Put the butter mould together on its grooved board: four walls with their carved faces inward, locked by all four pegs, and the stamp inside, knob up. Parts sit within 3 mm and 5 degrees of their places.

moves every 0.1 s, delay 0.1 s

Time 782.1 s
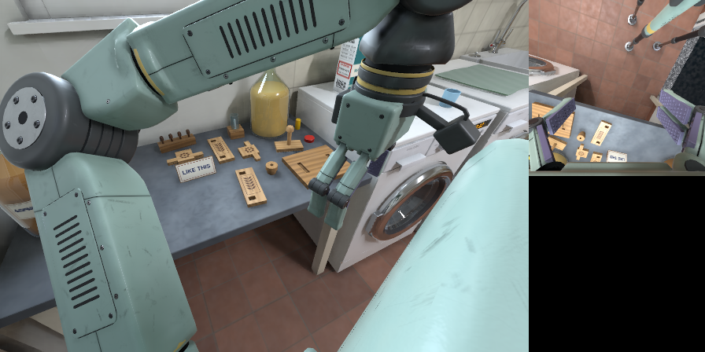C541 R531561308500600500427500432120e448535307 E457540

hold
B500499501
B501495503
B502490507
B503486510
B503481513
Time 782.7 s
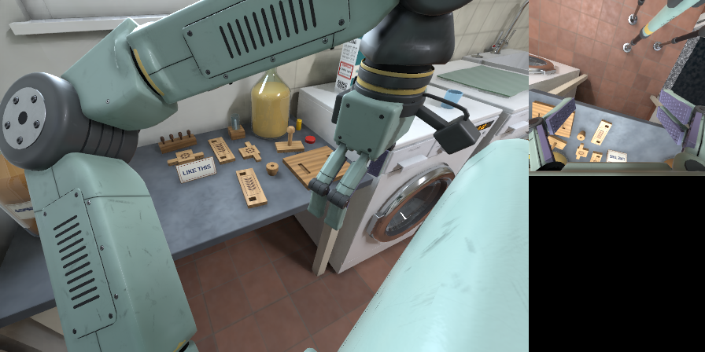C541 R531561308500600500427500432120e448535307 E457540

B504477516
B505473520
B506470522
B507466524
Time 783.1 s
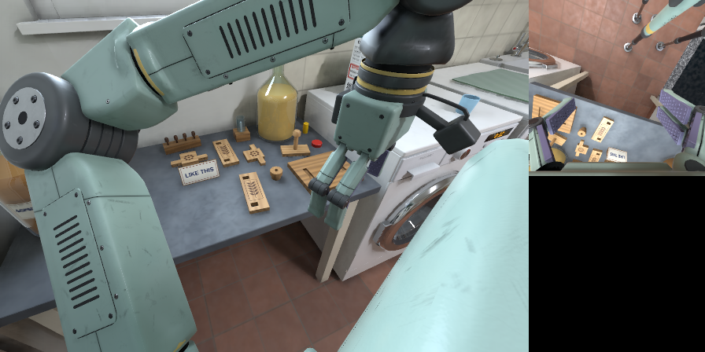C541 R531561308500600500427500432120e448535307 E457540

B508463526
B508461528
B509459530
B509457531
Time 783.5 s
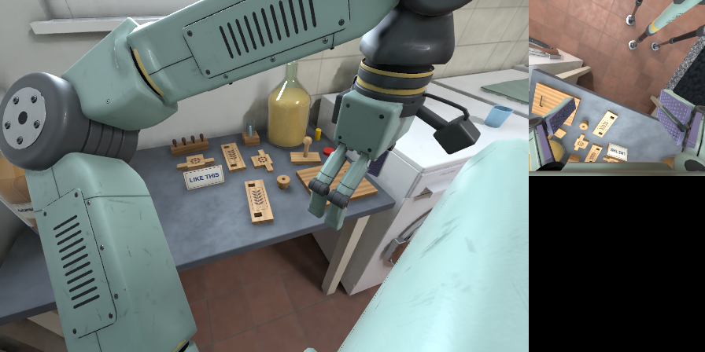C541 R531561308500600500427500432120e448535307 E457540

B509457530
B509457531
B509457532
B509457531
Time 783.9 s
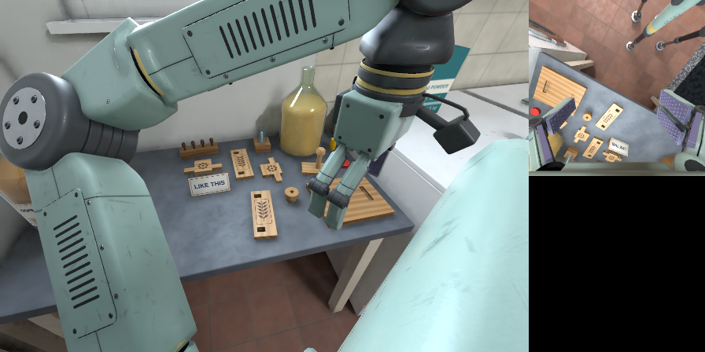C541 R531561308500600500427500432120e448535307 E457540

B508459529
B508461528
B508462527
B507465524
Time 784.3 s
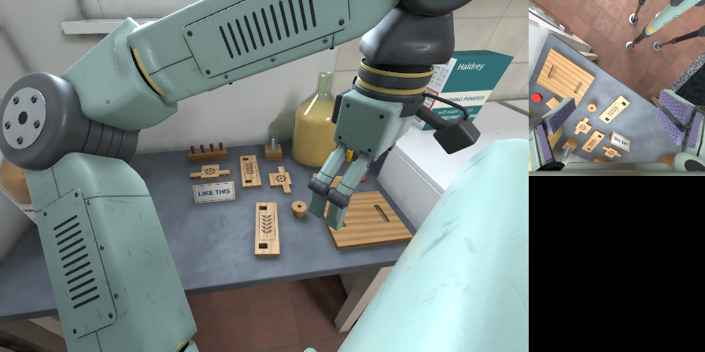C541 R531561308500600500427500432120e448535307 E457540

B506468522
B506472521
B505476518
B504480514
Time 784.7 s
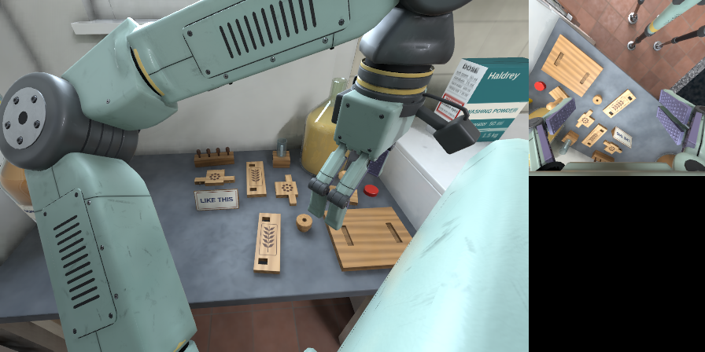C541 R531561308500600500427500432120e448535307 E457540

B503485511
B502489508
B501494505
hold
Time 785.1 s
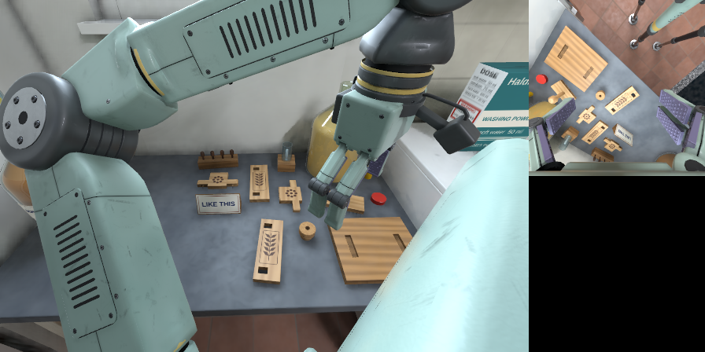C541 R531561308500600500427500432120e448535307 E457540

hold
hold
E501508
E501519
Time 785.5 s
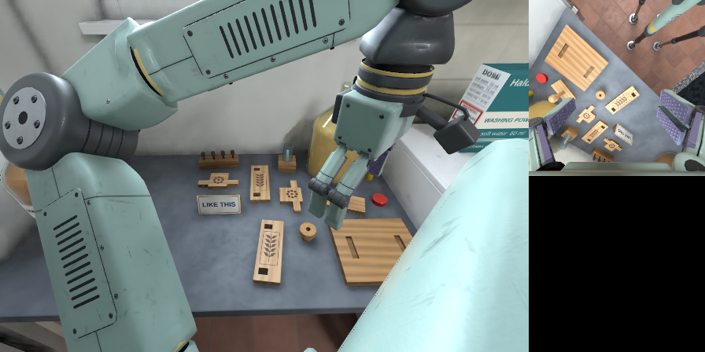C541 R531561308500600500427500432120e448535307 E457540

E502525
hold
hold
hold
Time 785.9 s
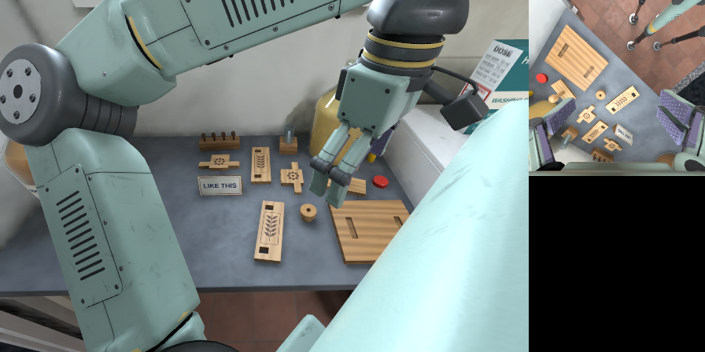C545 R532559308500600500427500432120e448533308 E457545

hold
hold
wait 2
R495503505500499500460
R489507511500498500460
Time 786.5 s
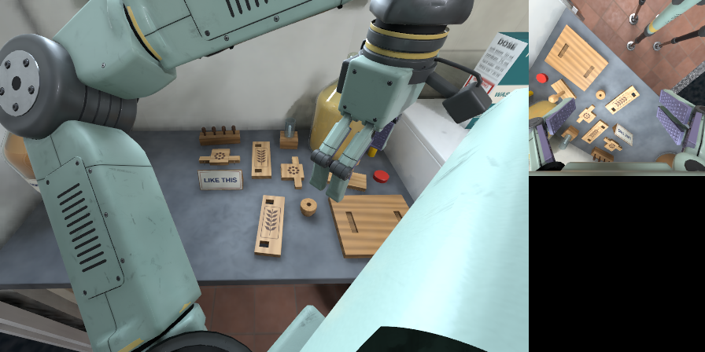C546 R532559309500600500427500432120e449533308 E457546

R479513521500496500460
R470518530500494500460
R462523537500491500460
R458526540500489500460
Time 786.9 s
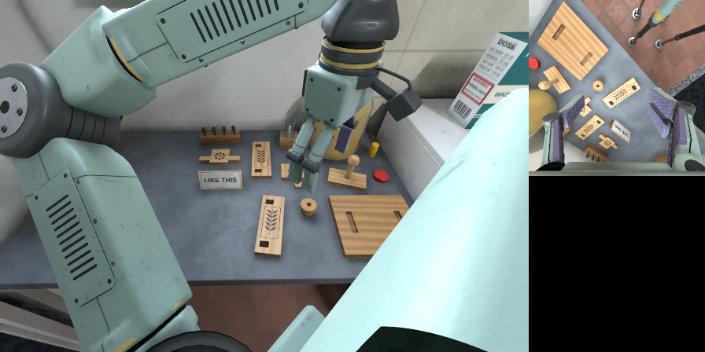C546 R522566319500600500432500427094e441539307 E457546

R458526541500488500460e470513481
R458526542501486501465e473505477
R458525542501485501500e478509483
R456526543501485500500
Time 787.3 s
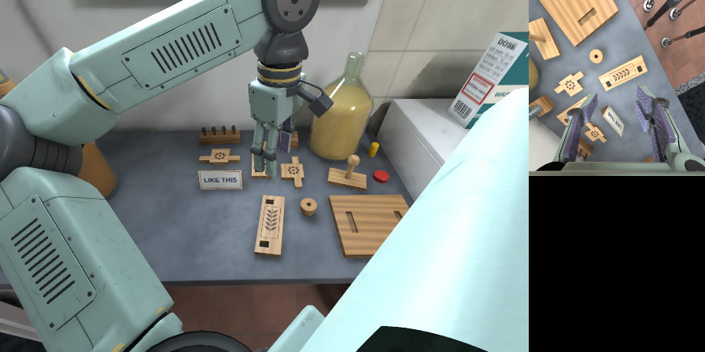C546 R503577337500600500447500415057e428546301 E457546

R457526542501485500500
R458526542501484501500e489506490
R458527543501484501500e493498490
R457526543501485501500e496502496
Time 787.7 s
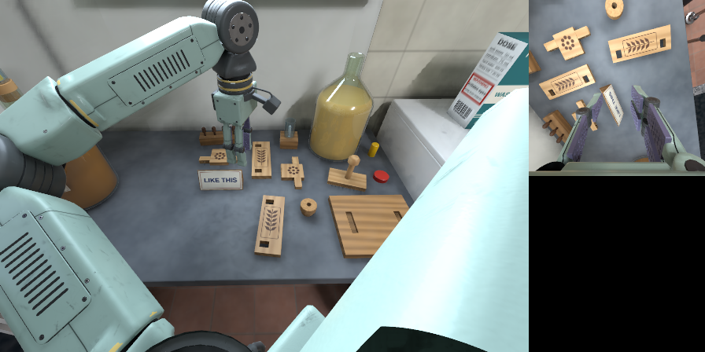C546 R483590357500600499470499405045e421552296 E457546

R456526544501485500500
R458526543501486500500
R458526543501487501500
R458525541501489501500
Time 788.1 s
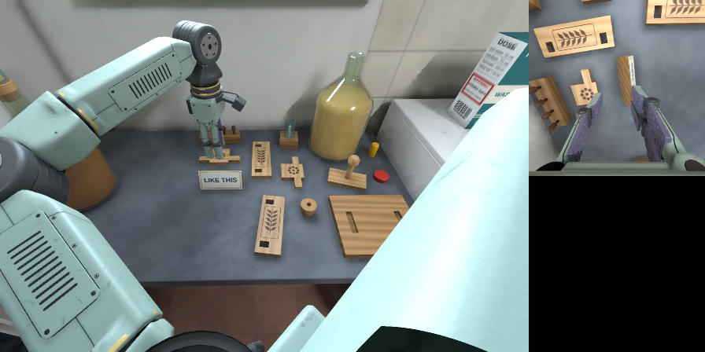C546 R467600373501600499488499401045e421556297 E457546

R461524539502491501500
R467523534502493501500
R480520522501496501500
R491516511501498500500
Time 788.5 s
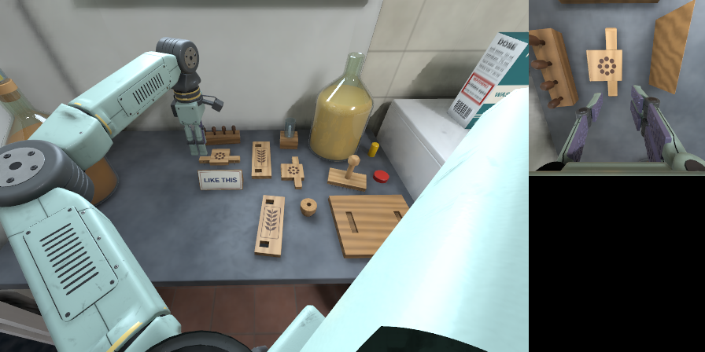C546 R451610388500600499501499400045e424562303 E457546

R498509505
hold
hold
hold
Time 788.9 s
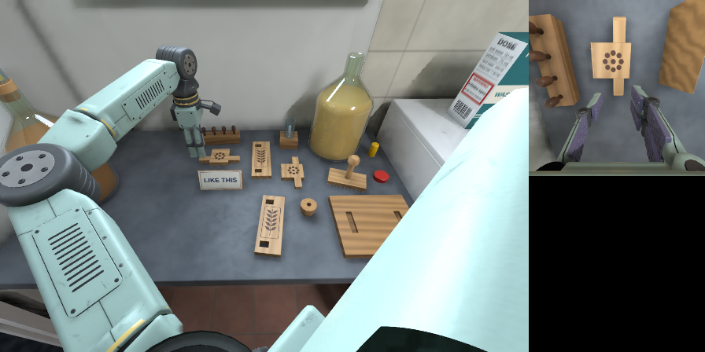C546 R450614390500600500501500400045e424564304 E457546

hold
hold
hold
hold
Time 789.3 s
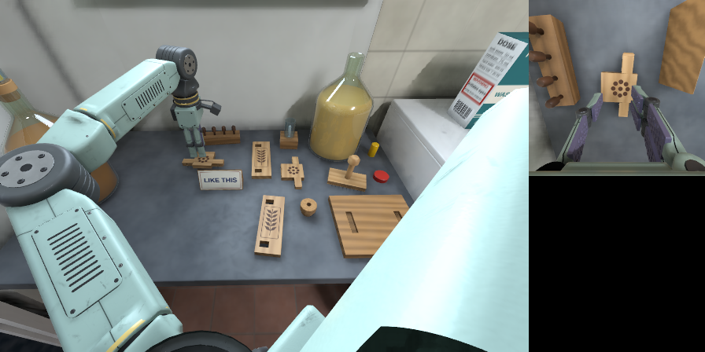C546 R450614390500600500501500400045e424564304 E457546

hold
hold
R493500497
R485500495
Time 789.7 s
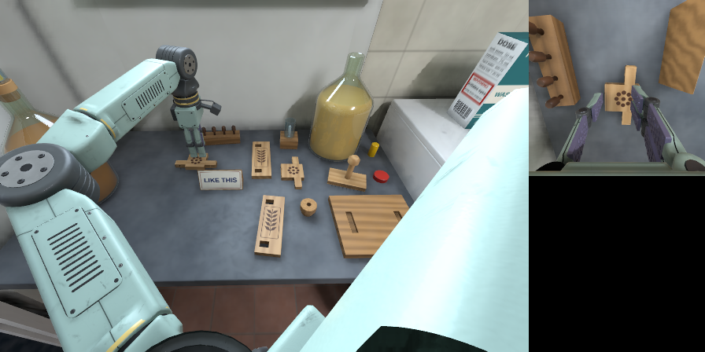C546 R449614389500600500501500400045e423564304 E457546

R473500491500502500500
R467501488500503500500
R471501489500502500500
R480501493
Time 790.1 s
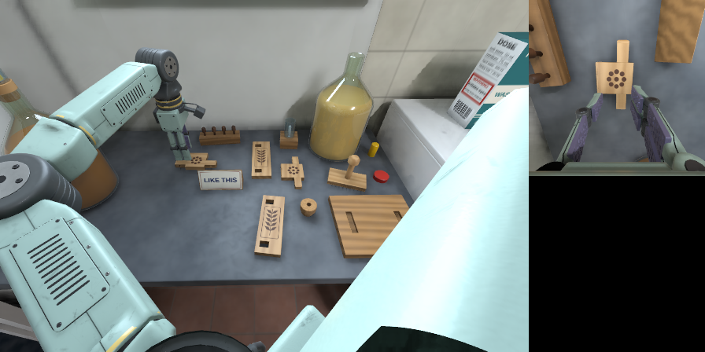C546 R438614386500600500499500400045e419564299 E457546

R490500497
hold
R500500500
hold
R500501500
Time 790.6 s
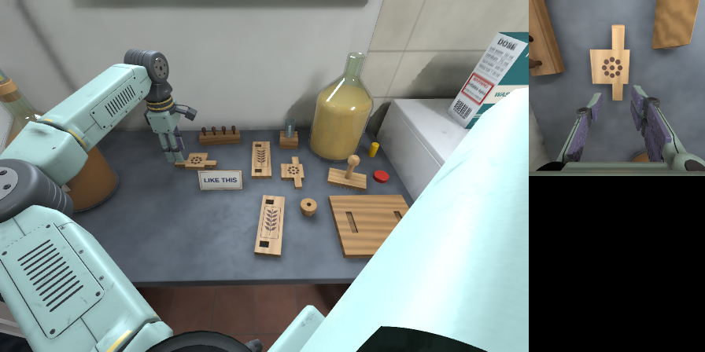C546 R435614385500600500499500400045e417564297 E457546

R499505500
R497510500
R495517499
R495522499
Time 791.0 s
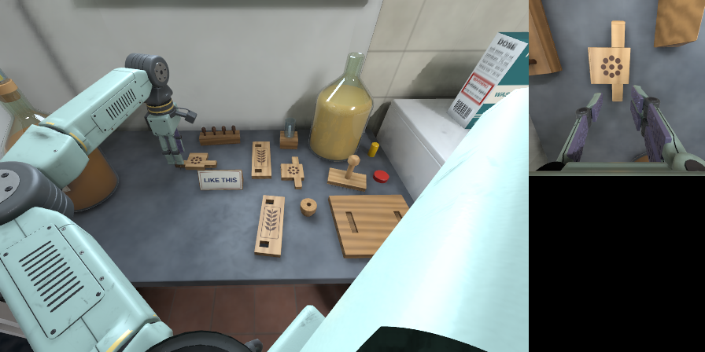C546 R434617385500600500499500400045e417566296 E457546

R497519499
R499513500
R500505501
hold
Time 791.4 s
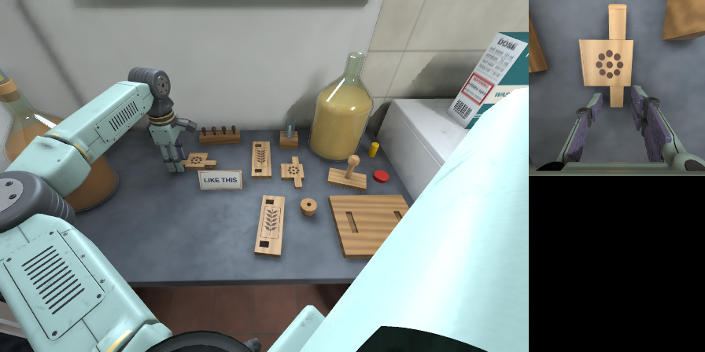C546 R433624384500600500499500400045e416569296 E457546

R500500500
hold
R500500500500500500463
hold
hold
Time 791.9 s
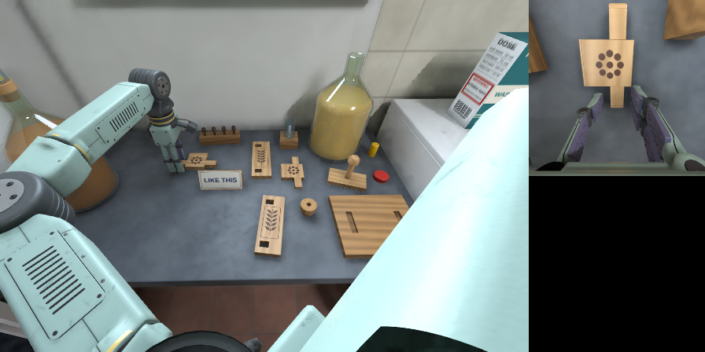C546 R433624384500600500499500400042e416569296 E457546

hold
hold
hold
hold
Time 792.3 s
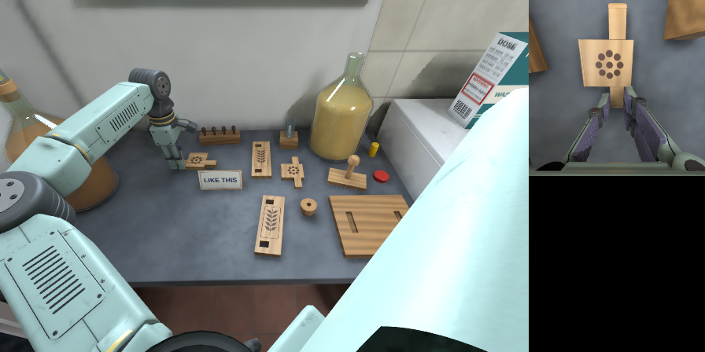C546 R433624384500600500499500400020e416569296 E457546

hold
hold
hold
R500499500
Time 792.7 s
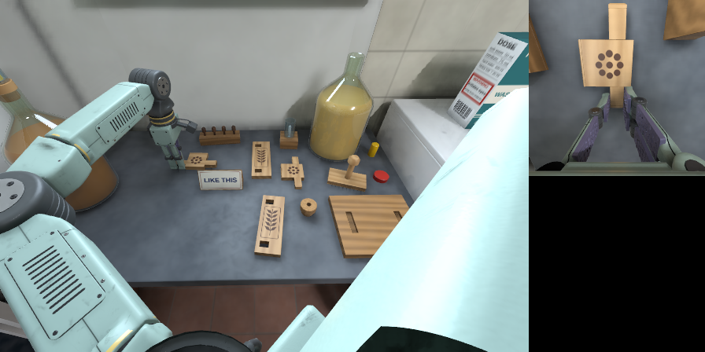C546 R433624384500600500499500400019e416569296 E457546

R499493499
R498486496500498500500
R494484485500493500500
R490486472500486500500
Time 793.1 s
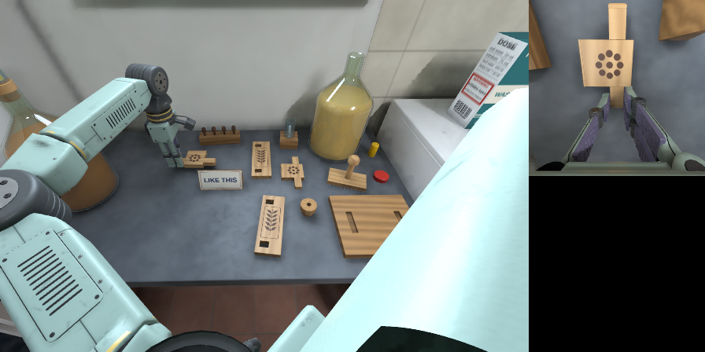C546 R432620383500600500501500400019e416568295 E457546

R486491455500475500500
R486494443500464499500
R491496440500457498500
R497497444500455497500
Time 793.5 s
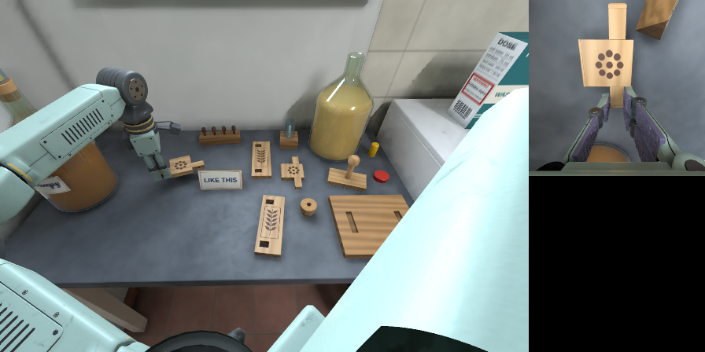C546 R427617363500600502541502409019e407564278 E457546

R502498448501455492500
R505498454505458486500
R507498459507461480500
R509498464508465476500
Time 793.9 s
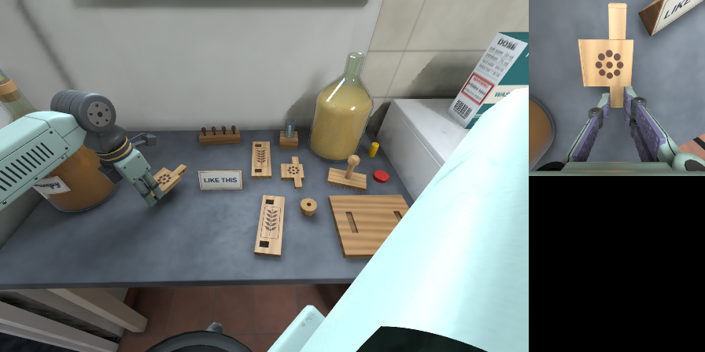C546 R428616342511599510587495451019e400563252 E457546

R510498466508467472500
R510497467508471471500
R510497469507474469500
R511497469506476467500
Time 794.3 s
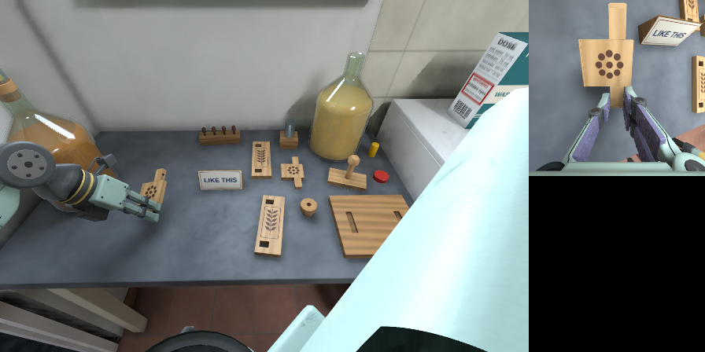C546 R432615327539587532592462492019e400577223 E457546

R511497468505479465500
R511496467505482464500
R510496467505485463500e543561456
R510496465505488462500
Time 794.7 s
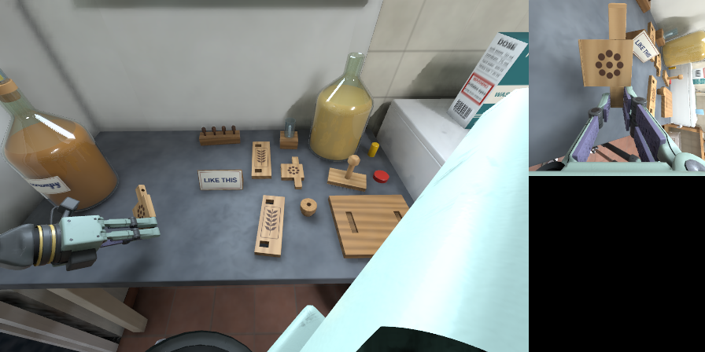C546 R436613313563556553560421512019e412600198 E457546

R510496461506492463500
R510497457507495466500
R508500460509499474500
R505505466510501482500
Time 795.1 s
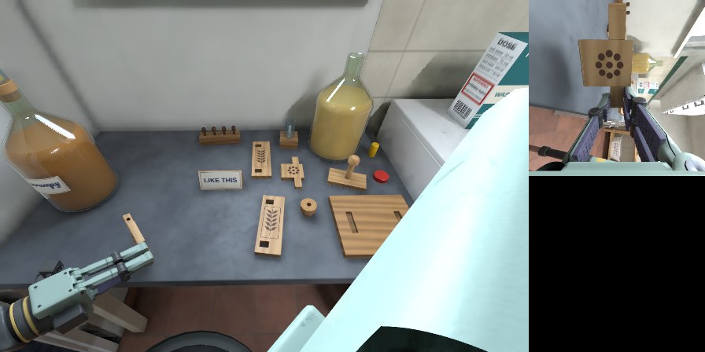C546 R440612296574515565512401508019e436624182 E457546

R503511479507501490500
R501514492
R500511499
R500506500
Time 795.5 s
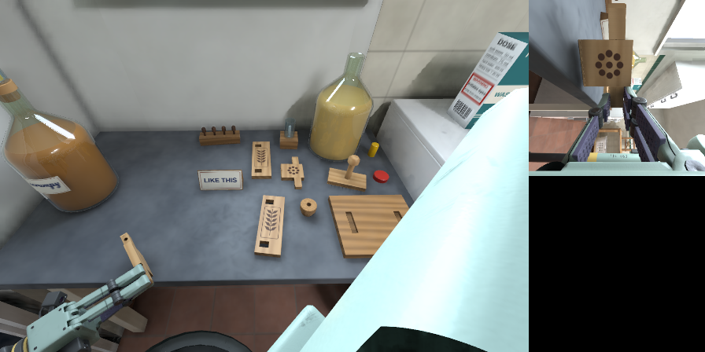C546 R441616289576500565499400500019e450634179 E457546

R500502500
R500501500
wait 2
R500501500500500500535
hold
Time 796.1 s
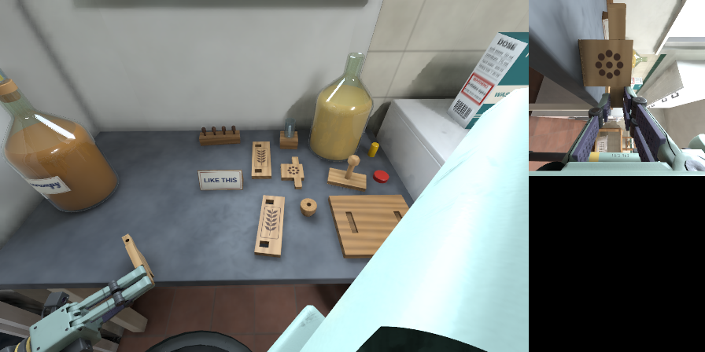C546 R441617289576500565500400500019e450634179 E457546

hold
hold
hold
hold
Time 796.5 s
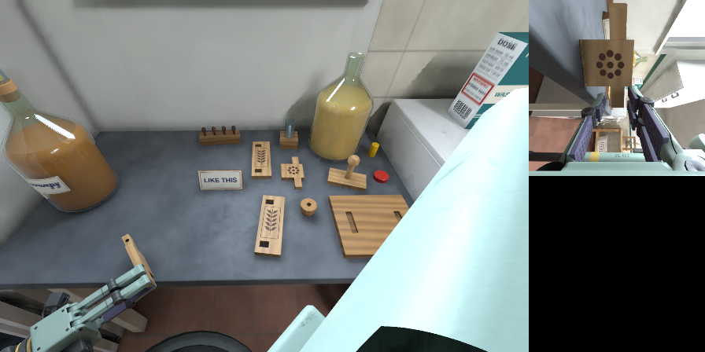C546 R441617289576500565500400500039e450634179 E457546

hold
hold
R500499500498500502500
R500499500496500504500
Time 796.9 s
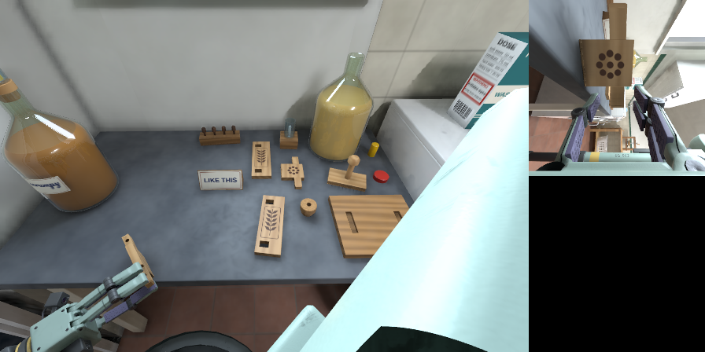C546 R441617289576500565500400500054e450634179 E457546

R500498499492500509500
R499496498487500515500
R499495498482500521500
R500495499480500524500
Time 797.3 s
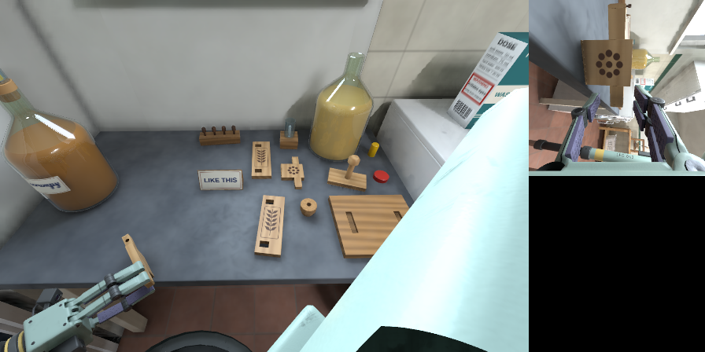C546 R441616288575518564514402512054e445625176 E457546

R500495500478500525500
R499494502477500526500
R499495505478500526500
R498496508478500526500
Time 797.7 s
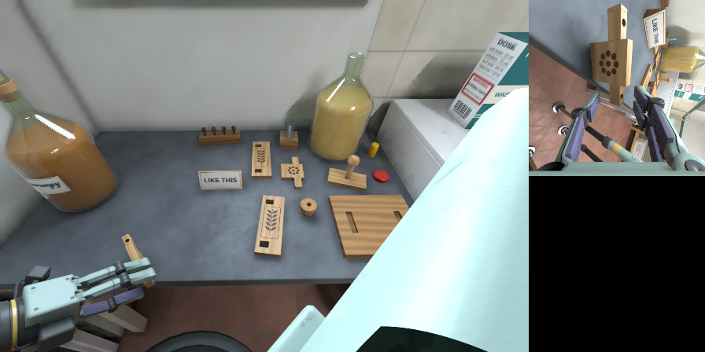C546 R441614289560563550547422541054e431597174 E457546

R496497511478500526500
R494498514478500526500e472422547
R491500517479500525500e476427559
R489501519481500522500e477449564
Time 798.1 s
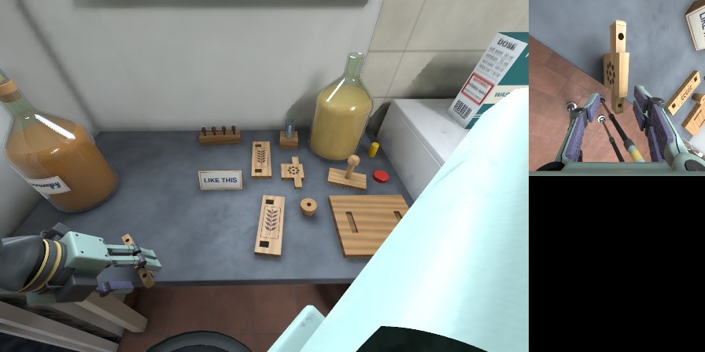C546 R439613293528593524571463560054e418563189 E457546

R489502518485500518500e480471558
R492502514490500512500e486487543
R495501507495500507500e493495523
R498500503
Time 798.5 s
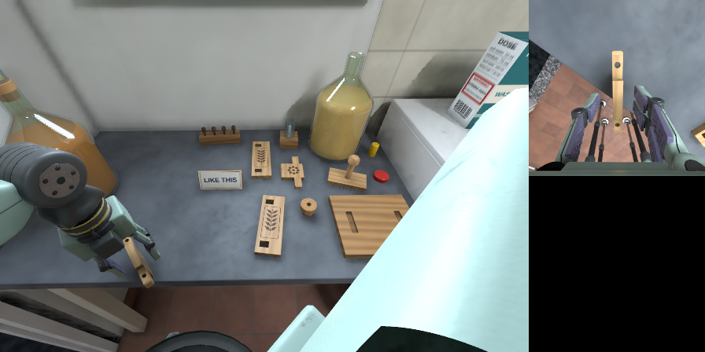C546 R435613300503600501576497565054e410547212 E457546

hold
hold
R500500500500500500460
R500500500500500500460
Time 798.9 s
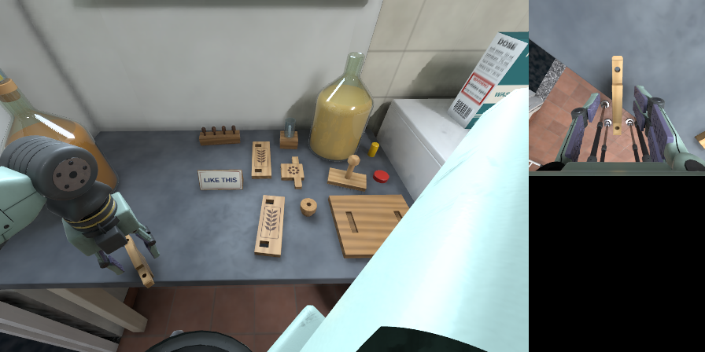C546 R435613301500600500576500565054e409547215 E457546

R500500500500500500460
R500500500500500500460
R500500500500500500460
hold
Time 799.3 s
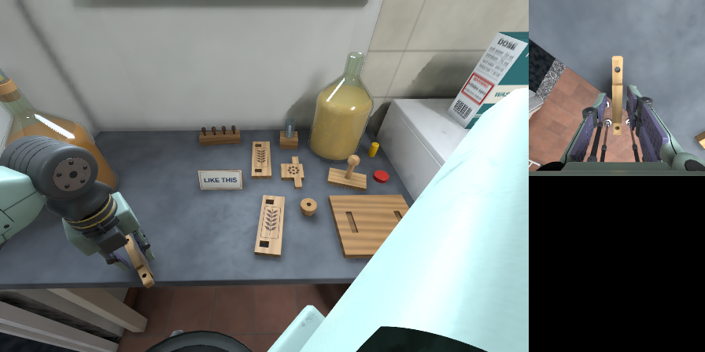C546 R435613301500600500576500565023e410547215 E457546

hold
hold
hold
hold
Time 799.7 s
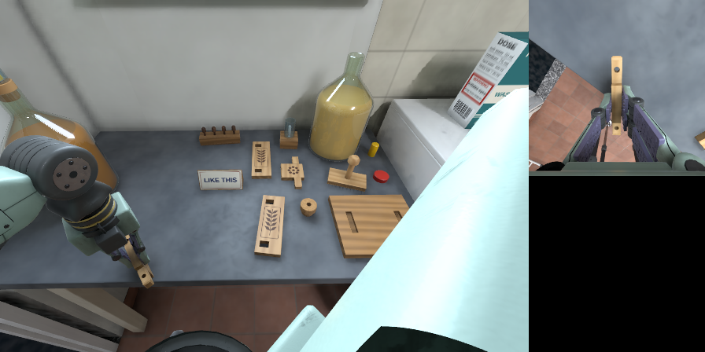C546 R435613301500600500576500565013e410547215 E457546

hold
hold
R501496500e498504500
R502488500e495511502
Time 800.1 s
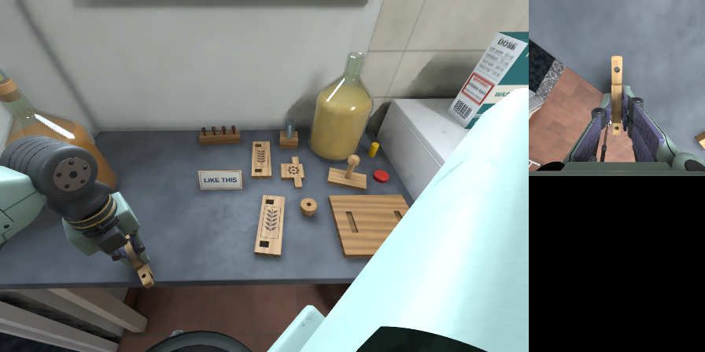C546 R435613301500600500576500565013e410547215 E457546

R509485502e494509506
R521486504500502500500
R537490507500504500500e492500526
R552494510500505500500e489501541
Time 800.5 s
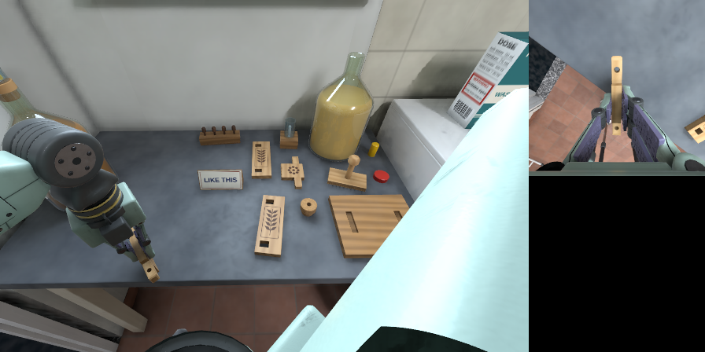C546 R441607302499600500577500563013e408549217 E457546

R562498512500506499500e491497554
R566498512500508499500e495497565
R569498512500509499500e497504577
R568498513500509499500e505503583
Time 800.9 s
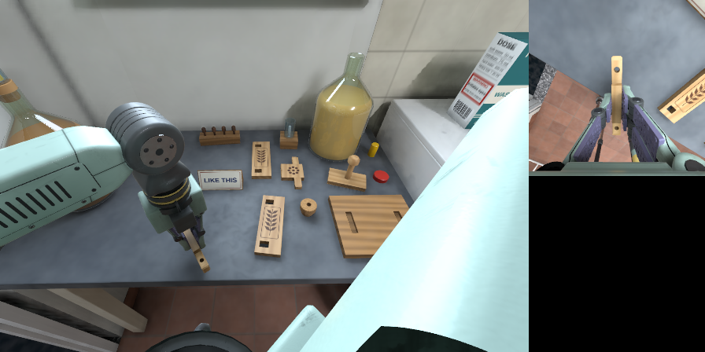C546 R468606307499600500583501555013e404548239 E457546

R567498513500510499500e515504587
R569498513500510499500e526499585
R570499513500511499500e536503585
R567498513500511499500e544500575
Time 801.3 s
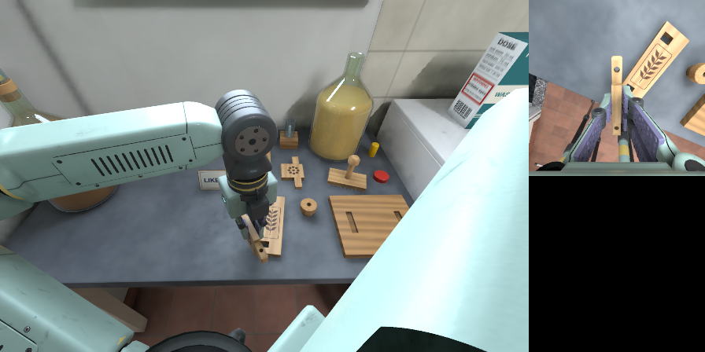C546 R497605312499600500591501542013e411548276 E457546

R568498513500511499500e551508573
R569499513500511499500e557505564
R569499513501511499500e561498551
R567498513501510499500e561495540
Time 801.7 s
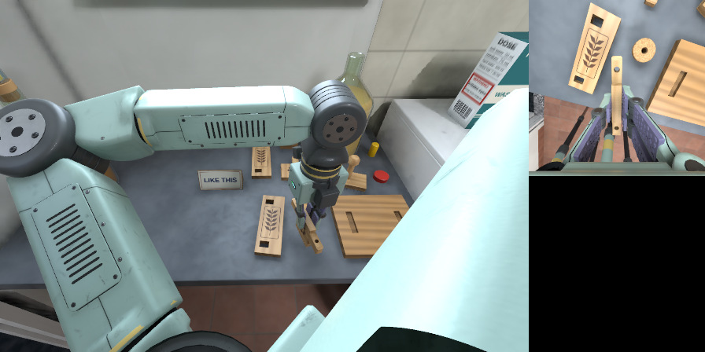C546 R529604318499600499597501525013e440548312 E457546

R569498513501510499500e566511541
R568500513500510499500e566514534
R567501513500509499500e565507523
R567499514501508499500e564502515
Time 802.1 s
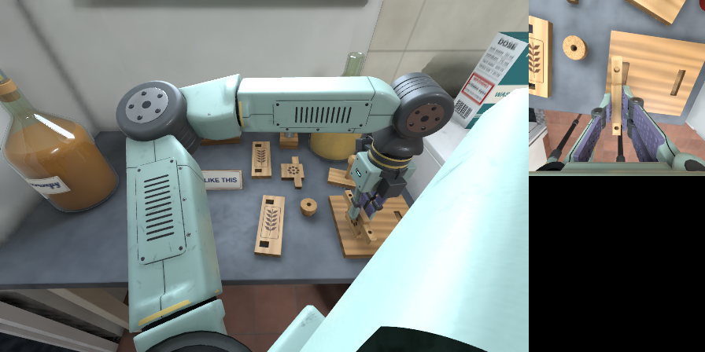C546 R555604322499600499599501512013e462551324 E457546

R564499513501507499500
R559501513501506499500
R544504510501504498500
R525508507
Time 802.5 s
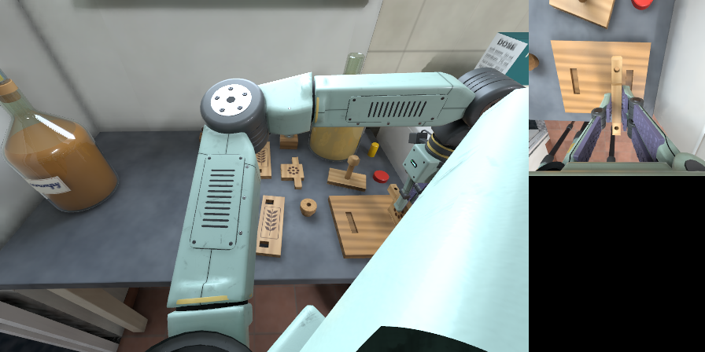C546 R581604327499600499600501502013e490552328 E457546

R510509504
R503505503
R501501502501500500500
hold
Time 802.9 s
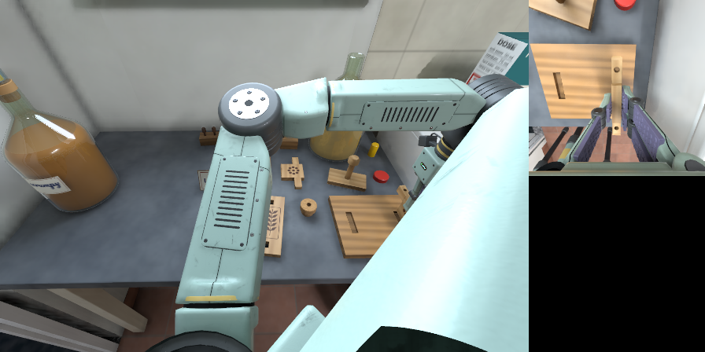C546 R586607328500600500600500502013e496554328 E457546

hold
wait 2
R499500501
hold
hold
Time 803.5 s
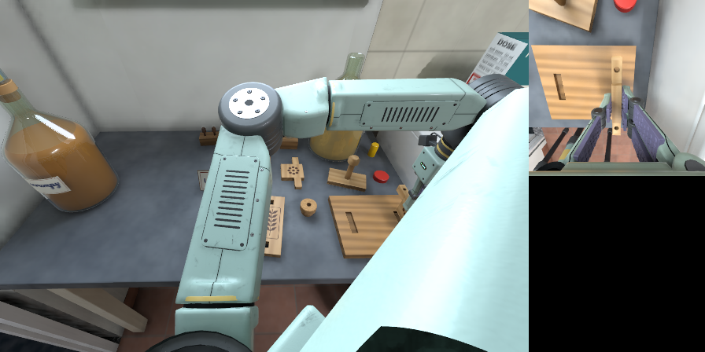C546 R586607328500600500600500502013e496554328 E457546

hold
R500503501
R499505502500500499500
R499507501
R500507500
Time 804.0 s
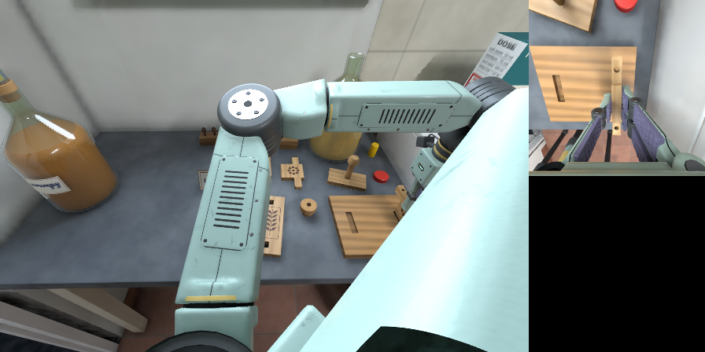C546 R586609329501600500600499502013e495554329 E457546

R500506500
R500506501
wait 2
R500503500500500501500
R500500500
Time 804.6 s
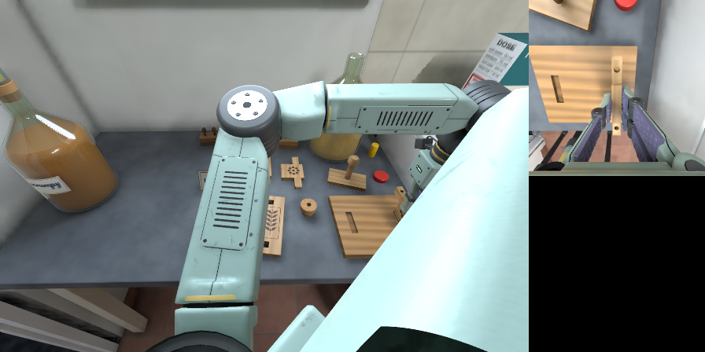C546 R586609329501600500600499501013e495555329 E457546

R500497500500500501500
R500493500
R500495500
R500498500500500501500
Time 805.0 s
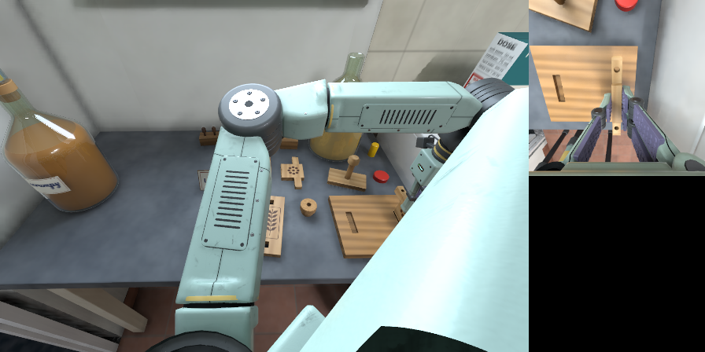C546 R586608329500600500600500501013e496554329 E457546

hold
hold
R500502499
R500505499500500499500
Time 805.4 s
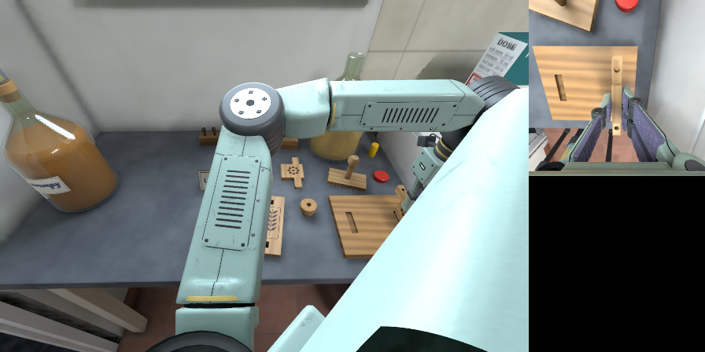C546 R586608329499600500600501501013e496554328 E457546

R500507500
R499507500
R500505500
R500503500
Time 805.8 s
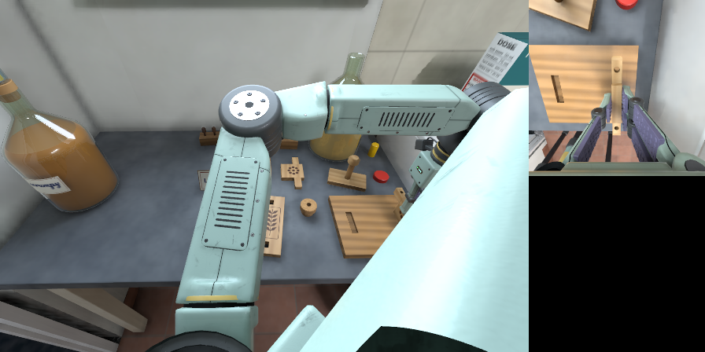C546 R586610328500600500600500501013e496555329 E457546

hold
hold
R500501500500500500533
hold
hold
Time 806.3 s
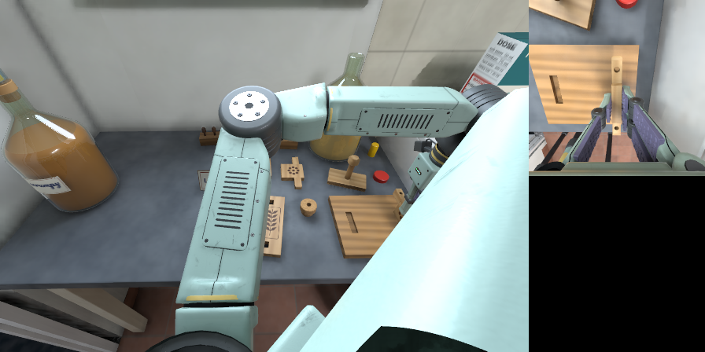C546 R586611328500600500600500501013e496555329 E457546

hold
hold
hold
hold
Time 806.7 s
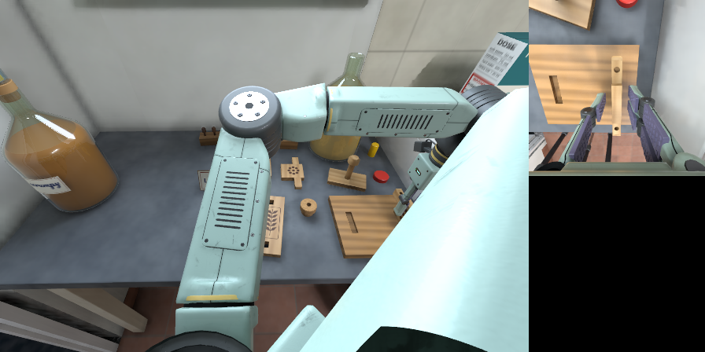C546 R586611328500600500600500501040e496556329 E457546

hold
R500496500
R500489500
R497481501500503500500
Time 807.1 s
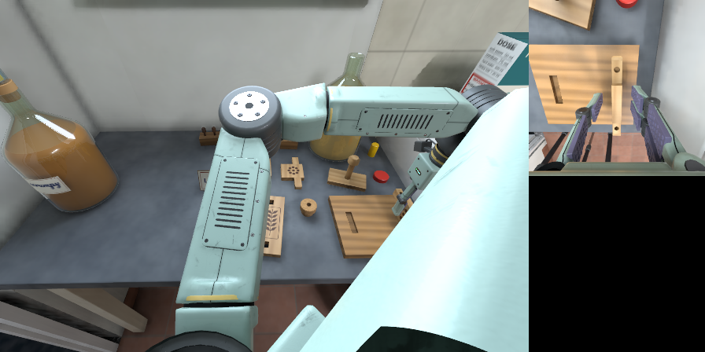C546 R585611328500600500600500501046e496555329 E457546

R491475504500508500500
R483478509500517500500
R475487514500529500500
R469497517500538501500e473513504
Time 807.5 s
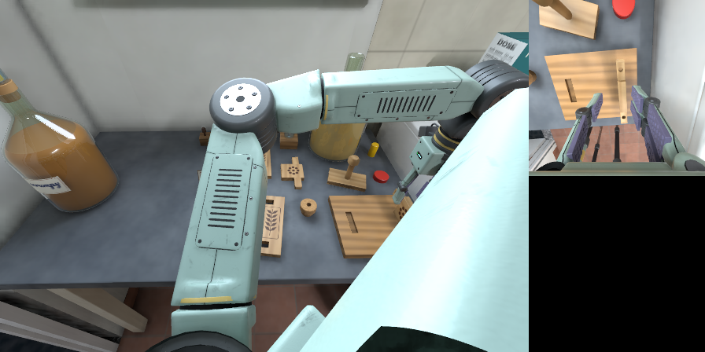C546 R580601331500600500598500482046e489552328 E457546

R468503517500544501500
R469505517500548500500
R472506515500547500500e473509500
R473506515500547501500e475501497
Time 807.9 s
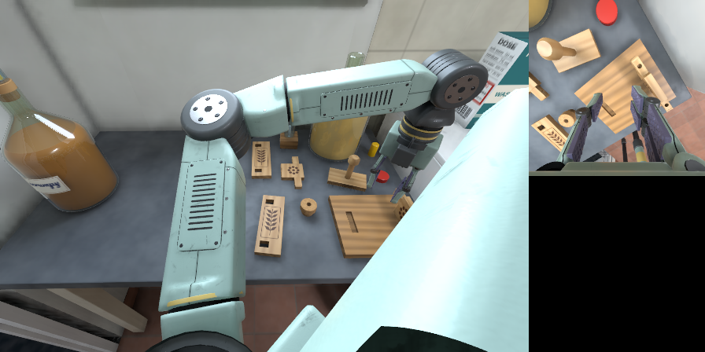C546 R568601337500600501573500432046e480558330 E457546

R474506514500548501500e477503497
R475506513500548500500e478505497
R475506513500548500500e478500495
R474505514500548501500
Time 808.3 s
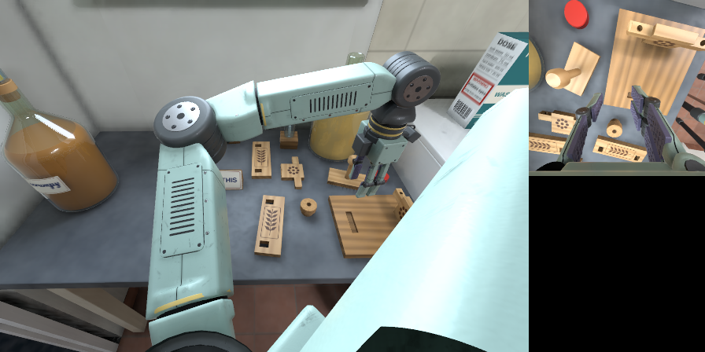C546 R557604344500600501512500401046e469560328 E457546

R474505514500547501500
R474506514499549500500e479502494
R473506514500549500500e478499492
R471506516500548500500
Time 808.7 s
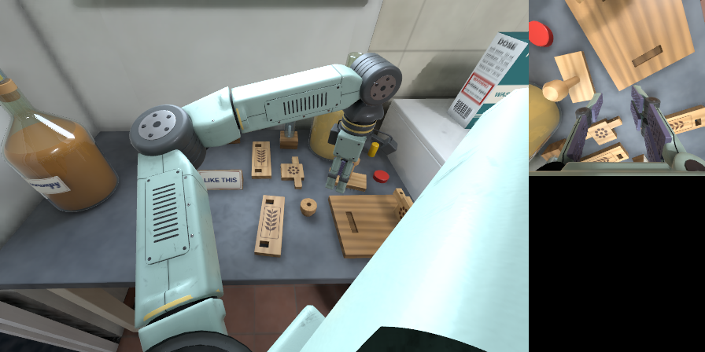C546 R546607349500600500444500417046e460561326 E457546

R469507517500548500500e478509493
R468507518500545501500e478499490
R469507516500539501500e480501491
R474509514500529500500
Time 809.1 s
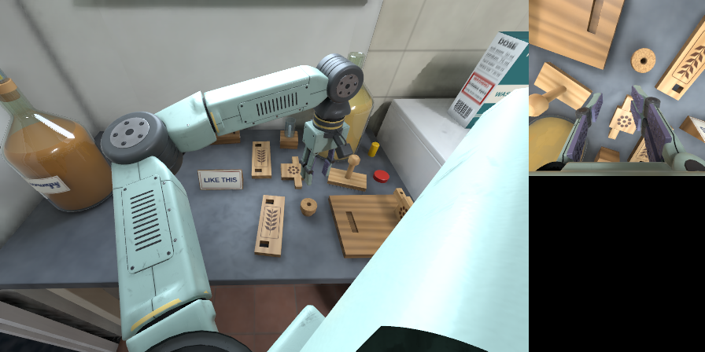C546 R533609357500600500404500473046e451563323 E457546

R484513509500517500500
R493511503500507500500
R499505500
R500501500501500501500
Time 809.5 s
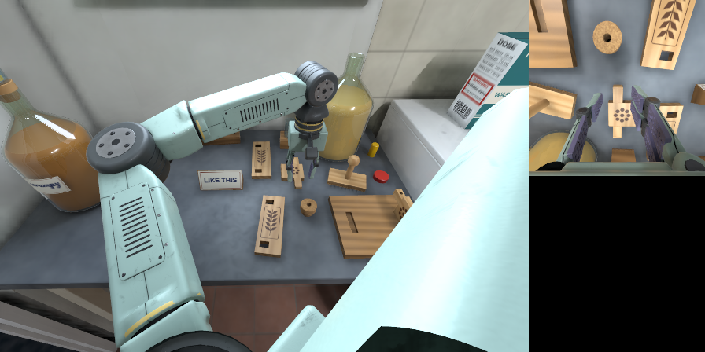C546 R526614361501600499400501502046e445567321 E457546

hold
R500500500500500500500
R500502500
R500507501
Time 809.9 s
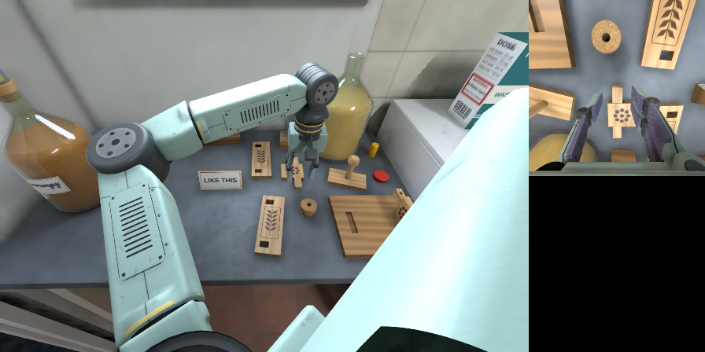C546 R525614361500600500400500502046e445567321 E457546

R500514501
R499520501
R499520500
R500516500
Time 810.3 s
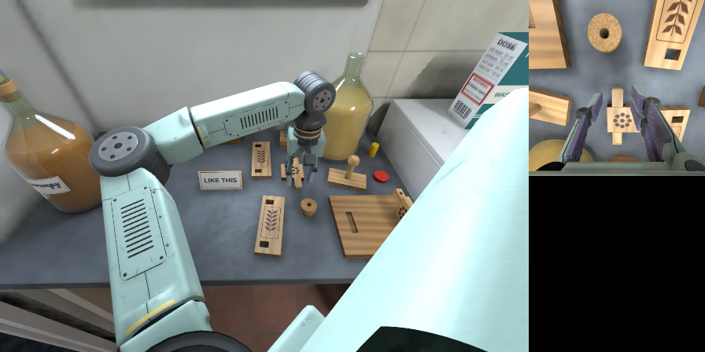C546 R525620361500600500400500502046e445569321 E457546

R500508500
R500503500
hold
hold
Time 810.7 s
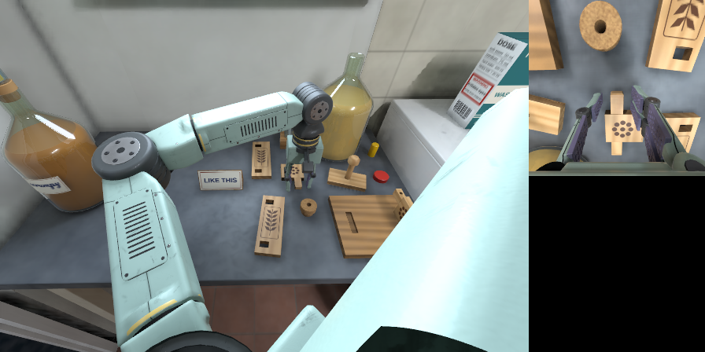C546 R525624361500600500400500502046e445571321 E457546

hold
R500500500500500500463
hold
hold
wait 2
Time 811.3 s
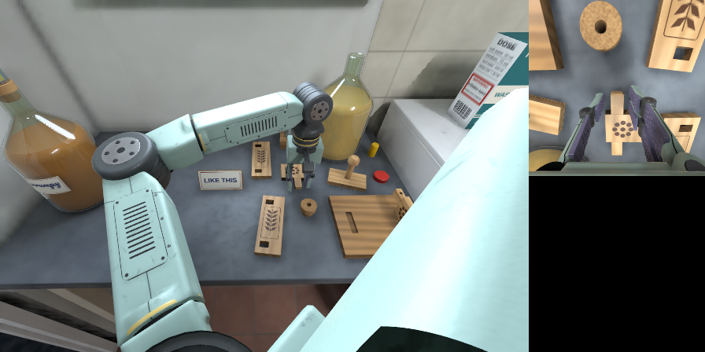C546 R525624361500600500400500502035e445571321 E457546

hold
hold
hold
hold
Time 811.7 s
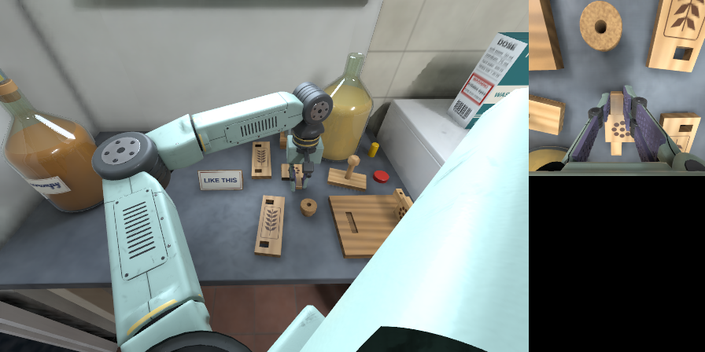C546 R525624361500600500400500502019e445571321 E457546

hold
R500499500
R499492499
R496484497
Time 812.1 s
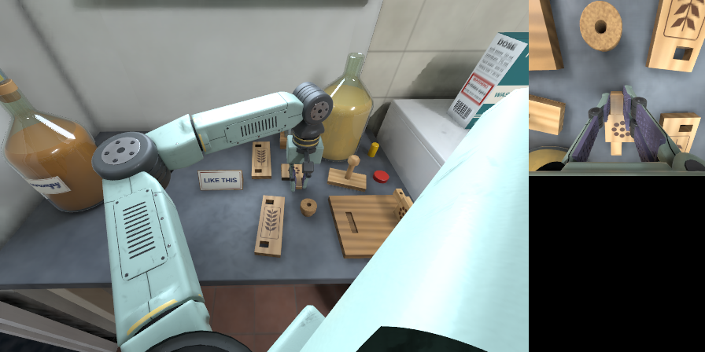C546 R525624361500600500400500502019e445571321 E457546

R488478490500498500500
R478475483500496500500
R465474475500493500500
R454473469500490500500e460478463
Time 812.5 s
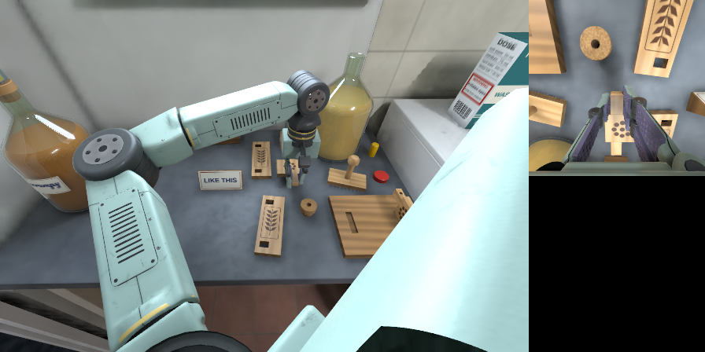C546 R520615357500600500400500499019e439567318 E457546

R448475466499488500500e456474453
R447480466499487499500e457482448
R444489465503485494500e449502435
R445498466507484488500e445525421
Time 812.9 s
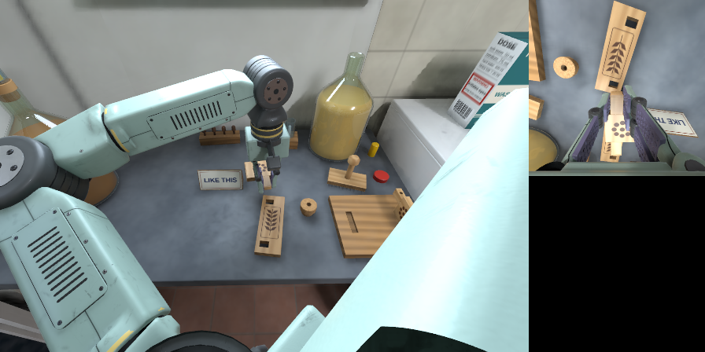C546 R499605343501600501402501482019e421558298 E457546

R448504468512485481500e447551405
R452507470516486475500e458575391
R458507472518487472500e481591388
R463505474517489472500e506595394
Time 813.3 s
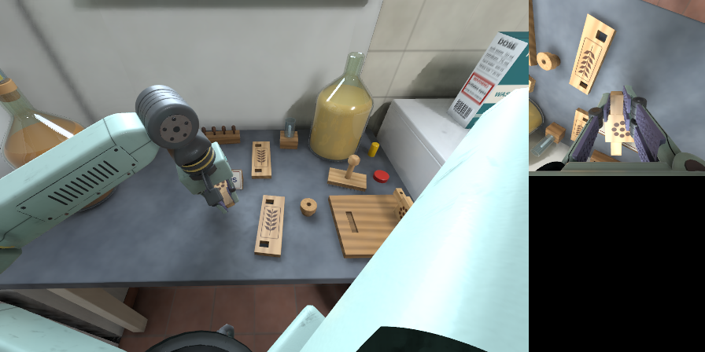C546 R477606329526594521412532464019e399579259 E457546

R466505473516491471500
R467504472516493470500
R469504470517494470500
R468505467517495469500
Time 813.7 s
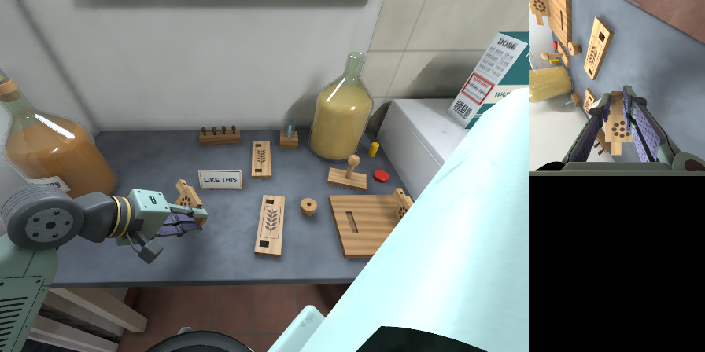C546 R462608318557567548441574467019e410621218 E457546

R468505461517497469500
R468506454517499470500
R473508454515500476500
R480511460511502484500
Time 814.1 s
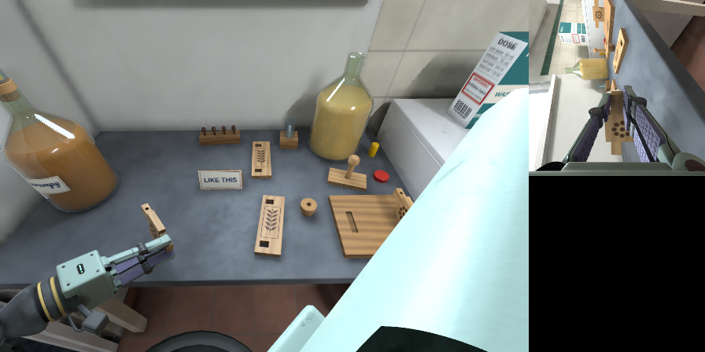C546 R447609301573519565484598489019e447654207 E457546

R487515473506502491500e527513506
R495517489502502497500e514506504
R499514497e507503503
R500508500499501500500e502501501
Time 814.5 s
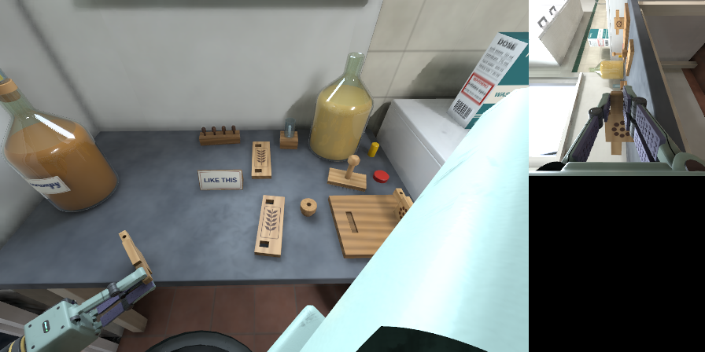C546 R441615289575499566500600501019e462662211 E457546

R500504500
hold
hold
R500500500499500500535
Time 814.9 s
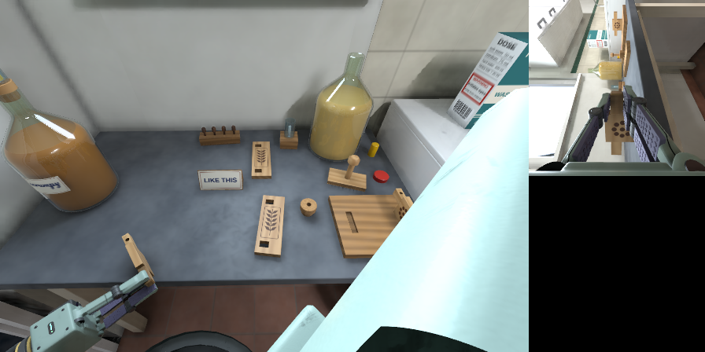C546 R441617289576500565500600501019e463663211 E457546

hold
hold
hold
hold
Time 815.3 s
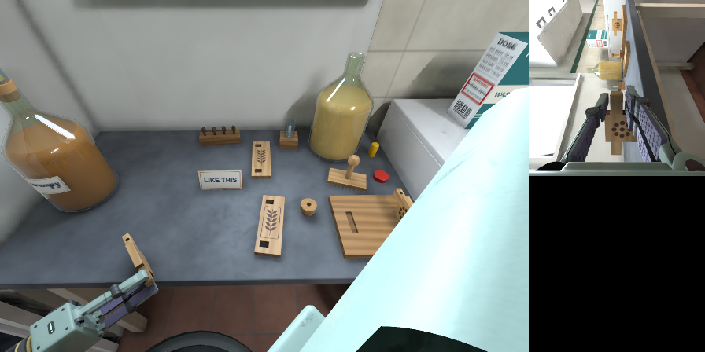C546 R441617289576500565500600500030e463663211 E457546

hold
hold
hold
R500500500500500501500
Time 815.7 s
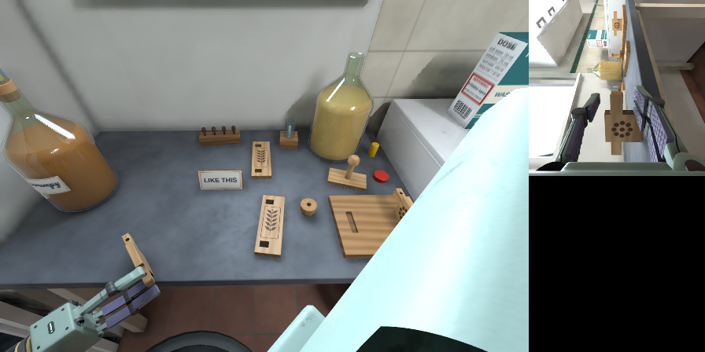C546 R441617289576500565500600500054e463663211 E457546

R500500499497500503500
R501498498494500507500
R501497497488499514500
R500496496483498519500
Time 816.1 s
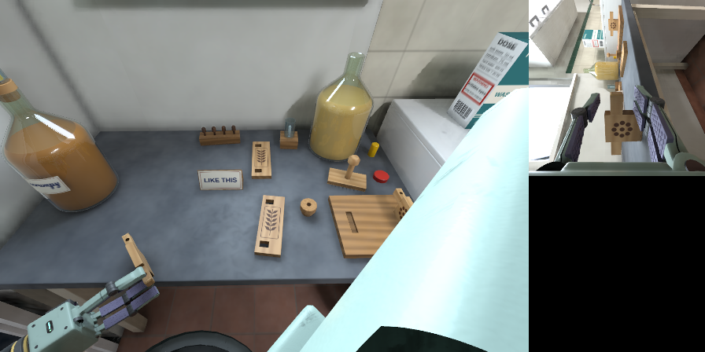C546 R441617289576507565495600495054e460661208 E457546

R501495497480498522500
R501494498478499524500e450448470
R500494501477500526500e445440476
R499495503478500525500e446435488
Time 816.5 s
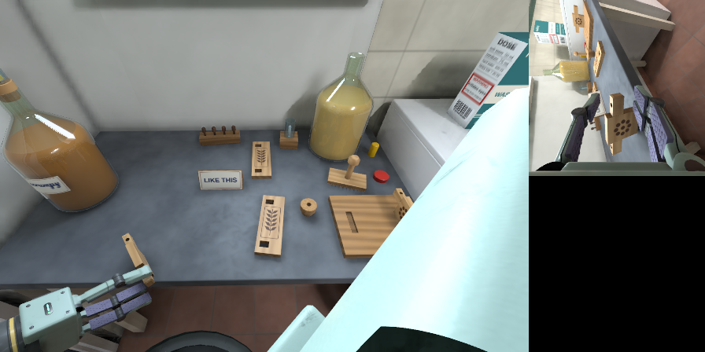C546 R442615288565549558464587467054e441643195 E457546

R498496507478499525500
R496497510477499525500
R494498514477500525500
R492499517478500525500e455419539
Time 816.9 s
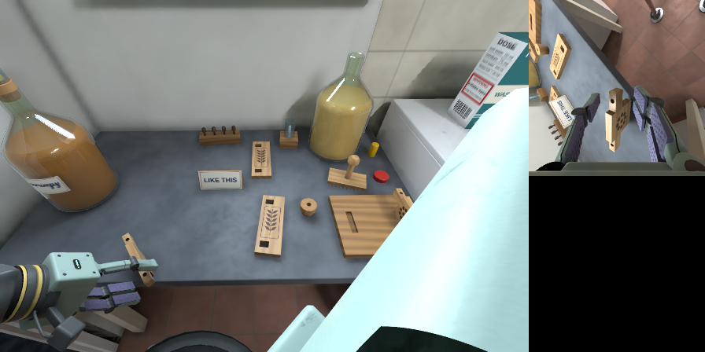C546 R441613290539585535437552443054e418613195 E457546

R490501519480500523500e467412539
R489502518483500519500e481416537
R490502514488500514500e491439529
R493501509494500508500e498465518
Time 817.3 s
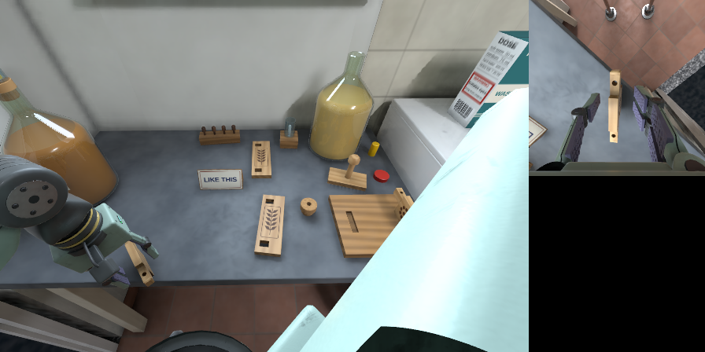C546 R437613298507600506426509433054e403576213 E457546

hold
hold
R500500500
R500501500500500500500
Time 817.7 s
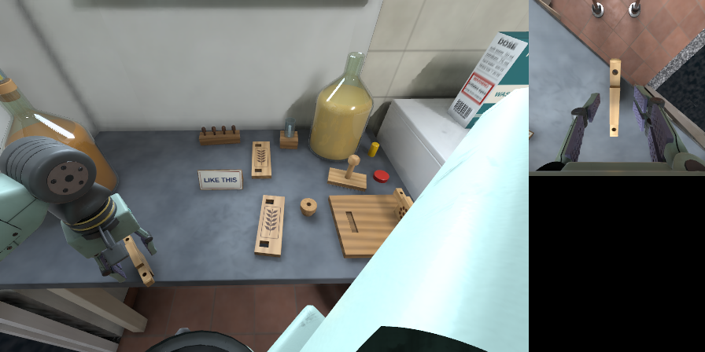C546 R435613300500600500426500433054e402568217 E457546

R500501500500500500460
R500500500500500500460
R500500500500500500460
R500500500500500500460
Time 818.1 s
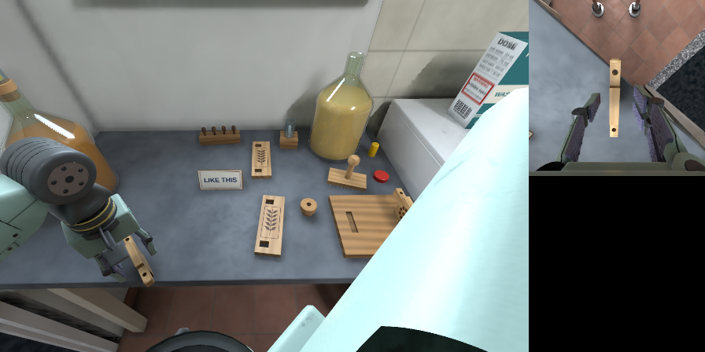C546 R435613300500600500426500433048e402568217 E457546

R500500500500500500460
R500500500500500500464
hold
hold
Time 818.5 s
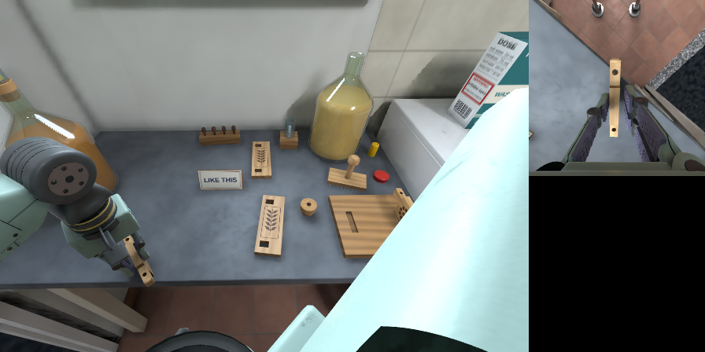C546 R435613300500600500426500433018e402568217 E457546

hold
hold
hold
hold
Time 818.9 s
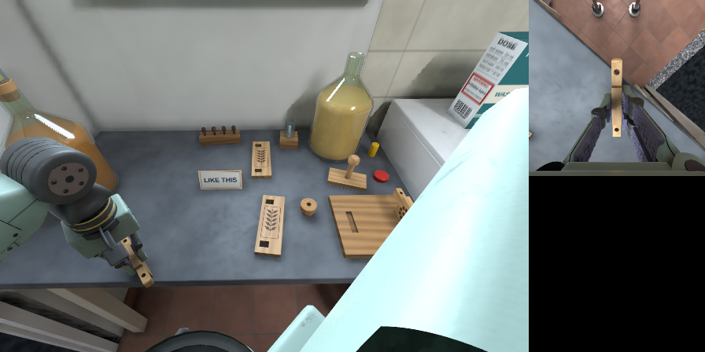C546 R435613300500600500426500433013e402568217 E457546

R500497500
R501490500e502490500
R506485501500498500500e503481500
R517484504500494500500e503476509
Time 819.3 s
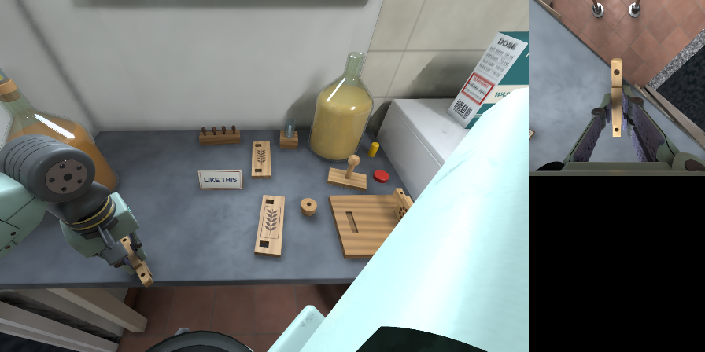C546 R435612300500600500426500433013e403566217 E457546

R531487508500488500500e501474519
R547491512500480500500e502467531
R559494515500472499500
R564496516500466499500e504472554
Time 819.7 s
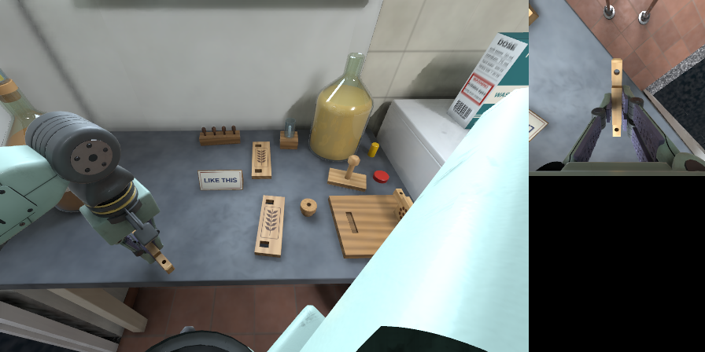C546 R448606303499600500439499421013e404554226 E457546

R566496516501461499500e501489567
R564496515501459499500e509485566
R564496515501456499500e519477565
R562495515500456499500e523484567
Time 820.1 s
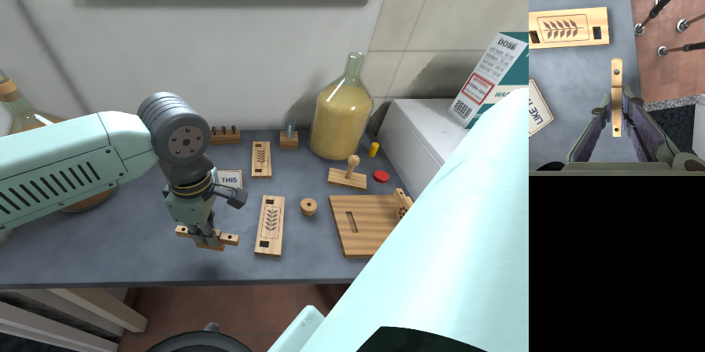C546 R476604310499600500490500401013e407543252 E457546

R560495515500457499500e523499571
R561496516501456499500e528509575
R563496516501455499500e536514576
R564495516501456499500e544515571
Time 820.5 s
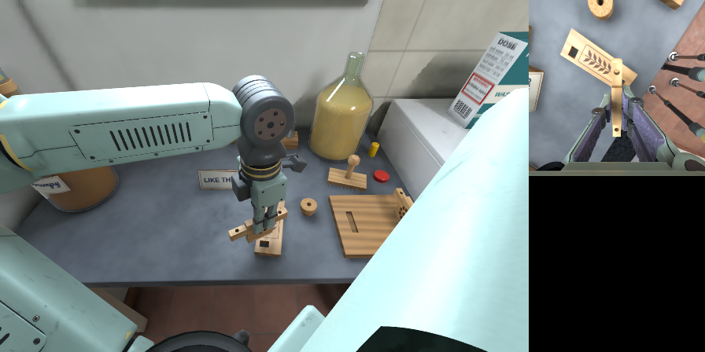C546 R502602316499600500552500415013e419539283 E457546

R565496516501456499500e552517566
R566499516501459499500e557518559
R566503516500463499500e562520552
R562507515500469500500e559512538
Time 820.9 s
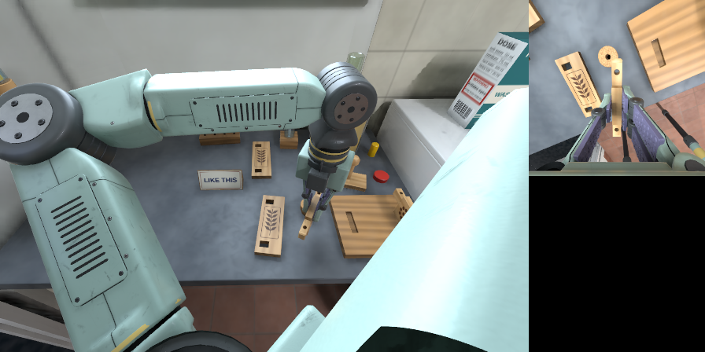C546 R530601323500600500593500462013e441546311 E457546

R555510514501475500500e553501524
R540511510501483499500
R521513506501492499500
R507510503501497499500
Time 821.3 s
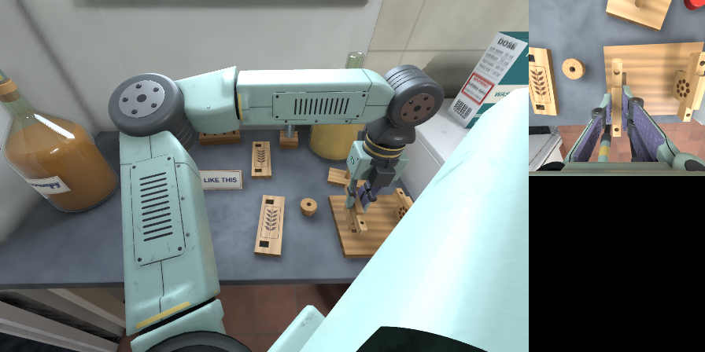C546 R554605328499600499600501500013e464549324 E457546

hold
hold
hold
R499502501500500499500
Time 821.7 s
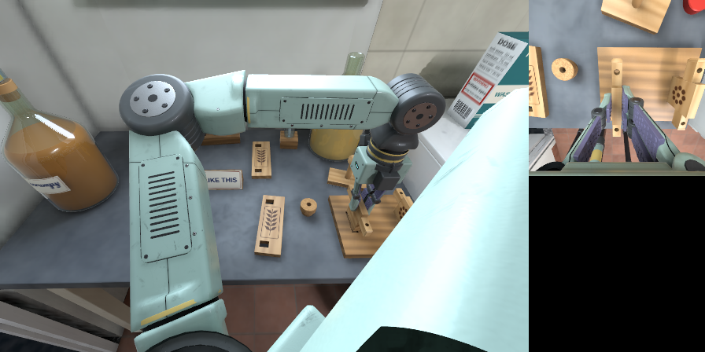C546 R555607329500600500600500502013e464549324 E457546

R499504501
R499505501
R500505500
R500506500
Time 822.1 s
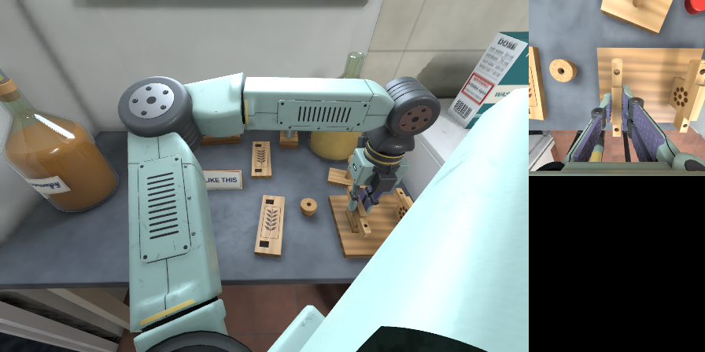C546 R554609329501600500600499502013e464550324 E457546

R500506500
R500504500
R500502500
R500501500
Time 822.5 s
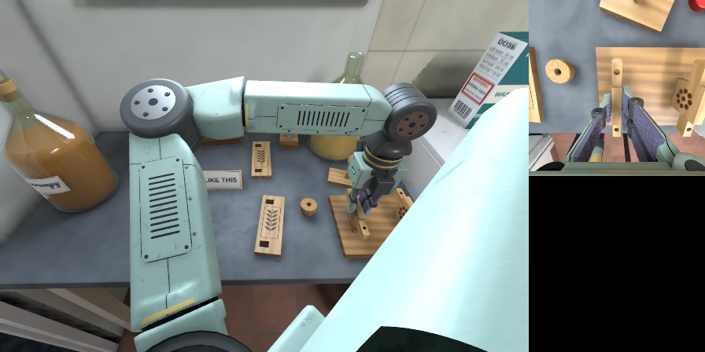C546 R554611329501600500600499501013e464551324 E457546

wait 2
R500501500500500499540
R500501500500500499540
R500501500500500500540
R500500500500500501540
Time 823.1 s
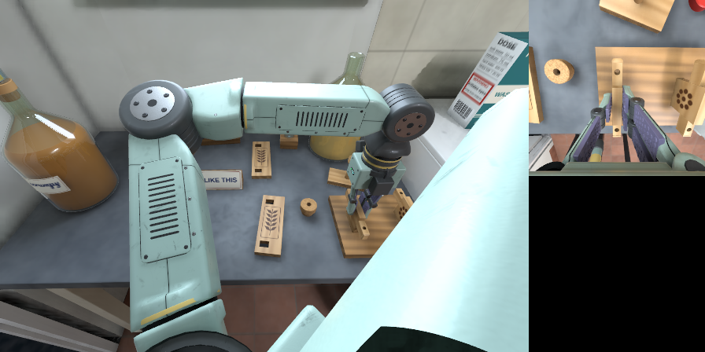C546 R554611329502600500600498501017e463551324 E457546

R500499500500500500540
R500500500500500500540
R500500500500500500540
R500500500500500500532
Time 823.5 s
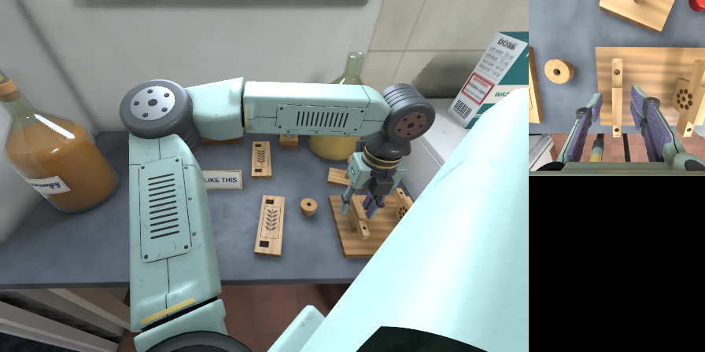C546 R554611329501600500600499501050e463551324 E457546

hold
hold
hold
hold
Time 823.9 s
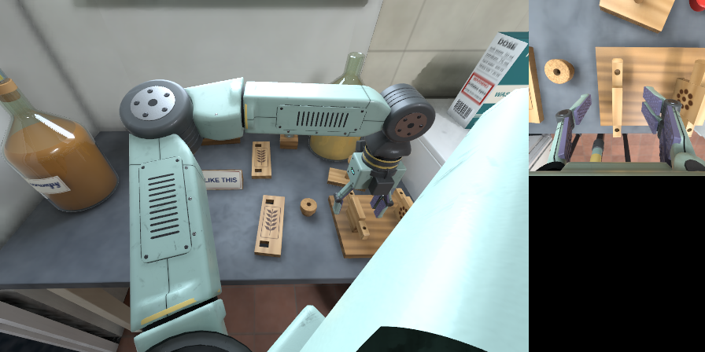C546 R554611329501600500600499501082e463551324 E457546

R500495500
R500487500
R494481502500501500500
R483479505
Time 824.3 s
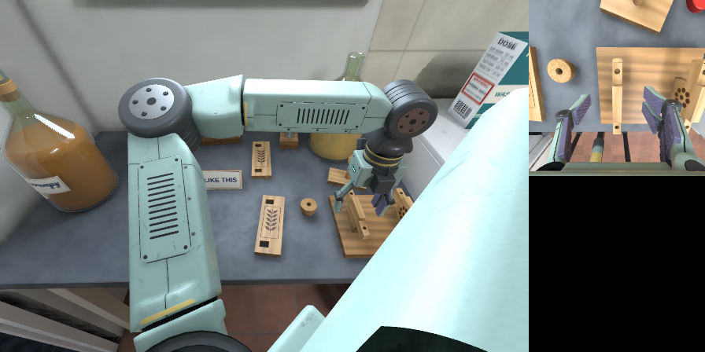C546 R554608329501600500600499501082e463550324 E457546

R467484510500502500500
R451495515500504501500
R440506518500505501500e450515481
R435514519500506501500e447522478
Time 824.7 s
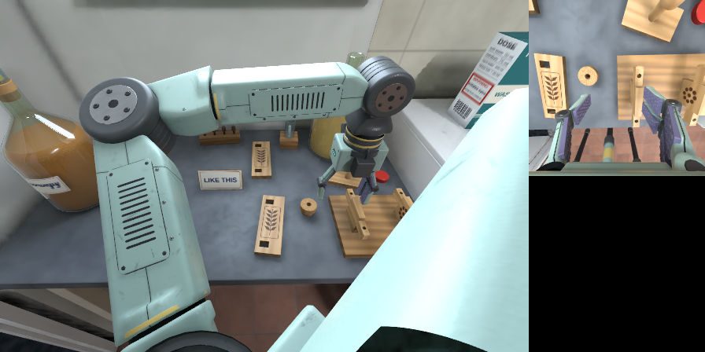C546 R541602333501600500600499498082e451549319 E457546

R436518519500506501500
R442518518500505501500
R454518514500503501500
R473517508500502501500
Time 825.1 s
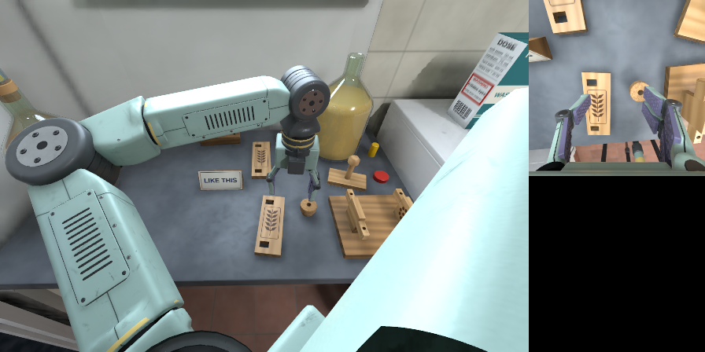C546 R514609341501600500599499489082e430558308 E457546

R489512503
R497506501
hold
R500500500
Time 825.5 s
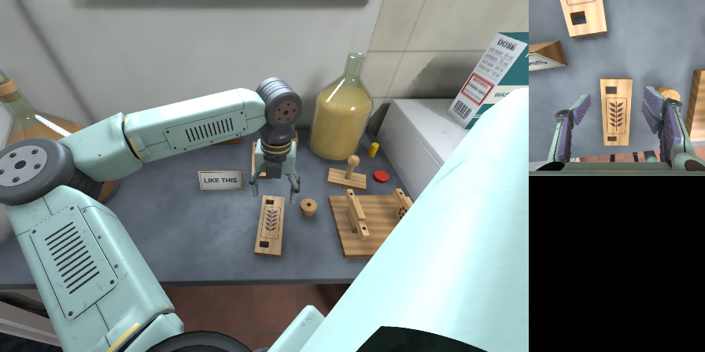C546 R507614343500600500599500488082e425562305 E457546

hold
hold
R500505500
R500511501
R500518501
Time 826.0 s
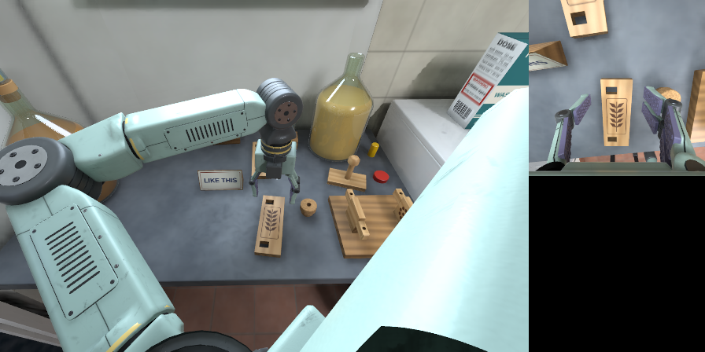C546 R507615343500600500599500488082e425562305 E457546

R499522501
R500518500
R500512500
R500505500
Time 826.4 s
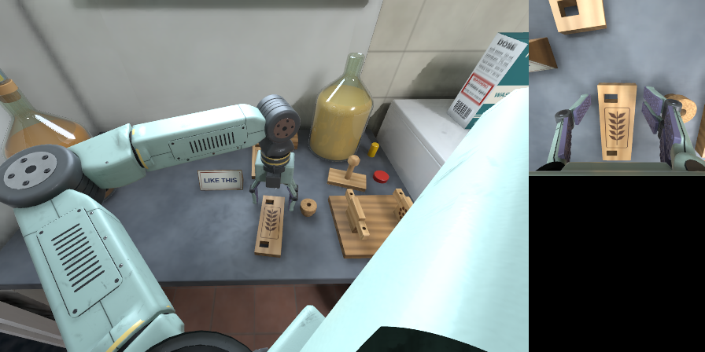C546 R506623344500600500599500488082e425566305 E457546

hold
hold
hold
R500500500500500500466
hold
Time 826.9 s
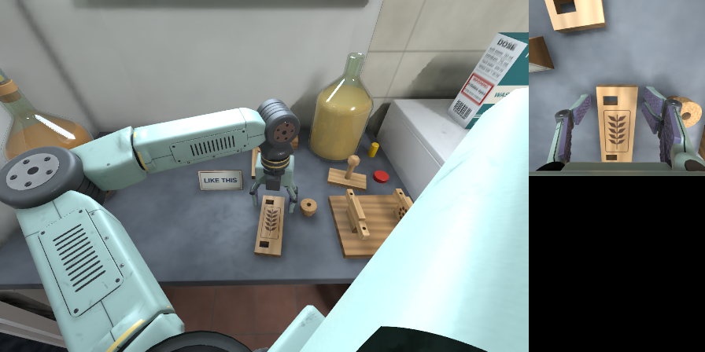C546 R506625344500600500599500488082e425566305 E457546

hold
hold
hold
hold
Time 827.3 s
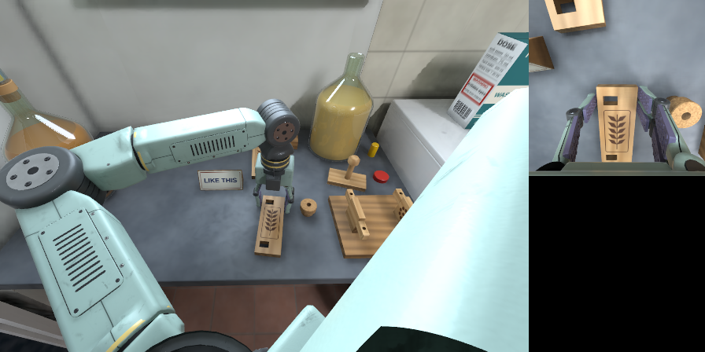C546 R506625344500600500599500488059e425566305 E457546

hold
hold
hold
hold
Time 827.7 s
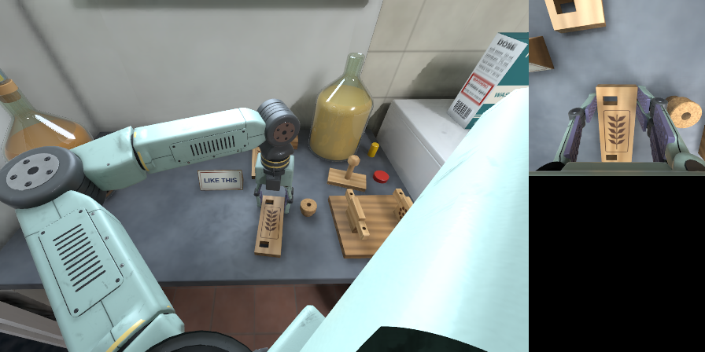C546 R506625344500600500599500488059e425566305 E457546

R500496500
R499489499500501500500
R493483494500505500500
R483481486500511500500e486499484
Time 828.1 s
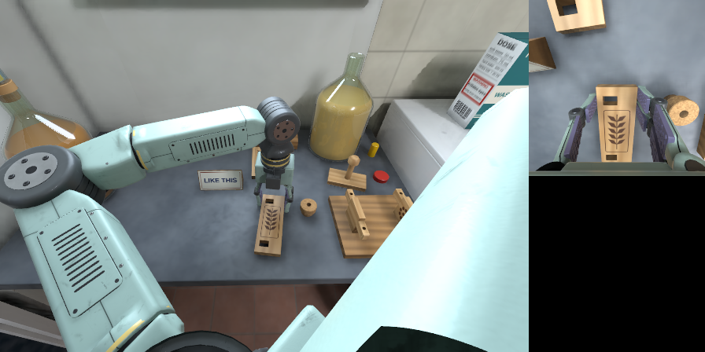C546 R506623344500600500599500487059e425565305 E457546

R471482478500522500500
R459484471499534500500
R454486470499542500500e467502451
R454488471500546500500e469501446
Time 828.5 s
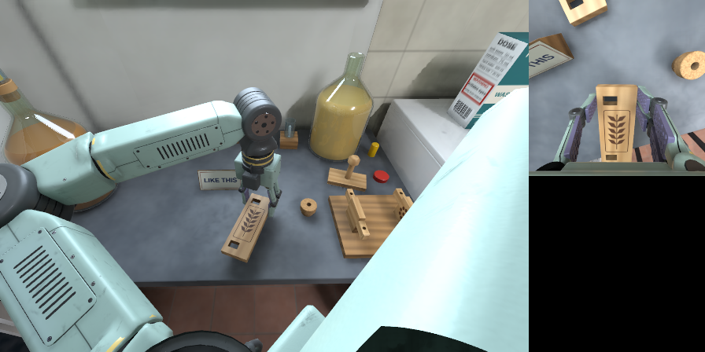C546 R495615335500600501590500457059e415566294 E457546

R458489474505545498500e472501438
R462490477510543494500e472521431
R468491480515539491500e477545430
R472493482518535489500
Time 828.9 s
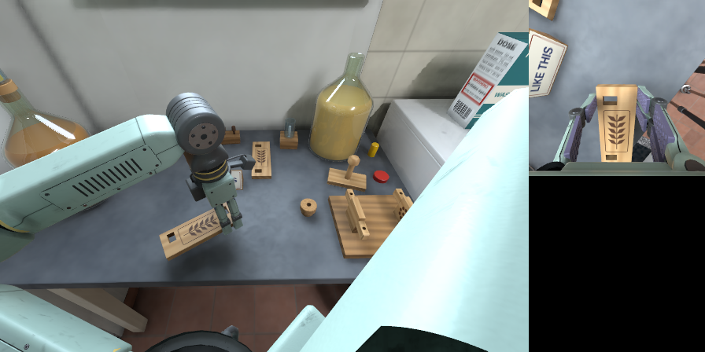C546 R476610324507599508544504410059e401570267 E457546

R473493483522532488500
R475492484525529489500
R477493483527527490500
R478496482530525490500
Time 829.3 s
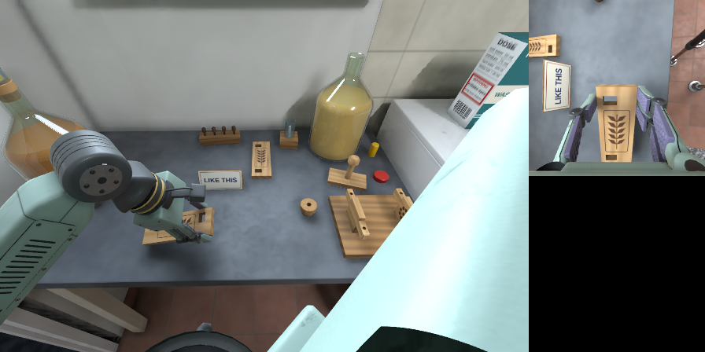C546 R465606316533590530501531405059e400600237 E457546

R479501481531522490500
R479505480533519491500
R480507478534517491500
R481510475534514491500e573564493
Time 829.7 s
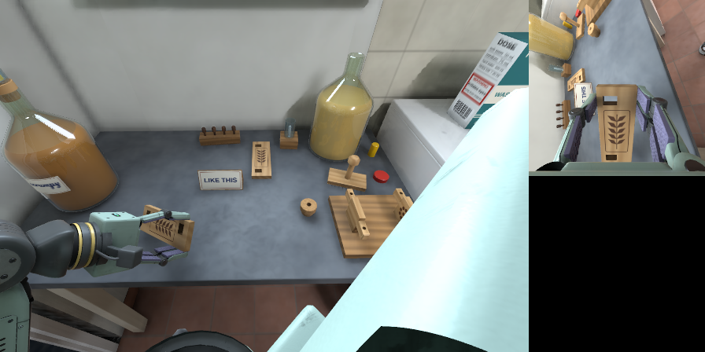C546 R455606308558563552482572433059e421638219 E457546

R481512470534511491500e571549494
R481513464533508489500e568537498
R482516462528505488500e560527502
R487520466518502489500e546517503
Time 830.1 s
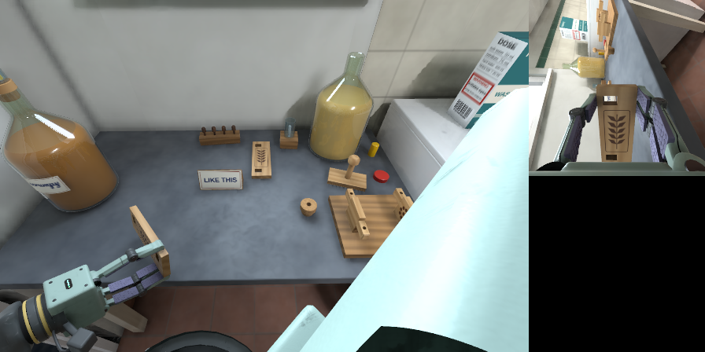C546 R447611295573521565488598482059e453661217 E457546

R492522476509502492500e530508499
R496521488503502496500e516502494
R500516497e506498490
R501509500e501497489
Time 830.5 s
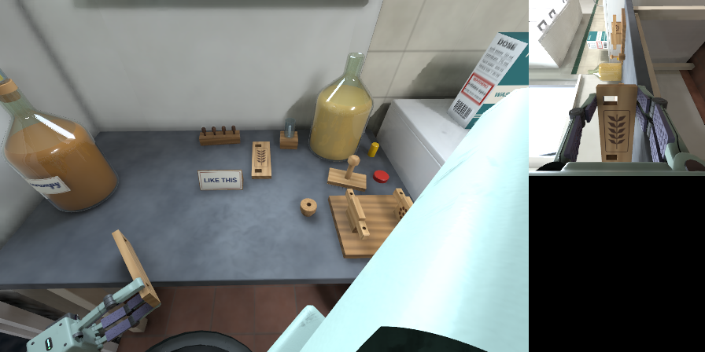C546 R442619284575499566500600501059e469667218 E457546

R500504500e500497491
Re500499496
hold
hold
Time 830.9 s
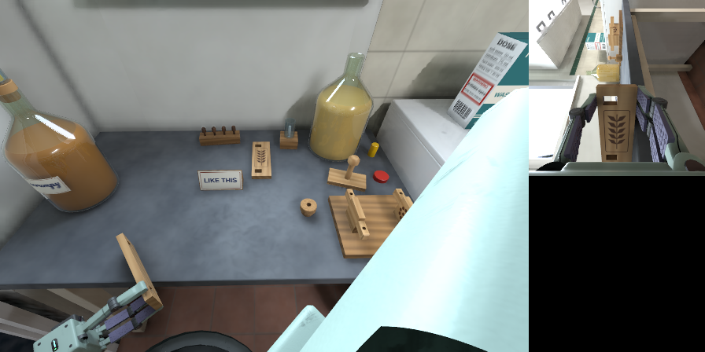C546 R443622284576500565500600501059e469666215 E457546

R500501500499500500521
hold
hold
hold
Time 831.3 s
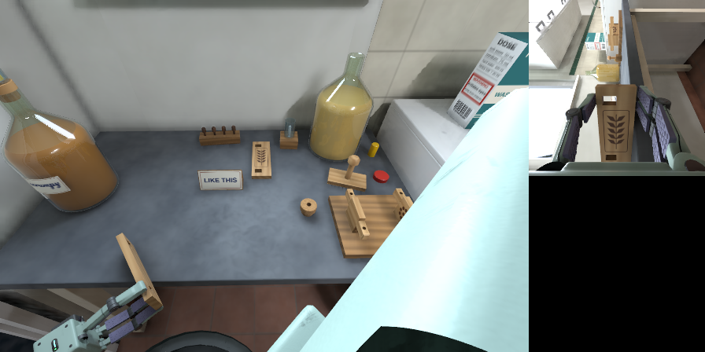C546 R443622284576500565500600500068e469666215 E457546

hold
hold
R500499500499500501500
R499499500497500504500e490492484
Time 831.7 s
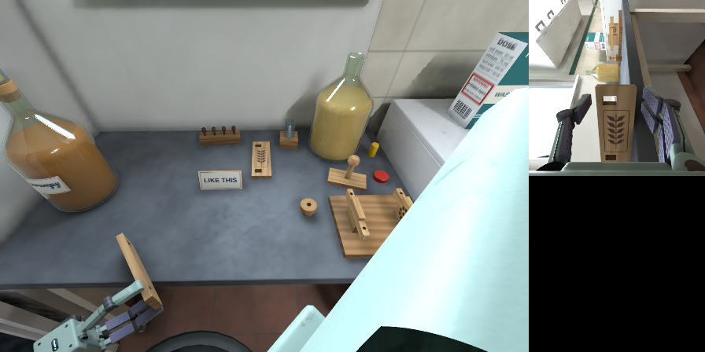C546 R443622284576501565499600499080e469666215 E457546

R498498500492500509500e477481467
R497496500487500515500e464471459
R496494502482500521500e455463462
R495494504479499524500e448455468
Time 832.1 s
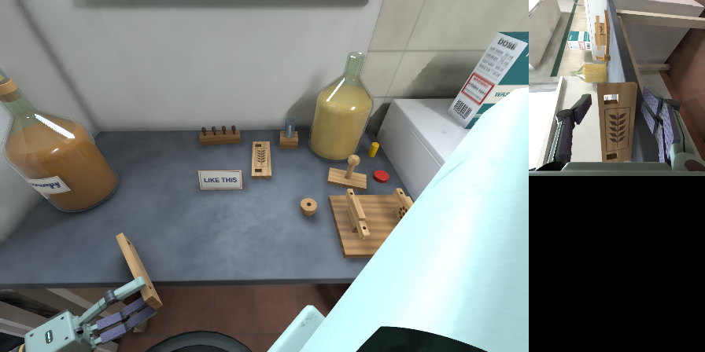C546 R442620285574523563482597485080e460658204 E457546

R495494505479499525500
R494494507478499526500
R494495510478500526500
R493495512478500526500
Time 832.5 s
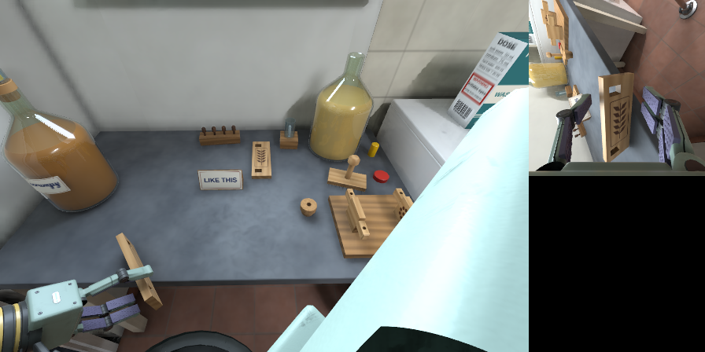C546 R439618287556567548449574456080e436636193 E457546

R493496513478499526500
R493496515478499526500
R494497515480500524500e459421533
R495499514481500522500
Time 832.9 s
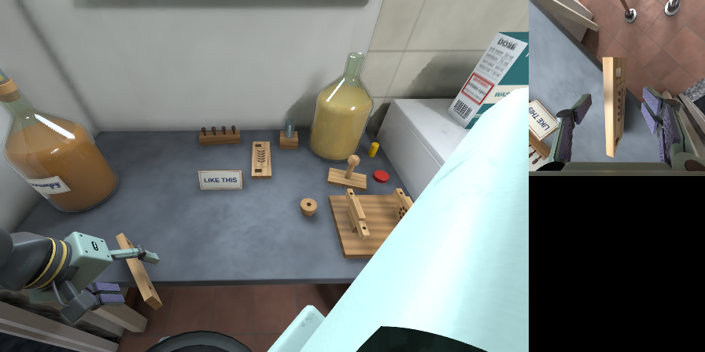C546 R436616293524595520428531438080e412606201 E457546

R496500511485500518500e482422528
R497500508490500512500e493436518
R498499503495500506500e499466510
hold
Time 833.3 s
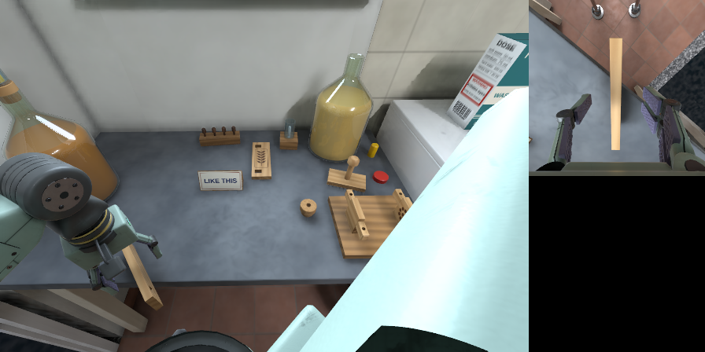C546 R435616298501600500424501435080e402574214 E457546

hold
hold
hold
hold
hold
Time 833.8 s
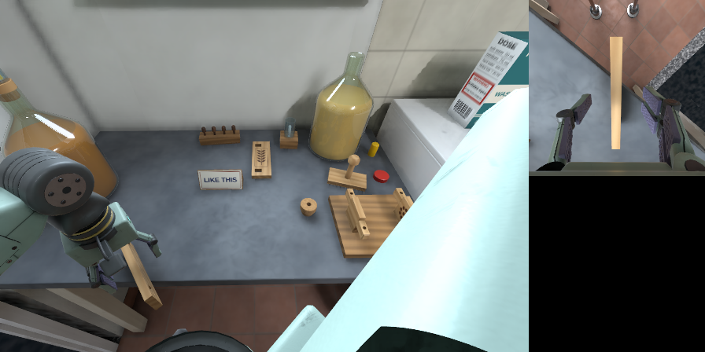C546 R435615298500600500424500435080e403572215 E457546

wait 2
R500500499500500501460
R500500499500500501460
R500500500500500500460
R500500500500500499460
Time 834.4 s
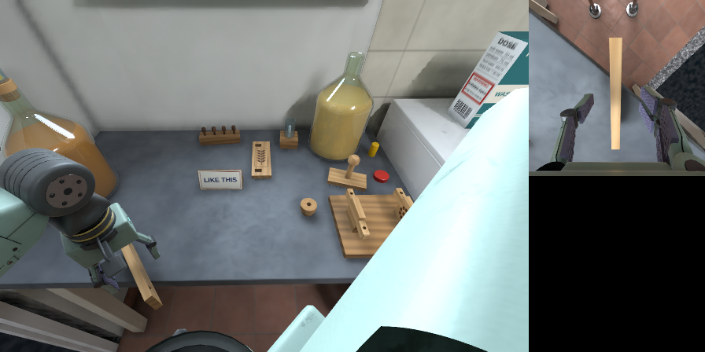C546 R435615297500600500424500435066e403571215 E457546

R500500500500500500460
R500500500500500500460
R500500500500500500460
R500500500500500500460
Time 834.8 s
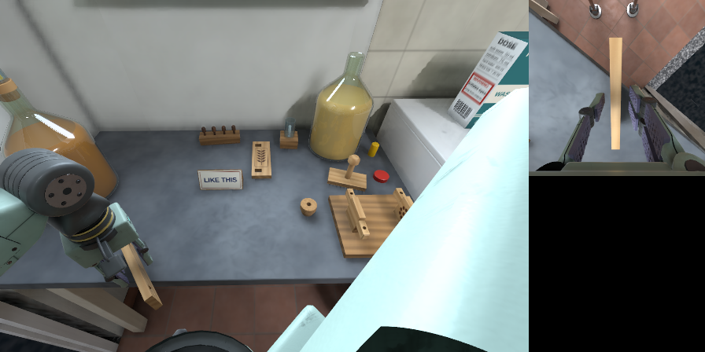C546 R435615297500600500424500435035e403572215 E457546

hold
hold
hold
hold
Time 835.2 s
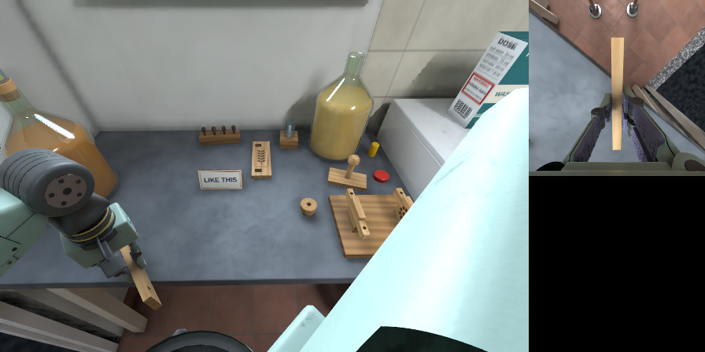C546 R435616297500600500424500435013e403572215 E457546

hold
hold
R501495501e501491499
R502488501e504477498
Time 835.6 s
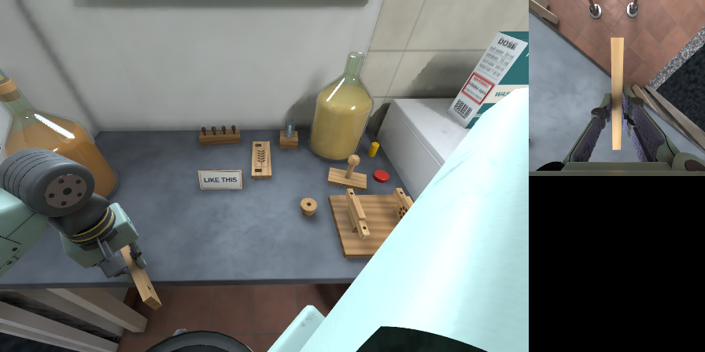C546 R435615297500600500424500435013e403572215 E457546

R509483504500499500500e504470503
R520482509500497500500
R535486516500495500500
R550489523500493500500
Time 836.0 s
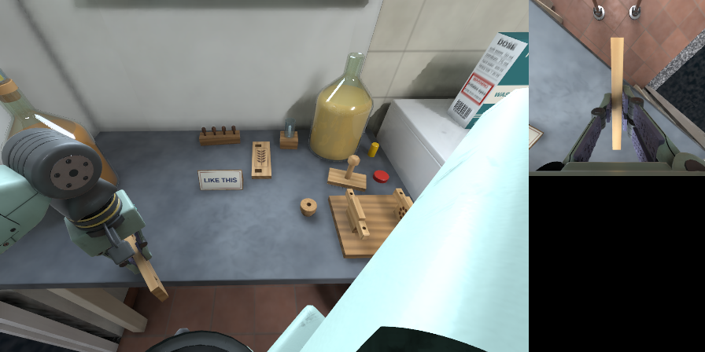C546 R441609300500600500426500433013e404561217 E457546

R558490528500491499500e498475563
R560490531500490499500e503475569
R560490532501488499500e508482575
R561490533501487499500e512493580
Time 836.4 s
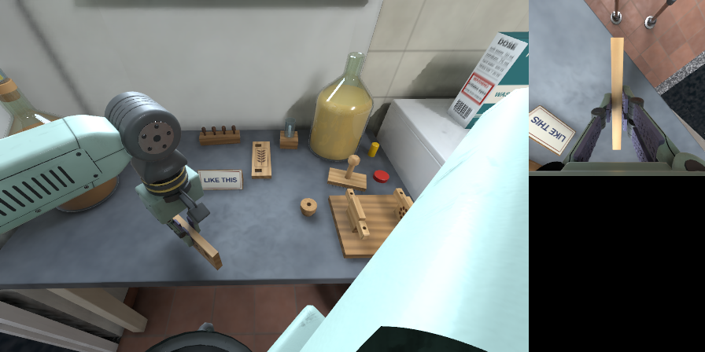C546 R465604312499600499436499423013e404549243 E457546

R562490534501486499500e518503585
R561491534500486499500e526507583
R562490533500485499500e535498574
R562490533501485500500e542498568
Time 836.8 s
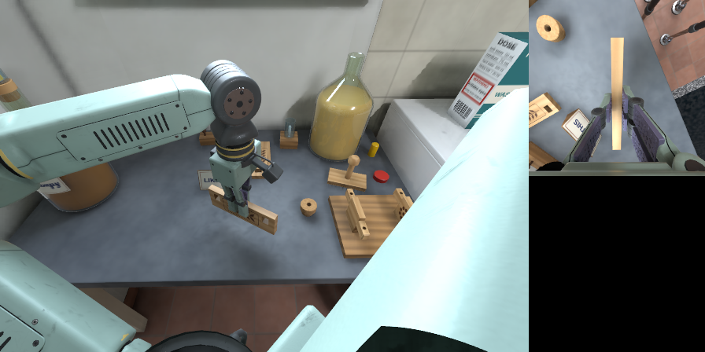C546 R492600326500600499453499412013e412548278 E457546

R562490531501485500500e547496559
R563491530501485499500e550502555
R565490528501485499500e554500549
R564492525501486500500
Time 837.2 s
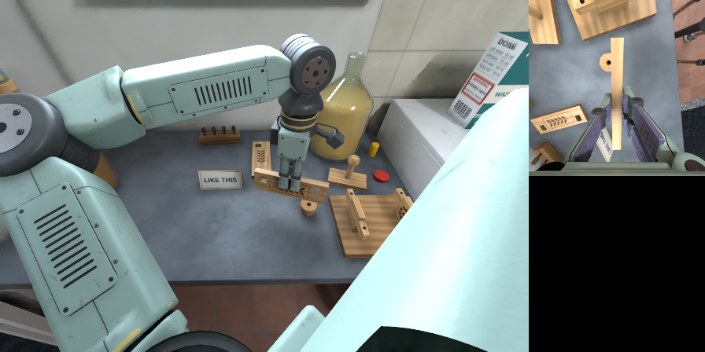C546 R519596339500600499474499404013e432547305 E457546

R565495522501487500500e559500535
R567498518501488499500e561508533
R567501514501490499500e561506525
R567503510501491499500
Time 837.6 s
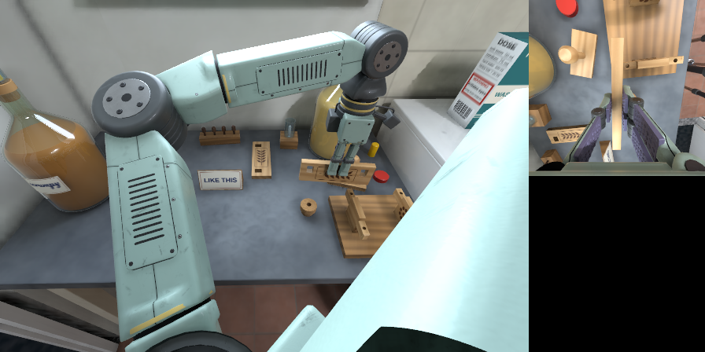C546 R547594347500600499492499400013e458547321 E457546

R556510506502493499500
R539520502502495499500
R523526499
R509527499
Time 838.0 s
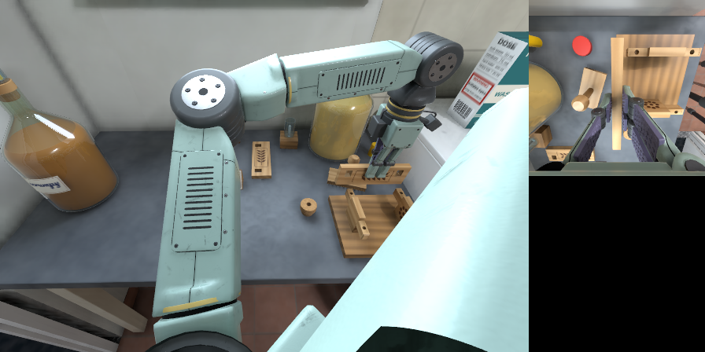C546 R569601349500600500501500400013e482549327 E457546

R501524498500500500500
R499520498
R499514499
hold
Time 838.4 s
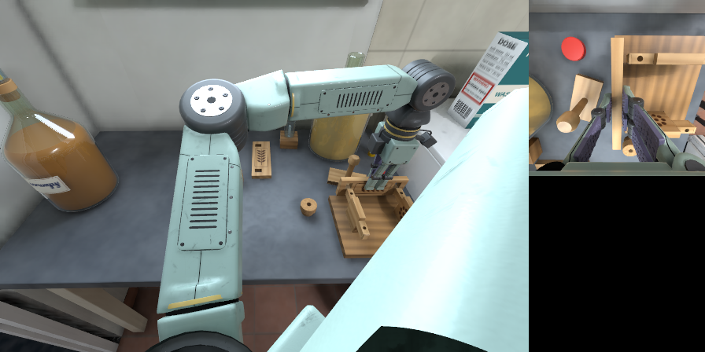C546 R570609348500600500501500400013e482552328 E457546

hold
hold
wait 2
R501501498499500500500
R501502496498500500500
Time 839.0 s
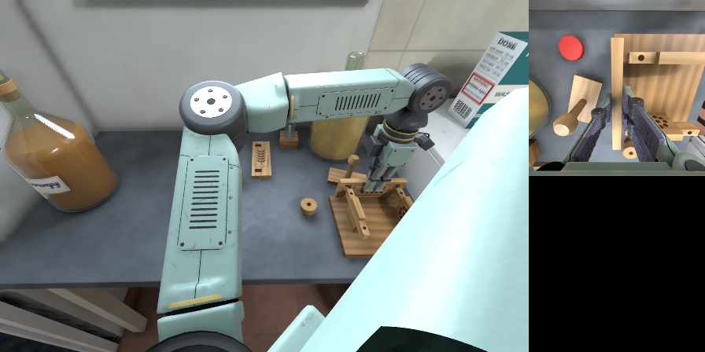C546 R570610348500600500501500400013e481553328 E457546

R501502495
R501501493
R501500490
R500500487
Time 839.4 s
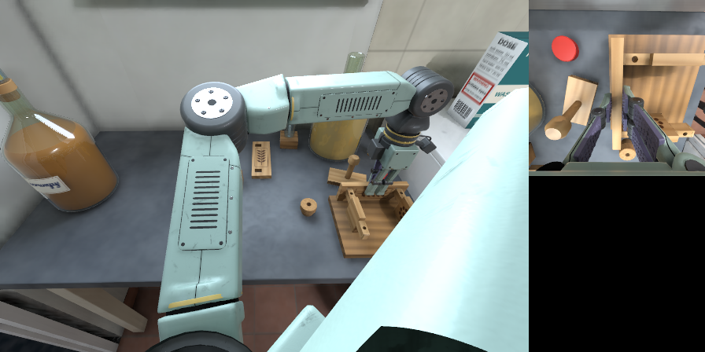C546 R570611345500600499501499400013e482554329 E457546

R500500486
R500500486
R500499488
R500499490
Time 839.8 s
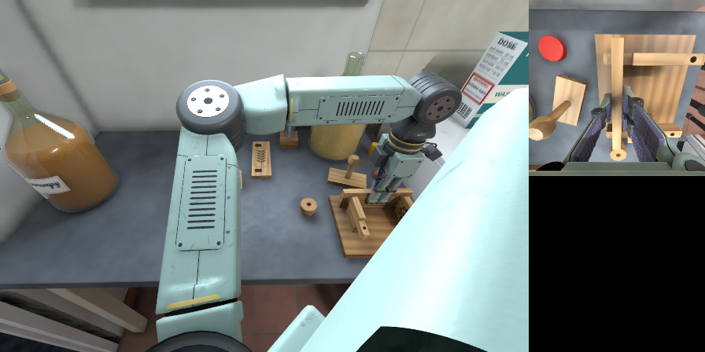C546 R570611339500600499501499400013e481553328 E457546

R500500493
R500500496
hold
hold
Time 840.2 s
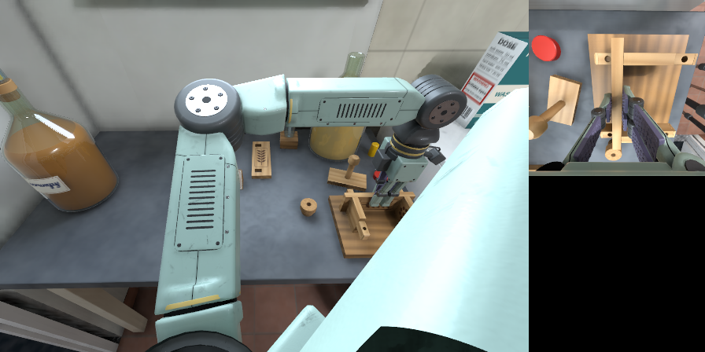C546 R570611337500600499501499400013e480552328 E457546

R500500499499500500540
R500500499499500500540
R500500499500500500540
R500500500500500500540
R500500501500500500540
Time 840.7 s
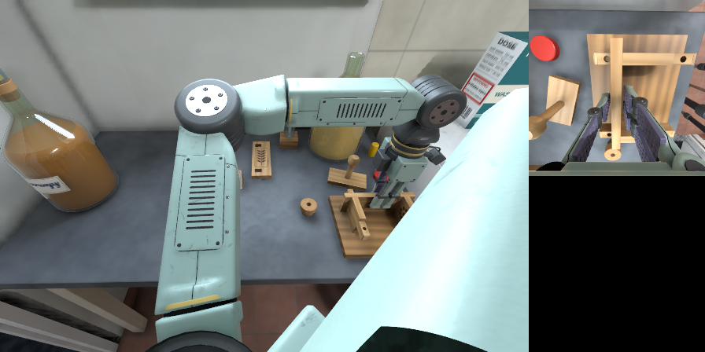C546 R570611337500600498501498400025e480552328 E457546

R500500501500500500535
R500500500
hold
hold
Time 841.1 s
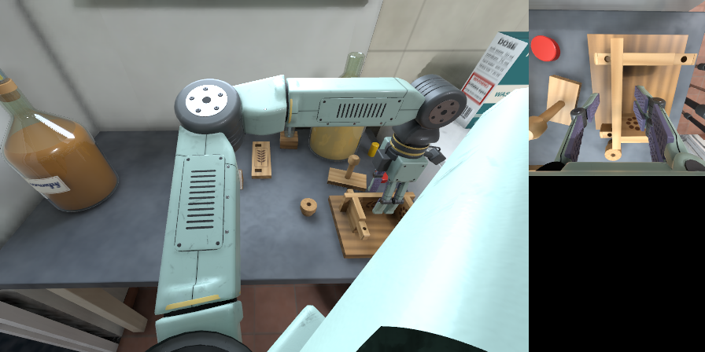C546 R570611337500600498501498400060e480552328 E457546

hold
R500496500
R500488500
R495481501500501500500
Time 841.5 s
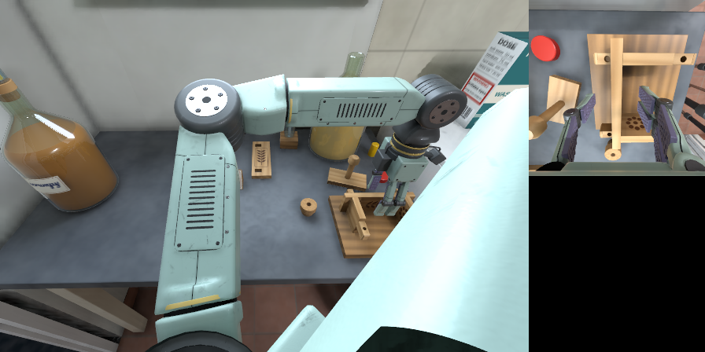C546 R570610337500600498501498400068e480551328 E457546

R486478504500503500500
R471481510500509500500
R456489518500515500500
R446497526500522500500
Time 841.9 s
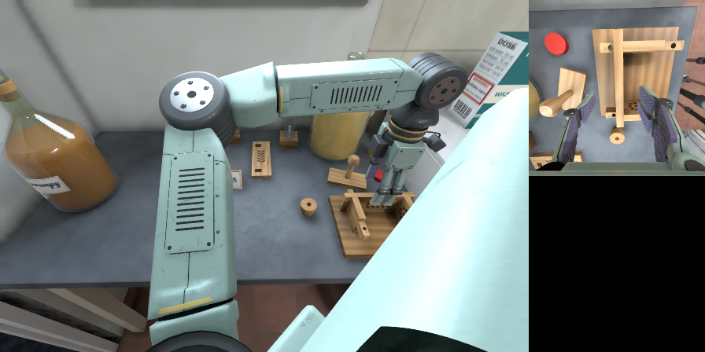C546 R564602339500600499495499400068e475549326 E457546

R445502534500527500500
R447504540500532501500
R451505546500535501500
R454505550500537501500
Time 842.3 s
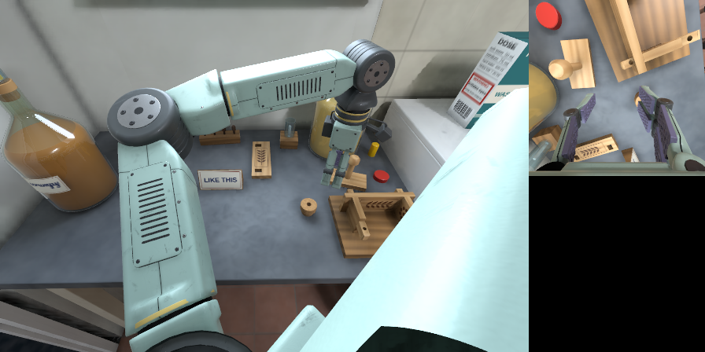C546 R541602353500600499457499410068e457555323 E457546

R456506553501538500500
R460506553501537500500
R460506555501536500500e501500501
R460506556501534500500e505498502
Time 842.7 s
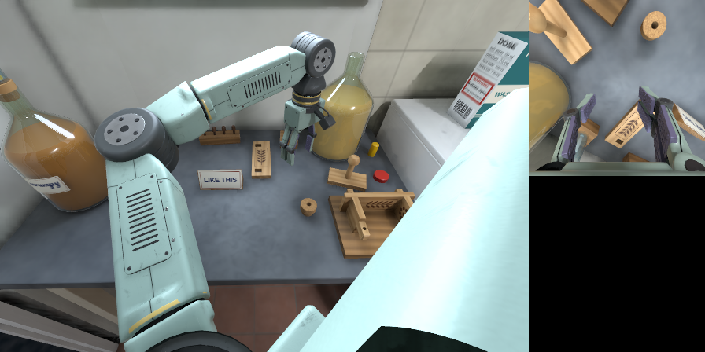C546 R520604377500600499413500450068e451561323 E457546

R459504556501531500500e510500504
R463509549501525500500e513506507
R466514542502519501500e512511508
R475518529502513501500e508512507
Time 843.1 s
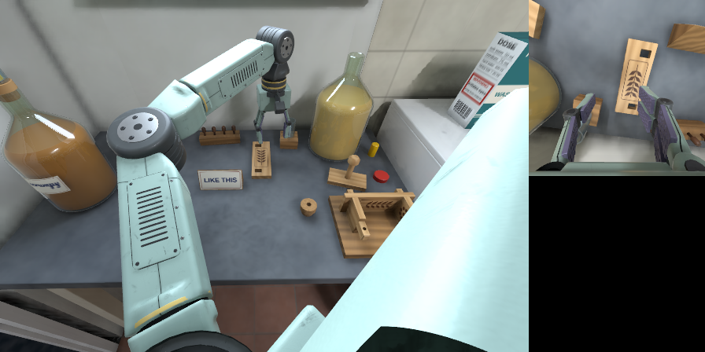C546 R505607397501600499401501487068e455562324 E457546

R488519514e502510504
R497515505501502501500e499506500
R500507502
hold
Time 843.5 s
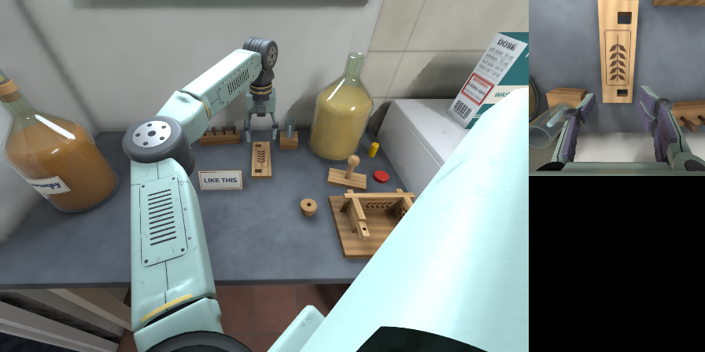C546 R498614405500600500400500499068e456567326 E457546

hold
hold
R500506500
R499513501
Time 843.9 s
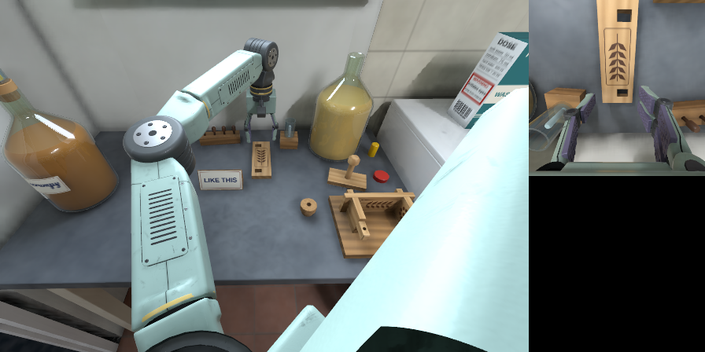C546 R498614405500600500400500499068e457566326 E457546

R499518501
R500518500
R500515500
R500513500
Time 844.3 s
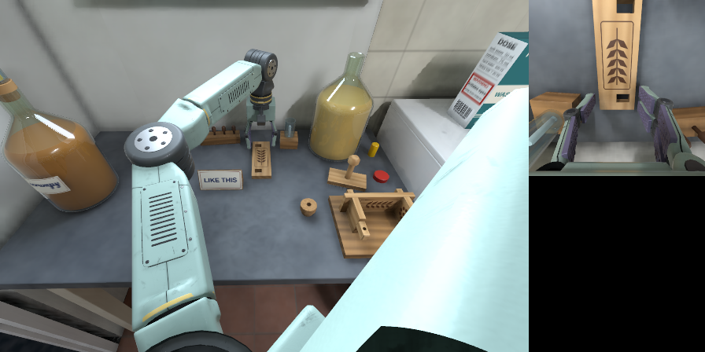C546 R498622405500600500400500499068e456570326 E457546

R501508500
hold
hold
hold
R500500500500499499479
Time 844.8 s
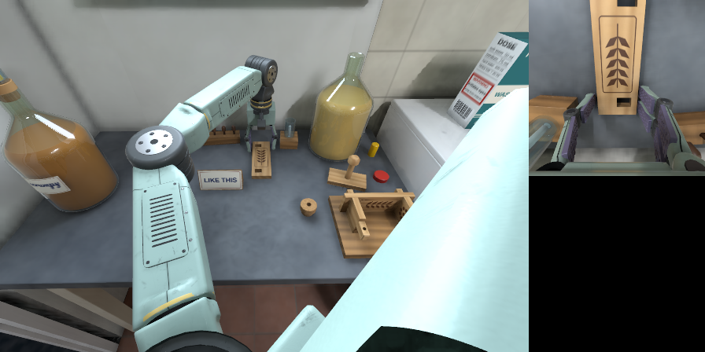C546 R498624405500600500400500499068e455571326 E457546

hold
R500500500500500500500
hold
hold
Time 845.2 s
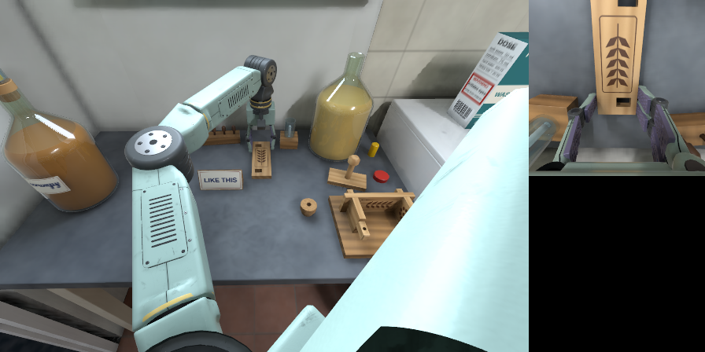C546 R498624405500600500400500498060e455571326 E457546

hold
hold
hold
R499495499
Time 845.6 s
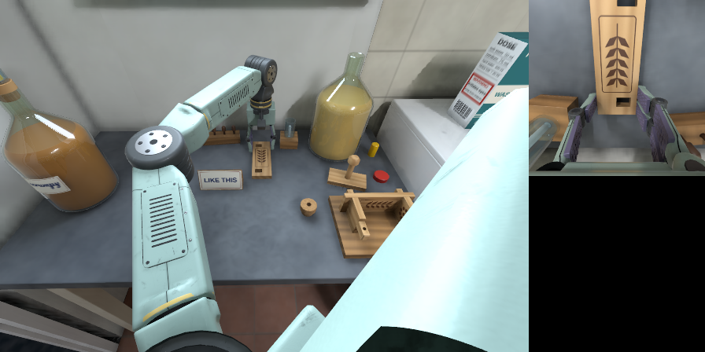C546 R498624405500600500400500499059e455571326 E457546

R499488498500499500500
R496480491500495500500
R490475480500487500500
R483471466500476500500
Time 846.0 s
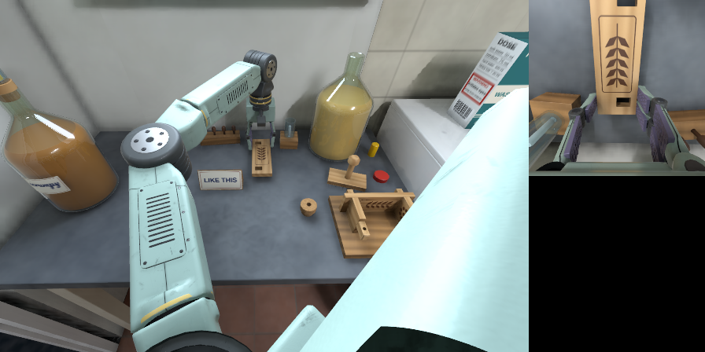C546 R498620404500600500400500496059e453569325 E457546

R478470453499465500500
R475473447499456500500
R476478448498452499500
R477485450498450499500
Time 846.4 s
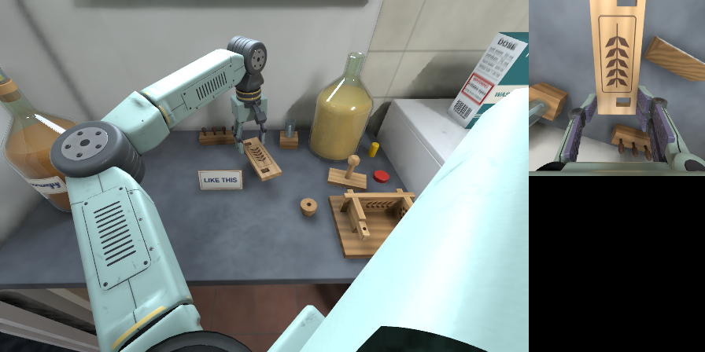C546 R489608386499600502413500450059e436562314 E457546

R478493453498450499500
R480498457499450497500
R481499459501450495500
R482499460502452491500
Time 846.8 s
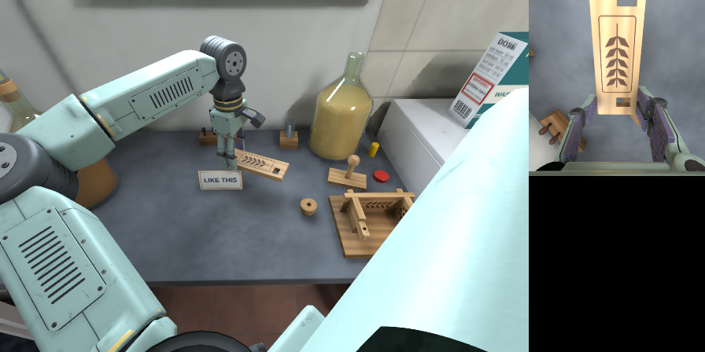C546 R480604366501600501470502405059e421556297 E457546

R483499462504453486500
R484500465504455483500
R484502465504456480500
R485503467503459477500
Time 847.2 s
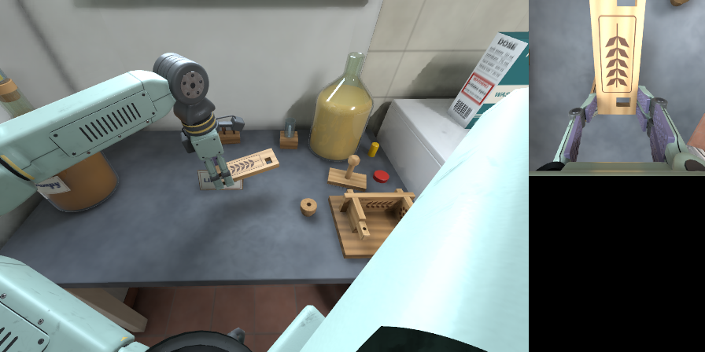C546 R472604350514598512539506408059e407556273 E457546

R485505466502460474500
R486505467501463472500
R486505468500466470500
R485506467498468468500
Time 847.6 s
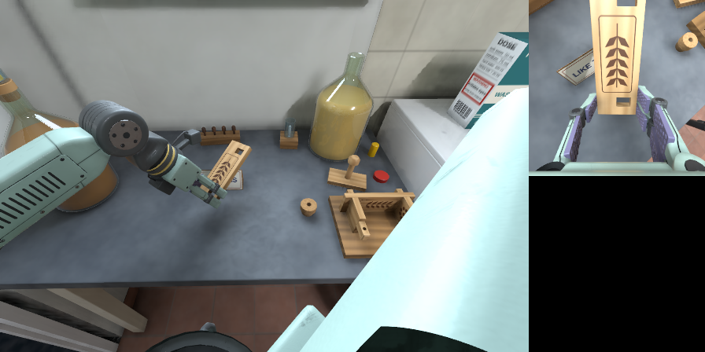C546 R466606335536588530582485445059e399569240 E457546

R485506466497471466500
R485506465496473464500
R484505465495476462500
R483505464494481462500
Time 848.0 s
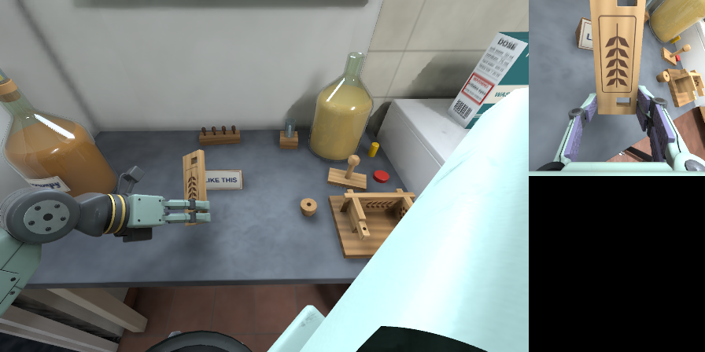C546 R460608321558565549579441485059e407594205 E457546

R482506460494484460500
R480507456495489461500
R477509450498492462500
R477512450503497469500
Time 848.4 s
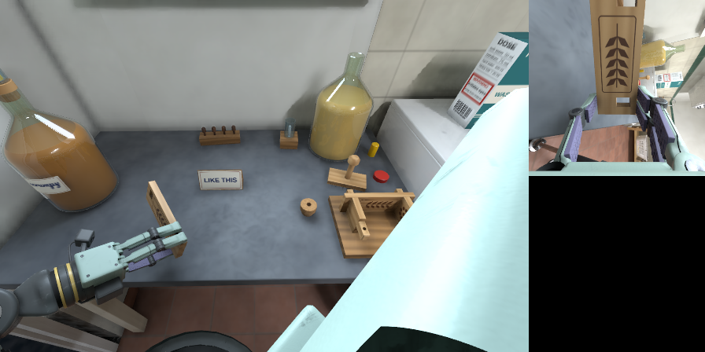C546 R452610304572531562534406507059e431617182 E457546

R480517455506500479500
R486520468506502489500
R493520485503502496500
R498517495
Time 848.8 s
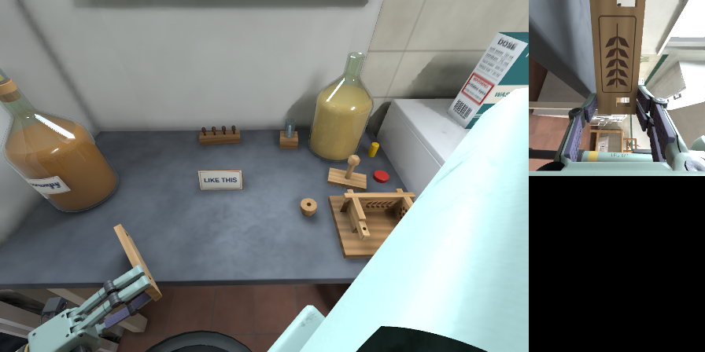C546 R443617286575501566500400501059e453630175 E457546

R500511499
hold
R500501500500500501500
hold
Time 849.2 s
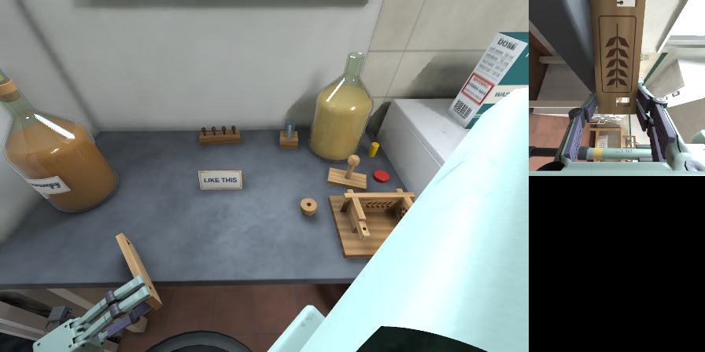C546 R443621284576500565500400500059e454632175 E457546

hold
R500501500500500500521
hold
hold
hold
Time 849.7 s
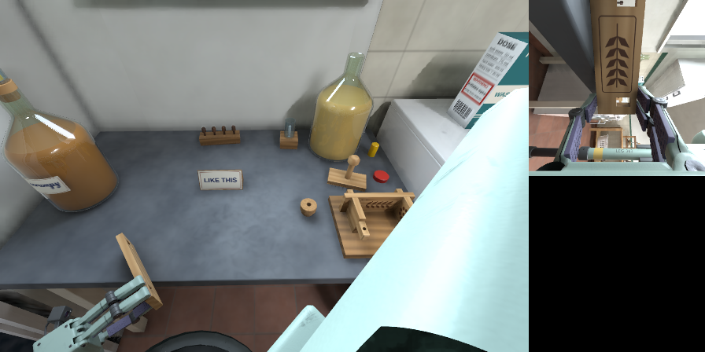C546 R443621284576500565500400500060e454632175 E457546

hold
hold
hold
hold
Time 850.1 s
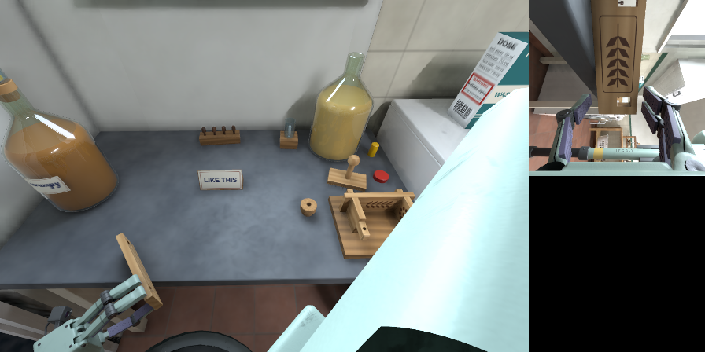C546 R443622284576500565500400500080e454631175 E457546

R499499500499500502500
R499499500497500504500
R499498500492500509500
R497496500486500515500
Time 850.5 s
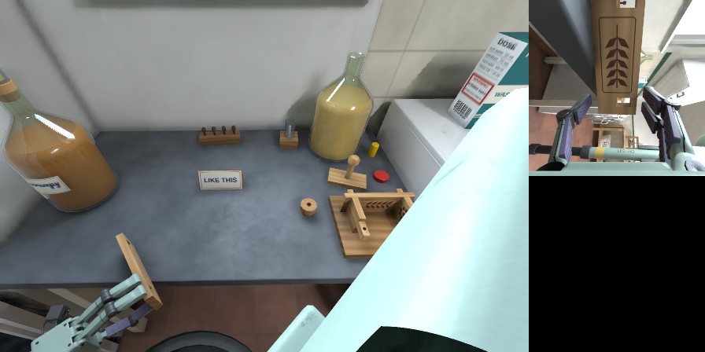C546 R442621284576506565504400504080e453630175 E457546

R496495502482500520500
R495494503479500524500
R494493505478500526500e465438498
R494493507478500526500
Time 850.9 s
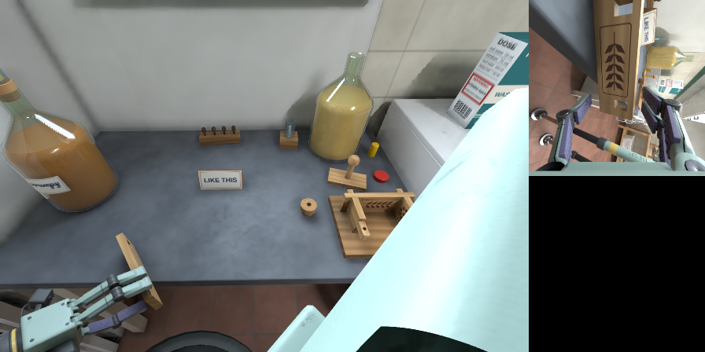C546 R441619285568546557535411530080e442611171 E457546

R494495510478500526500
R494496512478500526500
R494496514478500526500
R493496515478500526500
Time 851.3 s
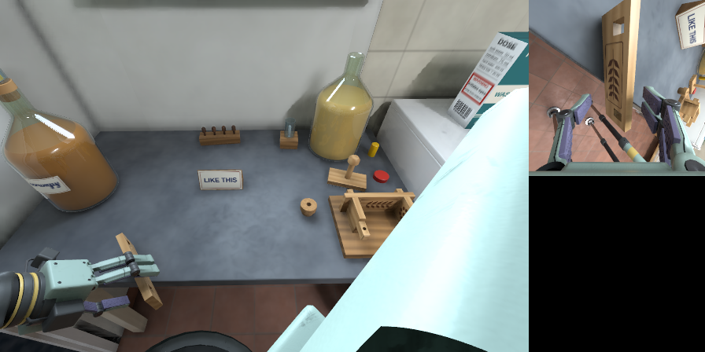C546 R438617290542584535564445555080e426580177 E457546

R493497515479500525500
R494498514481500522500e479448558
R496499511485500518500e481473551
R497499508490500513500e486488536
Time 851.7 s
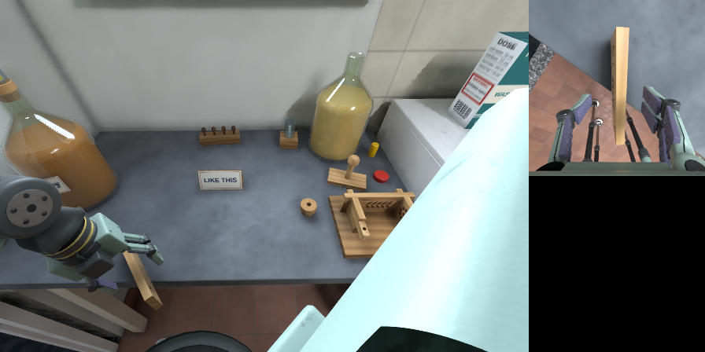C546 R435616296509599507576489564080e415550200 E457546

R498499504495500507500e493495520
hold
R500501500
hold
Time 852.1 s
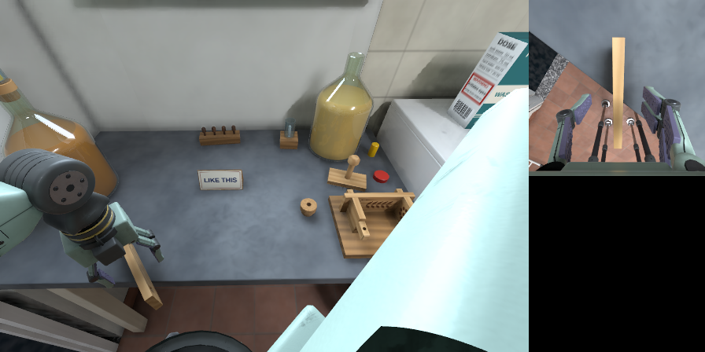C546 R435615298500600500576500565080e411547211 E457546

hold
R500500500500500500460
R500500500500500500460
R500500500500500500460
R500500500500500500460
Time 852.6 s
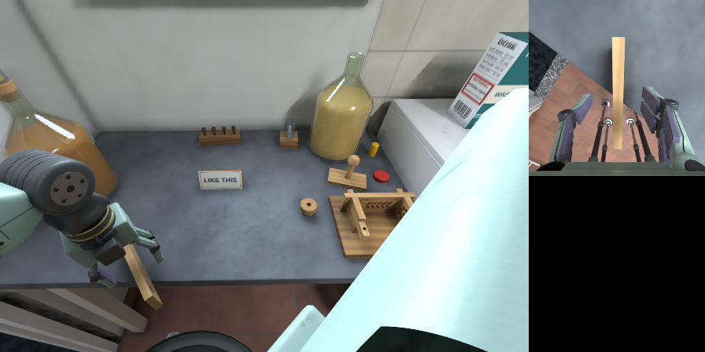C546 R435616298500600500576500565071e411547211 E457546

R500500500500500500460
R500500500500500500460
R500500500500500500460
R500500500500500500460
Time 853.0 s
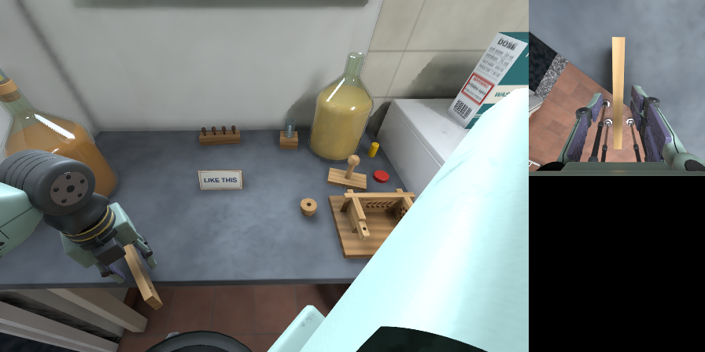C546 R435616298500600500576500565041e411547211 E457546

hold
hold
hold
hold
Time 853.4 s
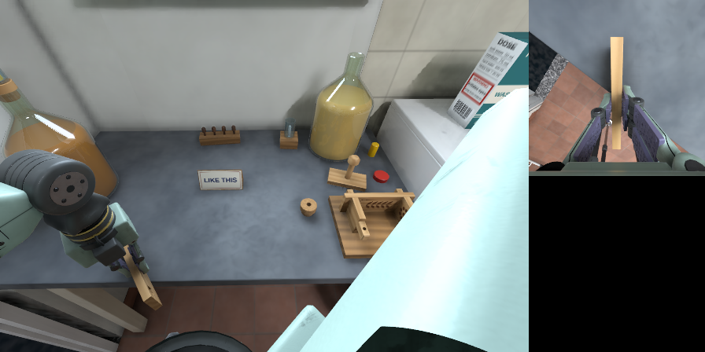C546 R435616298500600500576500565014e411547211 E457546

hold
hold
R501495500e498504500
R502488501e495510502
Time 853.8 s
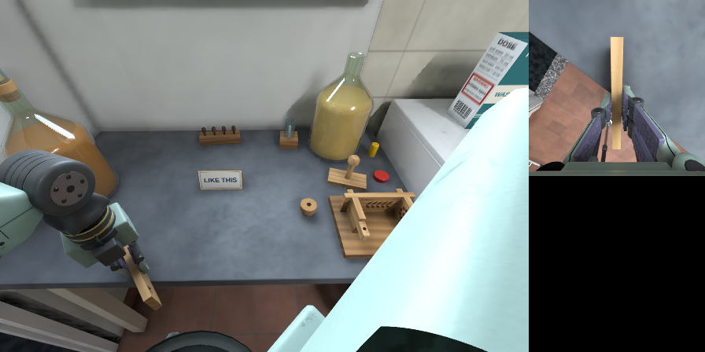C546 R435616298500600500576500565013e411547211 E457546

R508484504500502500500e493509507
R519483509500506500500e494499517
R534484515500511500500e488502533
R548486519500517500500e485504550
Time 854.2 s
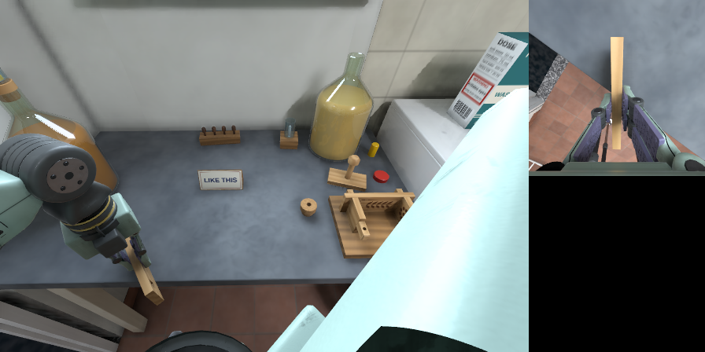C546 R439610299500600500579500562013e409549214 E457546

R557489519500523500500e489497558
R563489516500527500500
R566488513500531499500e498498571
R565488509500534499500e501506577
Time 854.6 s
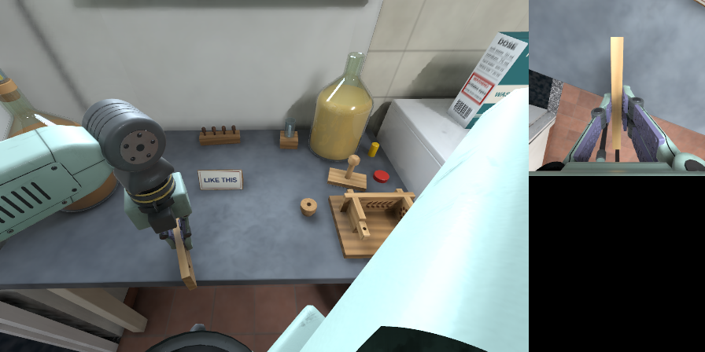C546 R462604307499600500594501534013e405547238 E457546

R565489506500536499500e511500576
R566489503500537499500
R566488501500538499500
R567488499500540499500
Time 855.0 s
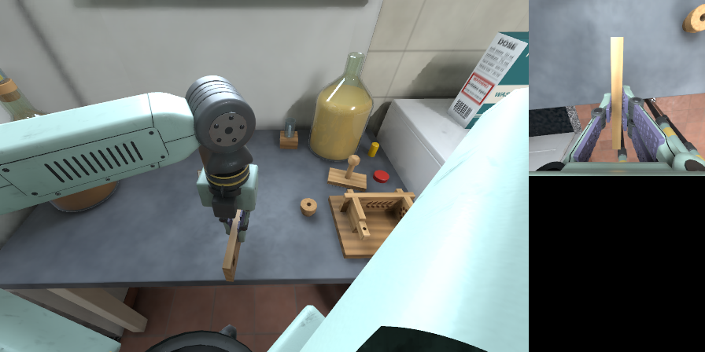C546 R490599309499600500599501483013e410546270 E457546

R567488497499540499500
R566488496499539499500
R566490496500537499500e557498559
R565493496500535499500e562512559
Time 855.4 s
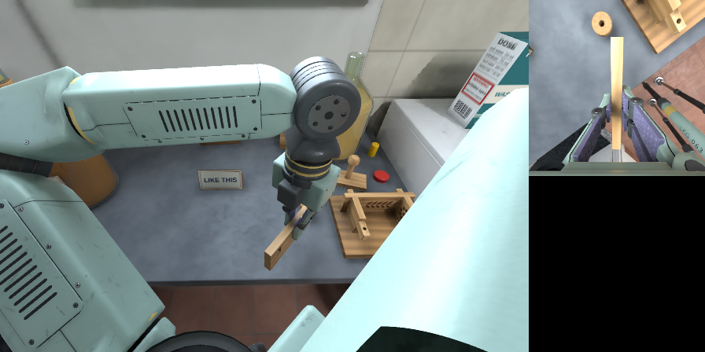C546 R518594308499600500573500431013e430540298 E457546

R565498496500533499500e565513551
R565502497500531499500e567507538
R565505498500528499500
R562508500500524499500
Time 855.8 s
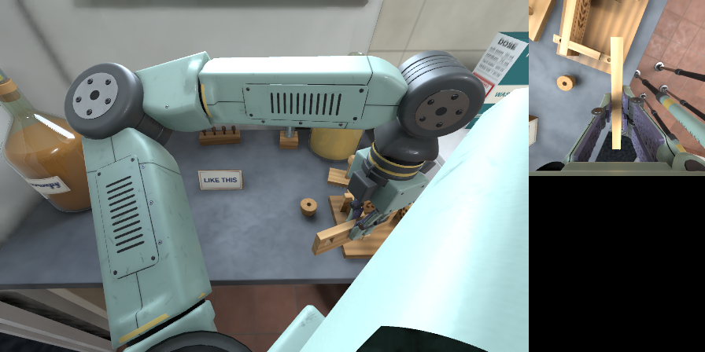C546 R546593306499600499531500405013e458543319 E457546

R553514502501519498500
R537522504501512498500
R520527505501506499500
R508527505500502499500
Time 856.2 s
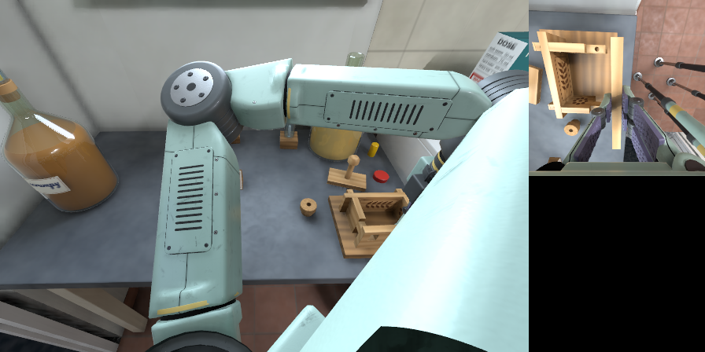C546 R568599306499600500503500400013e481546326 E457546

R502523505
R499518504
R499513502
R499507501
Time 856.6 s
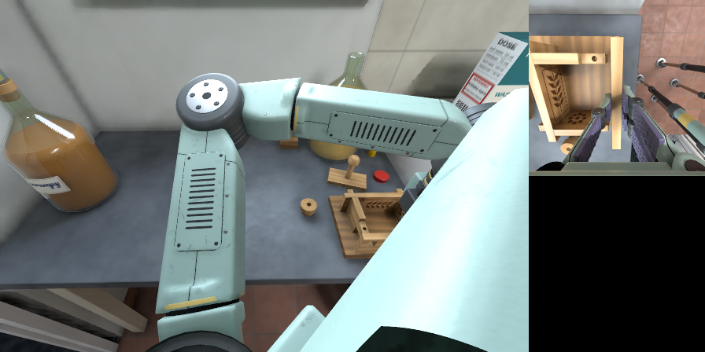C546 R570608308500600500501500400013e482550327 E457546

hold
hold
R500501503
R500502506501500500500
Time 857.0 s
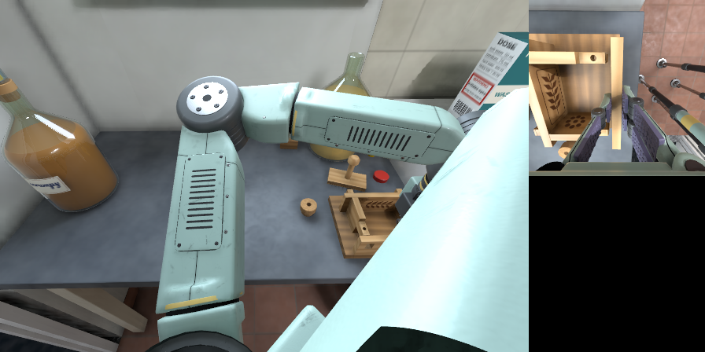C546 R570610308500600500501500400013e482551328 E457546

R500502509
R499501511
R499500514
R500500516
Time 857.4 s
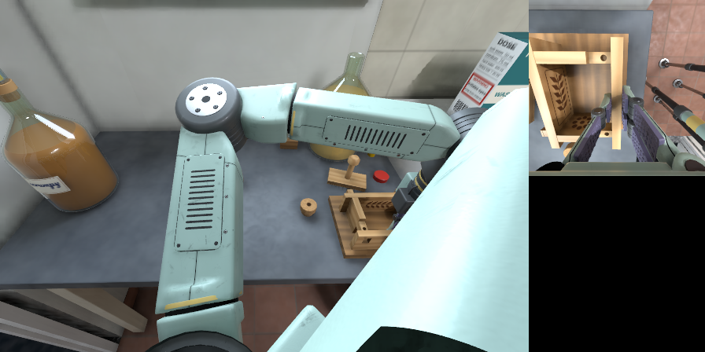C546 R570611312500600501501501400013e481552328 E457546

R500500515
R500500513
R500499509
R500499504
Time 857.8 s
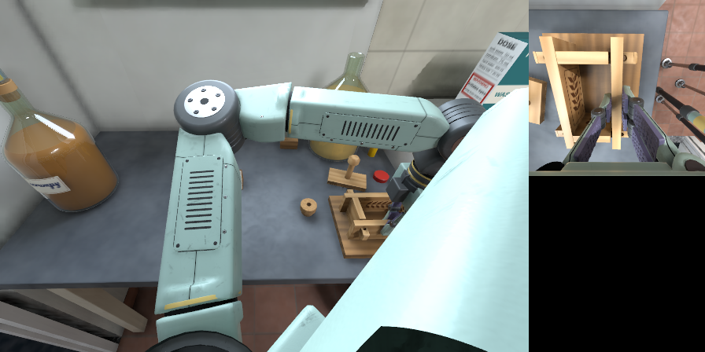C546 R570611318500600501502501400013e480553328 E457546

R500500501
hold
hold
R500500500500500500510
R500500500500500500508
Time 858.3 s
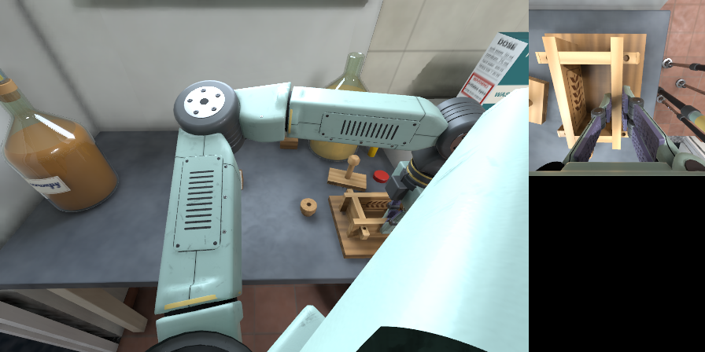C546 R570611319500600501501501400013e480553328 E457546

hold
hold
R500498500
R500492500
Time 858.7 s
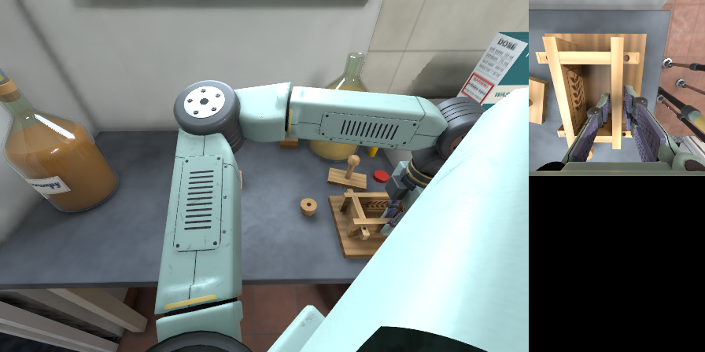C546 R570611319500600501501501400021e480553328 E457546

R498484501
R492478508500502501500
R484476517500504501500
R472483529500508502500
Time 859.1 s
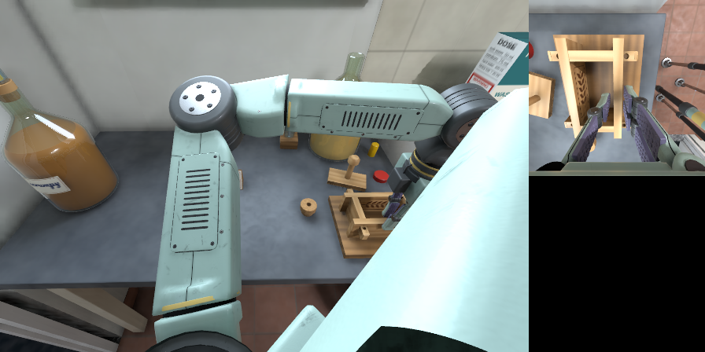C546 R569605320500600501500501400021e479550327 E457546

R460491540500513503500
R453497547500517504500e467512497
R452499550501520505500e470514497
R451501550502523506500e473510495
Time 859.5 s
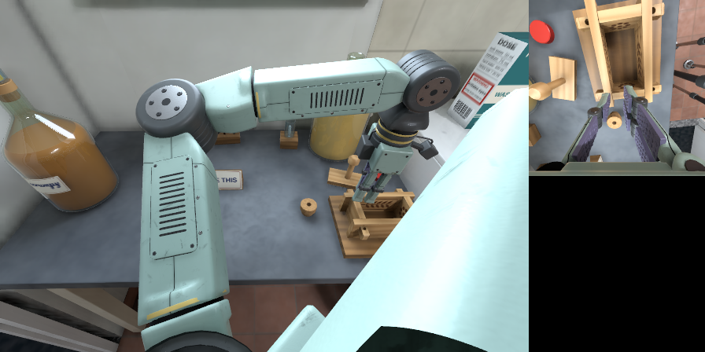C546 R554600336497600501483500401021e467552326 E457546

R451501550503524506500
R450502550503525506500e476500491
R450503551503526506500e476491487
R451502550504527506500
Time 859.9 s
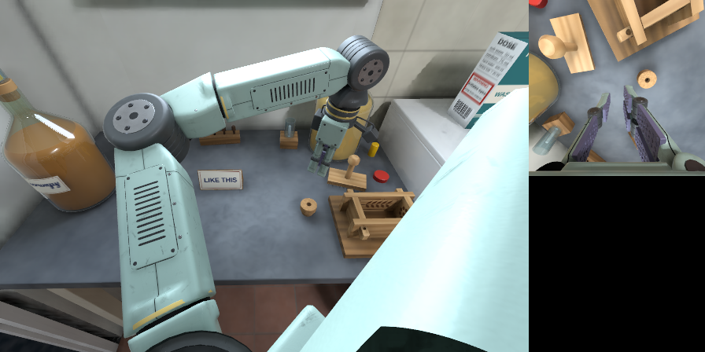C546 R533600357490599506450500413021e455555323 E457546

R450501551505528506500
R452502550506527504500
R452502551506526504500
R453502550506525503500
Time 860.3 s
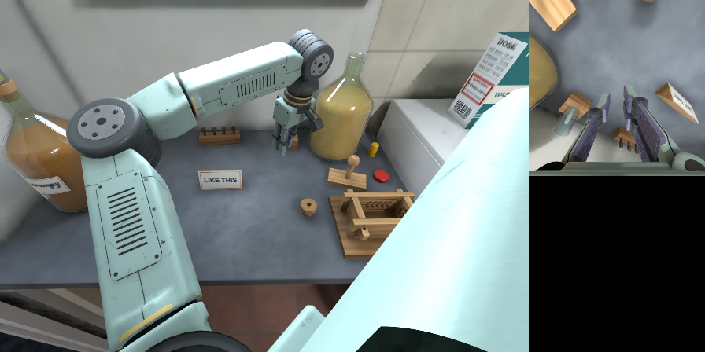C546 R511601379488598517420500440021e445555318 E457546

R453502550506524503500
R453502550506521502500
R453502549506519502500
R457503545505516501500
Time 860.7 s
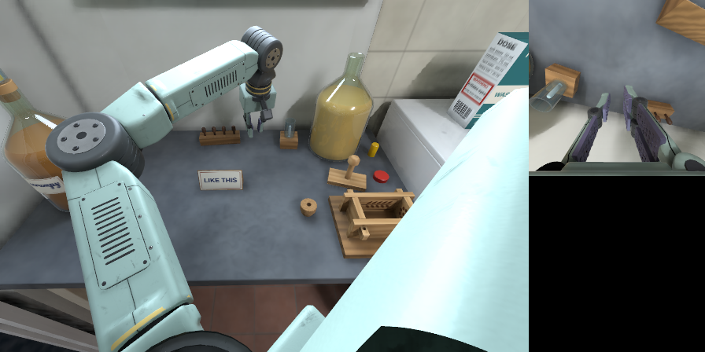C546 R491602400492596527404500471021e439559315 E457546

R462503541504513501500
R476507527503508501500
R488510515
R497508506502501500500
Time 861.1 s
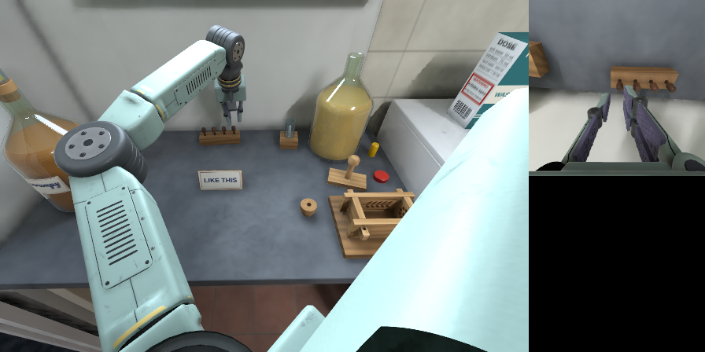C546 R475604416496595532401500489021e439563316 E457546

hold
R500500500
hold
R501501500
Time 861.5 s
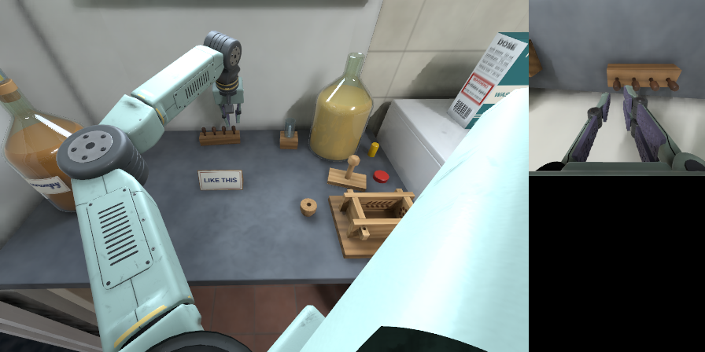C546 R474606418497594534400500490021e438565316 E457546

R501506500
R501511500
R500513500
R500512500
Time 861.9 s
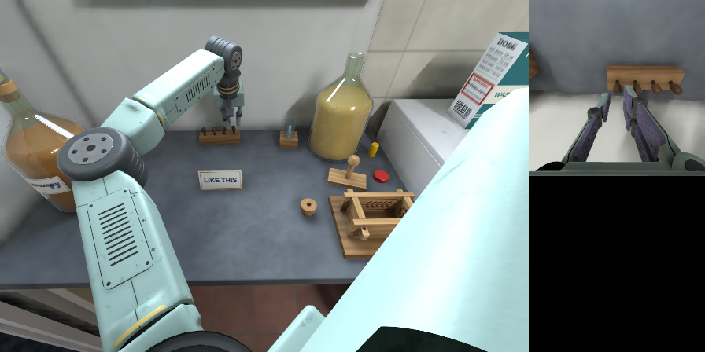C546 R474609418497594534400500490021e438566316 E457546

R500507500
hold
hold
R500500500500500500479
hold
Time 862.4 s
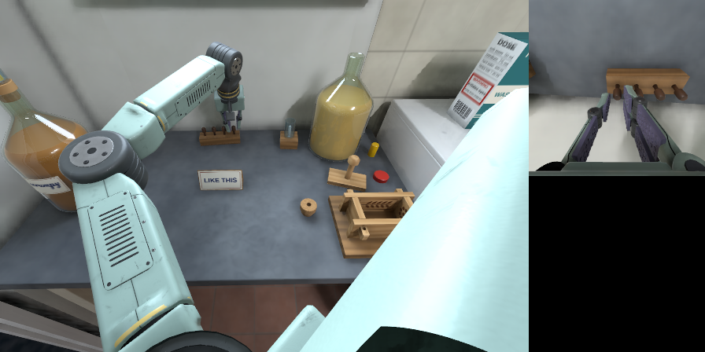C546 R474611418497594534400500490021e438567316 E457546

hold
hold
hold
hold
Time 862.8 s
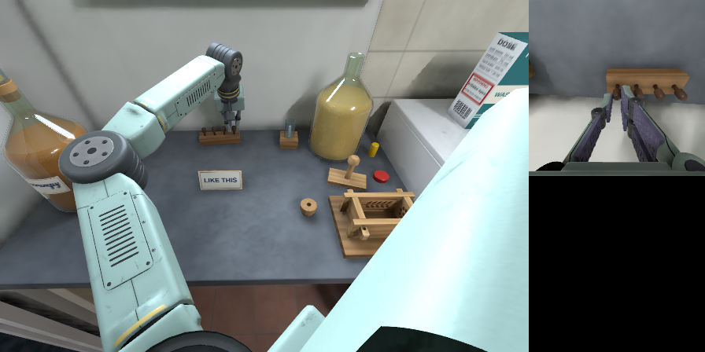C546 R474612418497594534400500490013e438567316 E457546

hold
hold
R500499500
R500493500
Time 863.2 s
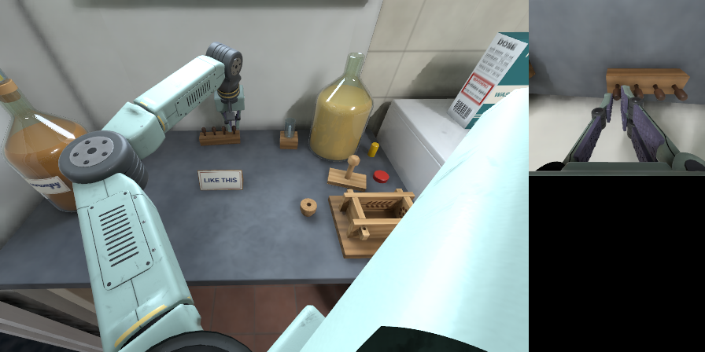C546 R474612418497594534400500490012e438567316 E457546

R500485500
R501477498
R504473494500499500500
R513478483500496500500
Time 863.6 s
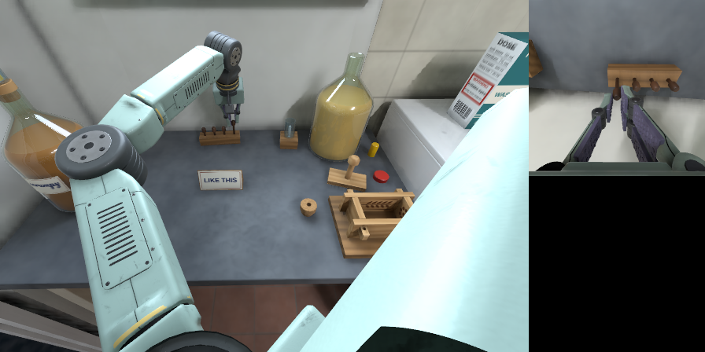C546 R475604417497594534401500490012e438564316 E457546

R522487470500493500500e492491492
R532493459500488500500e492492492
R540495453499484500500
R547495453499482500500
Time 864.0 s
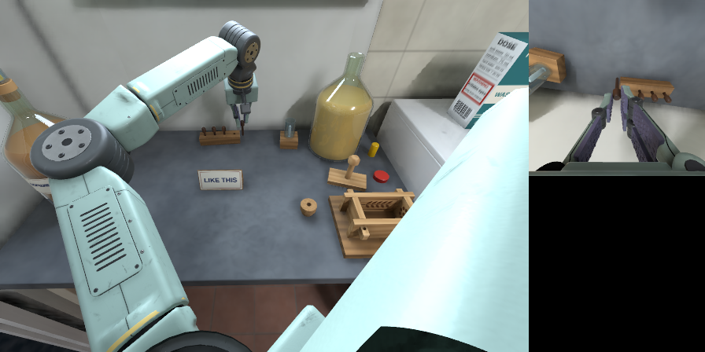C546 R485599404492594534403500477012e436560313 E457546

R550495455499479500500
R552495458499477500500
R555495460499476499500
R556495464499475500500
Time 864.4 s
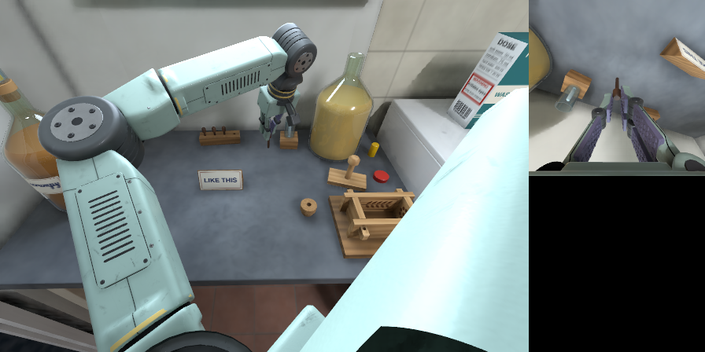C546 R507596385482594530414500448012e442552315 E457546

R557495465499474500500
R558495467499474500500
R559495468500474499500
R558495470500475500500e557497512
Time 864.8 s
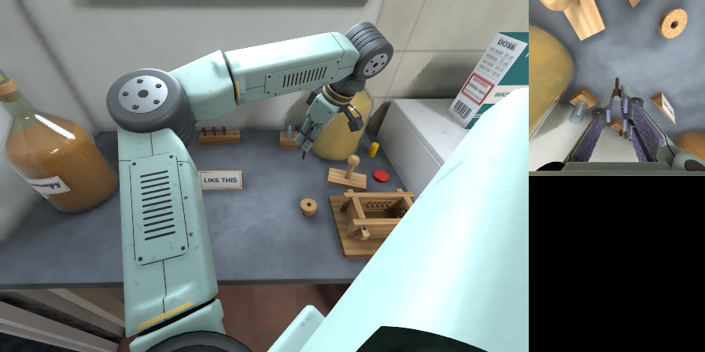C546 R531594370472594521440500420012e462546322 E457546

R560495470500475500500e561501510
R560495470500476500500e560501505
R558495470500478499500
R558495469500480499500
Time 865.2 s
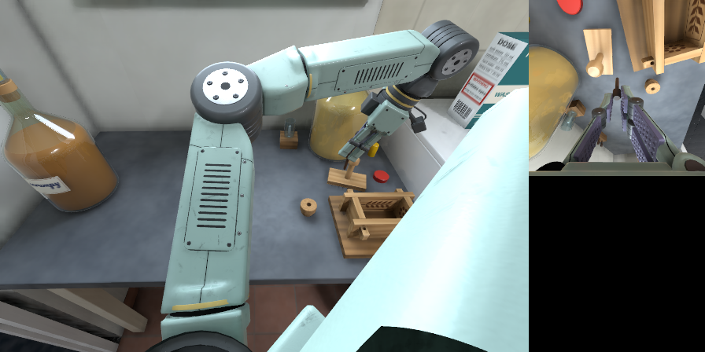C546 R556592357467594509473500404012e488546326 E457546

R557495469500482500500e557498490
R552496470500485500500e551495486
R543497474501489499500e540495486
R527503484501494499500e524500492
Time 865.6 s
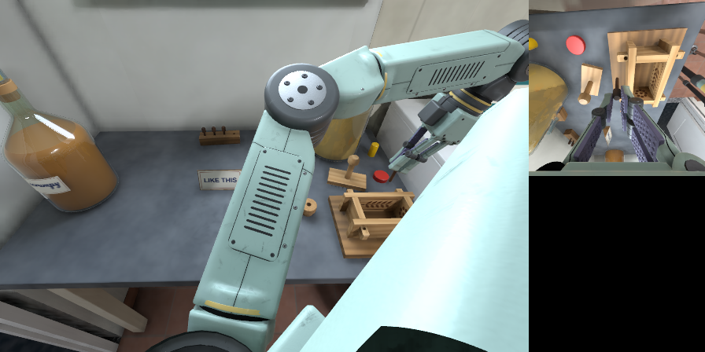C546 R580590344465594501497500400012e512545322 E457546

R513509492500497499500e510503498
R504508497
hold
R500500500
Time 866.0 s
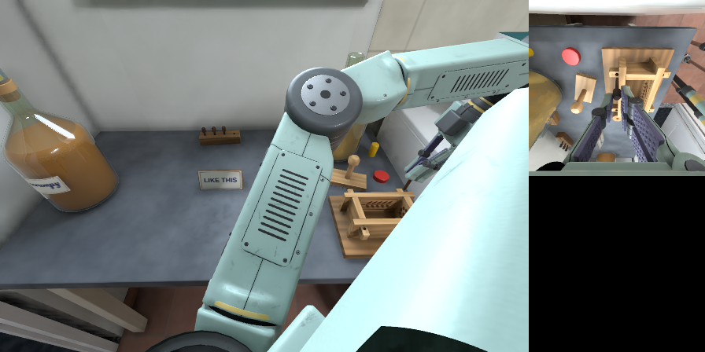C546 R585592340466594499502500400012e519545320 E457546

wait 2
R500502500501500500500
R499505500502500499500
R499507500
R500508501
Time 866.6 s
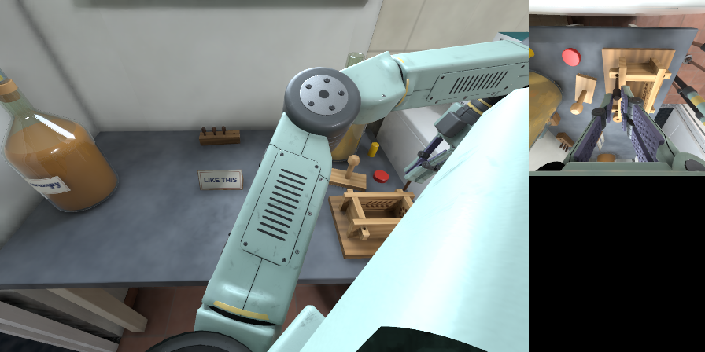C546 R585593340466594501502501400012e518545320 E457546

R500509500
R500510500
R500512500
R500514500
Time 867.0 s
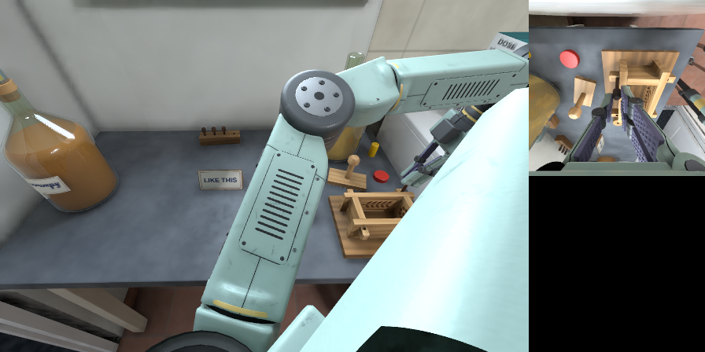C546 R585597340467594501502502400012e517547321 E457546

R500513500
R500510500
R500507500
R500504500
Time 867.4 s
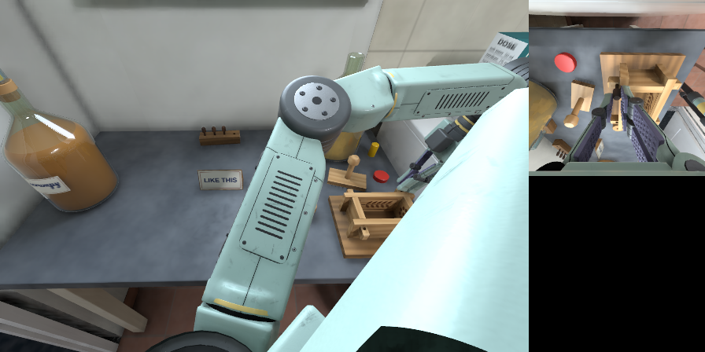C546 R585602340467594501502502400012e517549322 E457546

hold
hold
R500501500500500500510
R500501500500500500509
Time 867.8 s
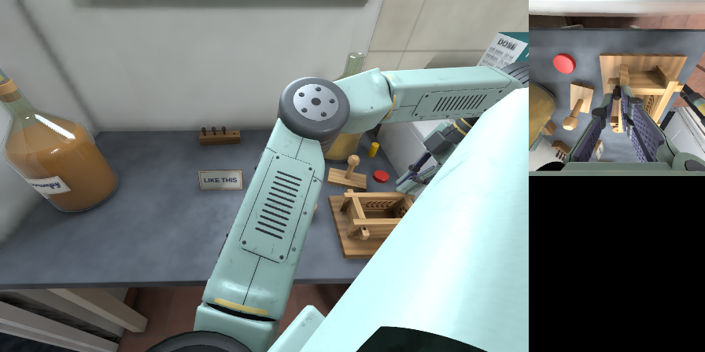C546 R585603340467594501502502400012e517549322 E457546

hold
hold
hold
hold
R499496500
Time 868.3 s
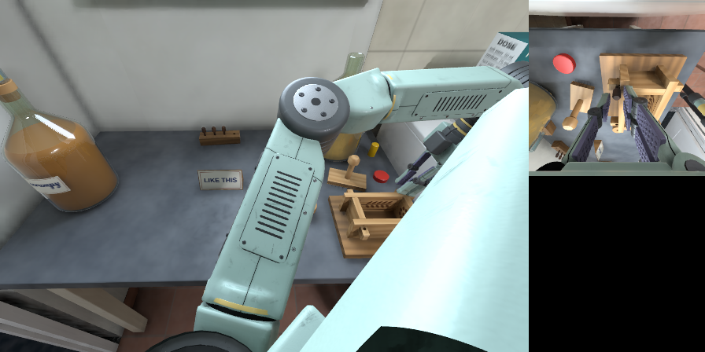C546 R585603340467594501502502400021e517550322 E457546

R498489501
R489485503500502500500
R476487505500504500500
R459493510500508500500
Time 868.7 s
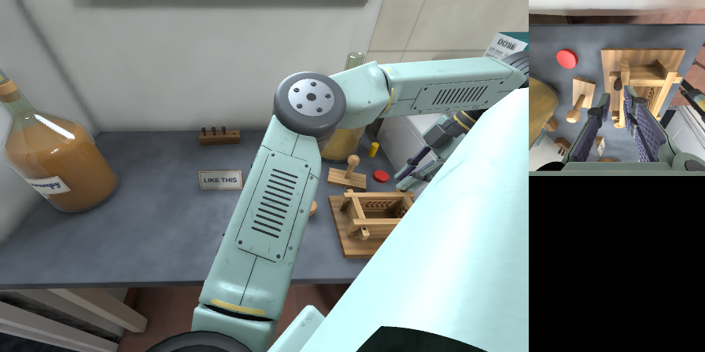C546 R581599341467594502500502400021e515548322 E457546

R445499516500512500500
R437502523499516501500
R436502527499519501500
R438502531499521501500
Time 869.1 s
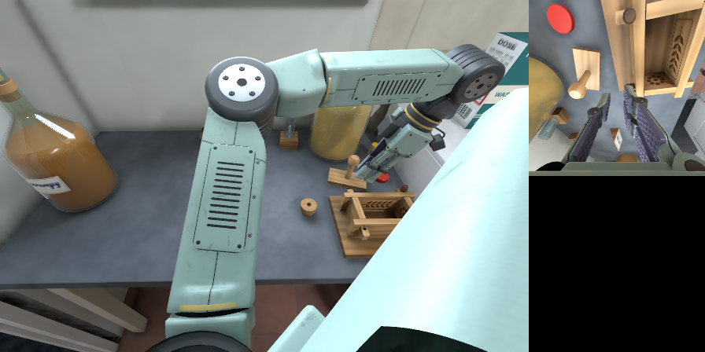C546 R558598349468594508480502402021e493544325 E457546

R439502535499523501500
R442503537499524501500
R443503539500525500500
R443503542500526500500
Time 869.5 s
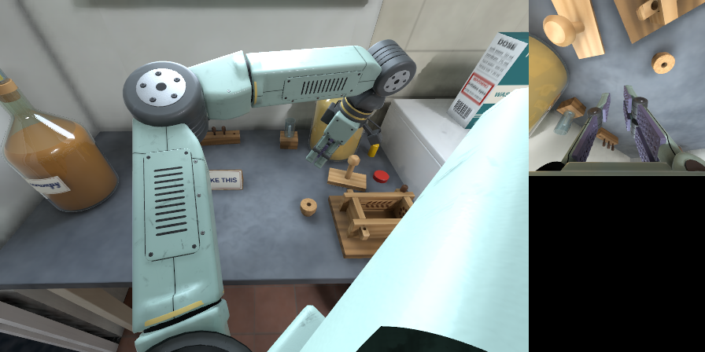C546 R532600364472594518447501415021e468544323 E457546

R446503542500526501500
R446503544500526501500
R447502545500525501500
R448502545501524500500
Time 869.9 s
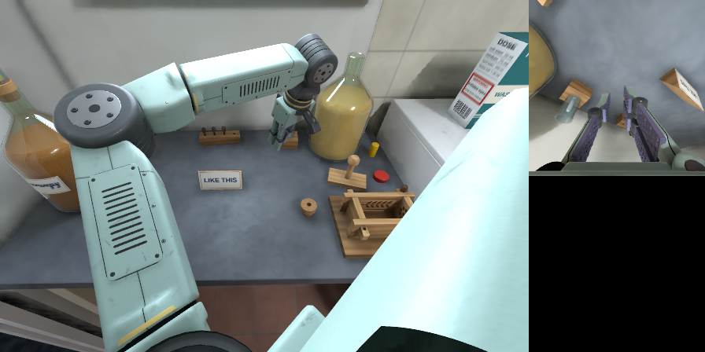C546 R509601383481594527420500440021e448549317 E457546

R446503546501524500500
R446503545501522501500
R446503544500520501500
R449503540501518500500
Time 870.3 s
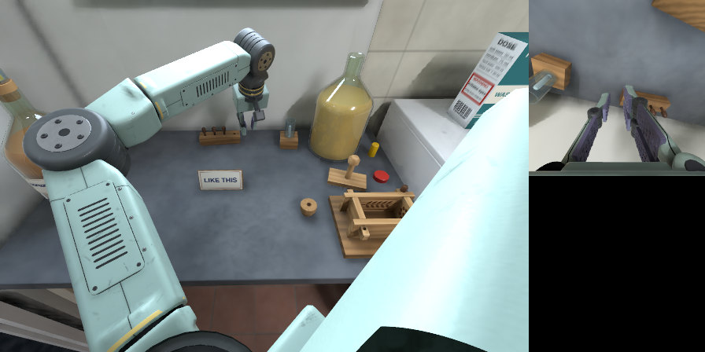C546 R486602402490594532404500470021e437555312 E457546

R450503537501515500500
R463505527501510500500
R478509516501505501500
R492510507501502501500
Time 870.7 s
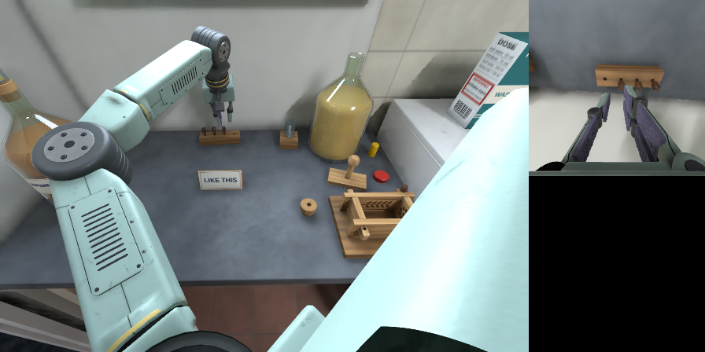C546 R467604416497594534401501489021e435561313 E457546

hold
hold
R501500500
R500500500
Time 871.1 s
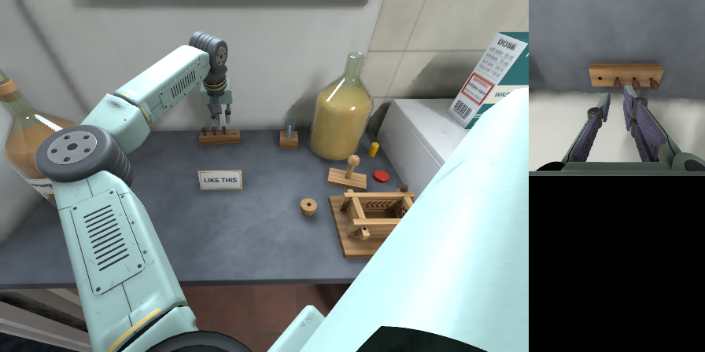C546 R466606417497594534400500490021e435563313 E457546

R500503500
R501509500
R501513500
R500513500500501500500
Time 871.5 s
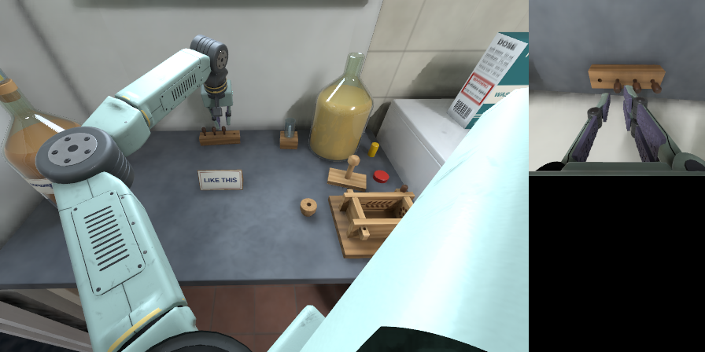C546 R466608417496594534400500490021e434563313 E457546

R500509500
R500505500
hold
hold
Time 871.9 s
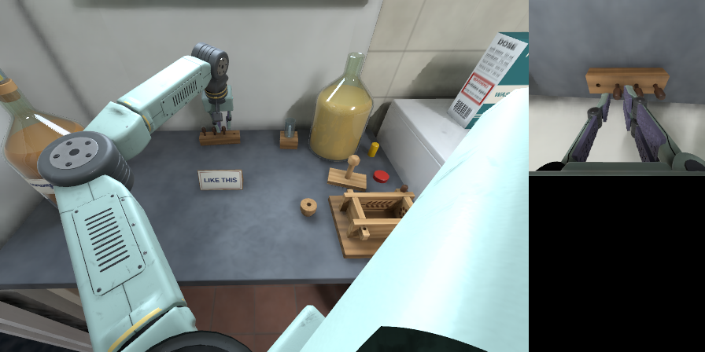C546 R466611417497594534400500491021e434565313 E457546

R501500500500500500479
hold
hold
hold
hold
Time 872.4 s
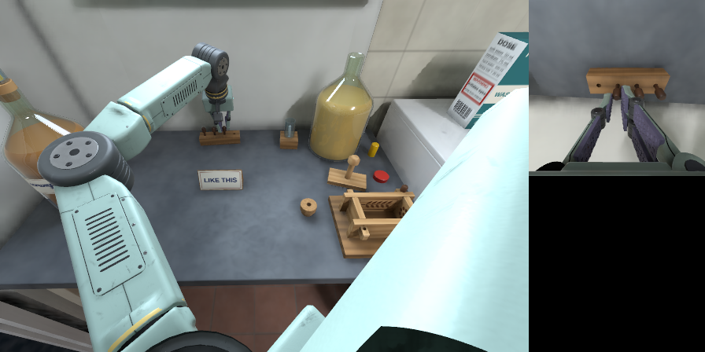C546 R466611417497594534400500491013e434565313 E457546

hold
hold
hold
R500499500
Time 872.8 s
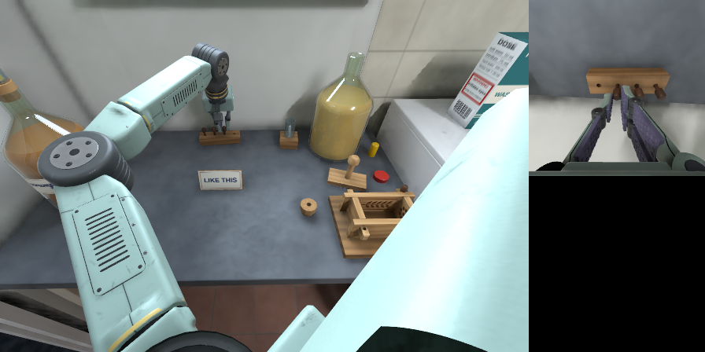C546 R466611417497594534400500491012e434565313 E457546

R500492500
R500484499
R502476498500499500500
R505473495
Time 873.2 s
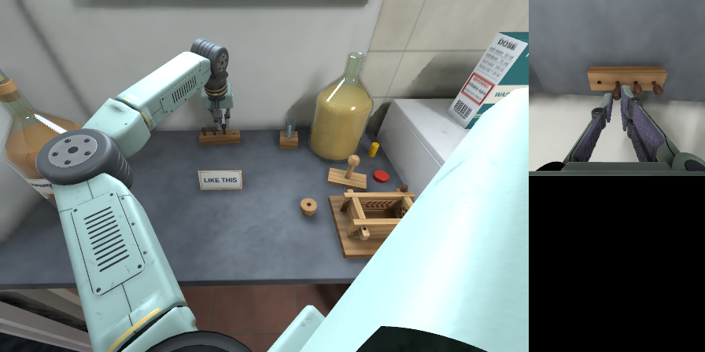C546 R466608417497594534400500491012e434564313 E457546

R517479486499496500500
R531488475499493500500
R542492465500489500500
R549493459500486500500e502488497
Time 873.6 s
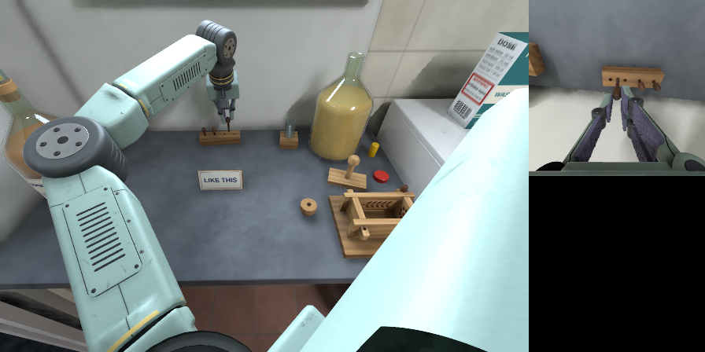C546 R473599411495594534401500485012e435558312 E457546

R551494456499484500500e509486501
R552494456499482499500
R553494456499480499500
R552493457499479500500
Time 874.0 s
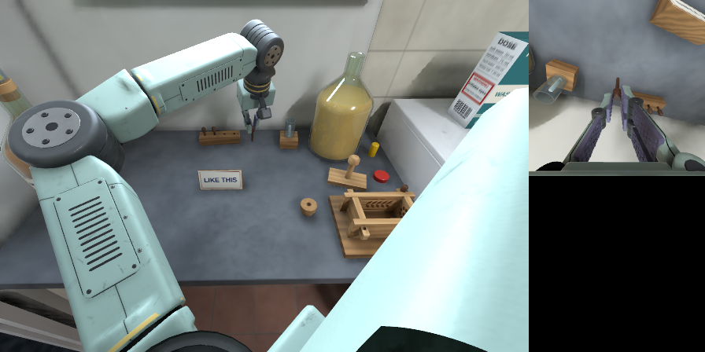C546 R495596393487594533407500463012e437551311 E457546

R552494457499478500500
R552494456499477500500
R553494455499477500500
R552494457499477500500
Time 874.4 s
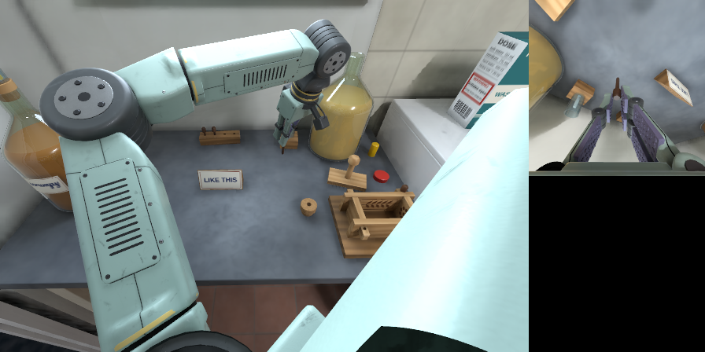C546 R517594374478594527424500435012e451543315 E457546

R552494456499477499500
R553493455499477499500
R553493456500477500500
R552494457500478500500
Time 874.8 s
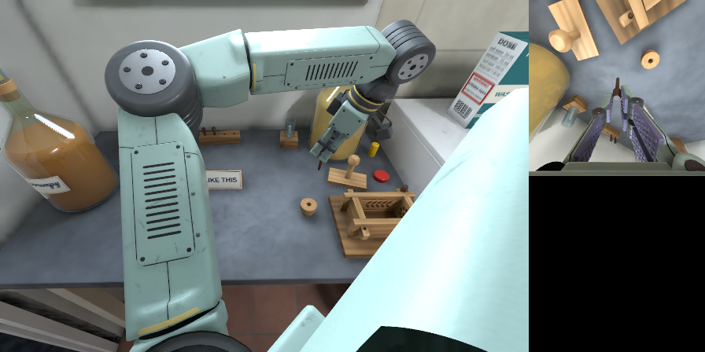C546 R539591355471594517450500414012e470537319 E457546

R553496456500479500500
R552497456500481499500
R552499456500482499500
R552500457500484499500
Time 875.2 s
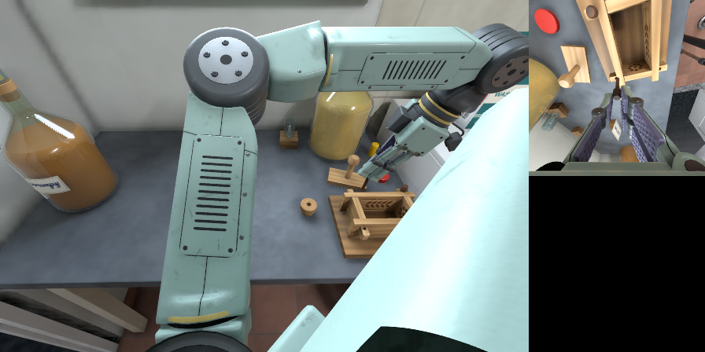C546 R561589336466594508478500402012e492535320 E457546

R548501460499487500500
R541502466499490500500
R527507477500493499500
R514511489
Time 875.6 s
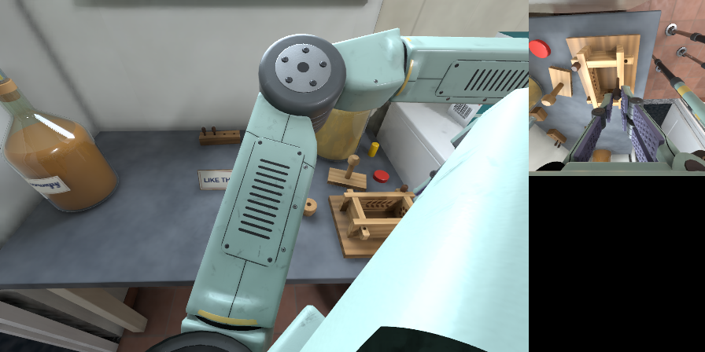C546 R581589319465594500498500400012e513536317 E457546

R504508497500499499500
hold
R500500500
hold
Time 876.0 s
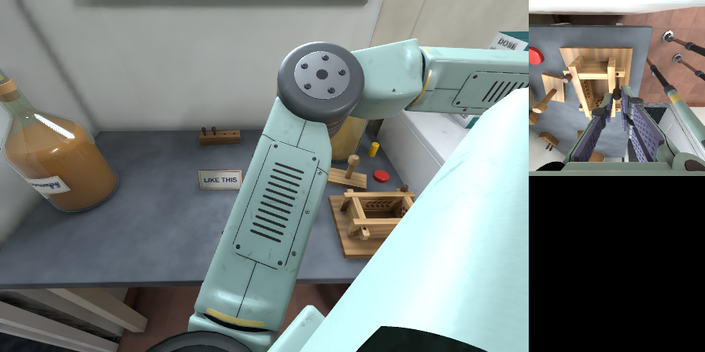C546 R585592316466594500502500400012e516537317 E457546

hold
R500503500
R499506500501500500500
R499507500
R500507500
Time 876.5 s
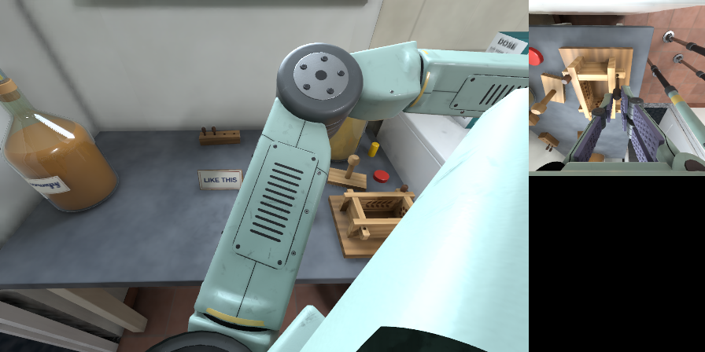C546 R585594316466594500501501400012e516538317 E457546

R500509500
R500511500
R500512500
R500513500
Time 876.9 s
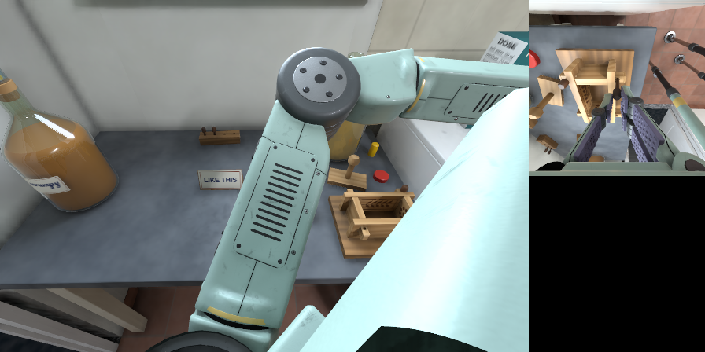C546 R585598316466594500502501400012e516539318 E457546

R500513500
R500511500
R500507500
R500504500
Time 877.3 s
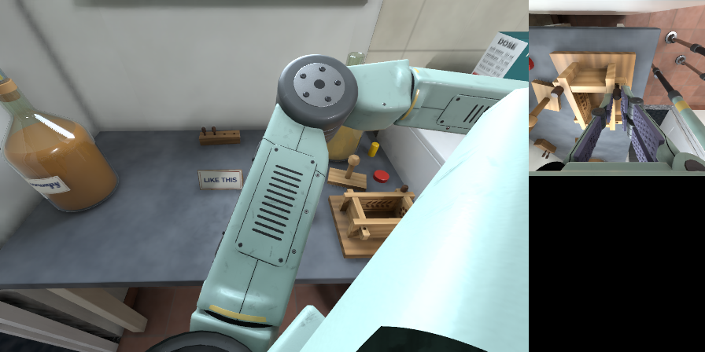C546 R585603316466594501501501400012e516541319 E457546

hold
hold
R500501500500500500510
R500501500500500500508
hold
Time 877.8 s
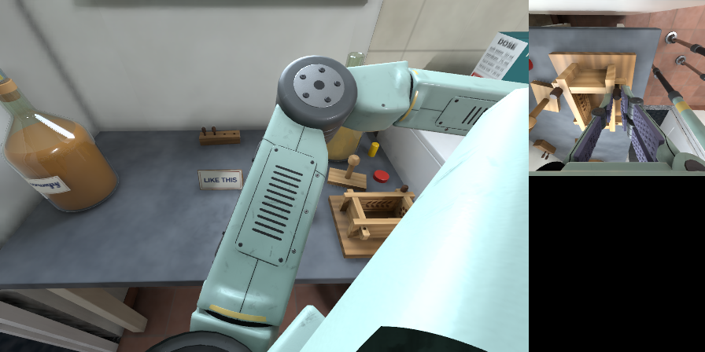C546 R585603316466594501501501400013e516542319 E457546

hold
R499496500
R498489500
R491485503500501500500
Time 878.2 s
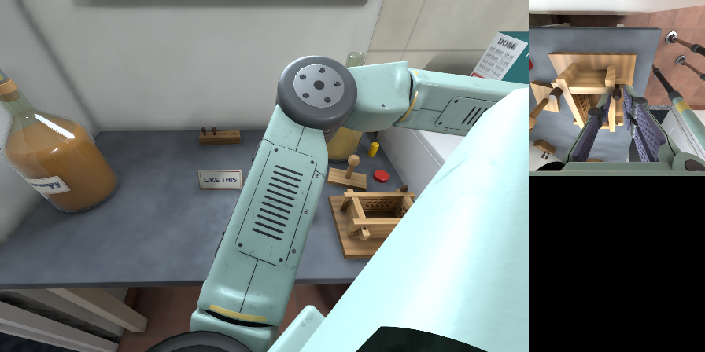C546 R585603316466594500501501400020e515542319 E457546

R479487507500503500500
R464493513500506500500e464498509
R450498519500510500500e449505514
R442501523500512500500e441505511
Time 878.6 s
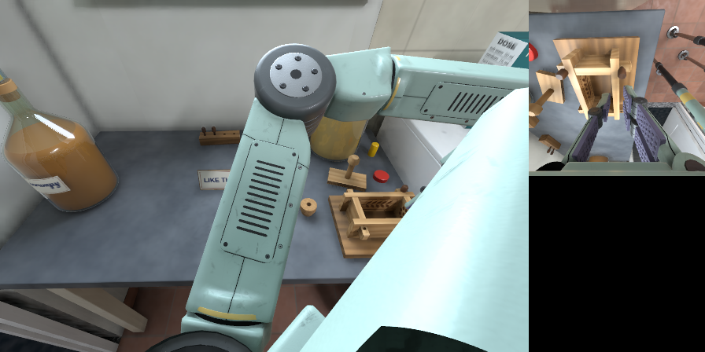C546 R576598319466594502497501400020e506539320 E457546

R438502526500514501500e437502504
R439502528499516501500e438502499
R441502530499518501500
R440503533500519501500
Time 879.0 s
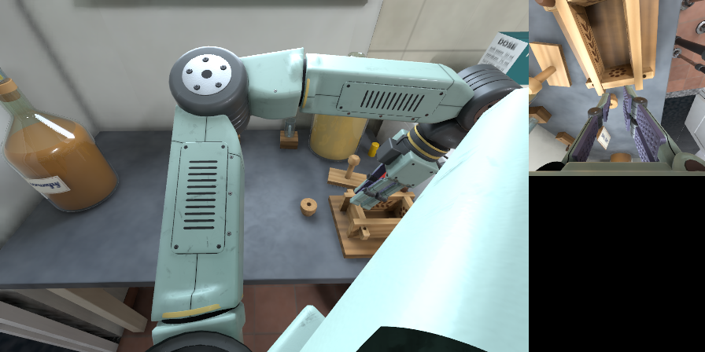C546 R551598330468594509476501403020e480541323 E457546

R441503535500520501500
R443502536500521501500
R445502537500521501500e447508479
R445502540500522501500e450508476
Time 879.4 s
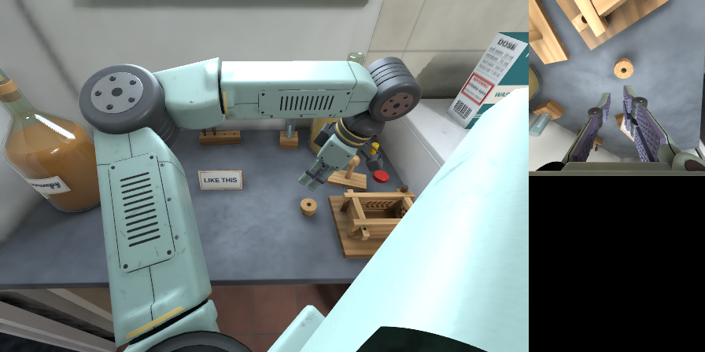C546 R526600344472594518449501414020e454545318 E457546

R446502542500522501500e455512476
R448502544500522501500
R449502545500522500500
R451502547500522500500
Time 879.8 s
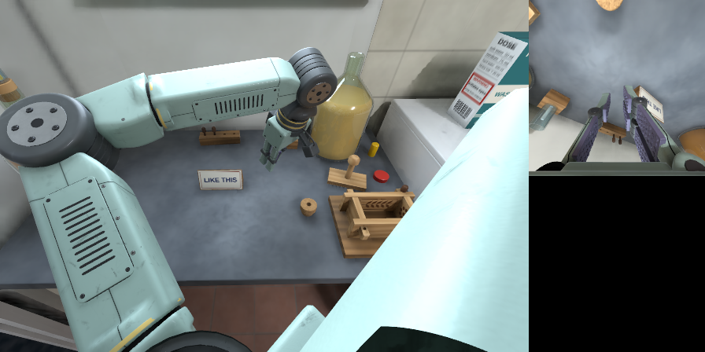C546 R503600362478594526424500435020e434550308 E457546

R452502549501521500500
R454503550501520501500
R456502552501519501500
R458502553501517500500
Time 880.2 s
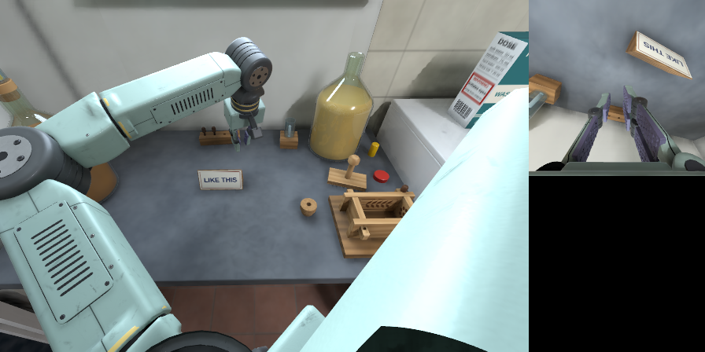C546 R482601382487594531408500461020e425557302 E457546

R460503554501515500500
R464503552501513500500
R469503548501510500500
R477505537501507501500
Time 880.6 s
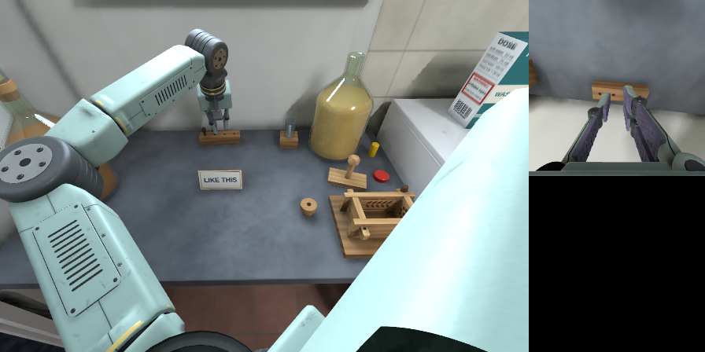C546 R464602405495594533401500484020e427562306 E457546

R488509522501504501500
R496509511
hold
R501501501
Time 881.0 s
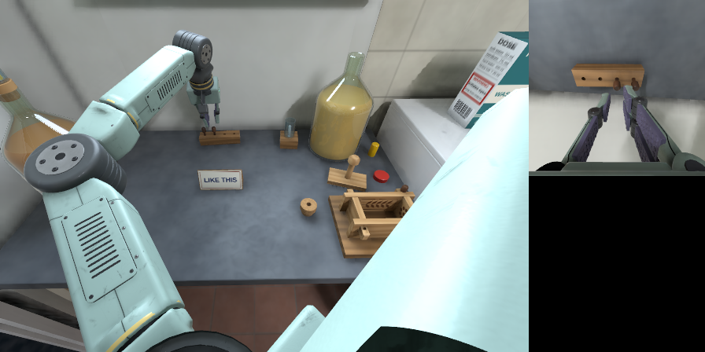C546 R457605416497594533400500491020e431565311 E457546

R501500500
hold
R501503500
R501509500
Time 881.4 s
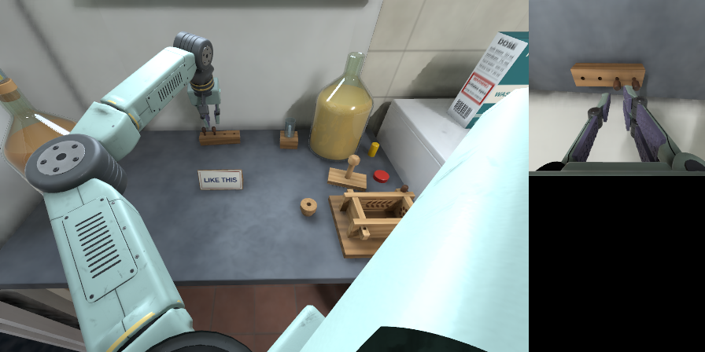C546 R457606416497594534400500491020e431565311 E457546

R500513500500501500500
R500514500
R499510500
R500505500
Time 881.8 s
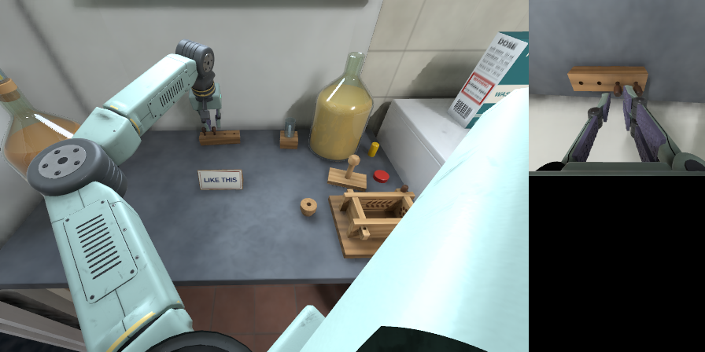C546 R458610416497594534400500491020e430567311 E457546

hold
hold
hold
R500500500500500500479
hold
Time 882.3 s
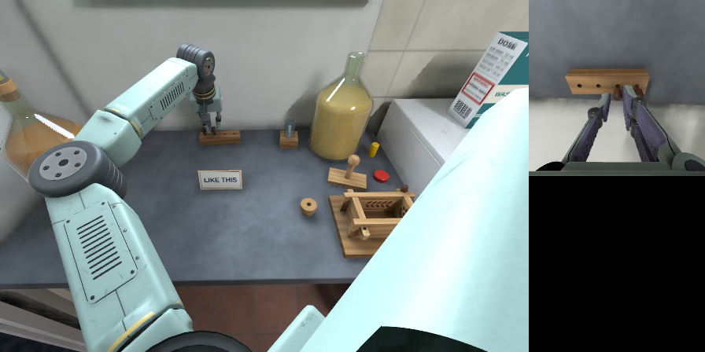C546 R458611416497594534400500491020e430568311 E457546

hold
hold
hold
hold
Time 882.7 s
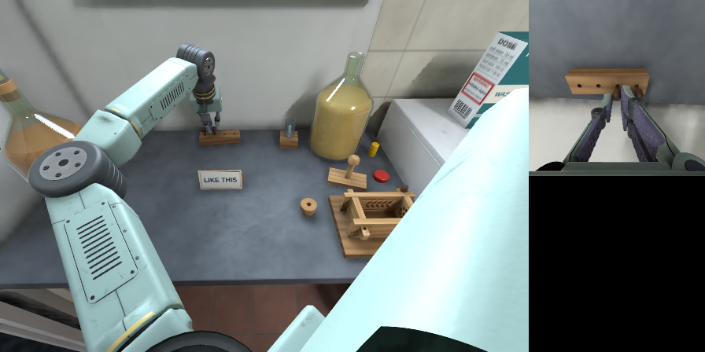C546 R458611416497594534400500491013e430568311 E457546

hold
hold
R500496500
R499488500
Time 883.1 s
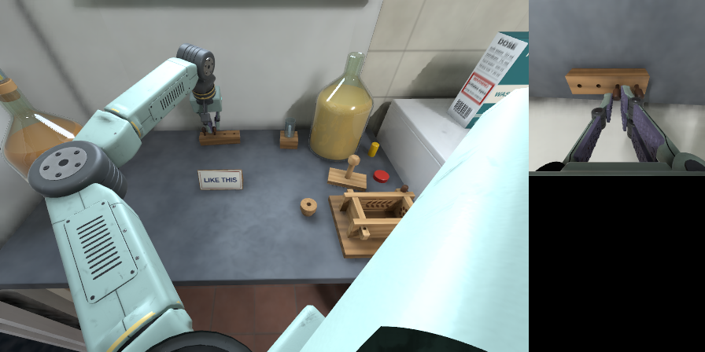C546 R458611416497594534400500491012e430568311 E457546

R500480499
R502474498500499500500
R511476492500497500500e502490499
R524483482500494500500
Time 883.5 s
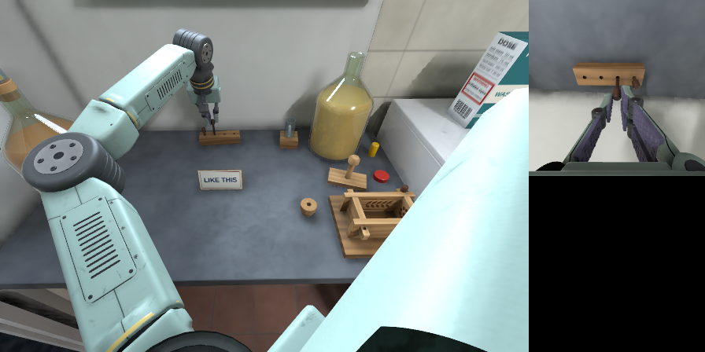C546 R459601415497594534401500490012e431563311 E457546

R536491472500489500500
R545493465499484500500
R551494460499479500500
R552495460499477500500
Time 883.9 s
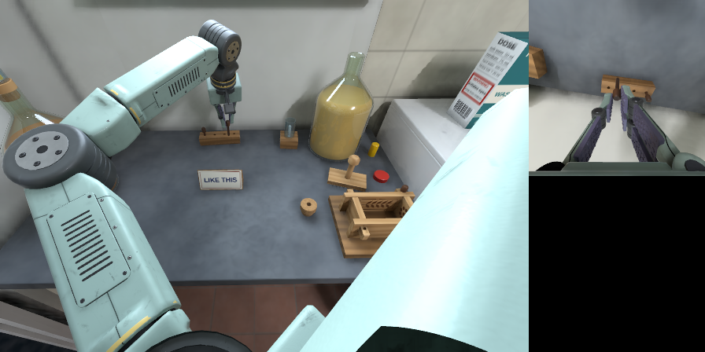C546 R477598400489594533405500468012e431557309 E457546

R553495459499475499500
R553494459499473499500e525486514
R553494458499471500500
R553495458499471500500
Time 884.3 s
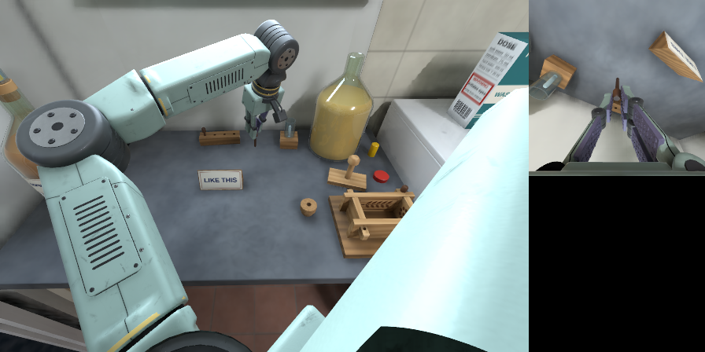C546 R497596385479594528421500438012e438552312 E457546

R553494458499471500500
R554494459499471500500
R553494459499472500500
R553494459500473500500
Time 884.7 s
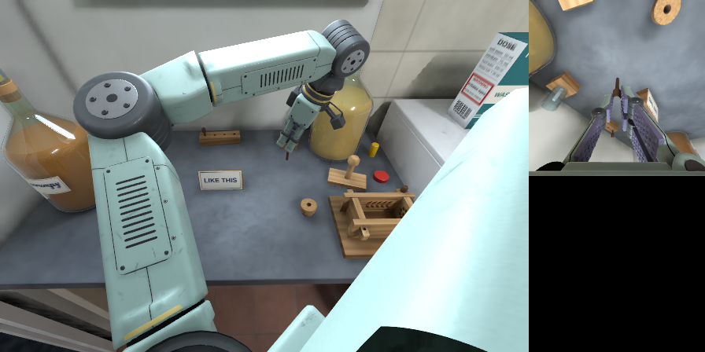C546 R519593367469594516454500411012e454546319 E457546

R552494459500475500500
R553495459499477499500
R550495462499481499500
R544496465500485500500
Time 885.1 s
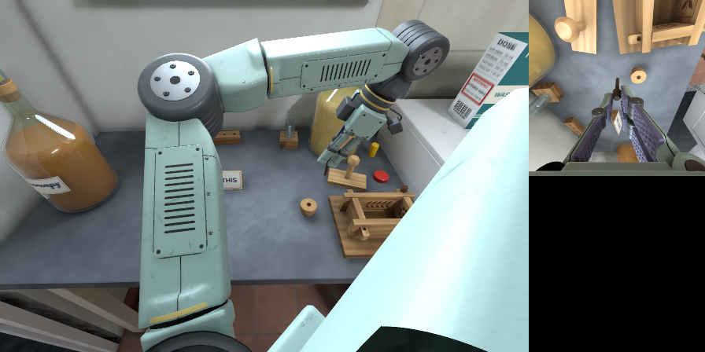C546 R541591350466594504488500401012e473542323 E457546

R533500474500489500500
R519506485500494499500
R509509494
hold
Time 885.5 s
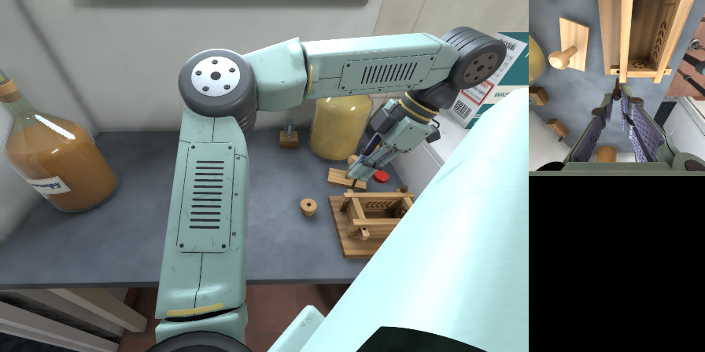C546 R553592340465594500501500400012e486541324 E457546

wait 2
R500500500
hold
R500502500501500500500
R500504499502500500500
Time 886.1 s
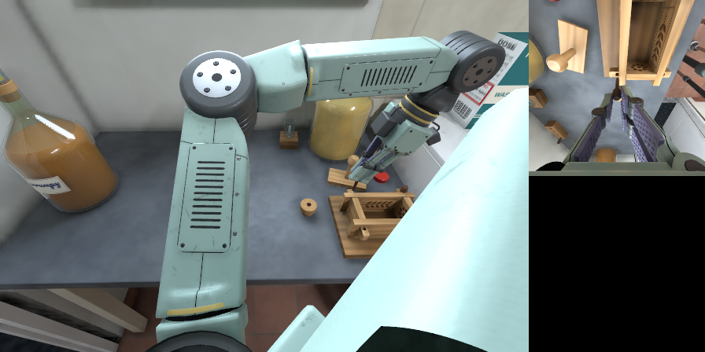C546 R554592340466594500501500400012e486542324 E457546

R499506499502500499500
R499508500
R500509501
R500510500
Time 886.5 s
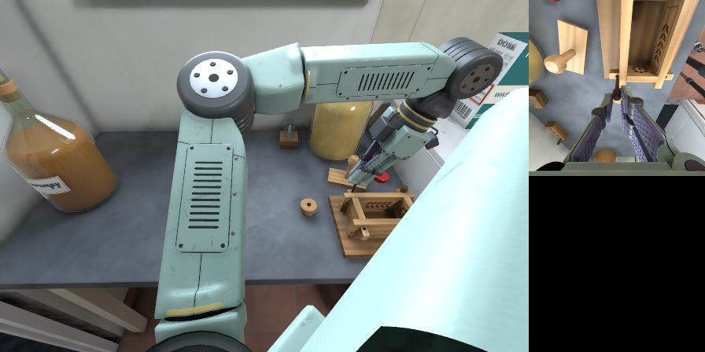C546 R554595340467594502501503400012e485542324 E457546

R500512500
R500514500
R500514500
R500512500
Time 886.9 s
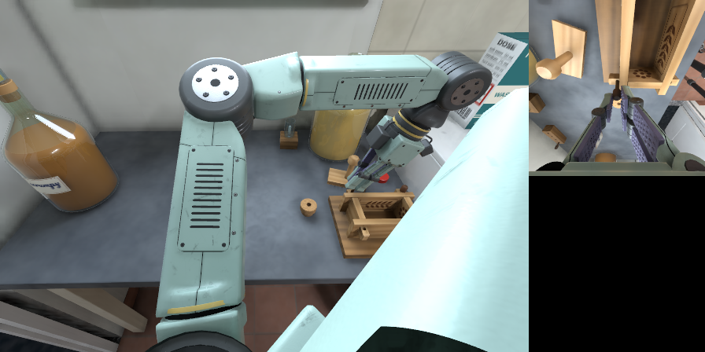C546 R554601340467594502501502400012e485545325 E457546

R500508500
R500504500
hold
R500501500
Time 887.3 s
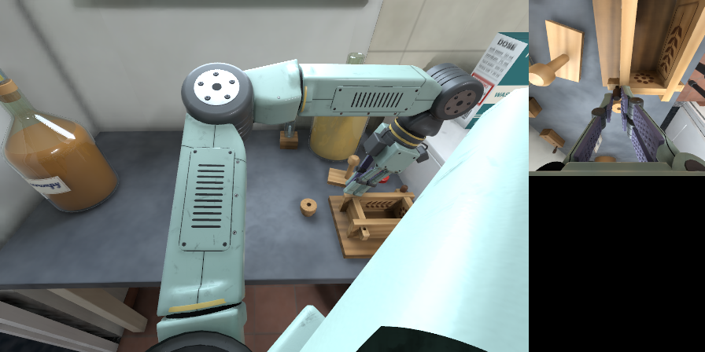C546 R554604340467594502501503400012e485546326 E457546

hold
hold
R500501500500500501510
R500501500500500501508
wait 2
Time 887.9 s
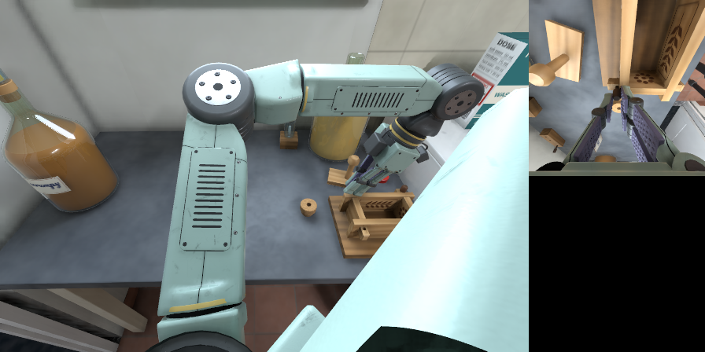C546 R554604340466594502501502400012e485546326 E457546

hold
hold
hold
hold
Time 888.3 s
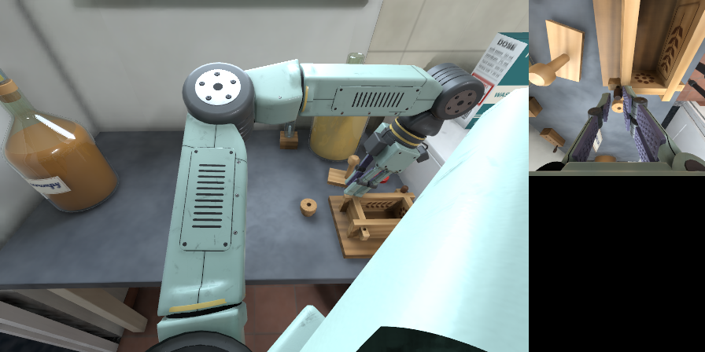C546 R554603340466594502501503400020e485546326 E457546

R499497500
R498489500
R489485503501502500500
R475488506500505500500
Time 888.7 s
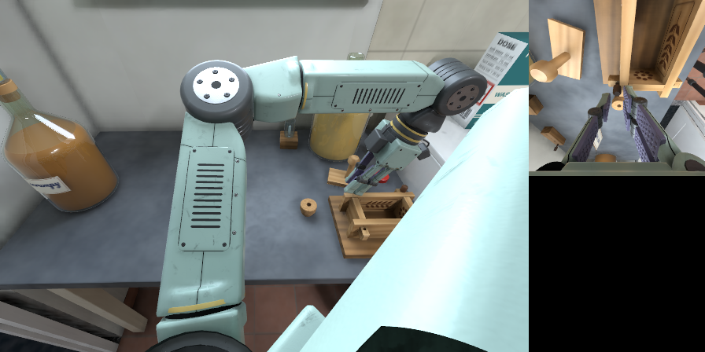C546 R553600340466594502501503400020e485545325 E457546

R459495512500510500500
R445499520500514500500
R437502526499518500500
R437503531499522500500
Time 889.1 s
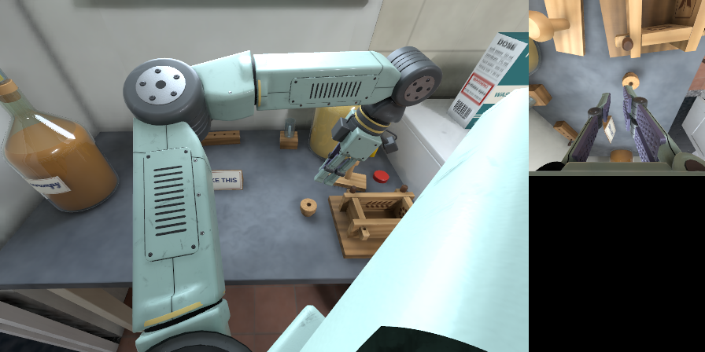C546 R534598347468594508484503401020e469543322 E457546

R438503536499525501500
R441503540500527501500
R445503542500528501500
R446503545500528501500
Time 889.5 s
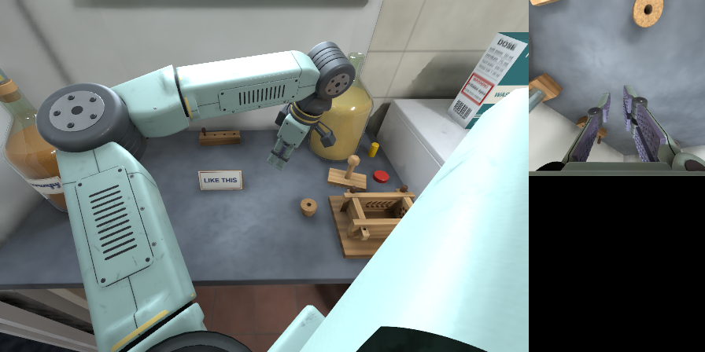C546 R507600363473594519448502414020e445548315 E457546

R448502547500528501500e468519483
R448503549500529501500
R449503550500529501500
R449503550501527501500
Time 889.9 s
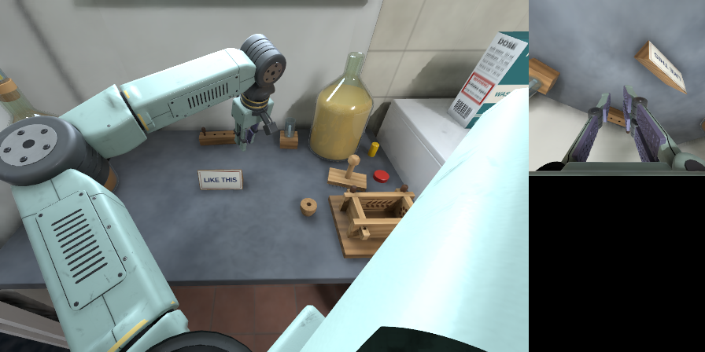C546 R485601383482594528418501443020e430555307 E457546

R450503549501525501500
R448503550501524500500
R451503546501521500500
R453503541501516501500
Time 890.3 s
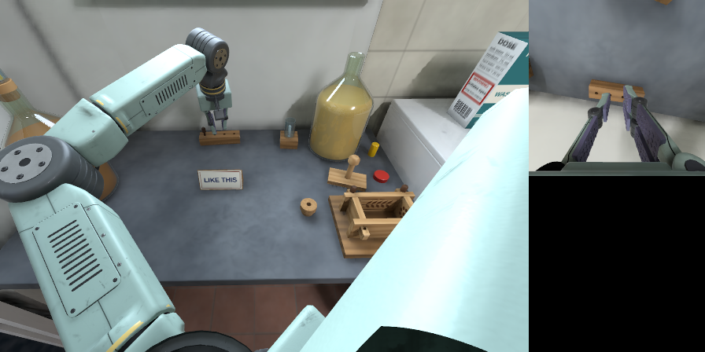C546 R463602404493594532403501476020e426562305 E457546

R463505531501511501500
R480510518501506500500
R492510509501503500500
R498505504
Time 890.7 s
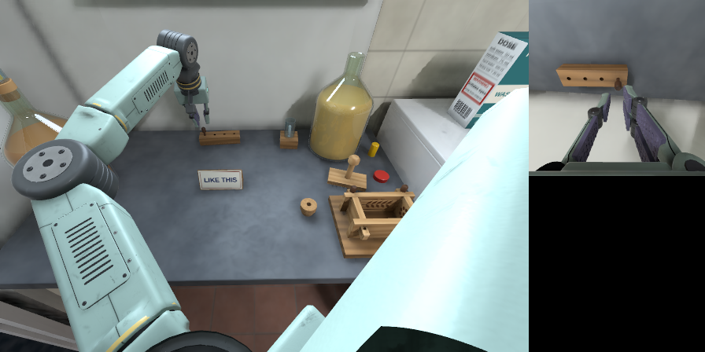C546 R449605415497594533400500491020e428566309 E457546

hold
hold
R501501500
R501504500
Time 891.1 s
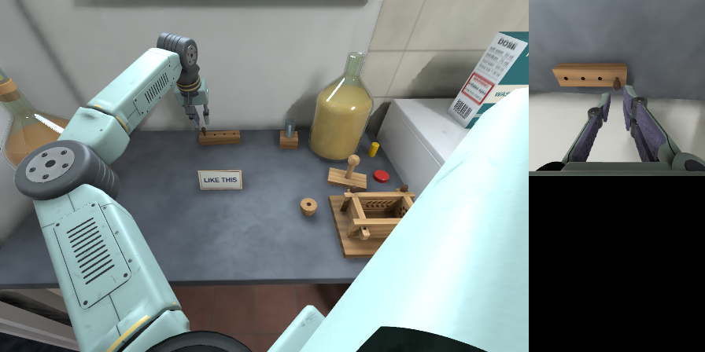C546 R449605415497594534400500491020e428566309 E457546

R501509500
R500513500
R500513500
R500510500
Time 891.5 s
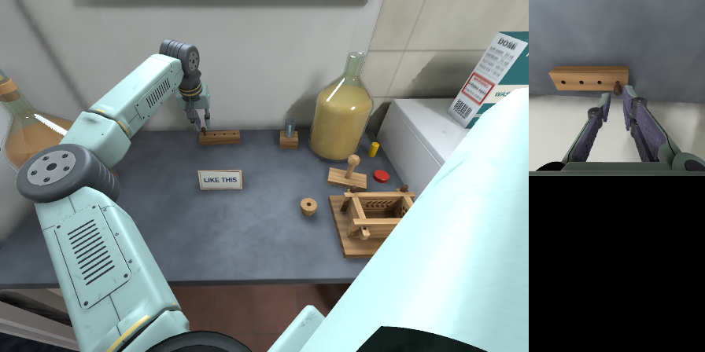C546 R449610415497594534400500491020e428568309 E457546

hold
hold
hold
R500500500500500500479
hold
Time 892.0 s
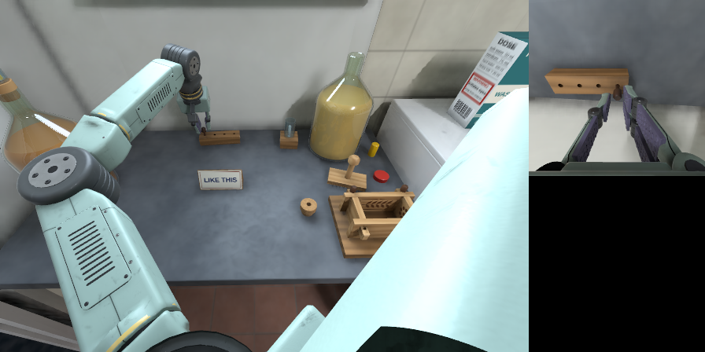C546 R449611415497594534400500491020e427569309 E457546

hold
hold
hold
hold
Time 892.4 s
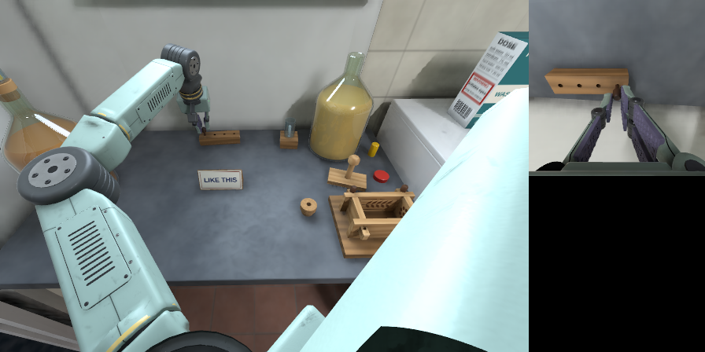C546 R449611415497594534400500491013e427569309 E457546

hold
hold
R500496500
R500488500
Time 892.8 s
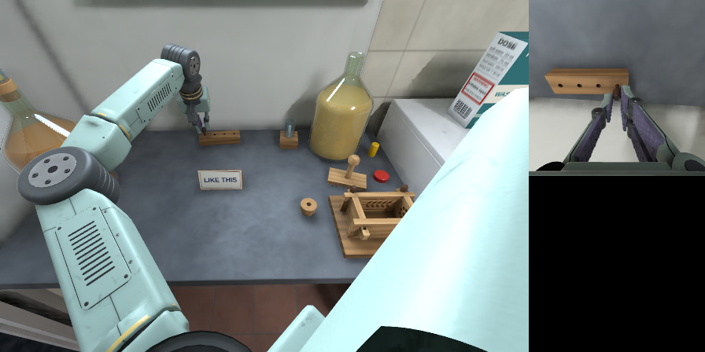C546 R449611415497594534400500491012e427569309 E457546

R501479499
R503473497500499500500
R512476489500497500500
R525484478500494500500e493492491
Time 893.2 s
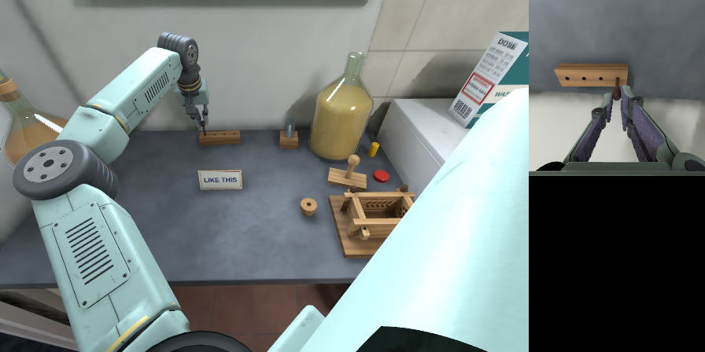C546 R449604415497594534400500491012e428565309 E457546

R536491467500490500500e490493488
R545494458500486500500e493489490
R550495453499482500500e498486493
R550495453499480500500
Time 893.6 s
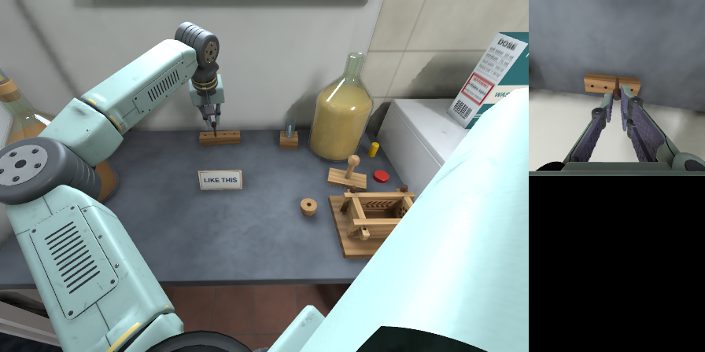C546 R464598402492594534403500477012e425561304 E457546

R551495452499478499500
R550494452499477499500
R551494452498476499500
R552495452498475500500
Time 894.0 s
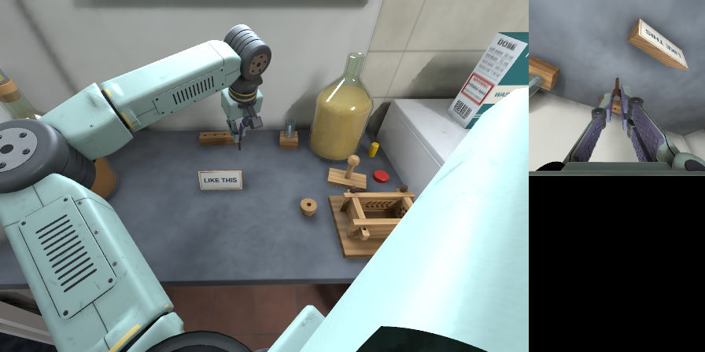C546 R485596381482594530415501448012e428553304 E457546

R551495453499474500500
R552495452499474500500e536484518
R551494452499474499500e539485518
R552494451499474499500
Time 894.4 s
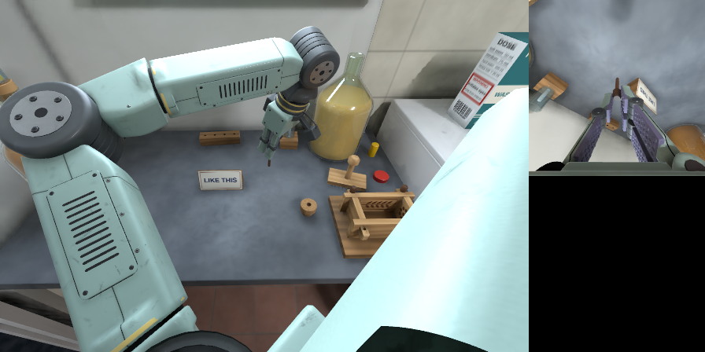C546 R506594361472594521439500420012e441545311 E457546

R552494451499476500500
R551495453499478500500
R553494452499478500500
R553494451499479499500e548493510
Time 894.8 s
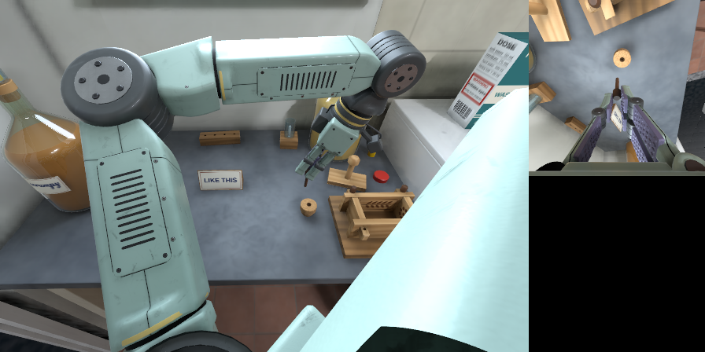C546 R528591340467594511471500404012e460538316 E457546

R550495453500483499500e546503512
R544498459500486499500e543503509
R535502467499490499500e534499504
R522508480499494499500
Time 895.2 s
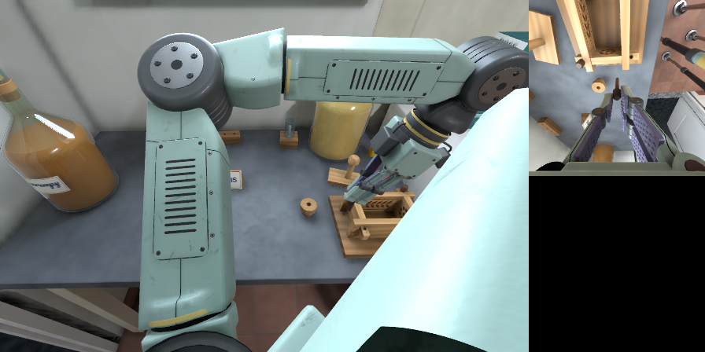C546 R548589321465594502496501400012e479536320 E457546

R509510492
hold
R501501500
hold
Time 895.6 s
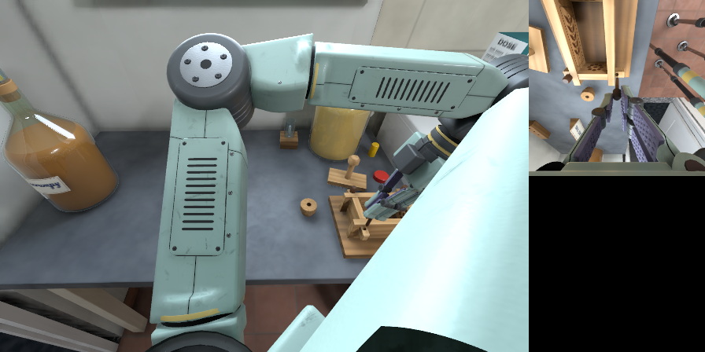C546 R554592315466594500501500400012e485536321 E457546

hold
R499502500501500500500
R499505500502500499500
R499507500
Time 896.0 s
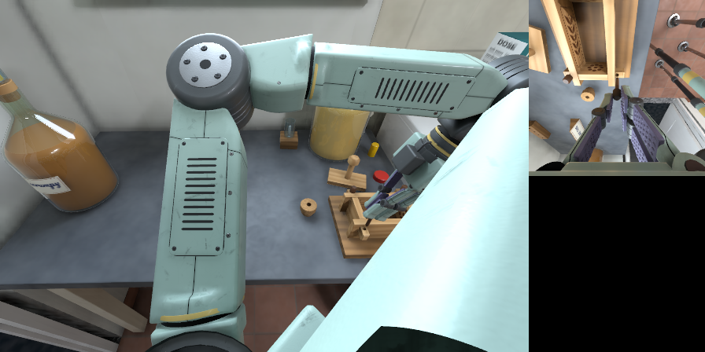C546 R554593315466594500501501400012e485536321 E457546

R500508500
R500509500
R500510500
R500512500
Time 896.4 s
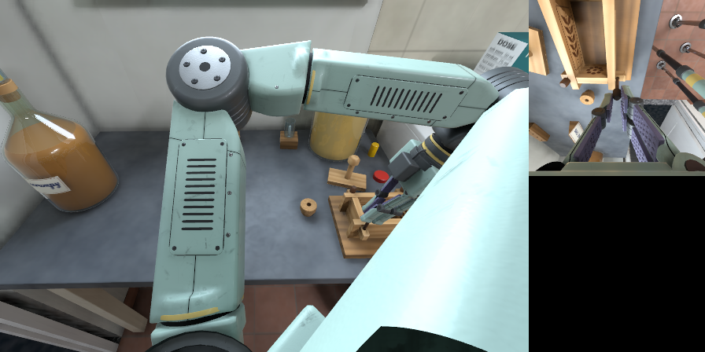C546 R554596315467594501501502400012e484537321 E457546

R500514500
R500513500
R500511500
R500507500
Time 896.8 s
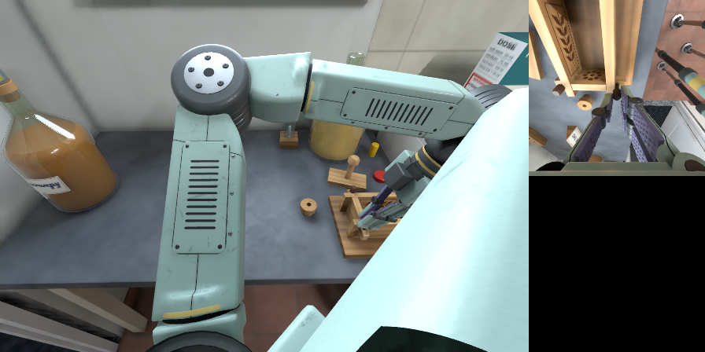C546 R554602315467594501501502400012e484540323 E457546

R500504500
hold
hold
R500500500500500500540
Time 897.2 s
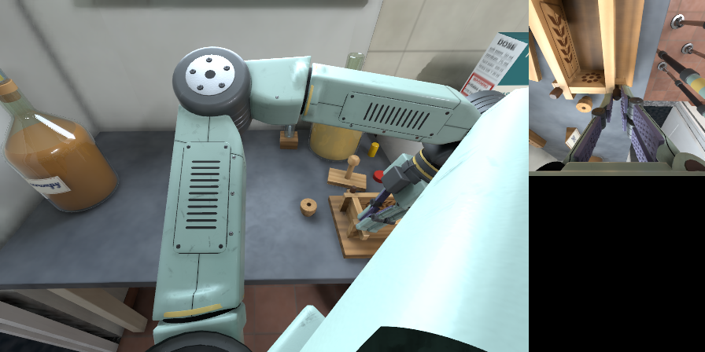C546 R554603315467594501501502400012e484540323 E457546

R500500500500500500540
R500500500500500500540
R500500500500500500536
hold
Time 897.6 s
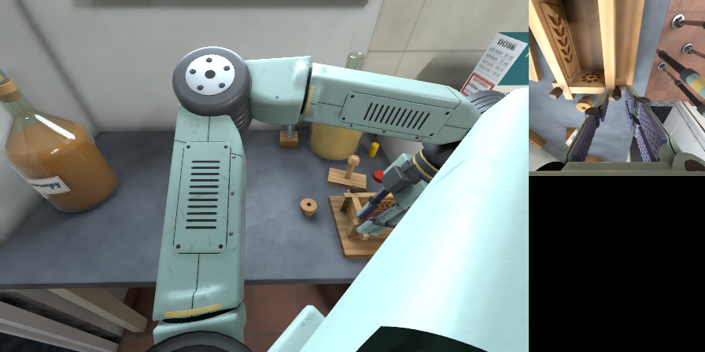C546 R554603315467594501501502400031e484540323 E457546

hold
hold
hold
R500499500
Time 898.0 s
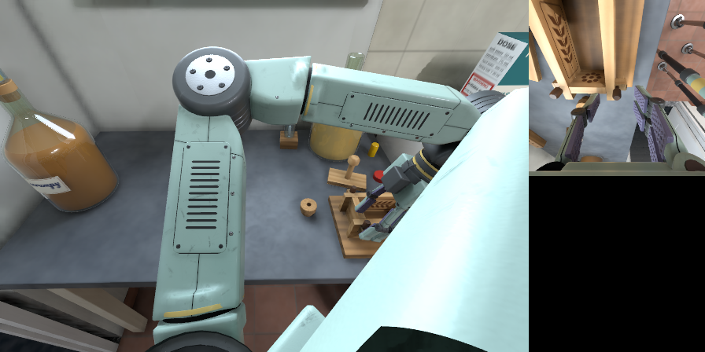C546 R554603315467594501501502400055e484540323 E457546

R501494500
R501487501500499500500
R504483508500496499500
R507482517500492497500
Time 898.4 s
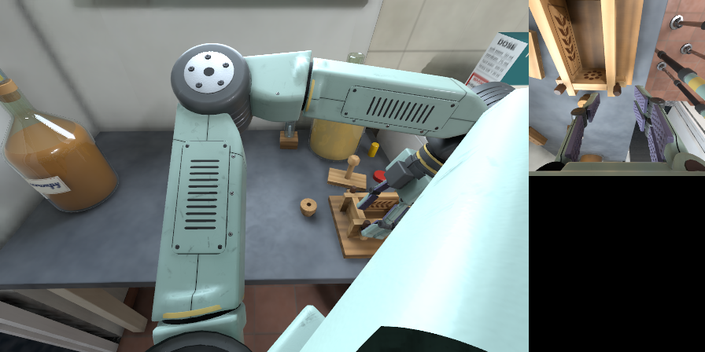C546 R554600316467594501503502400055e484539323 E457546

R510486532501486494500
R512490546501480492500
R511495555502477489500
R509498560504475488500
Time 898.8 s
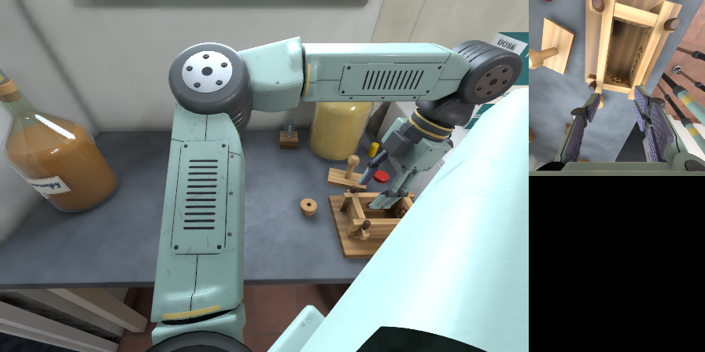C546 R559594331477597495526501403055e484539322 E457546

R506500561506476488500
R505502560506477489500
R504503553506480491500
R503505542505484494500
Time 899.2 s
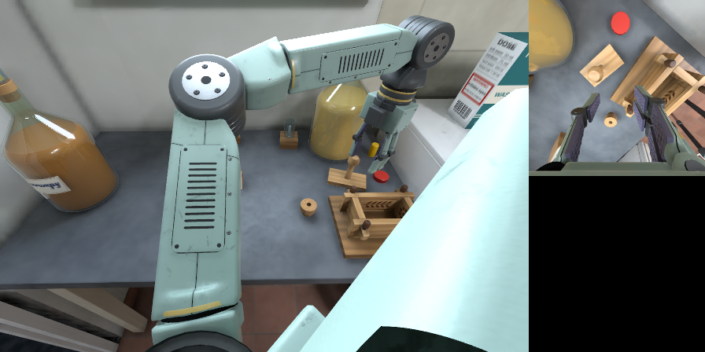C546 R562594357495600496558500419055e482543324 E457546

R502508525504490496500
R501510512
R500508503501499500500
hold
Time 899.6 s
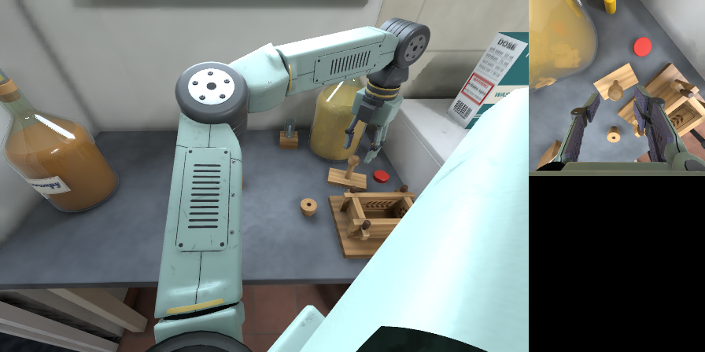C546 R563597366500600500568500426055e483546326 E457546

hold
hold
R499509500
R498518500
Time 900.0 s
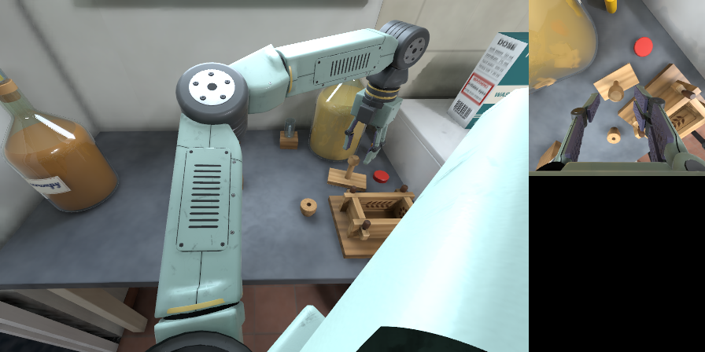C546 R563598366500600500568500426055e483546326 E457546

R498521500
R499517500
R500510500
hold
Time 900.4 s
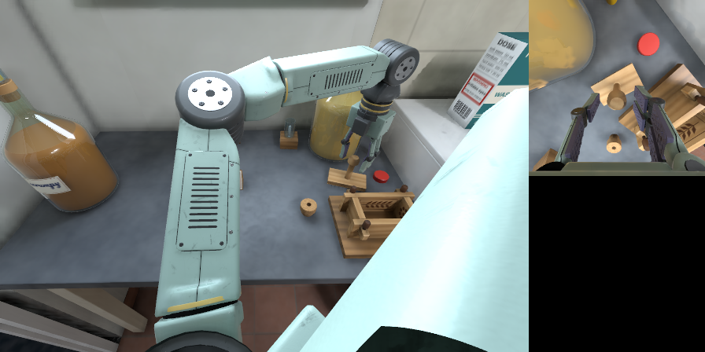C546 R562606366500600500568500426055e481549327 E457546

R500500500
hold
R500500500500500500460
R500500500500500500460
R500500500500500500460
R500500500500500500463
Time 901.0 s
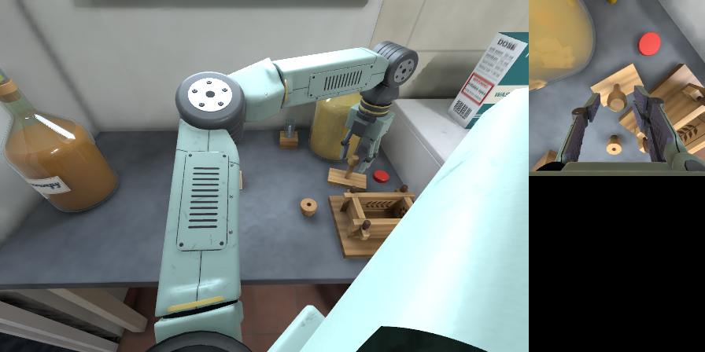C546 R562606366500600500568500426050e481549327 E457546

hold
hold
hold
hold
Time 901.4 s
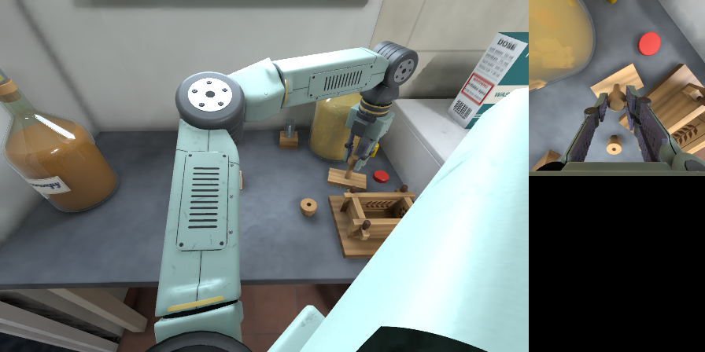C546 R562606366500600500568500426028e481549327 E457546

hold
hold
R500499500
R500493500
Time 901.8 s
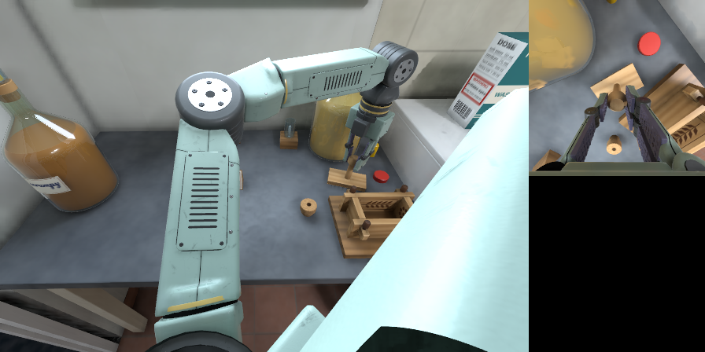C546 R562606366500600500568500426027e481549327 E457546

R501485499
R502474494500499500500
R504465487500497500500e502493497
R507456478500495500500e503489495
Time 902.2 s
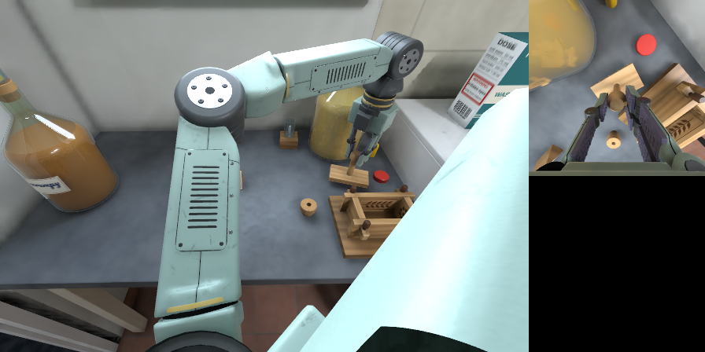C546 R562600365500600500568500427027e481547326 E457546

R509453470500494500500e505481491
R510455462500492500500e505484493
R510463456500490500500e503489495
R509480450499488500500e499489494
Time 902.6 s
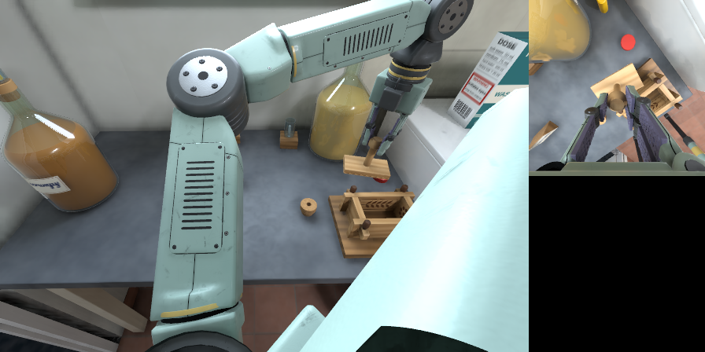C546 R566581353500600501574500433027e483541323 E457546

R508497446499487501500e499499499
R506512456499488501500e498509504
R505521469499491500500
R503522483
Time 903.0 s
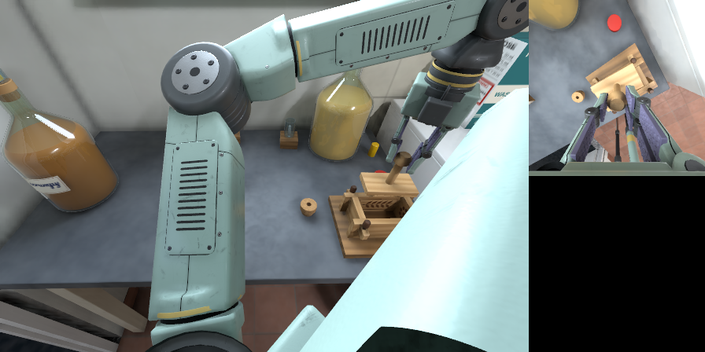C546 R569578332500600501585501447027e482539323 E457546

R501517493
R500509499
hold
hold
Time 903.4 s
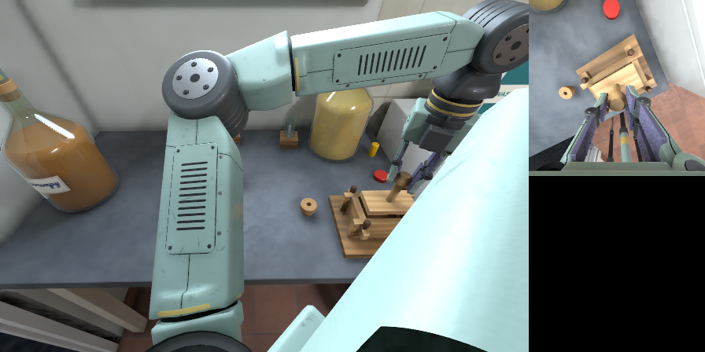C546 R570585328500600500587500451027e481542324 E457546

R500500500
R500501500
R500503499
R500505499
R500508500
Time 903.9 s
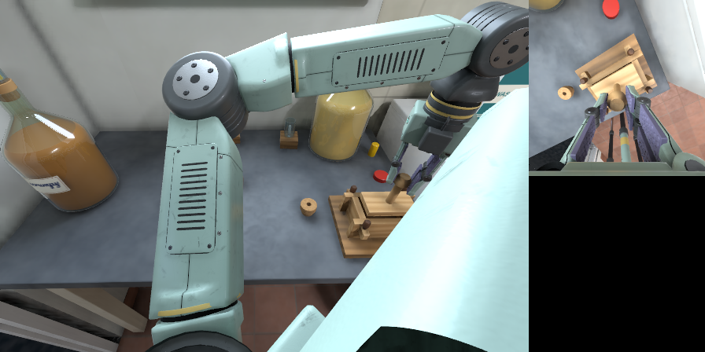C546 R570586328500600500587500451027e481542324 E457546

R500511500499500500500
R500516500
R501520500
R501522500
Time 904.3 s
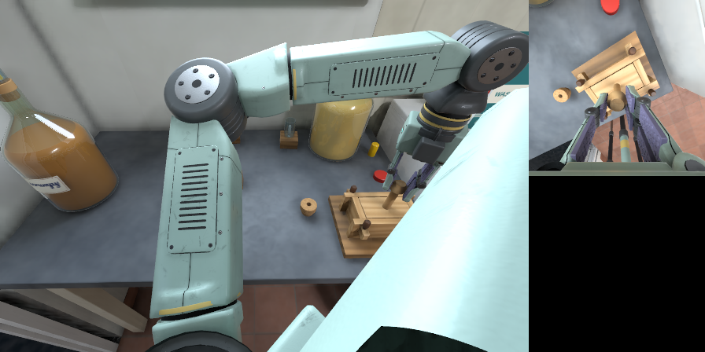C546 R570593328500600499587500451027e481545325 E457546

R500521500
R500517500
R500512500
R500507500
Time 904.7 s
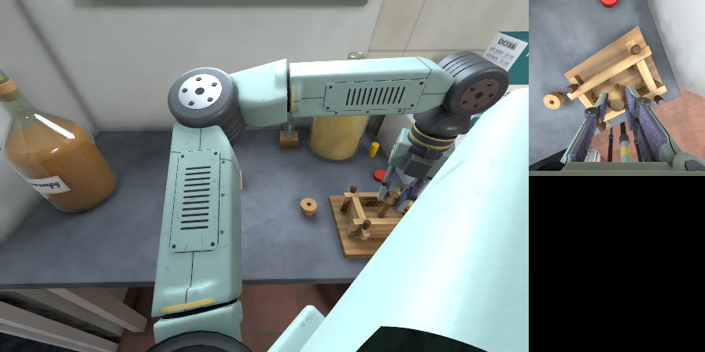C546 R570600328500600499587500451027e480548326 E457546

R500504500
hold
hold
R500500500500500500540
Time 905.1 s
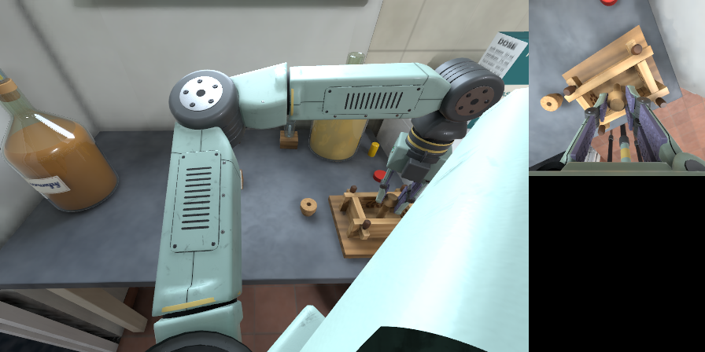C546 R570602328500600499587500451027e480549327 E457546

R499500500500500500540
R499500500500500500540
R500500500500500500540
R501500500500500500540
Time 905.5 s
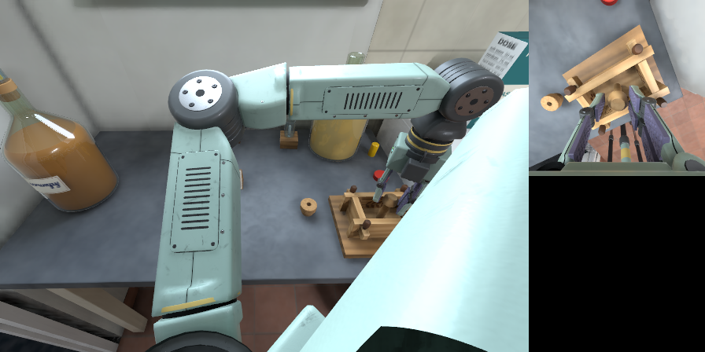C546 R570602328500600499587500451043e480549327 E457546

R500500500500500500533
hold
hold
hold
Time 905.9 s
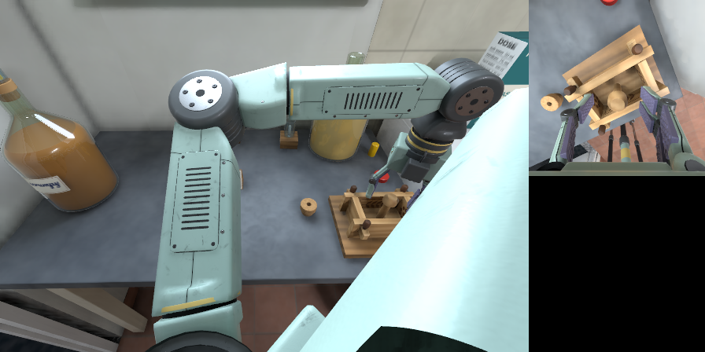C546 R570602328500600499587500451078e480549327 E457546

hold
R500499500
R500494500
R500485500
R498472500
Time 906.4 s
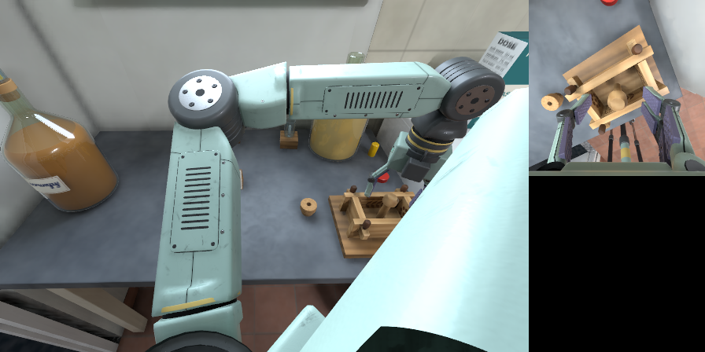C546 R570601328500600499587500451080e480548326 E457546

R493462500
R478461500e483487492
R464464499
R458470499
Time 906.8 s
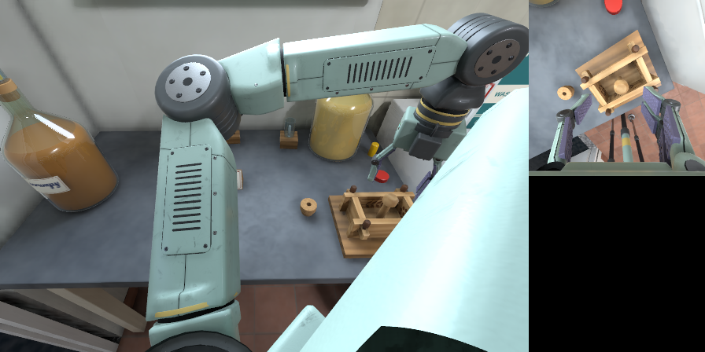C546 R566586328500600499587500450080e477543324 E457546

R460475499
R469482500
R481489500
R492495500
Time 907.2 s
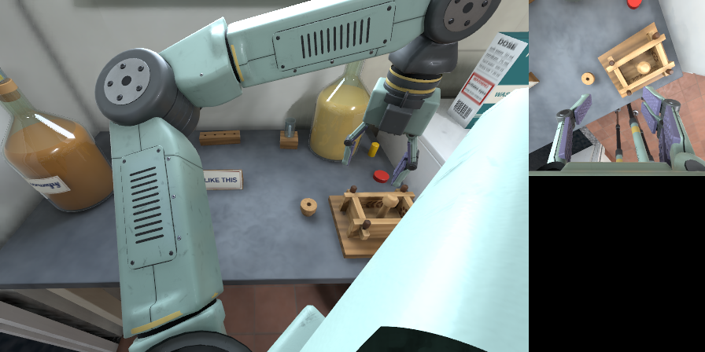C546 R550575328501600500587499451080e463540319 E457546

R497499500
hold
hold
hold
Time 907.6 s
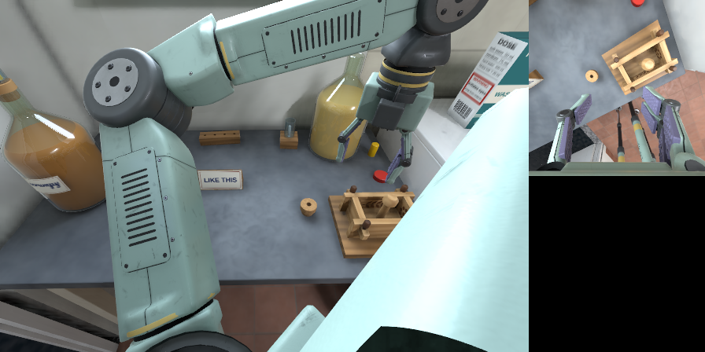C546 R547574328500600499587500451080e462539318 E457546

hold
hold
hold
hold
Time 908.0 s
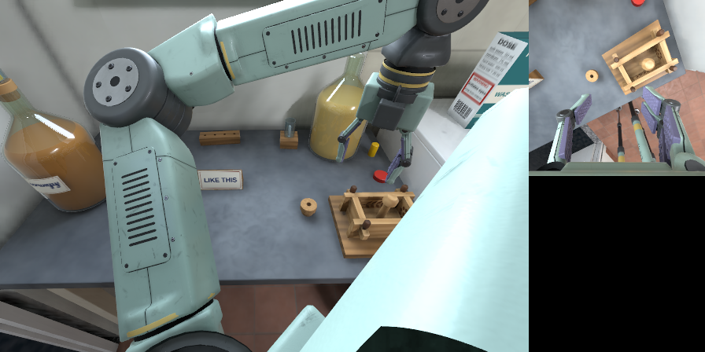C546 R547574328500600499587500451080e462539318 E457546

hold
hold
hold
hold
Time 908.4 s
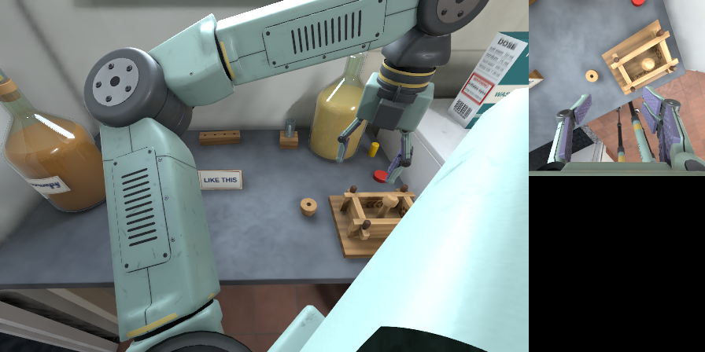C546 R547574328500600499587500451080e462539318 E457546

done
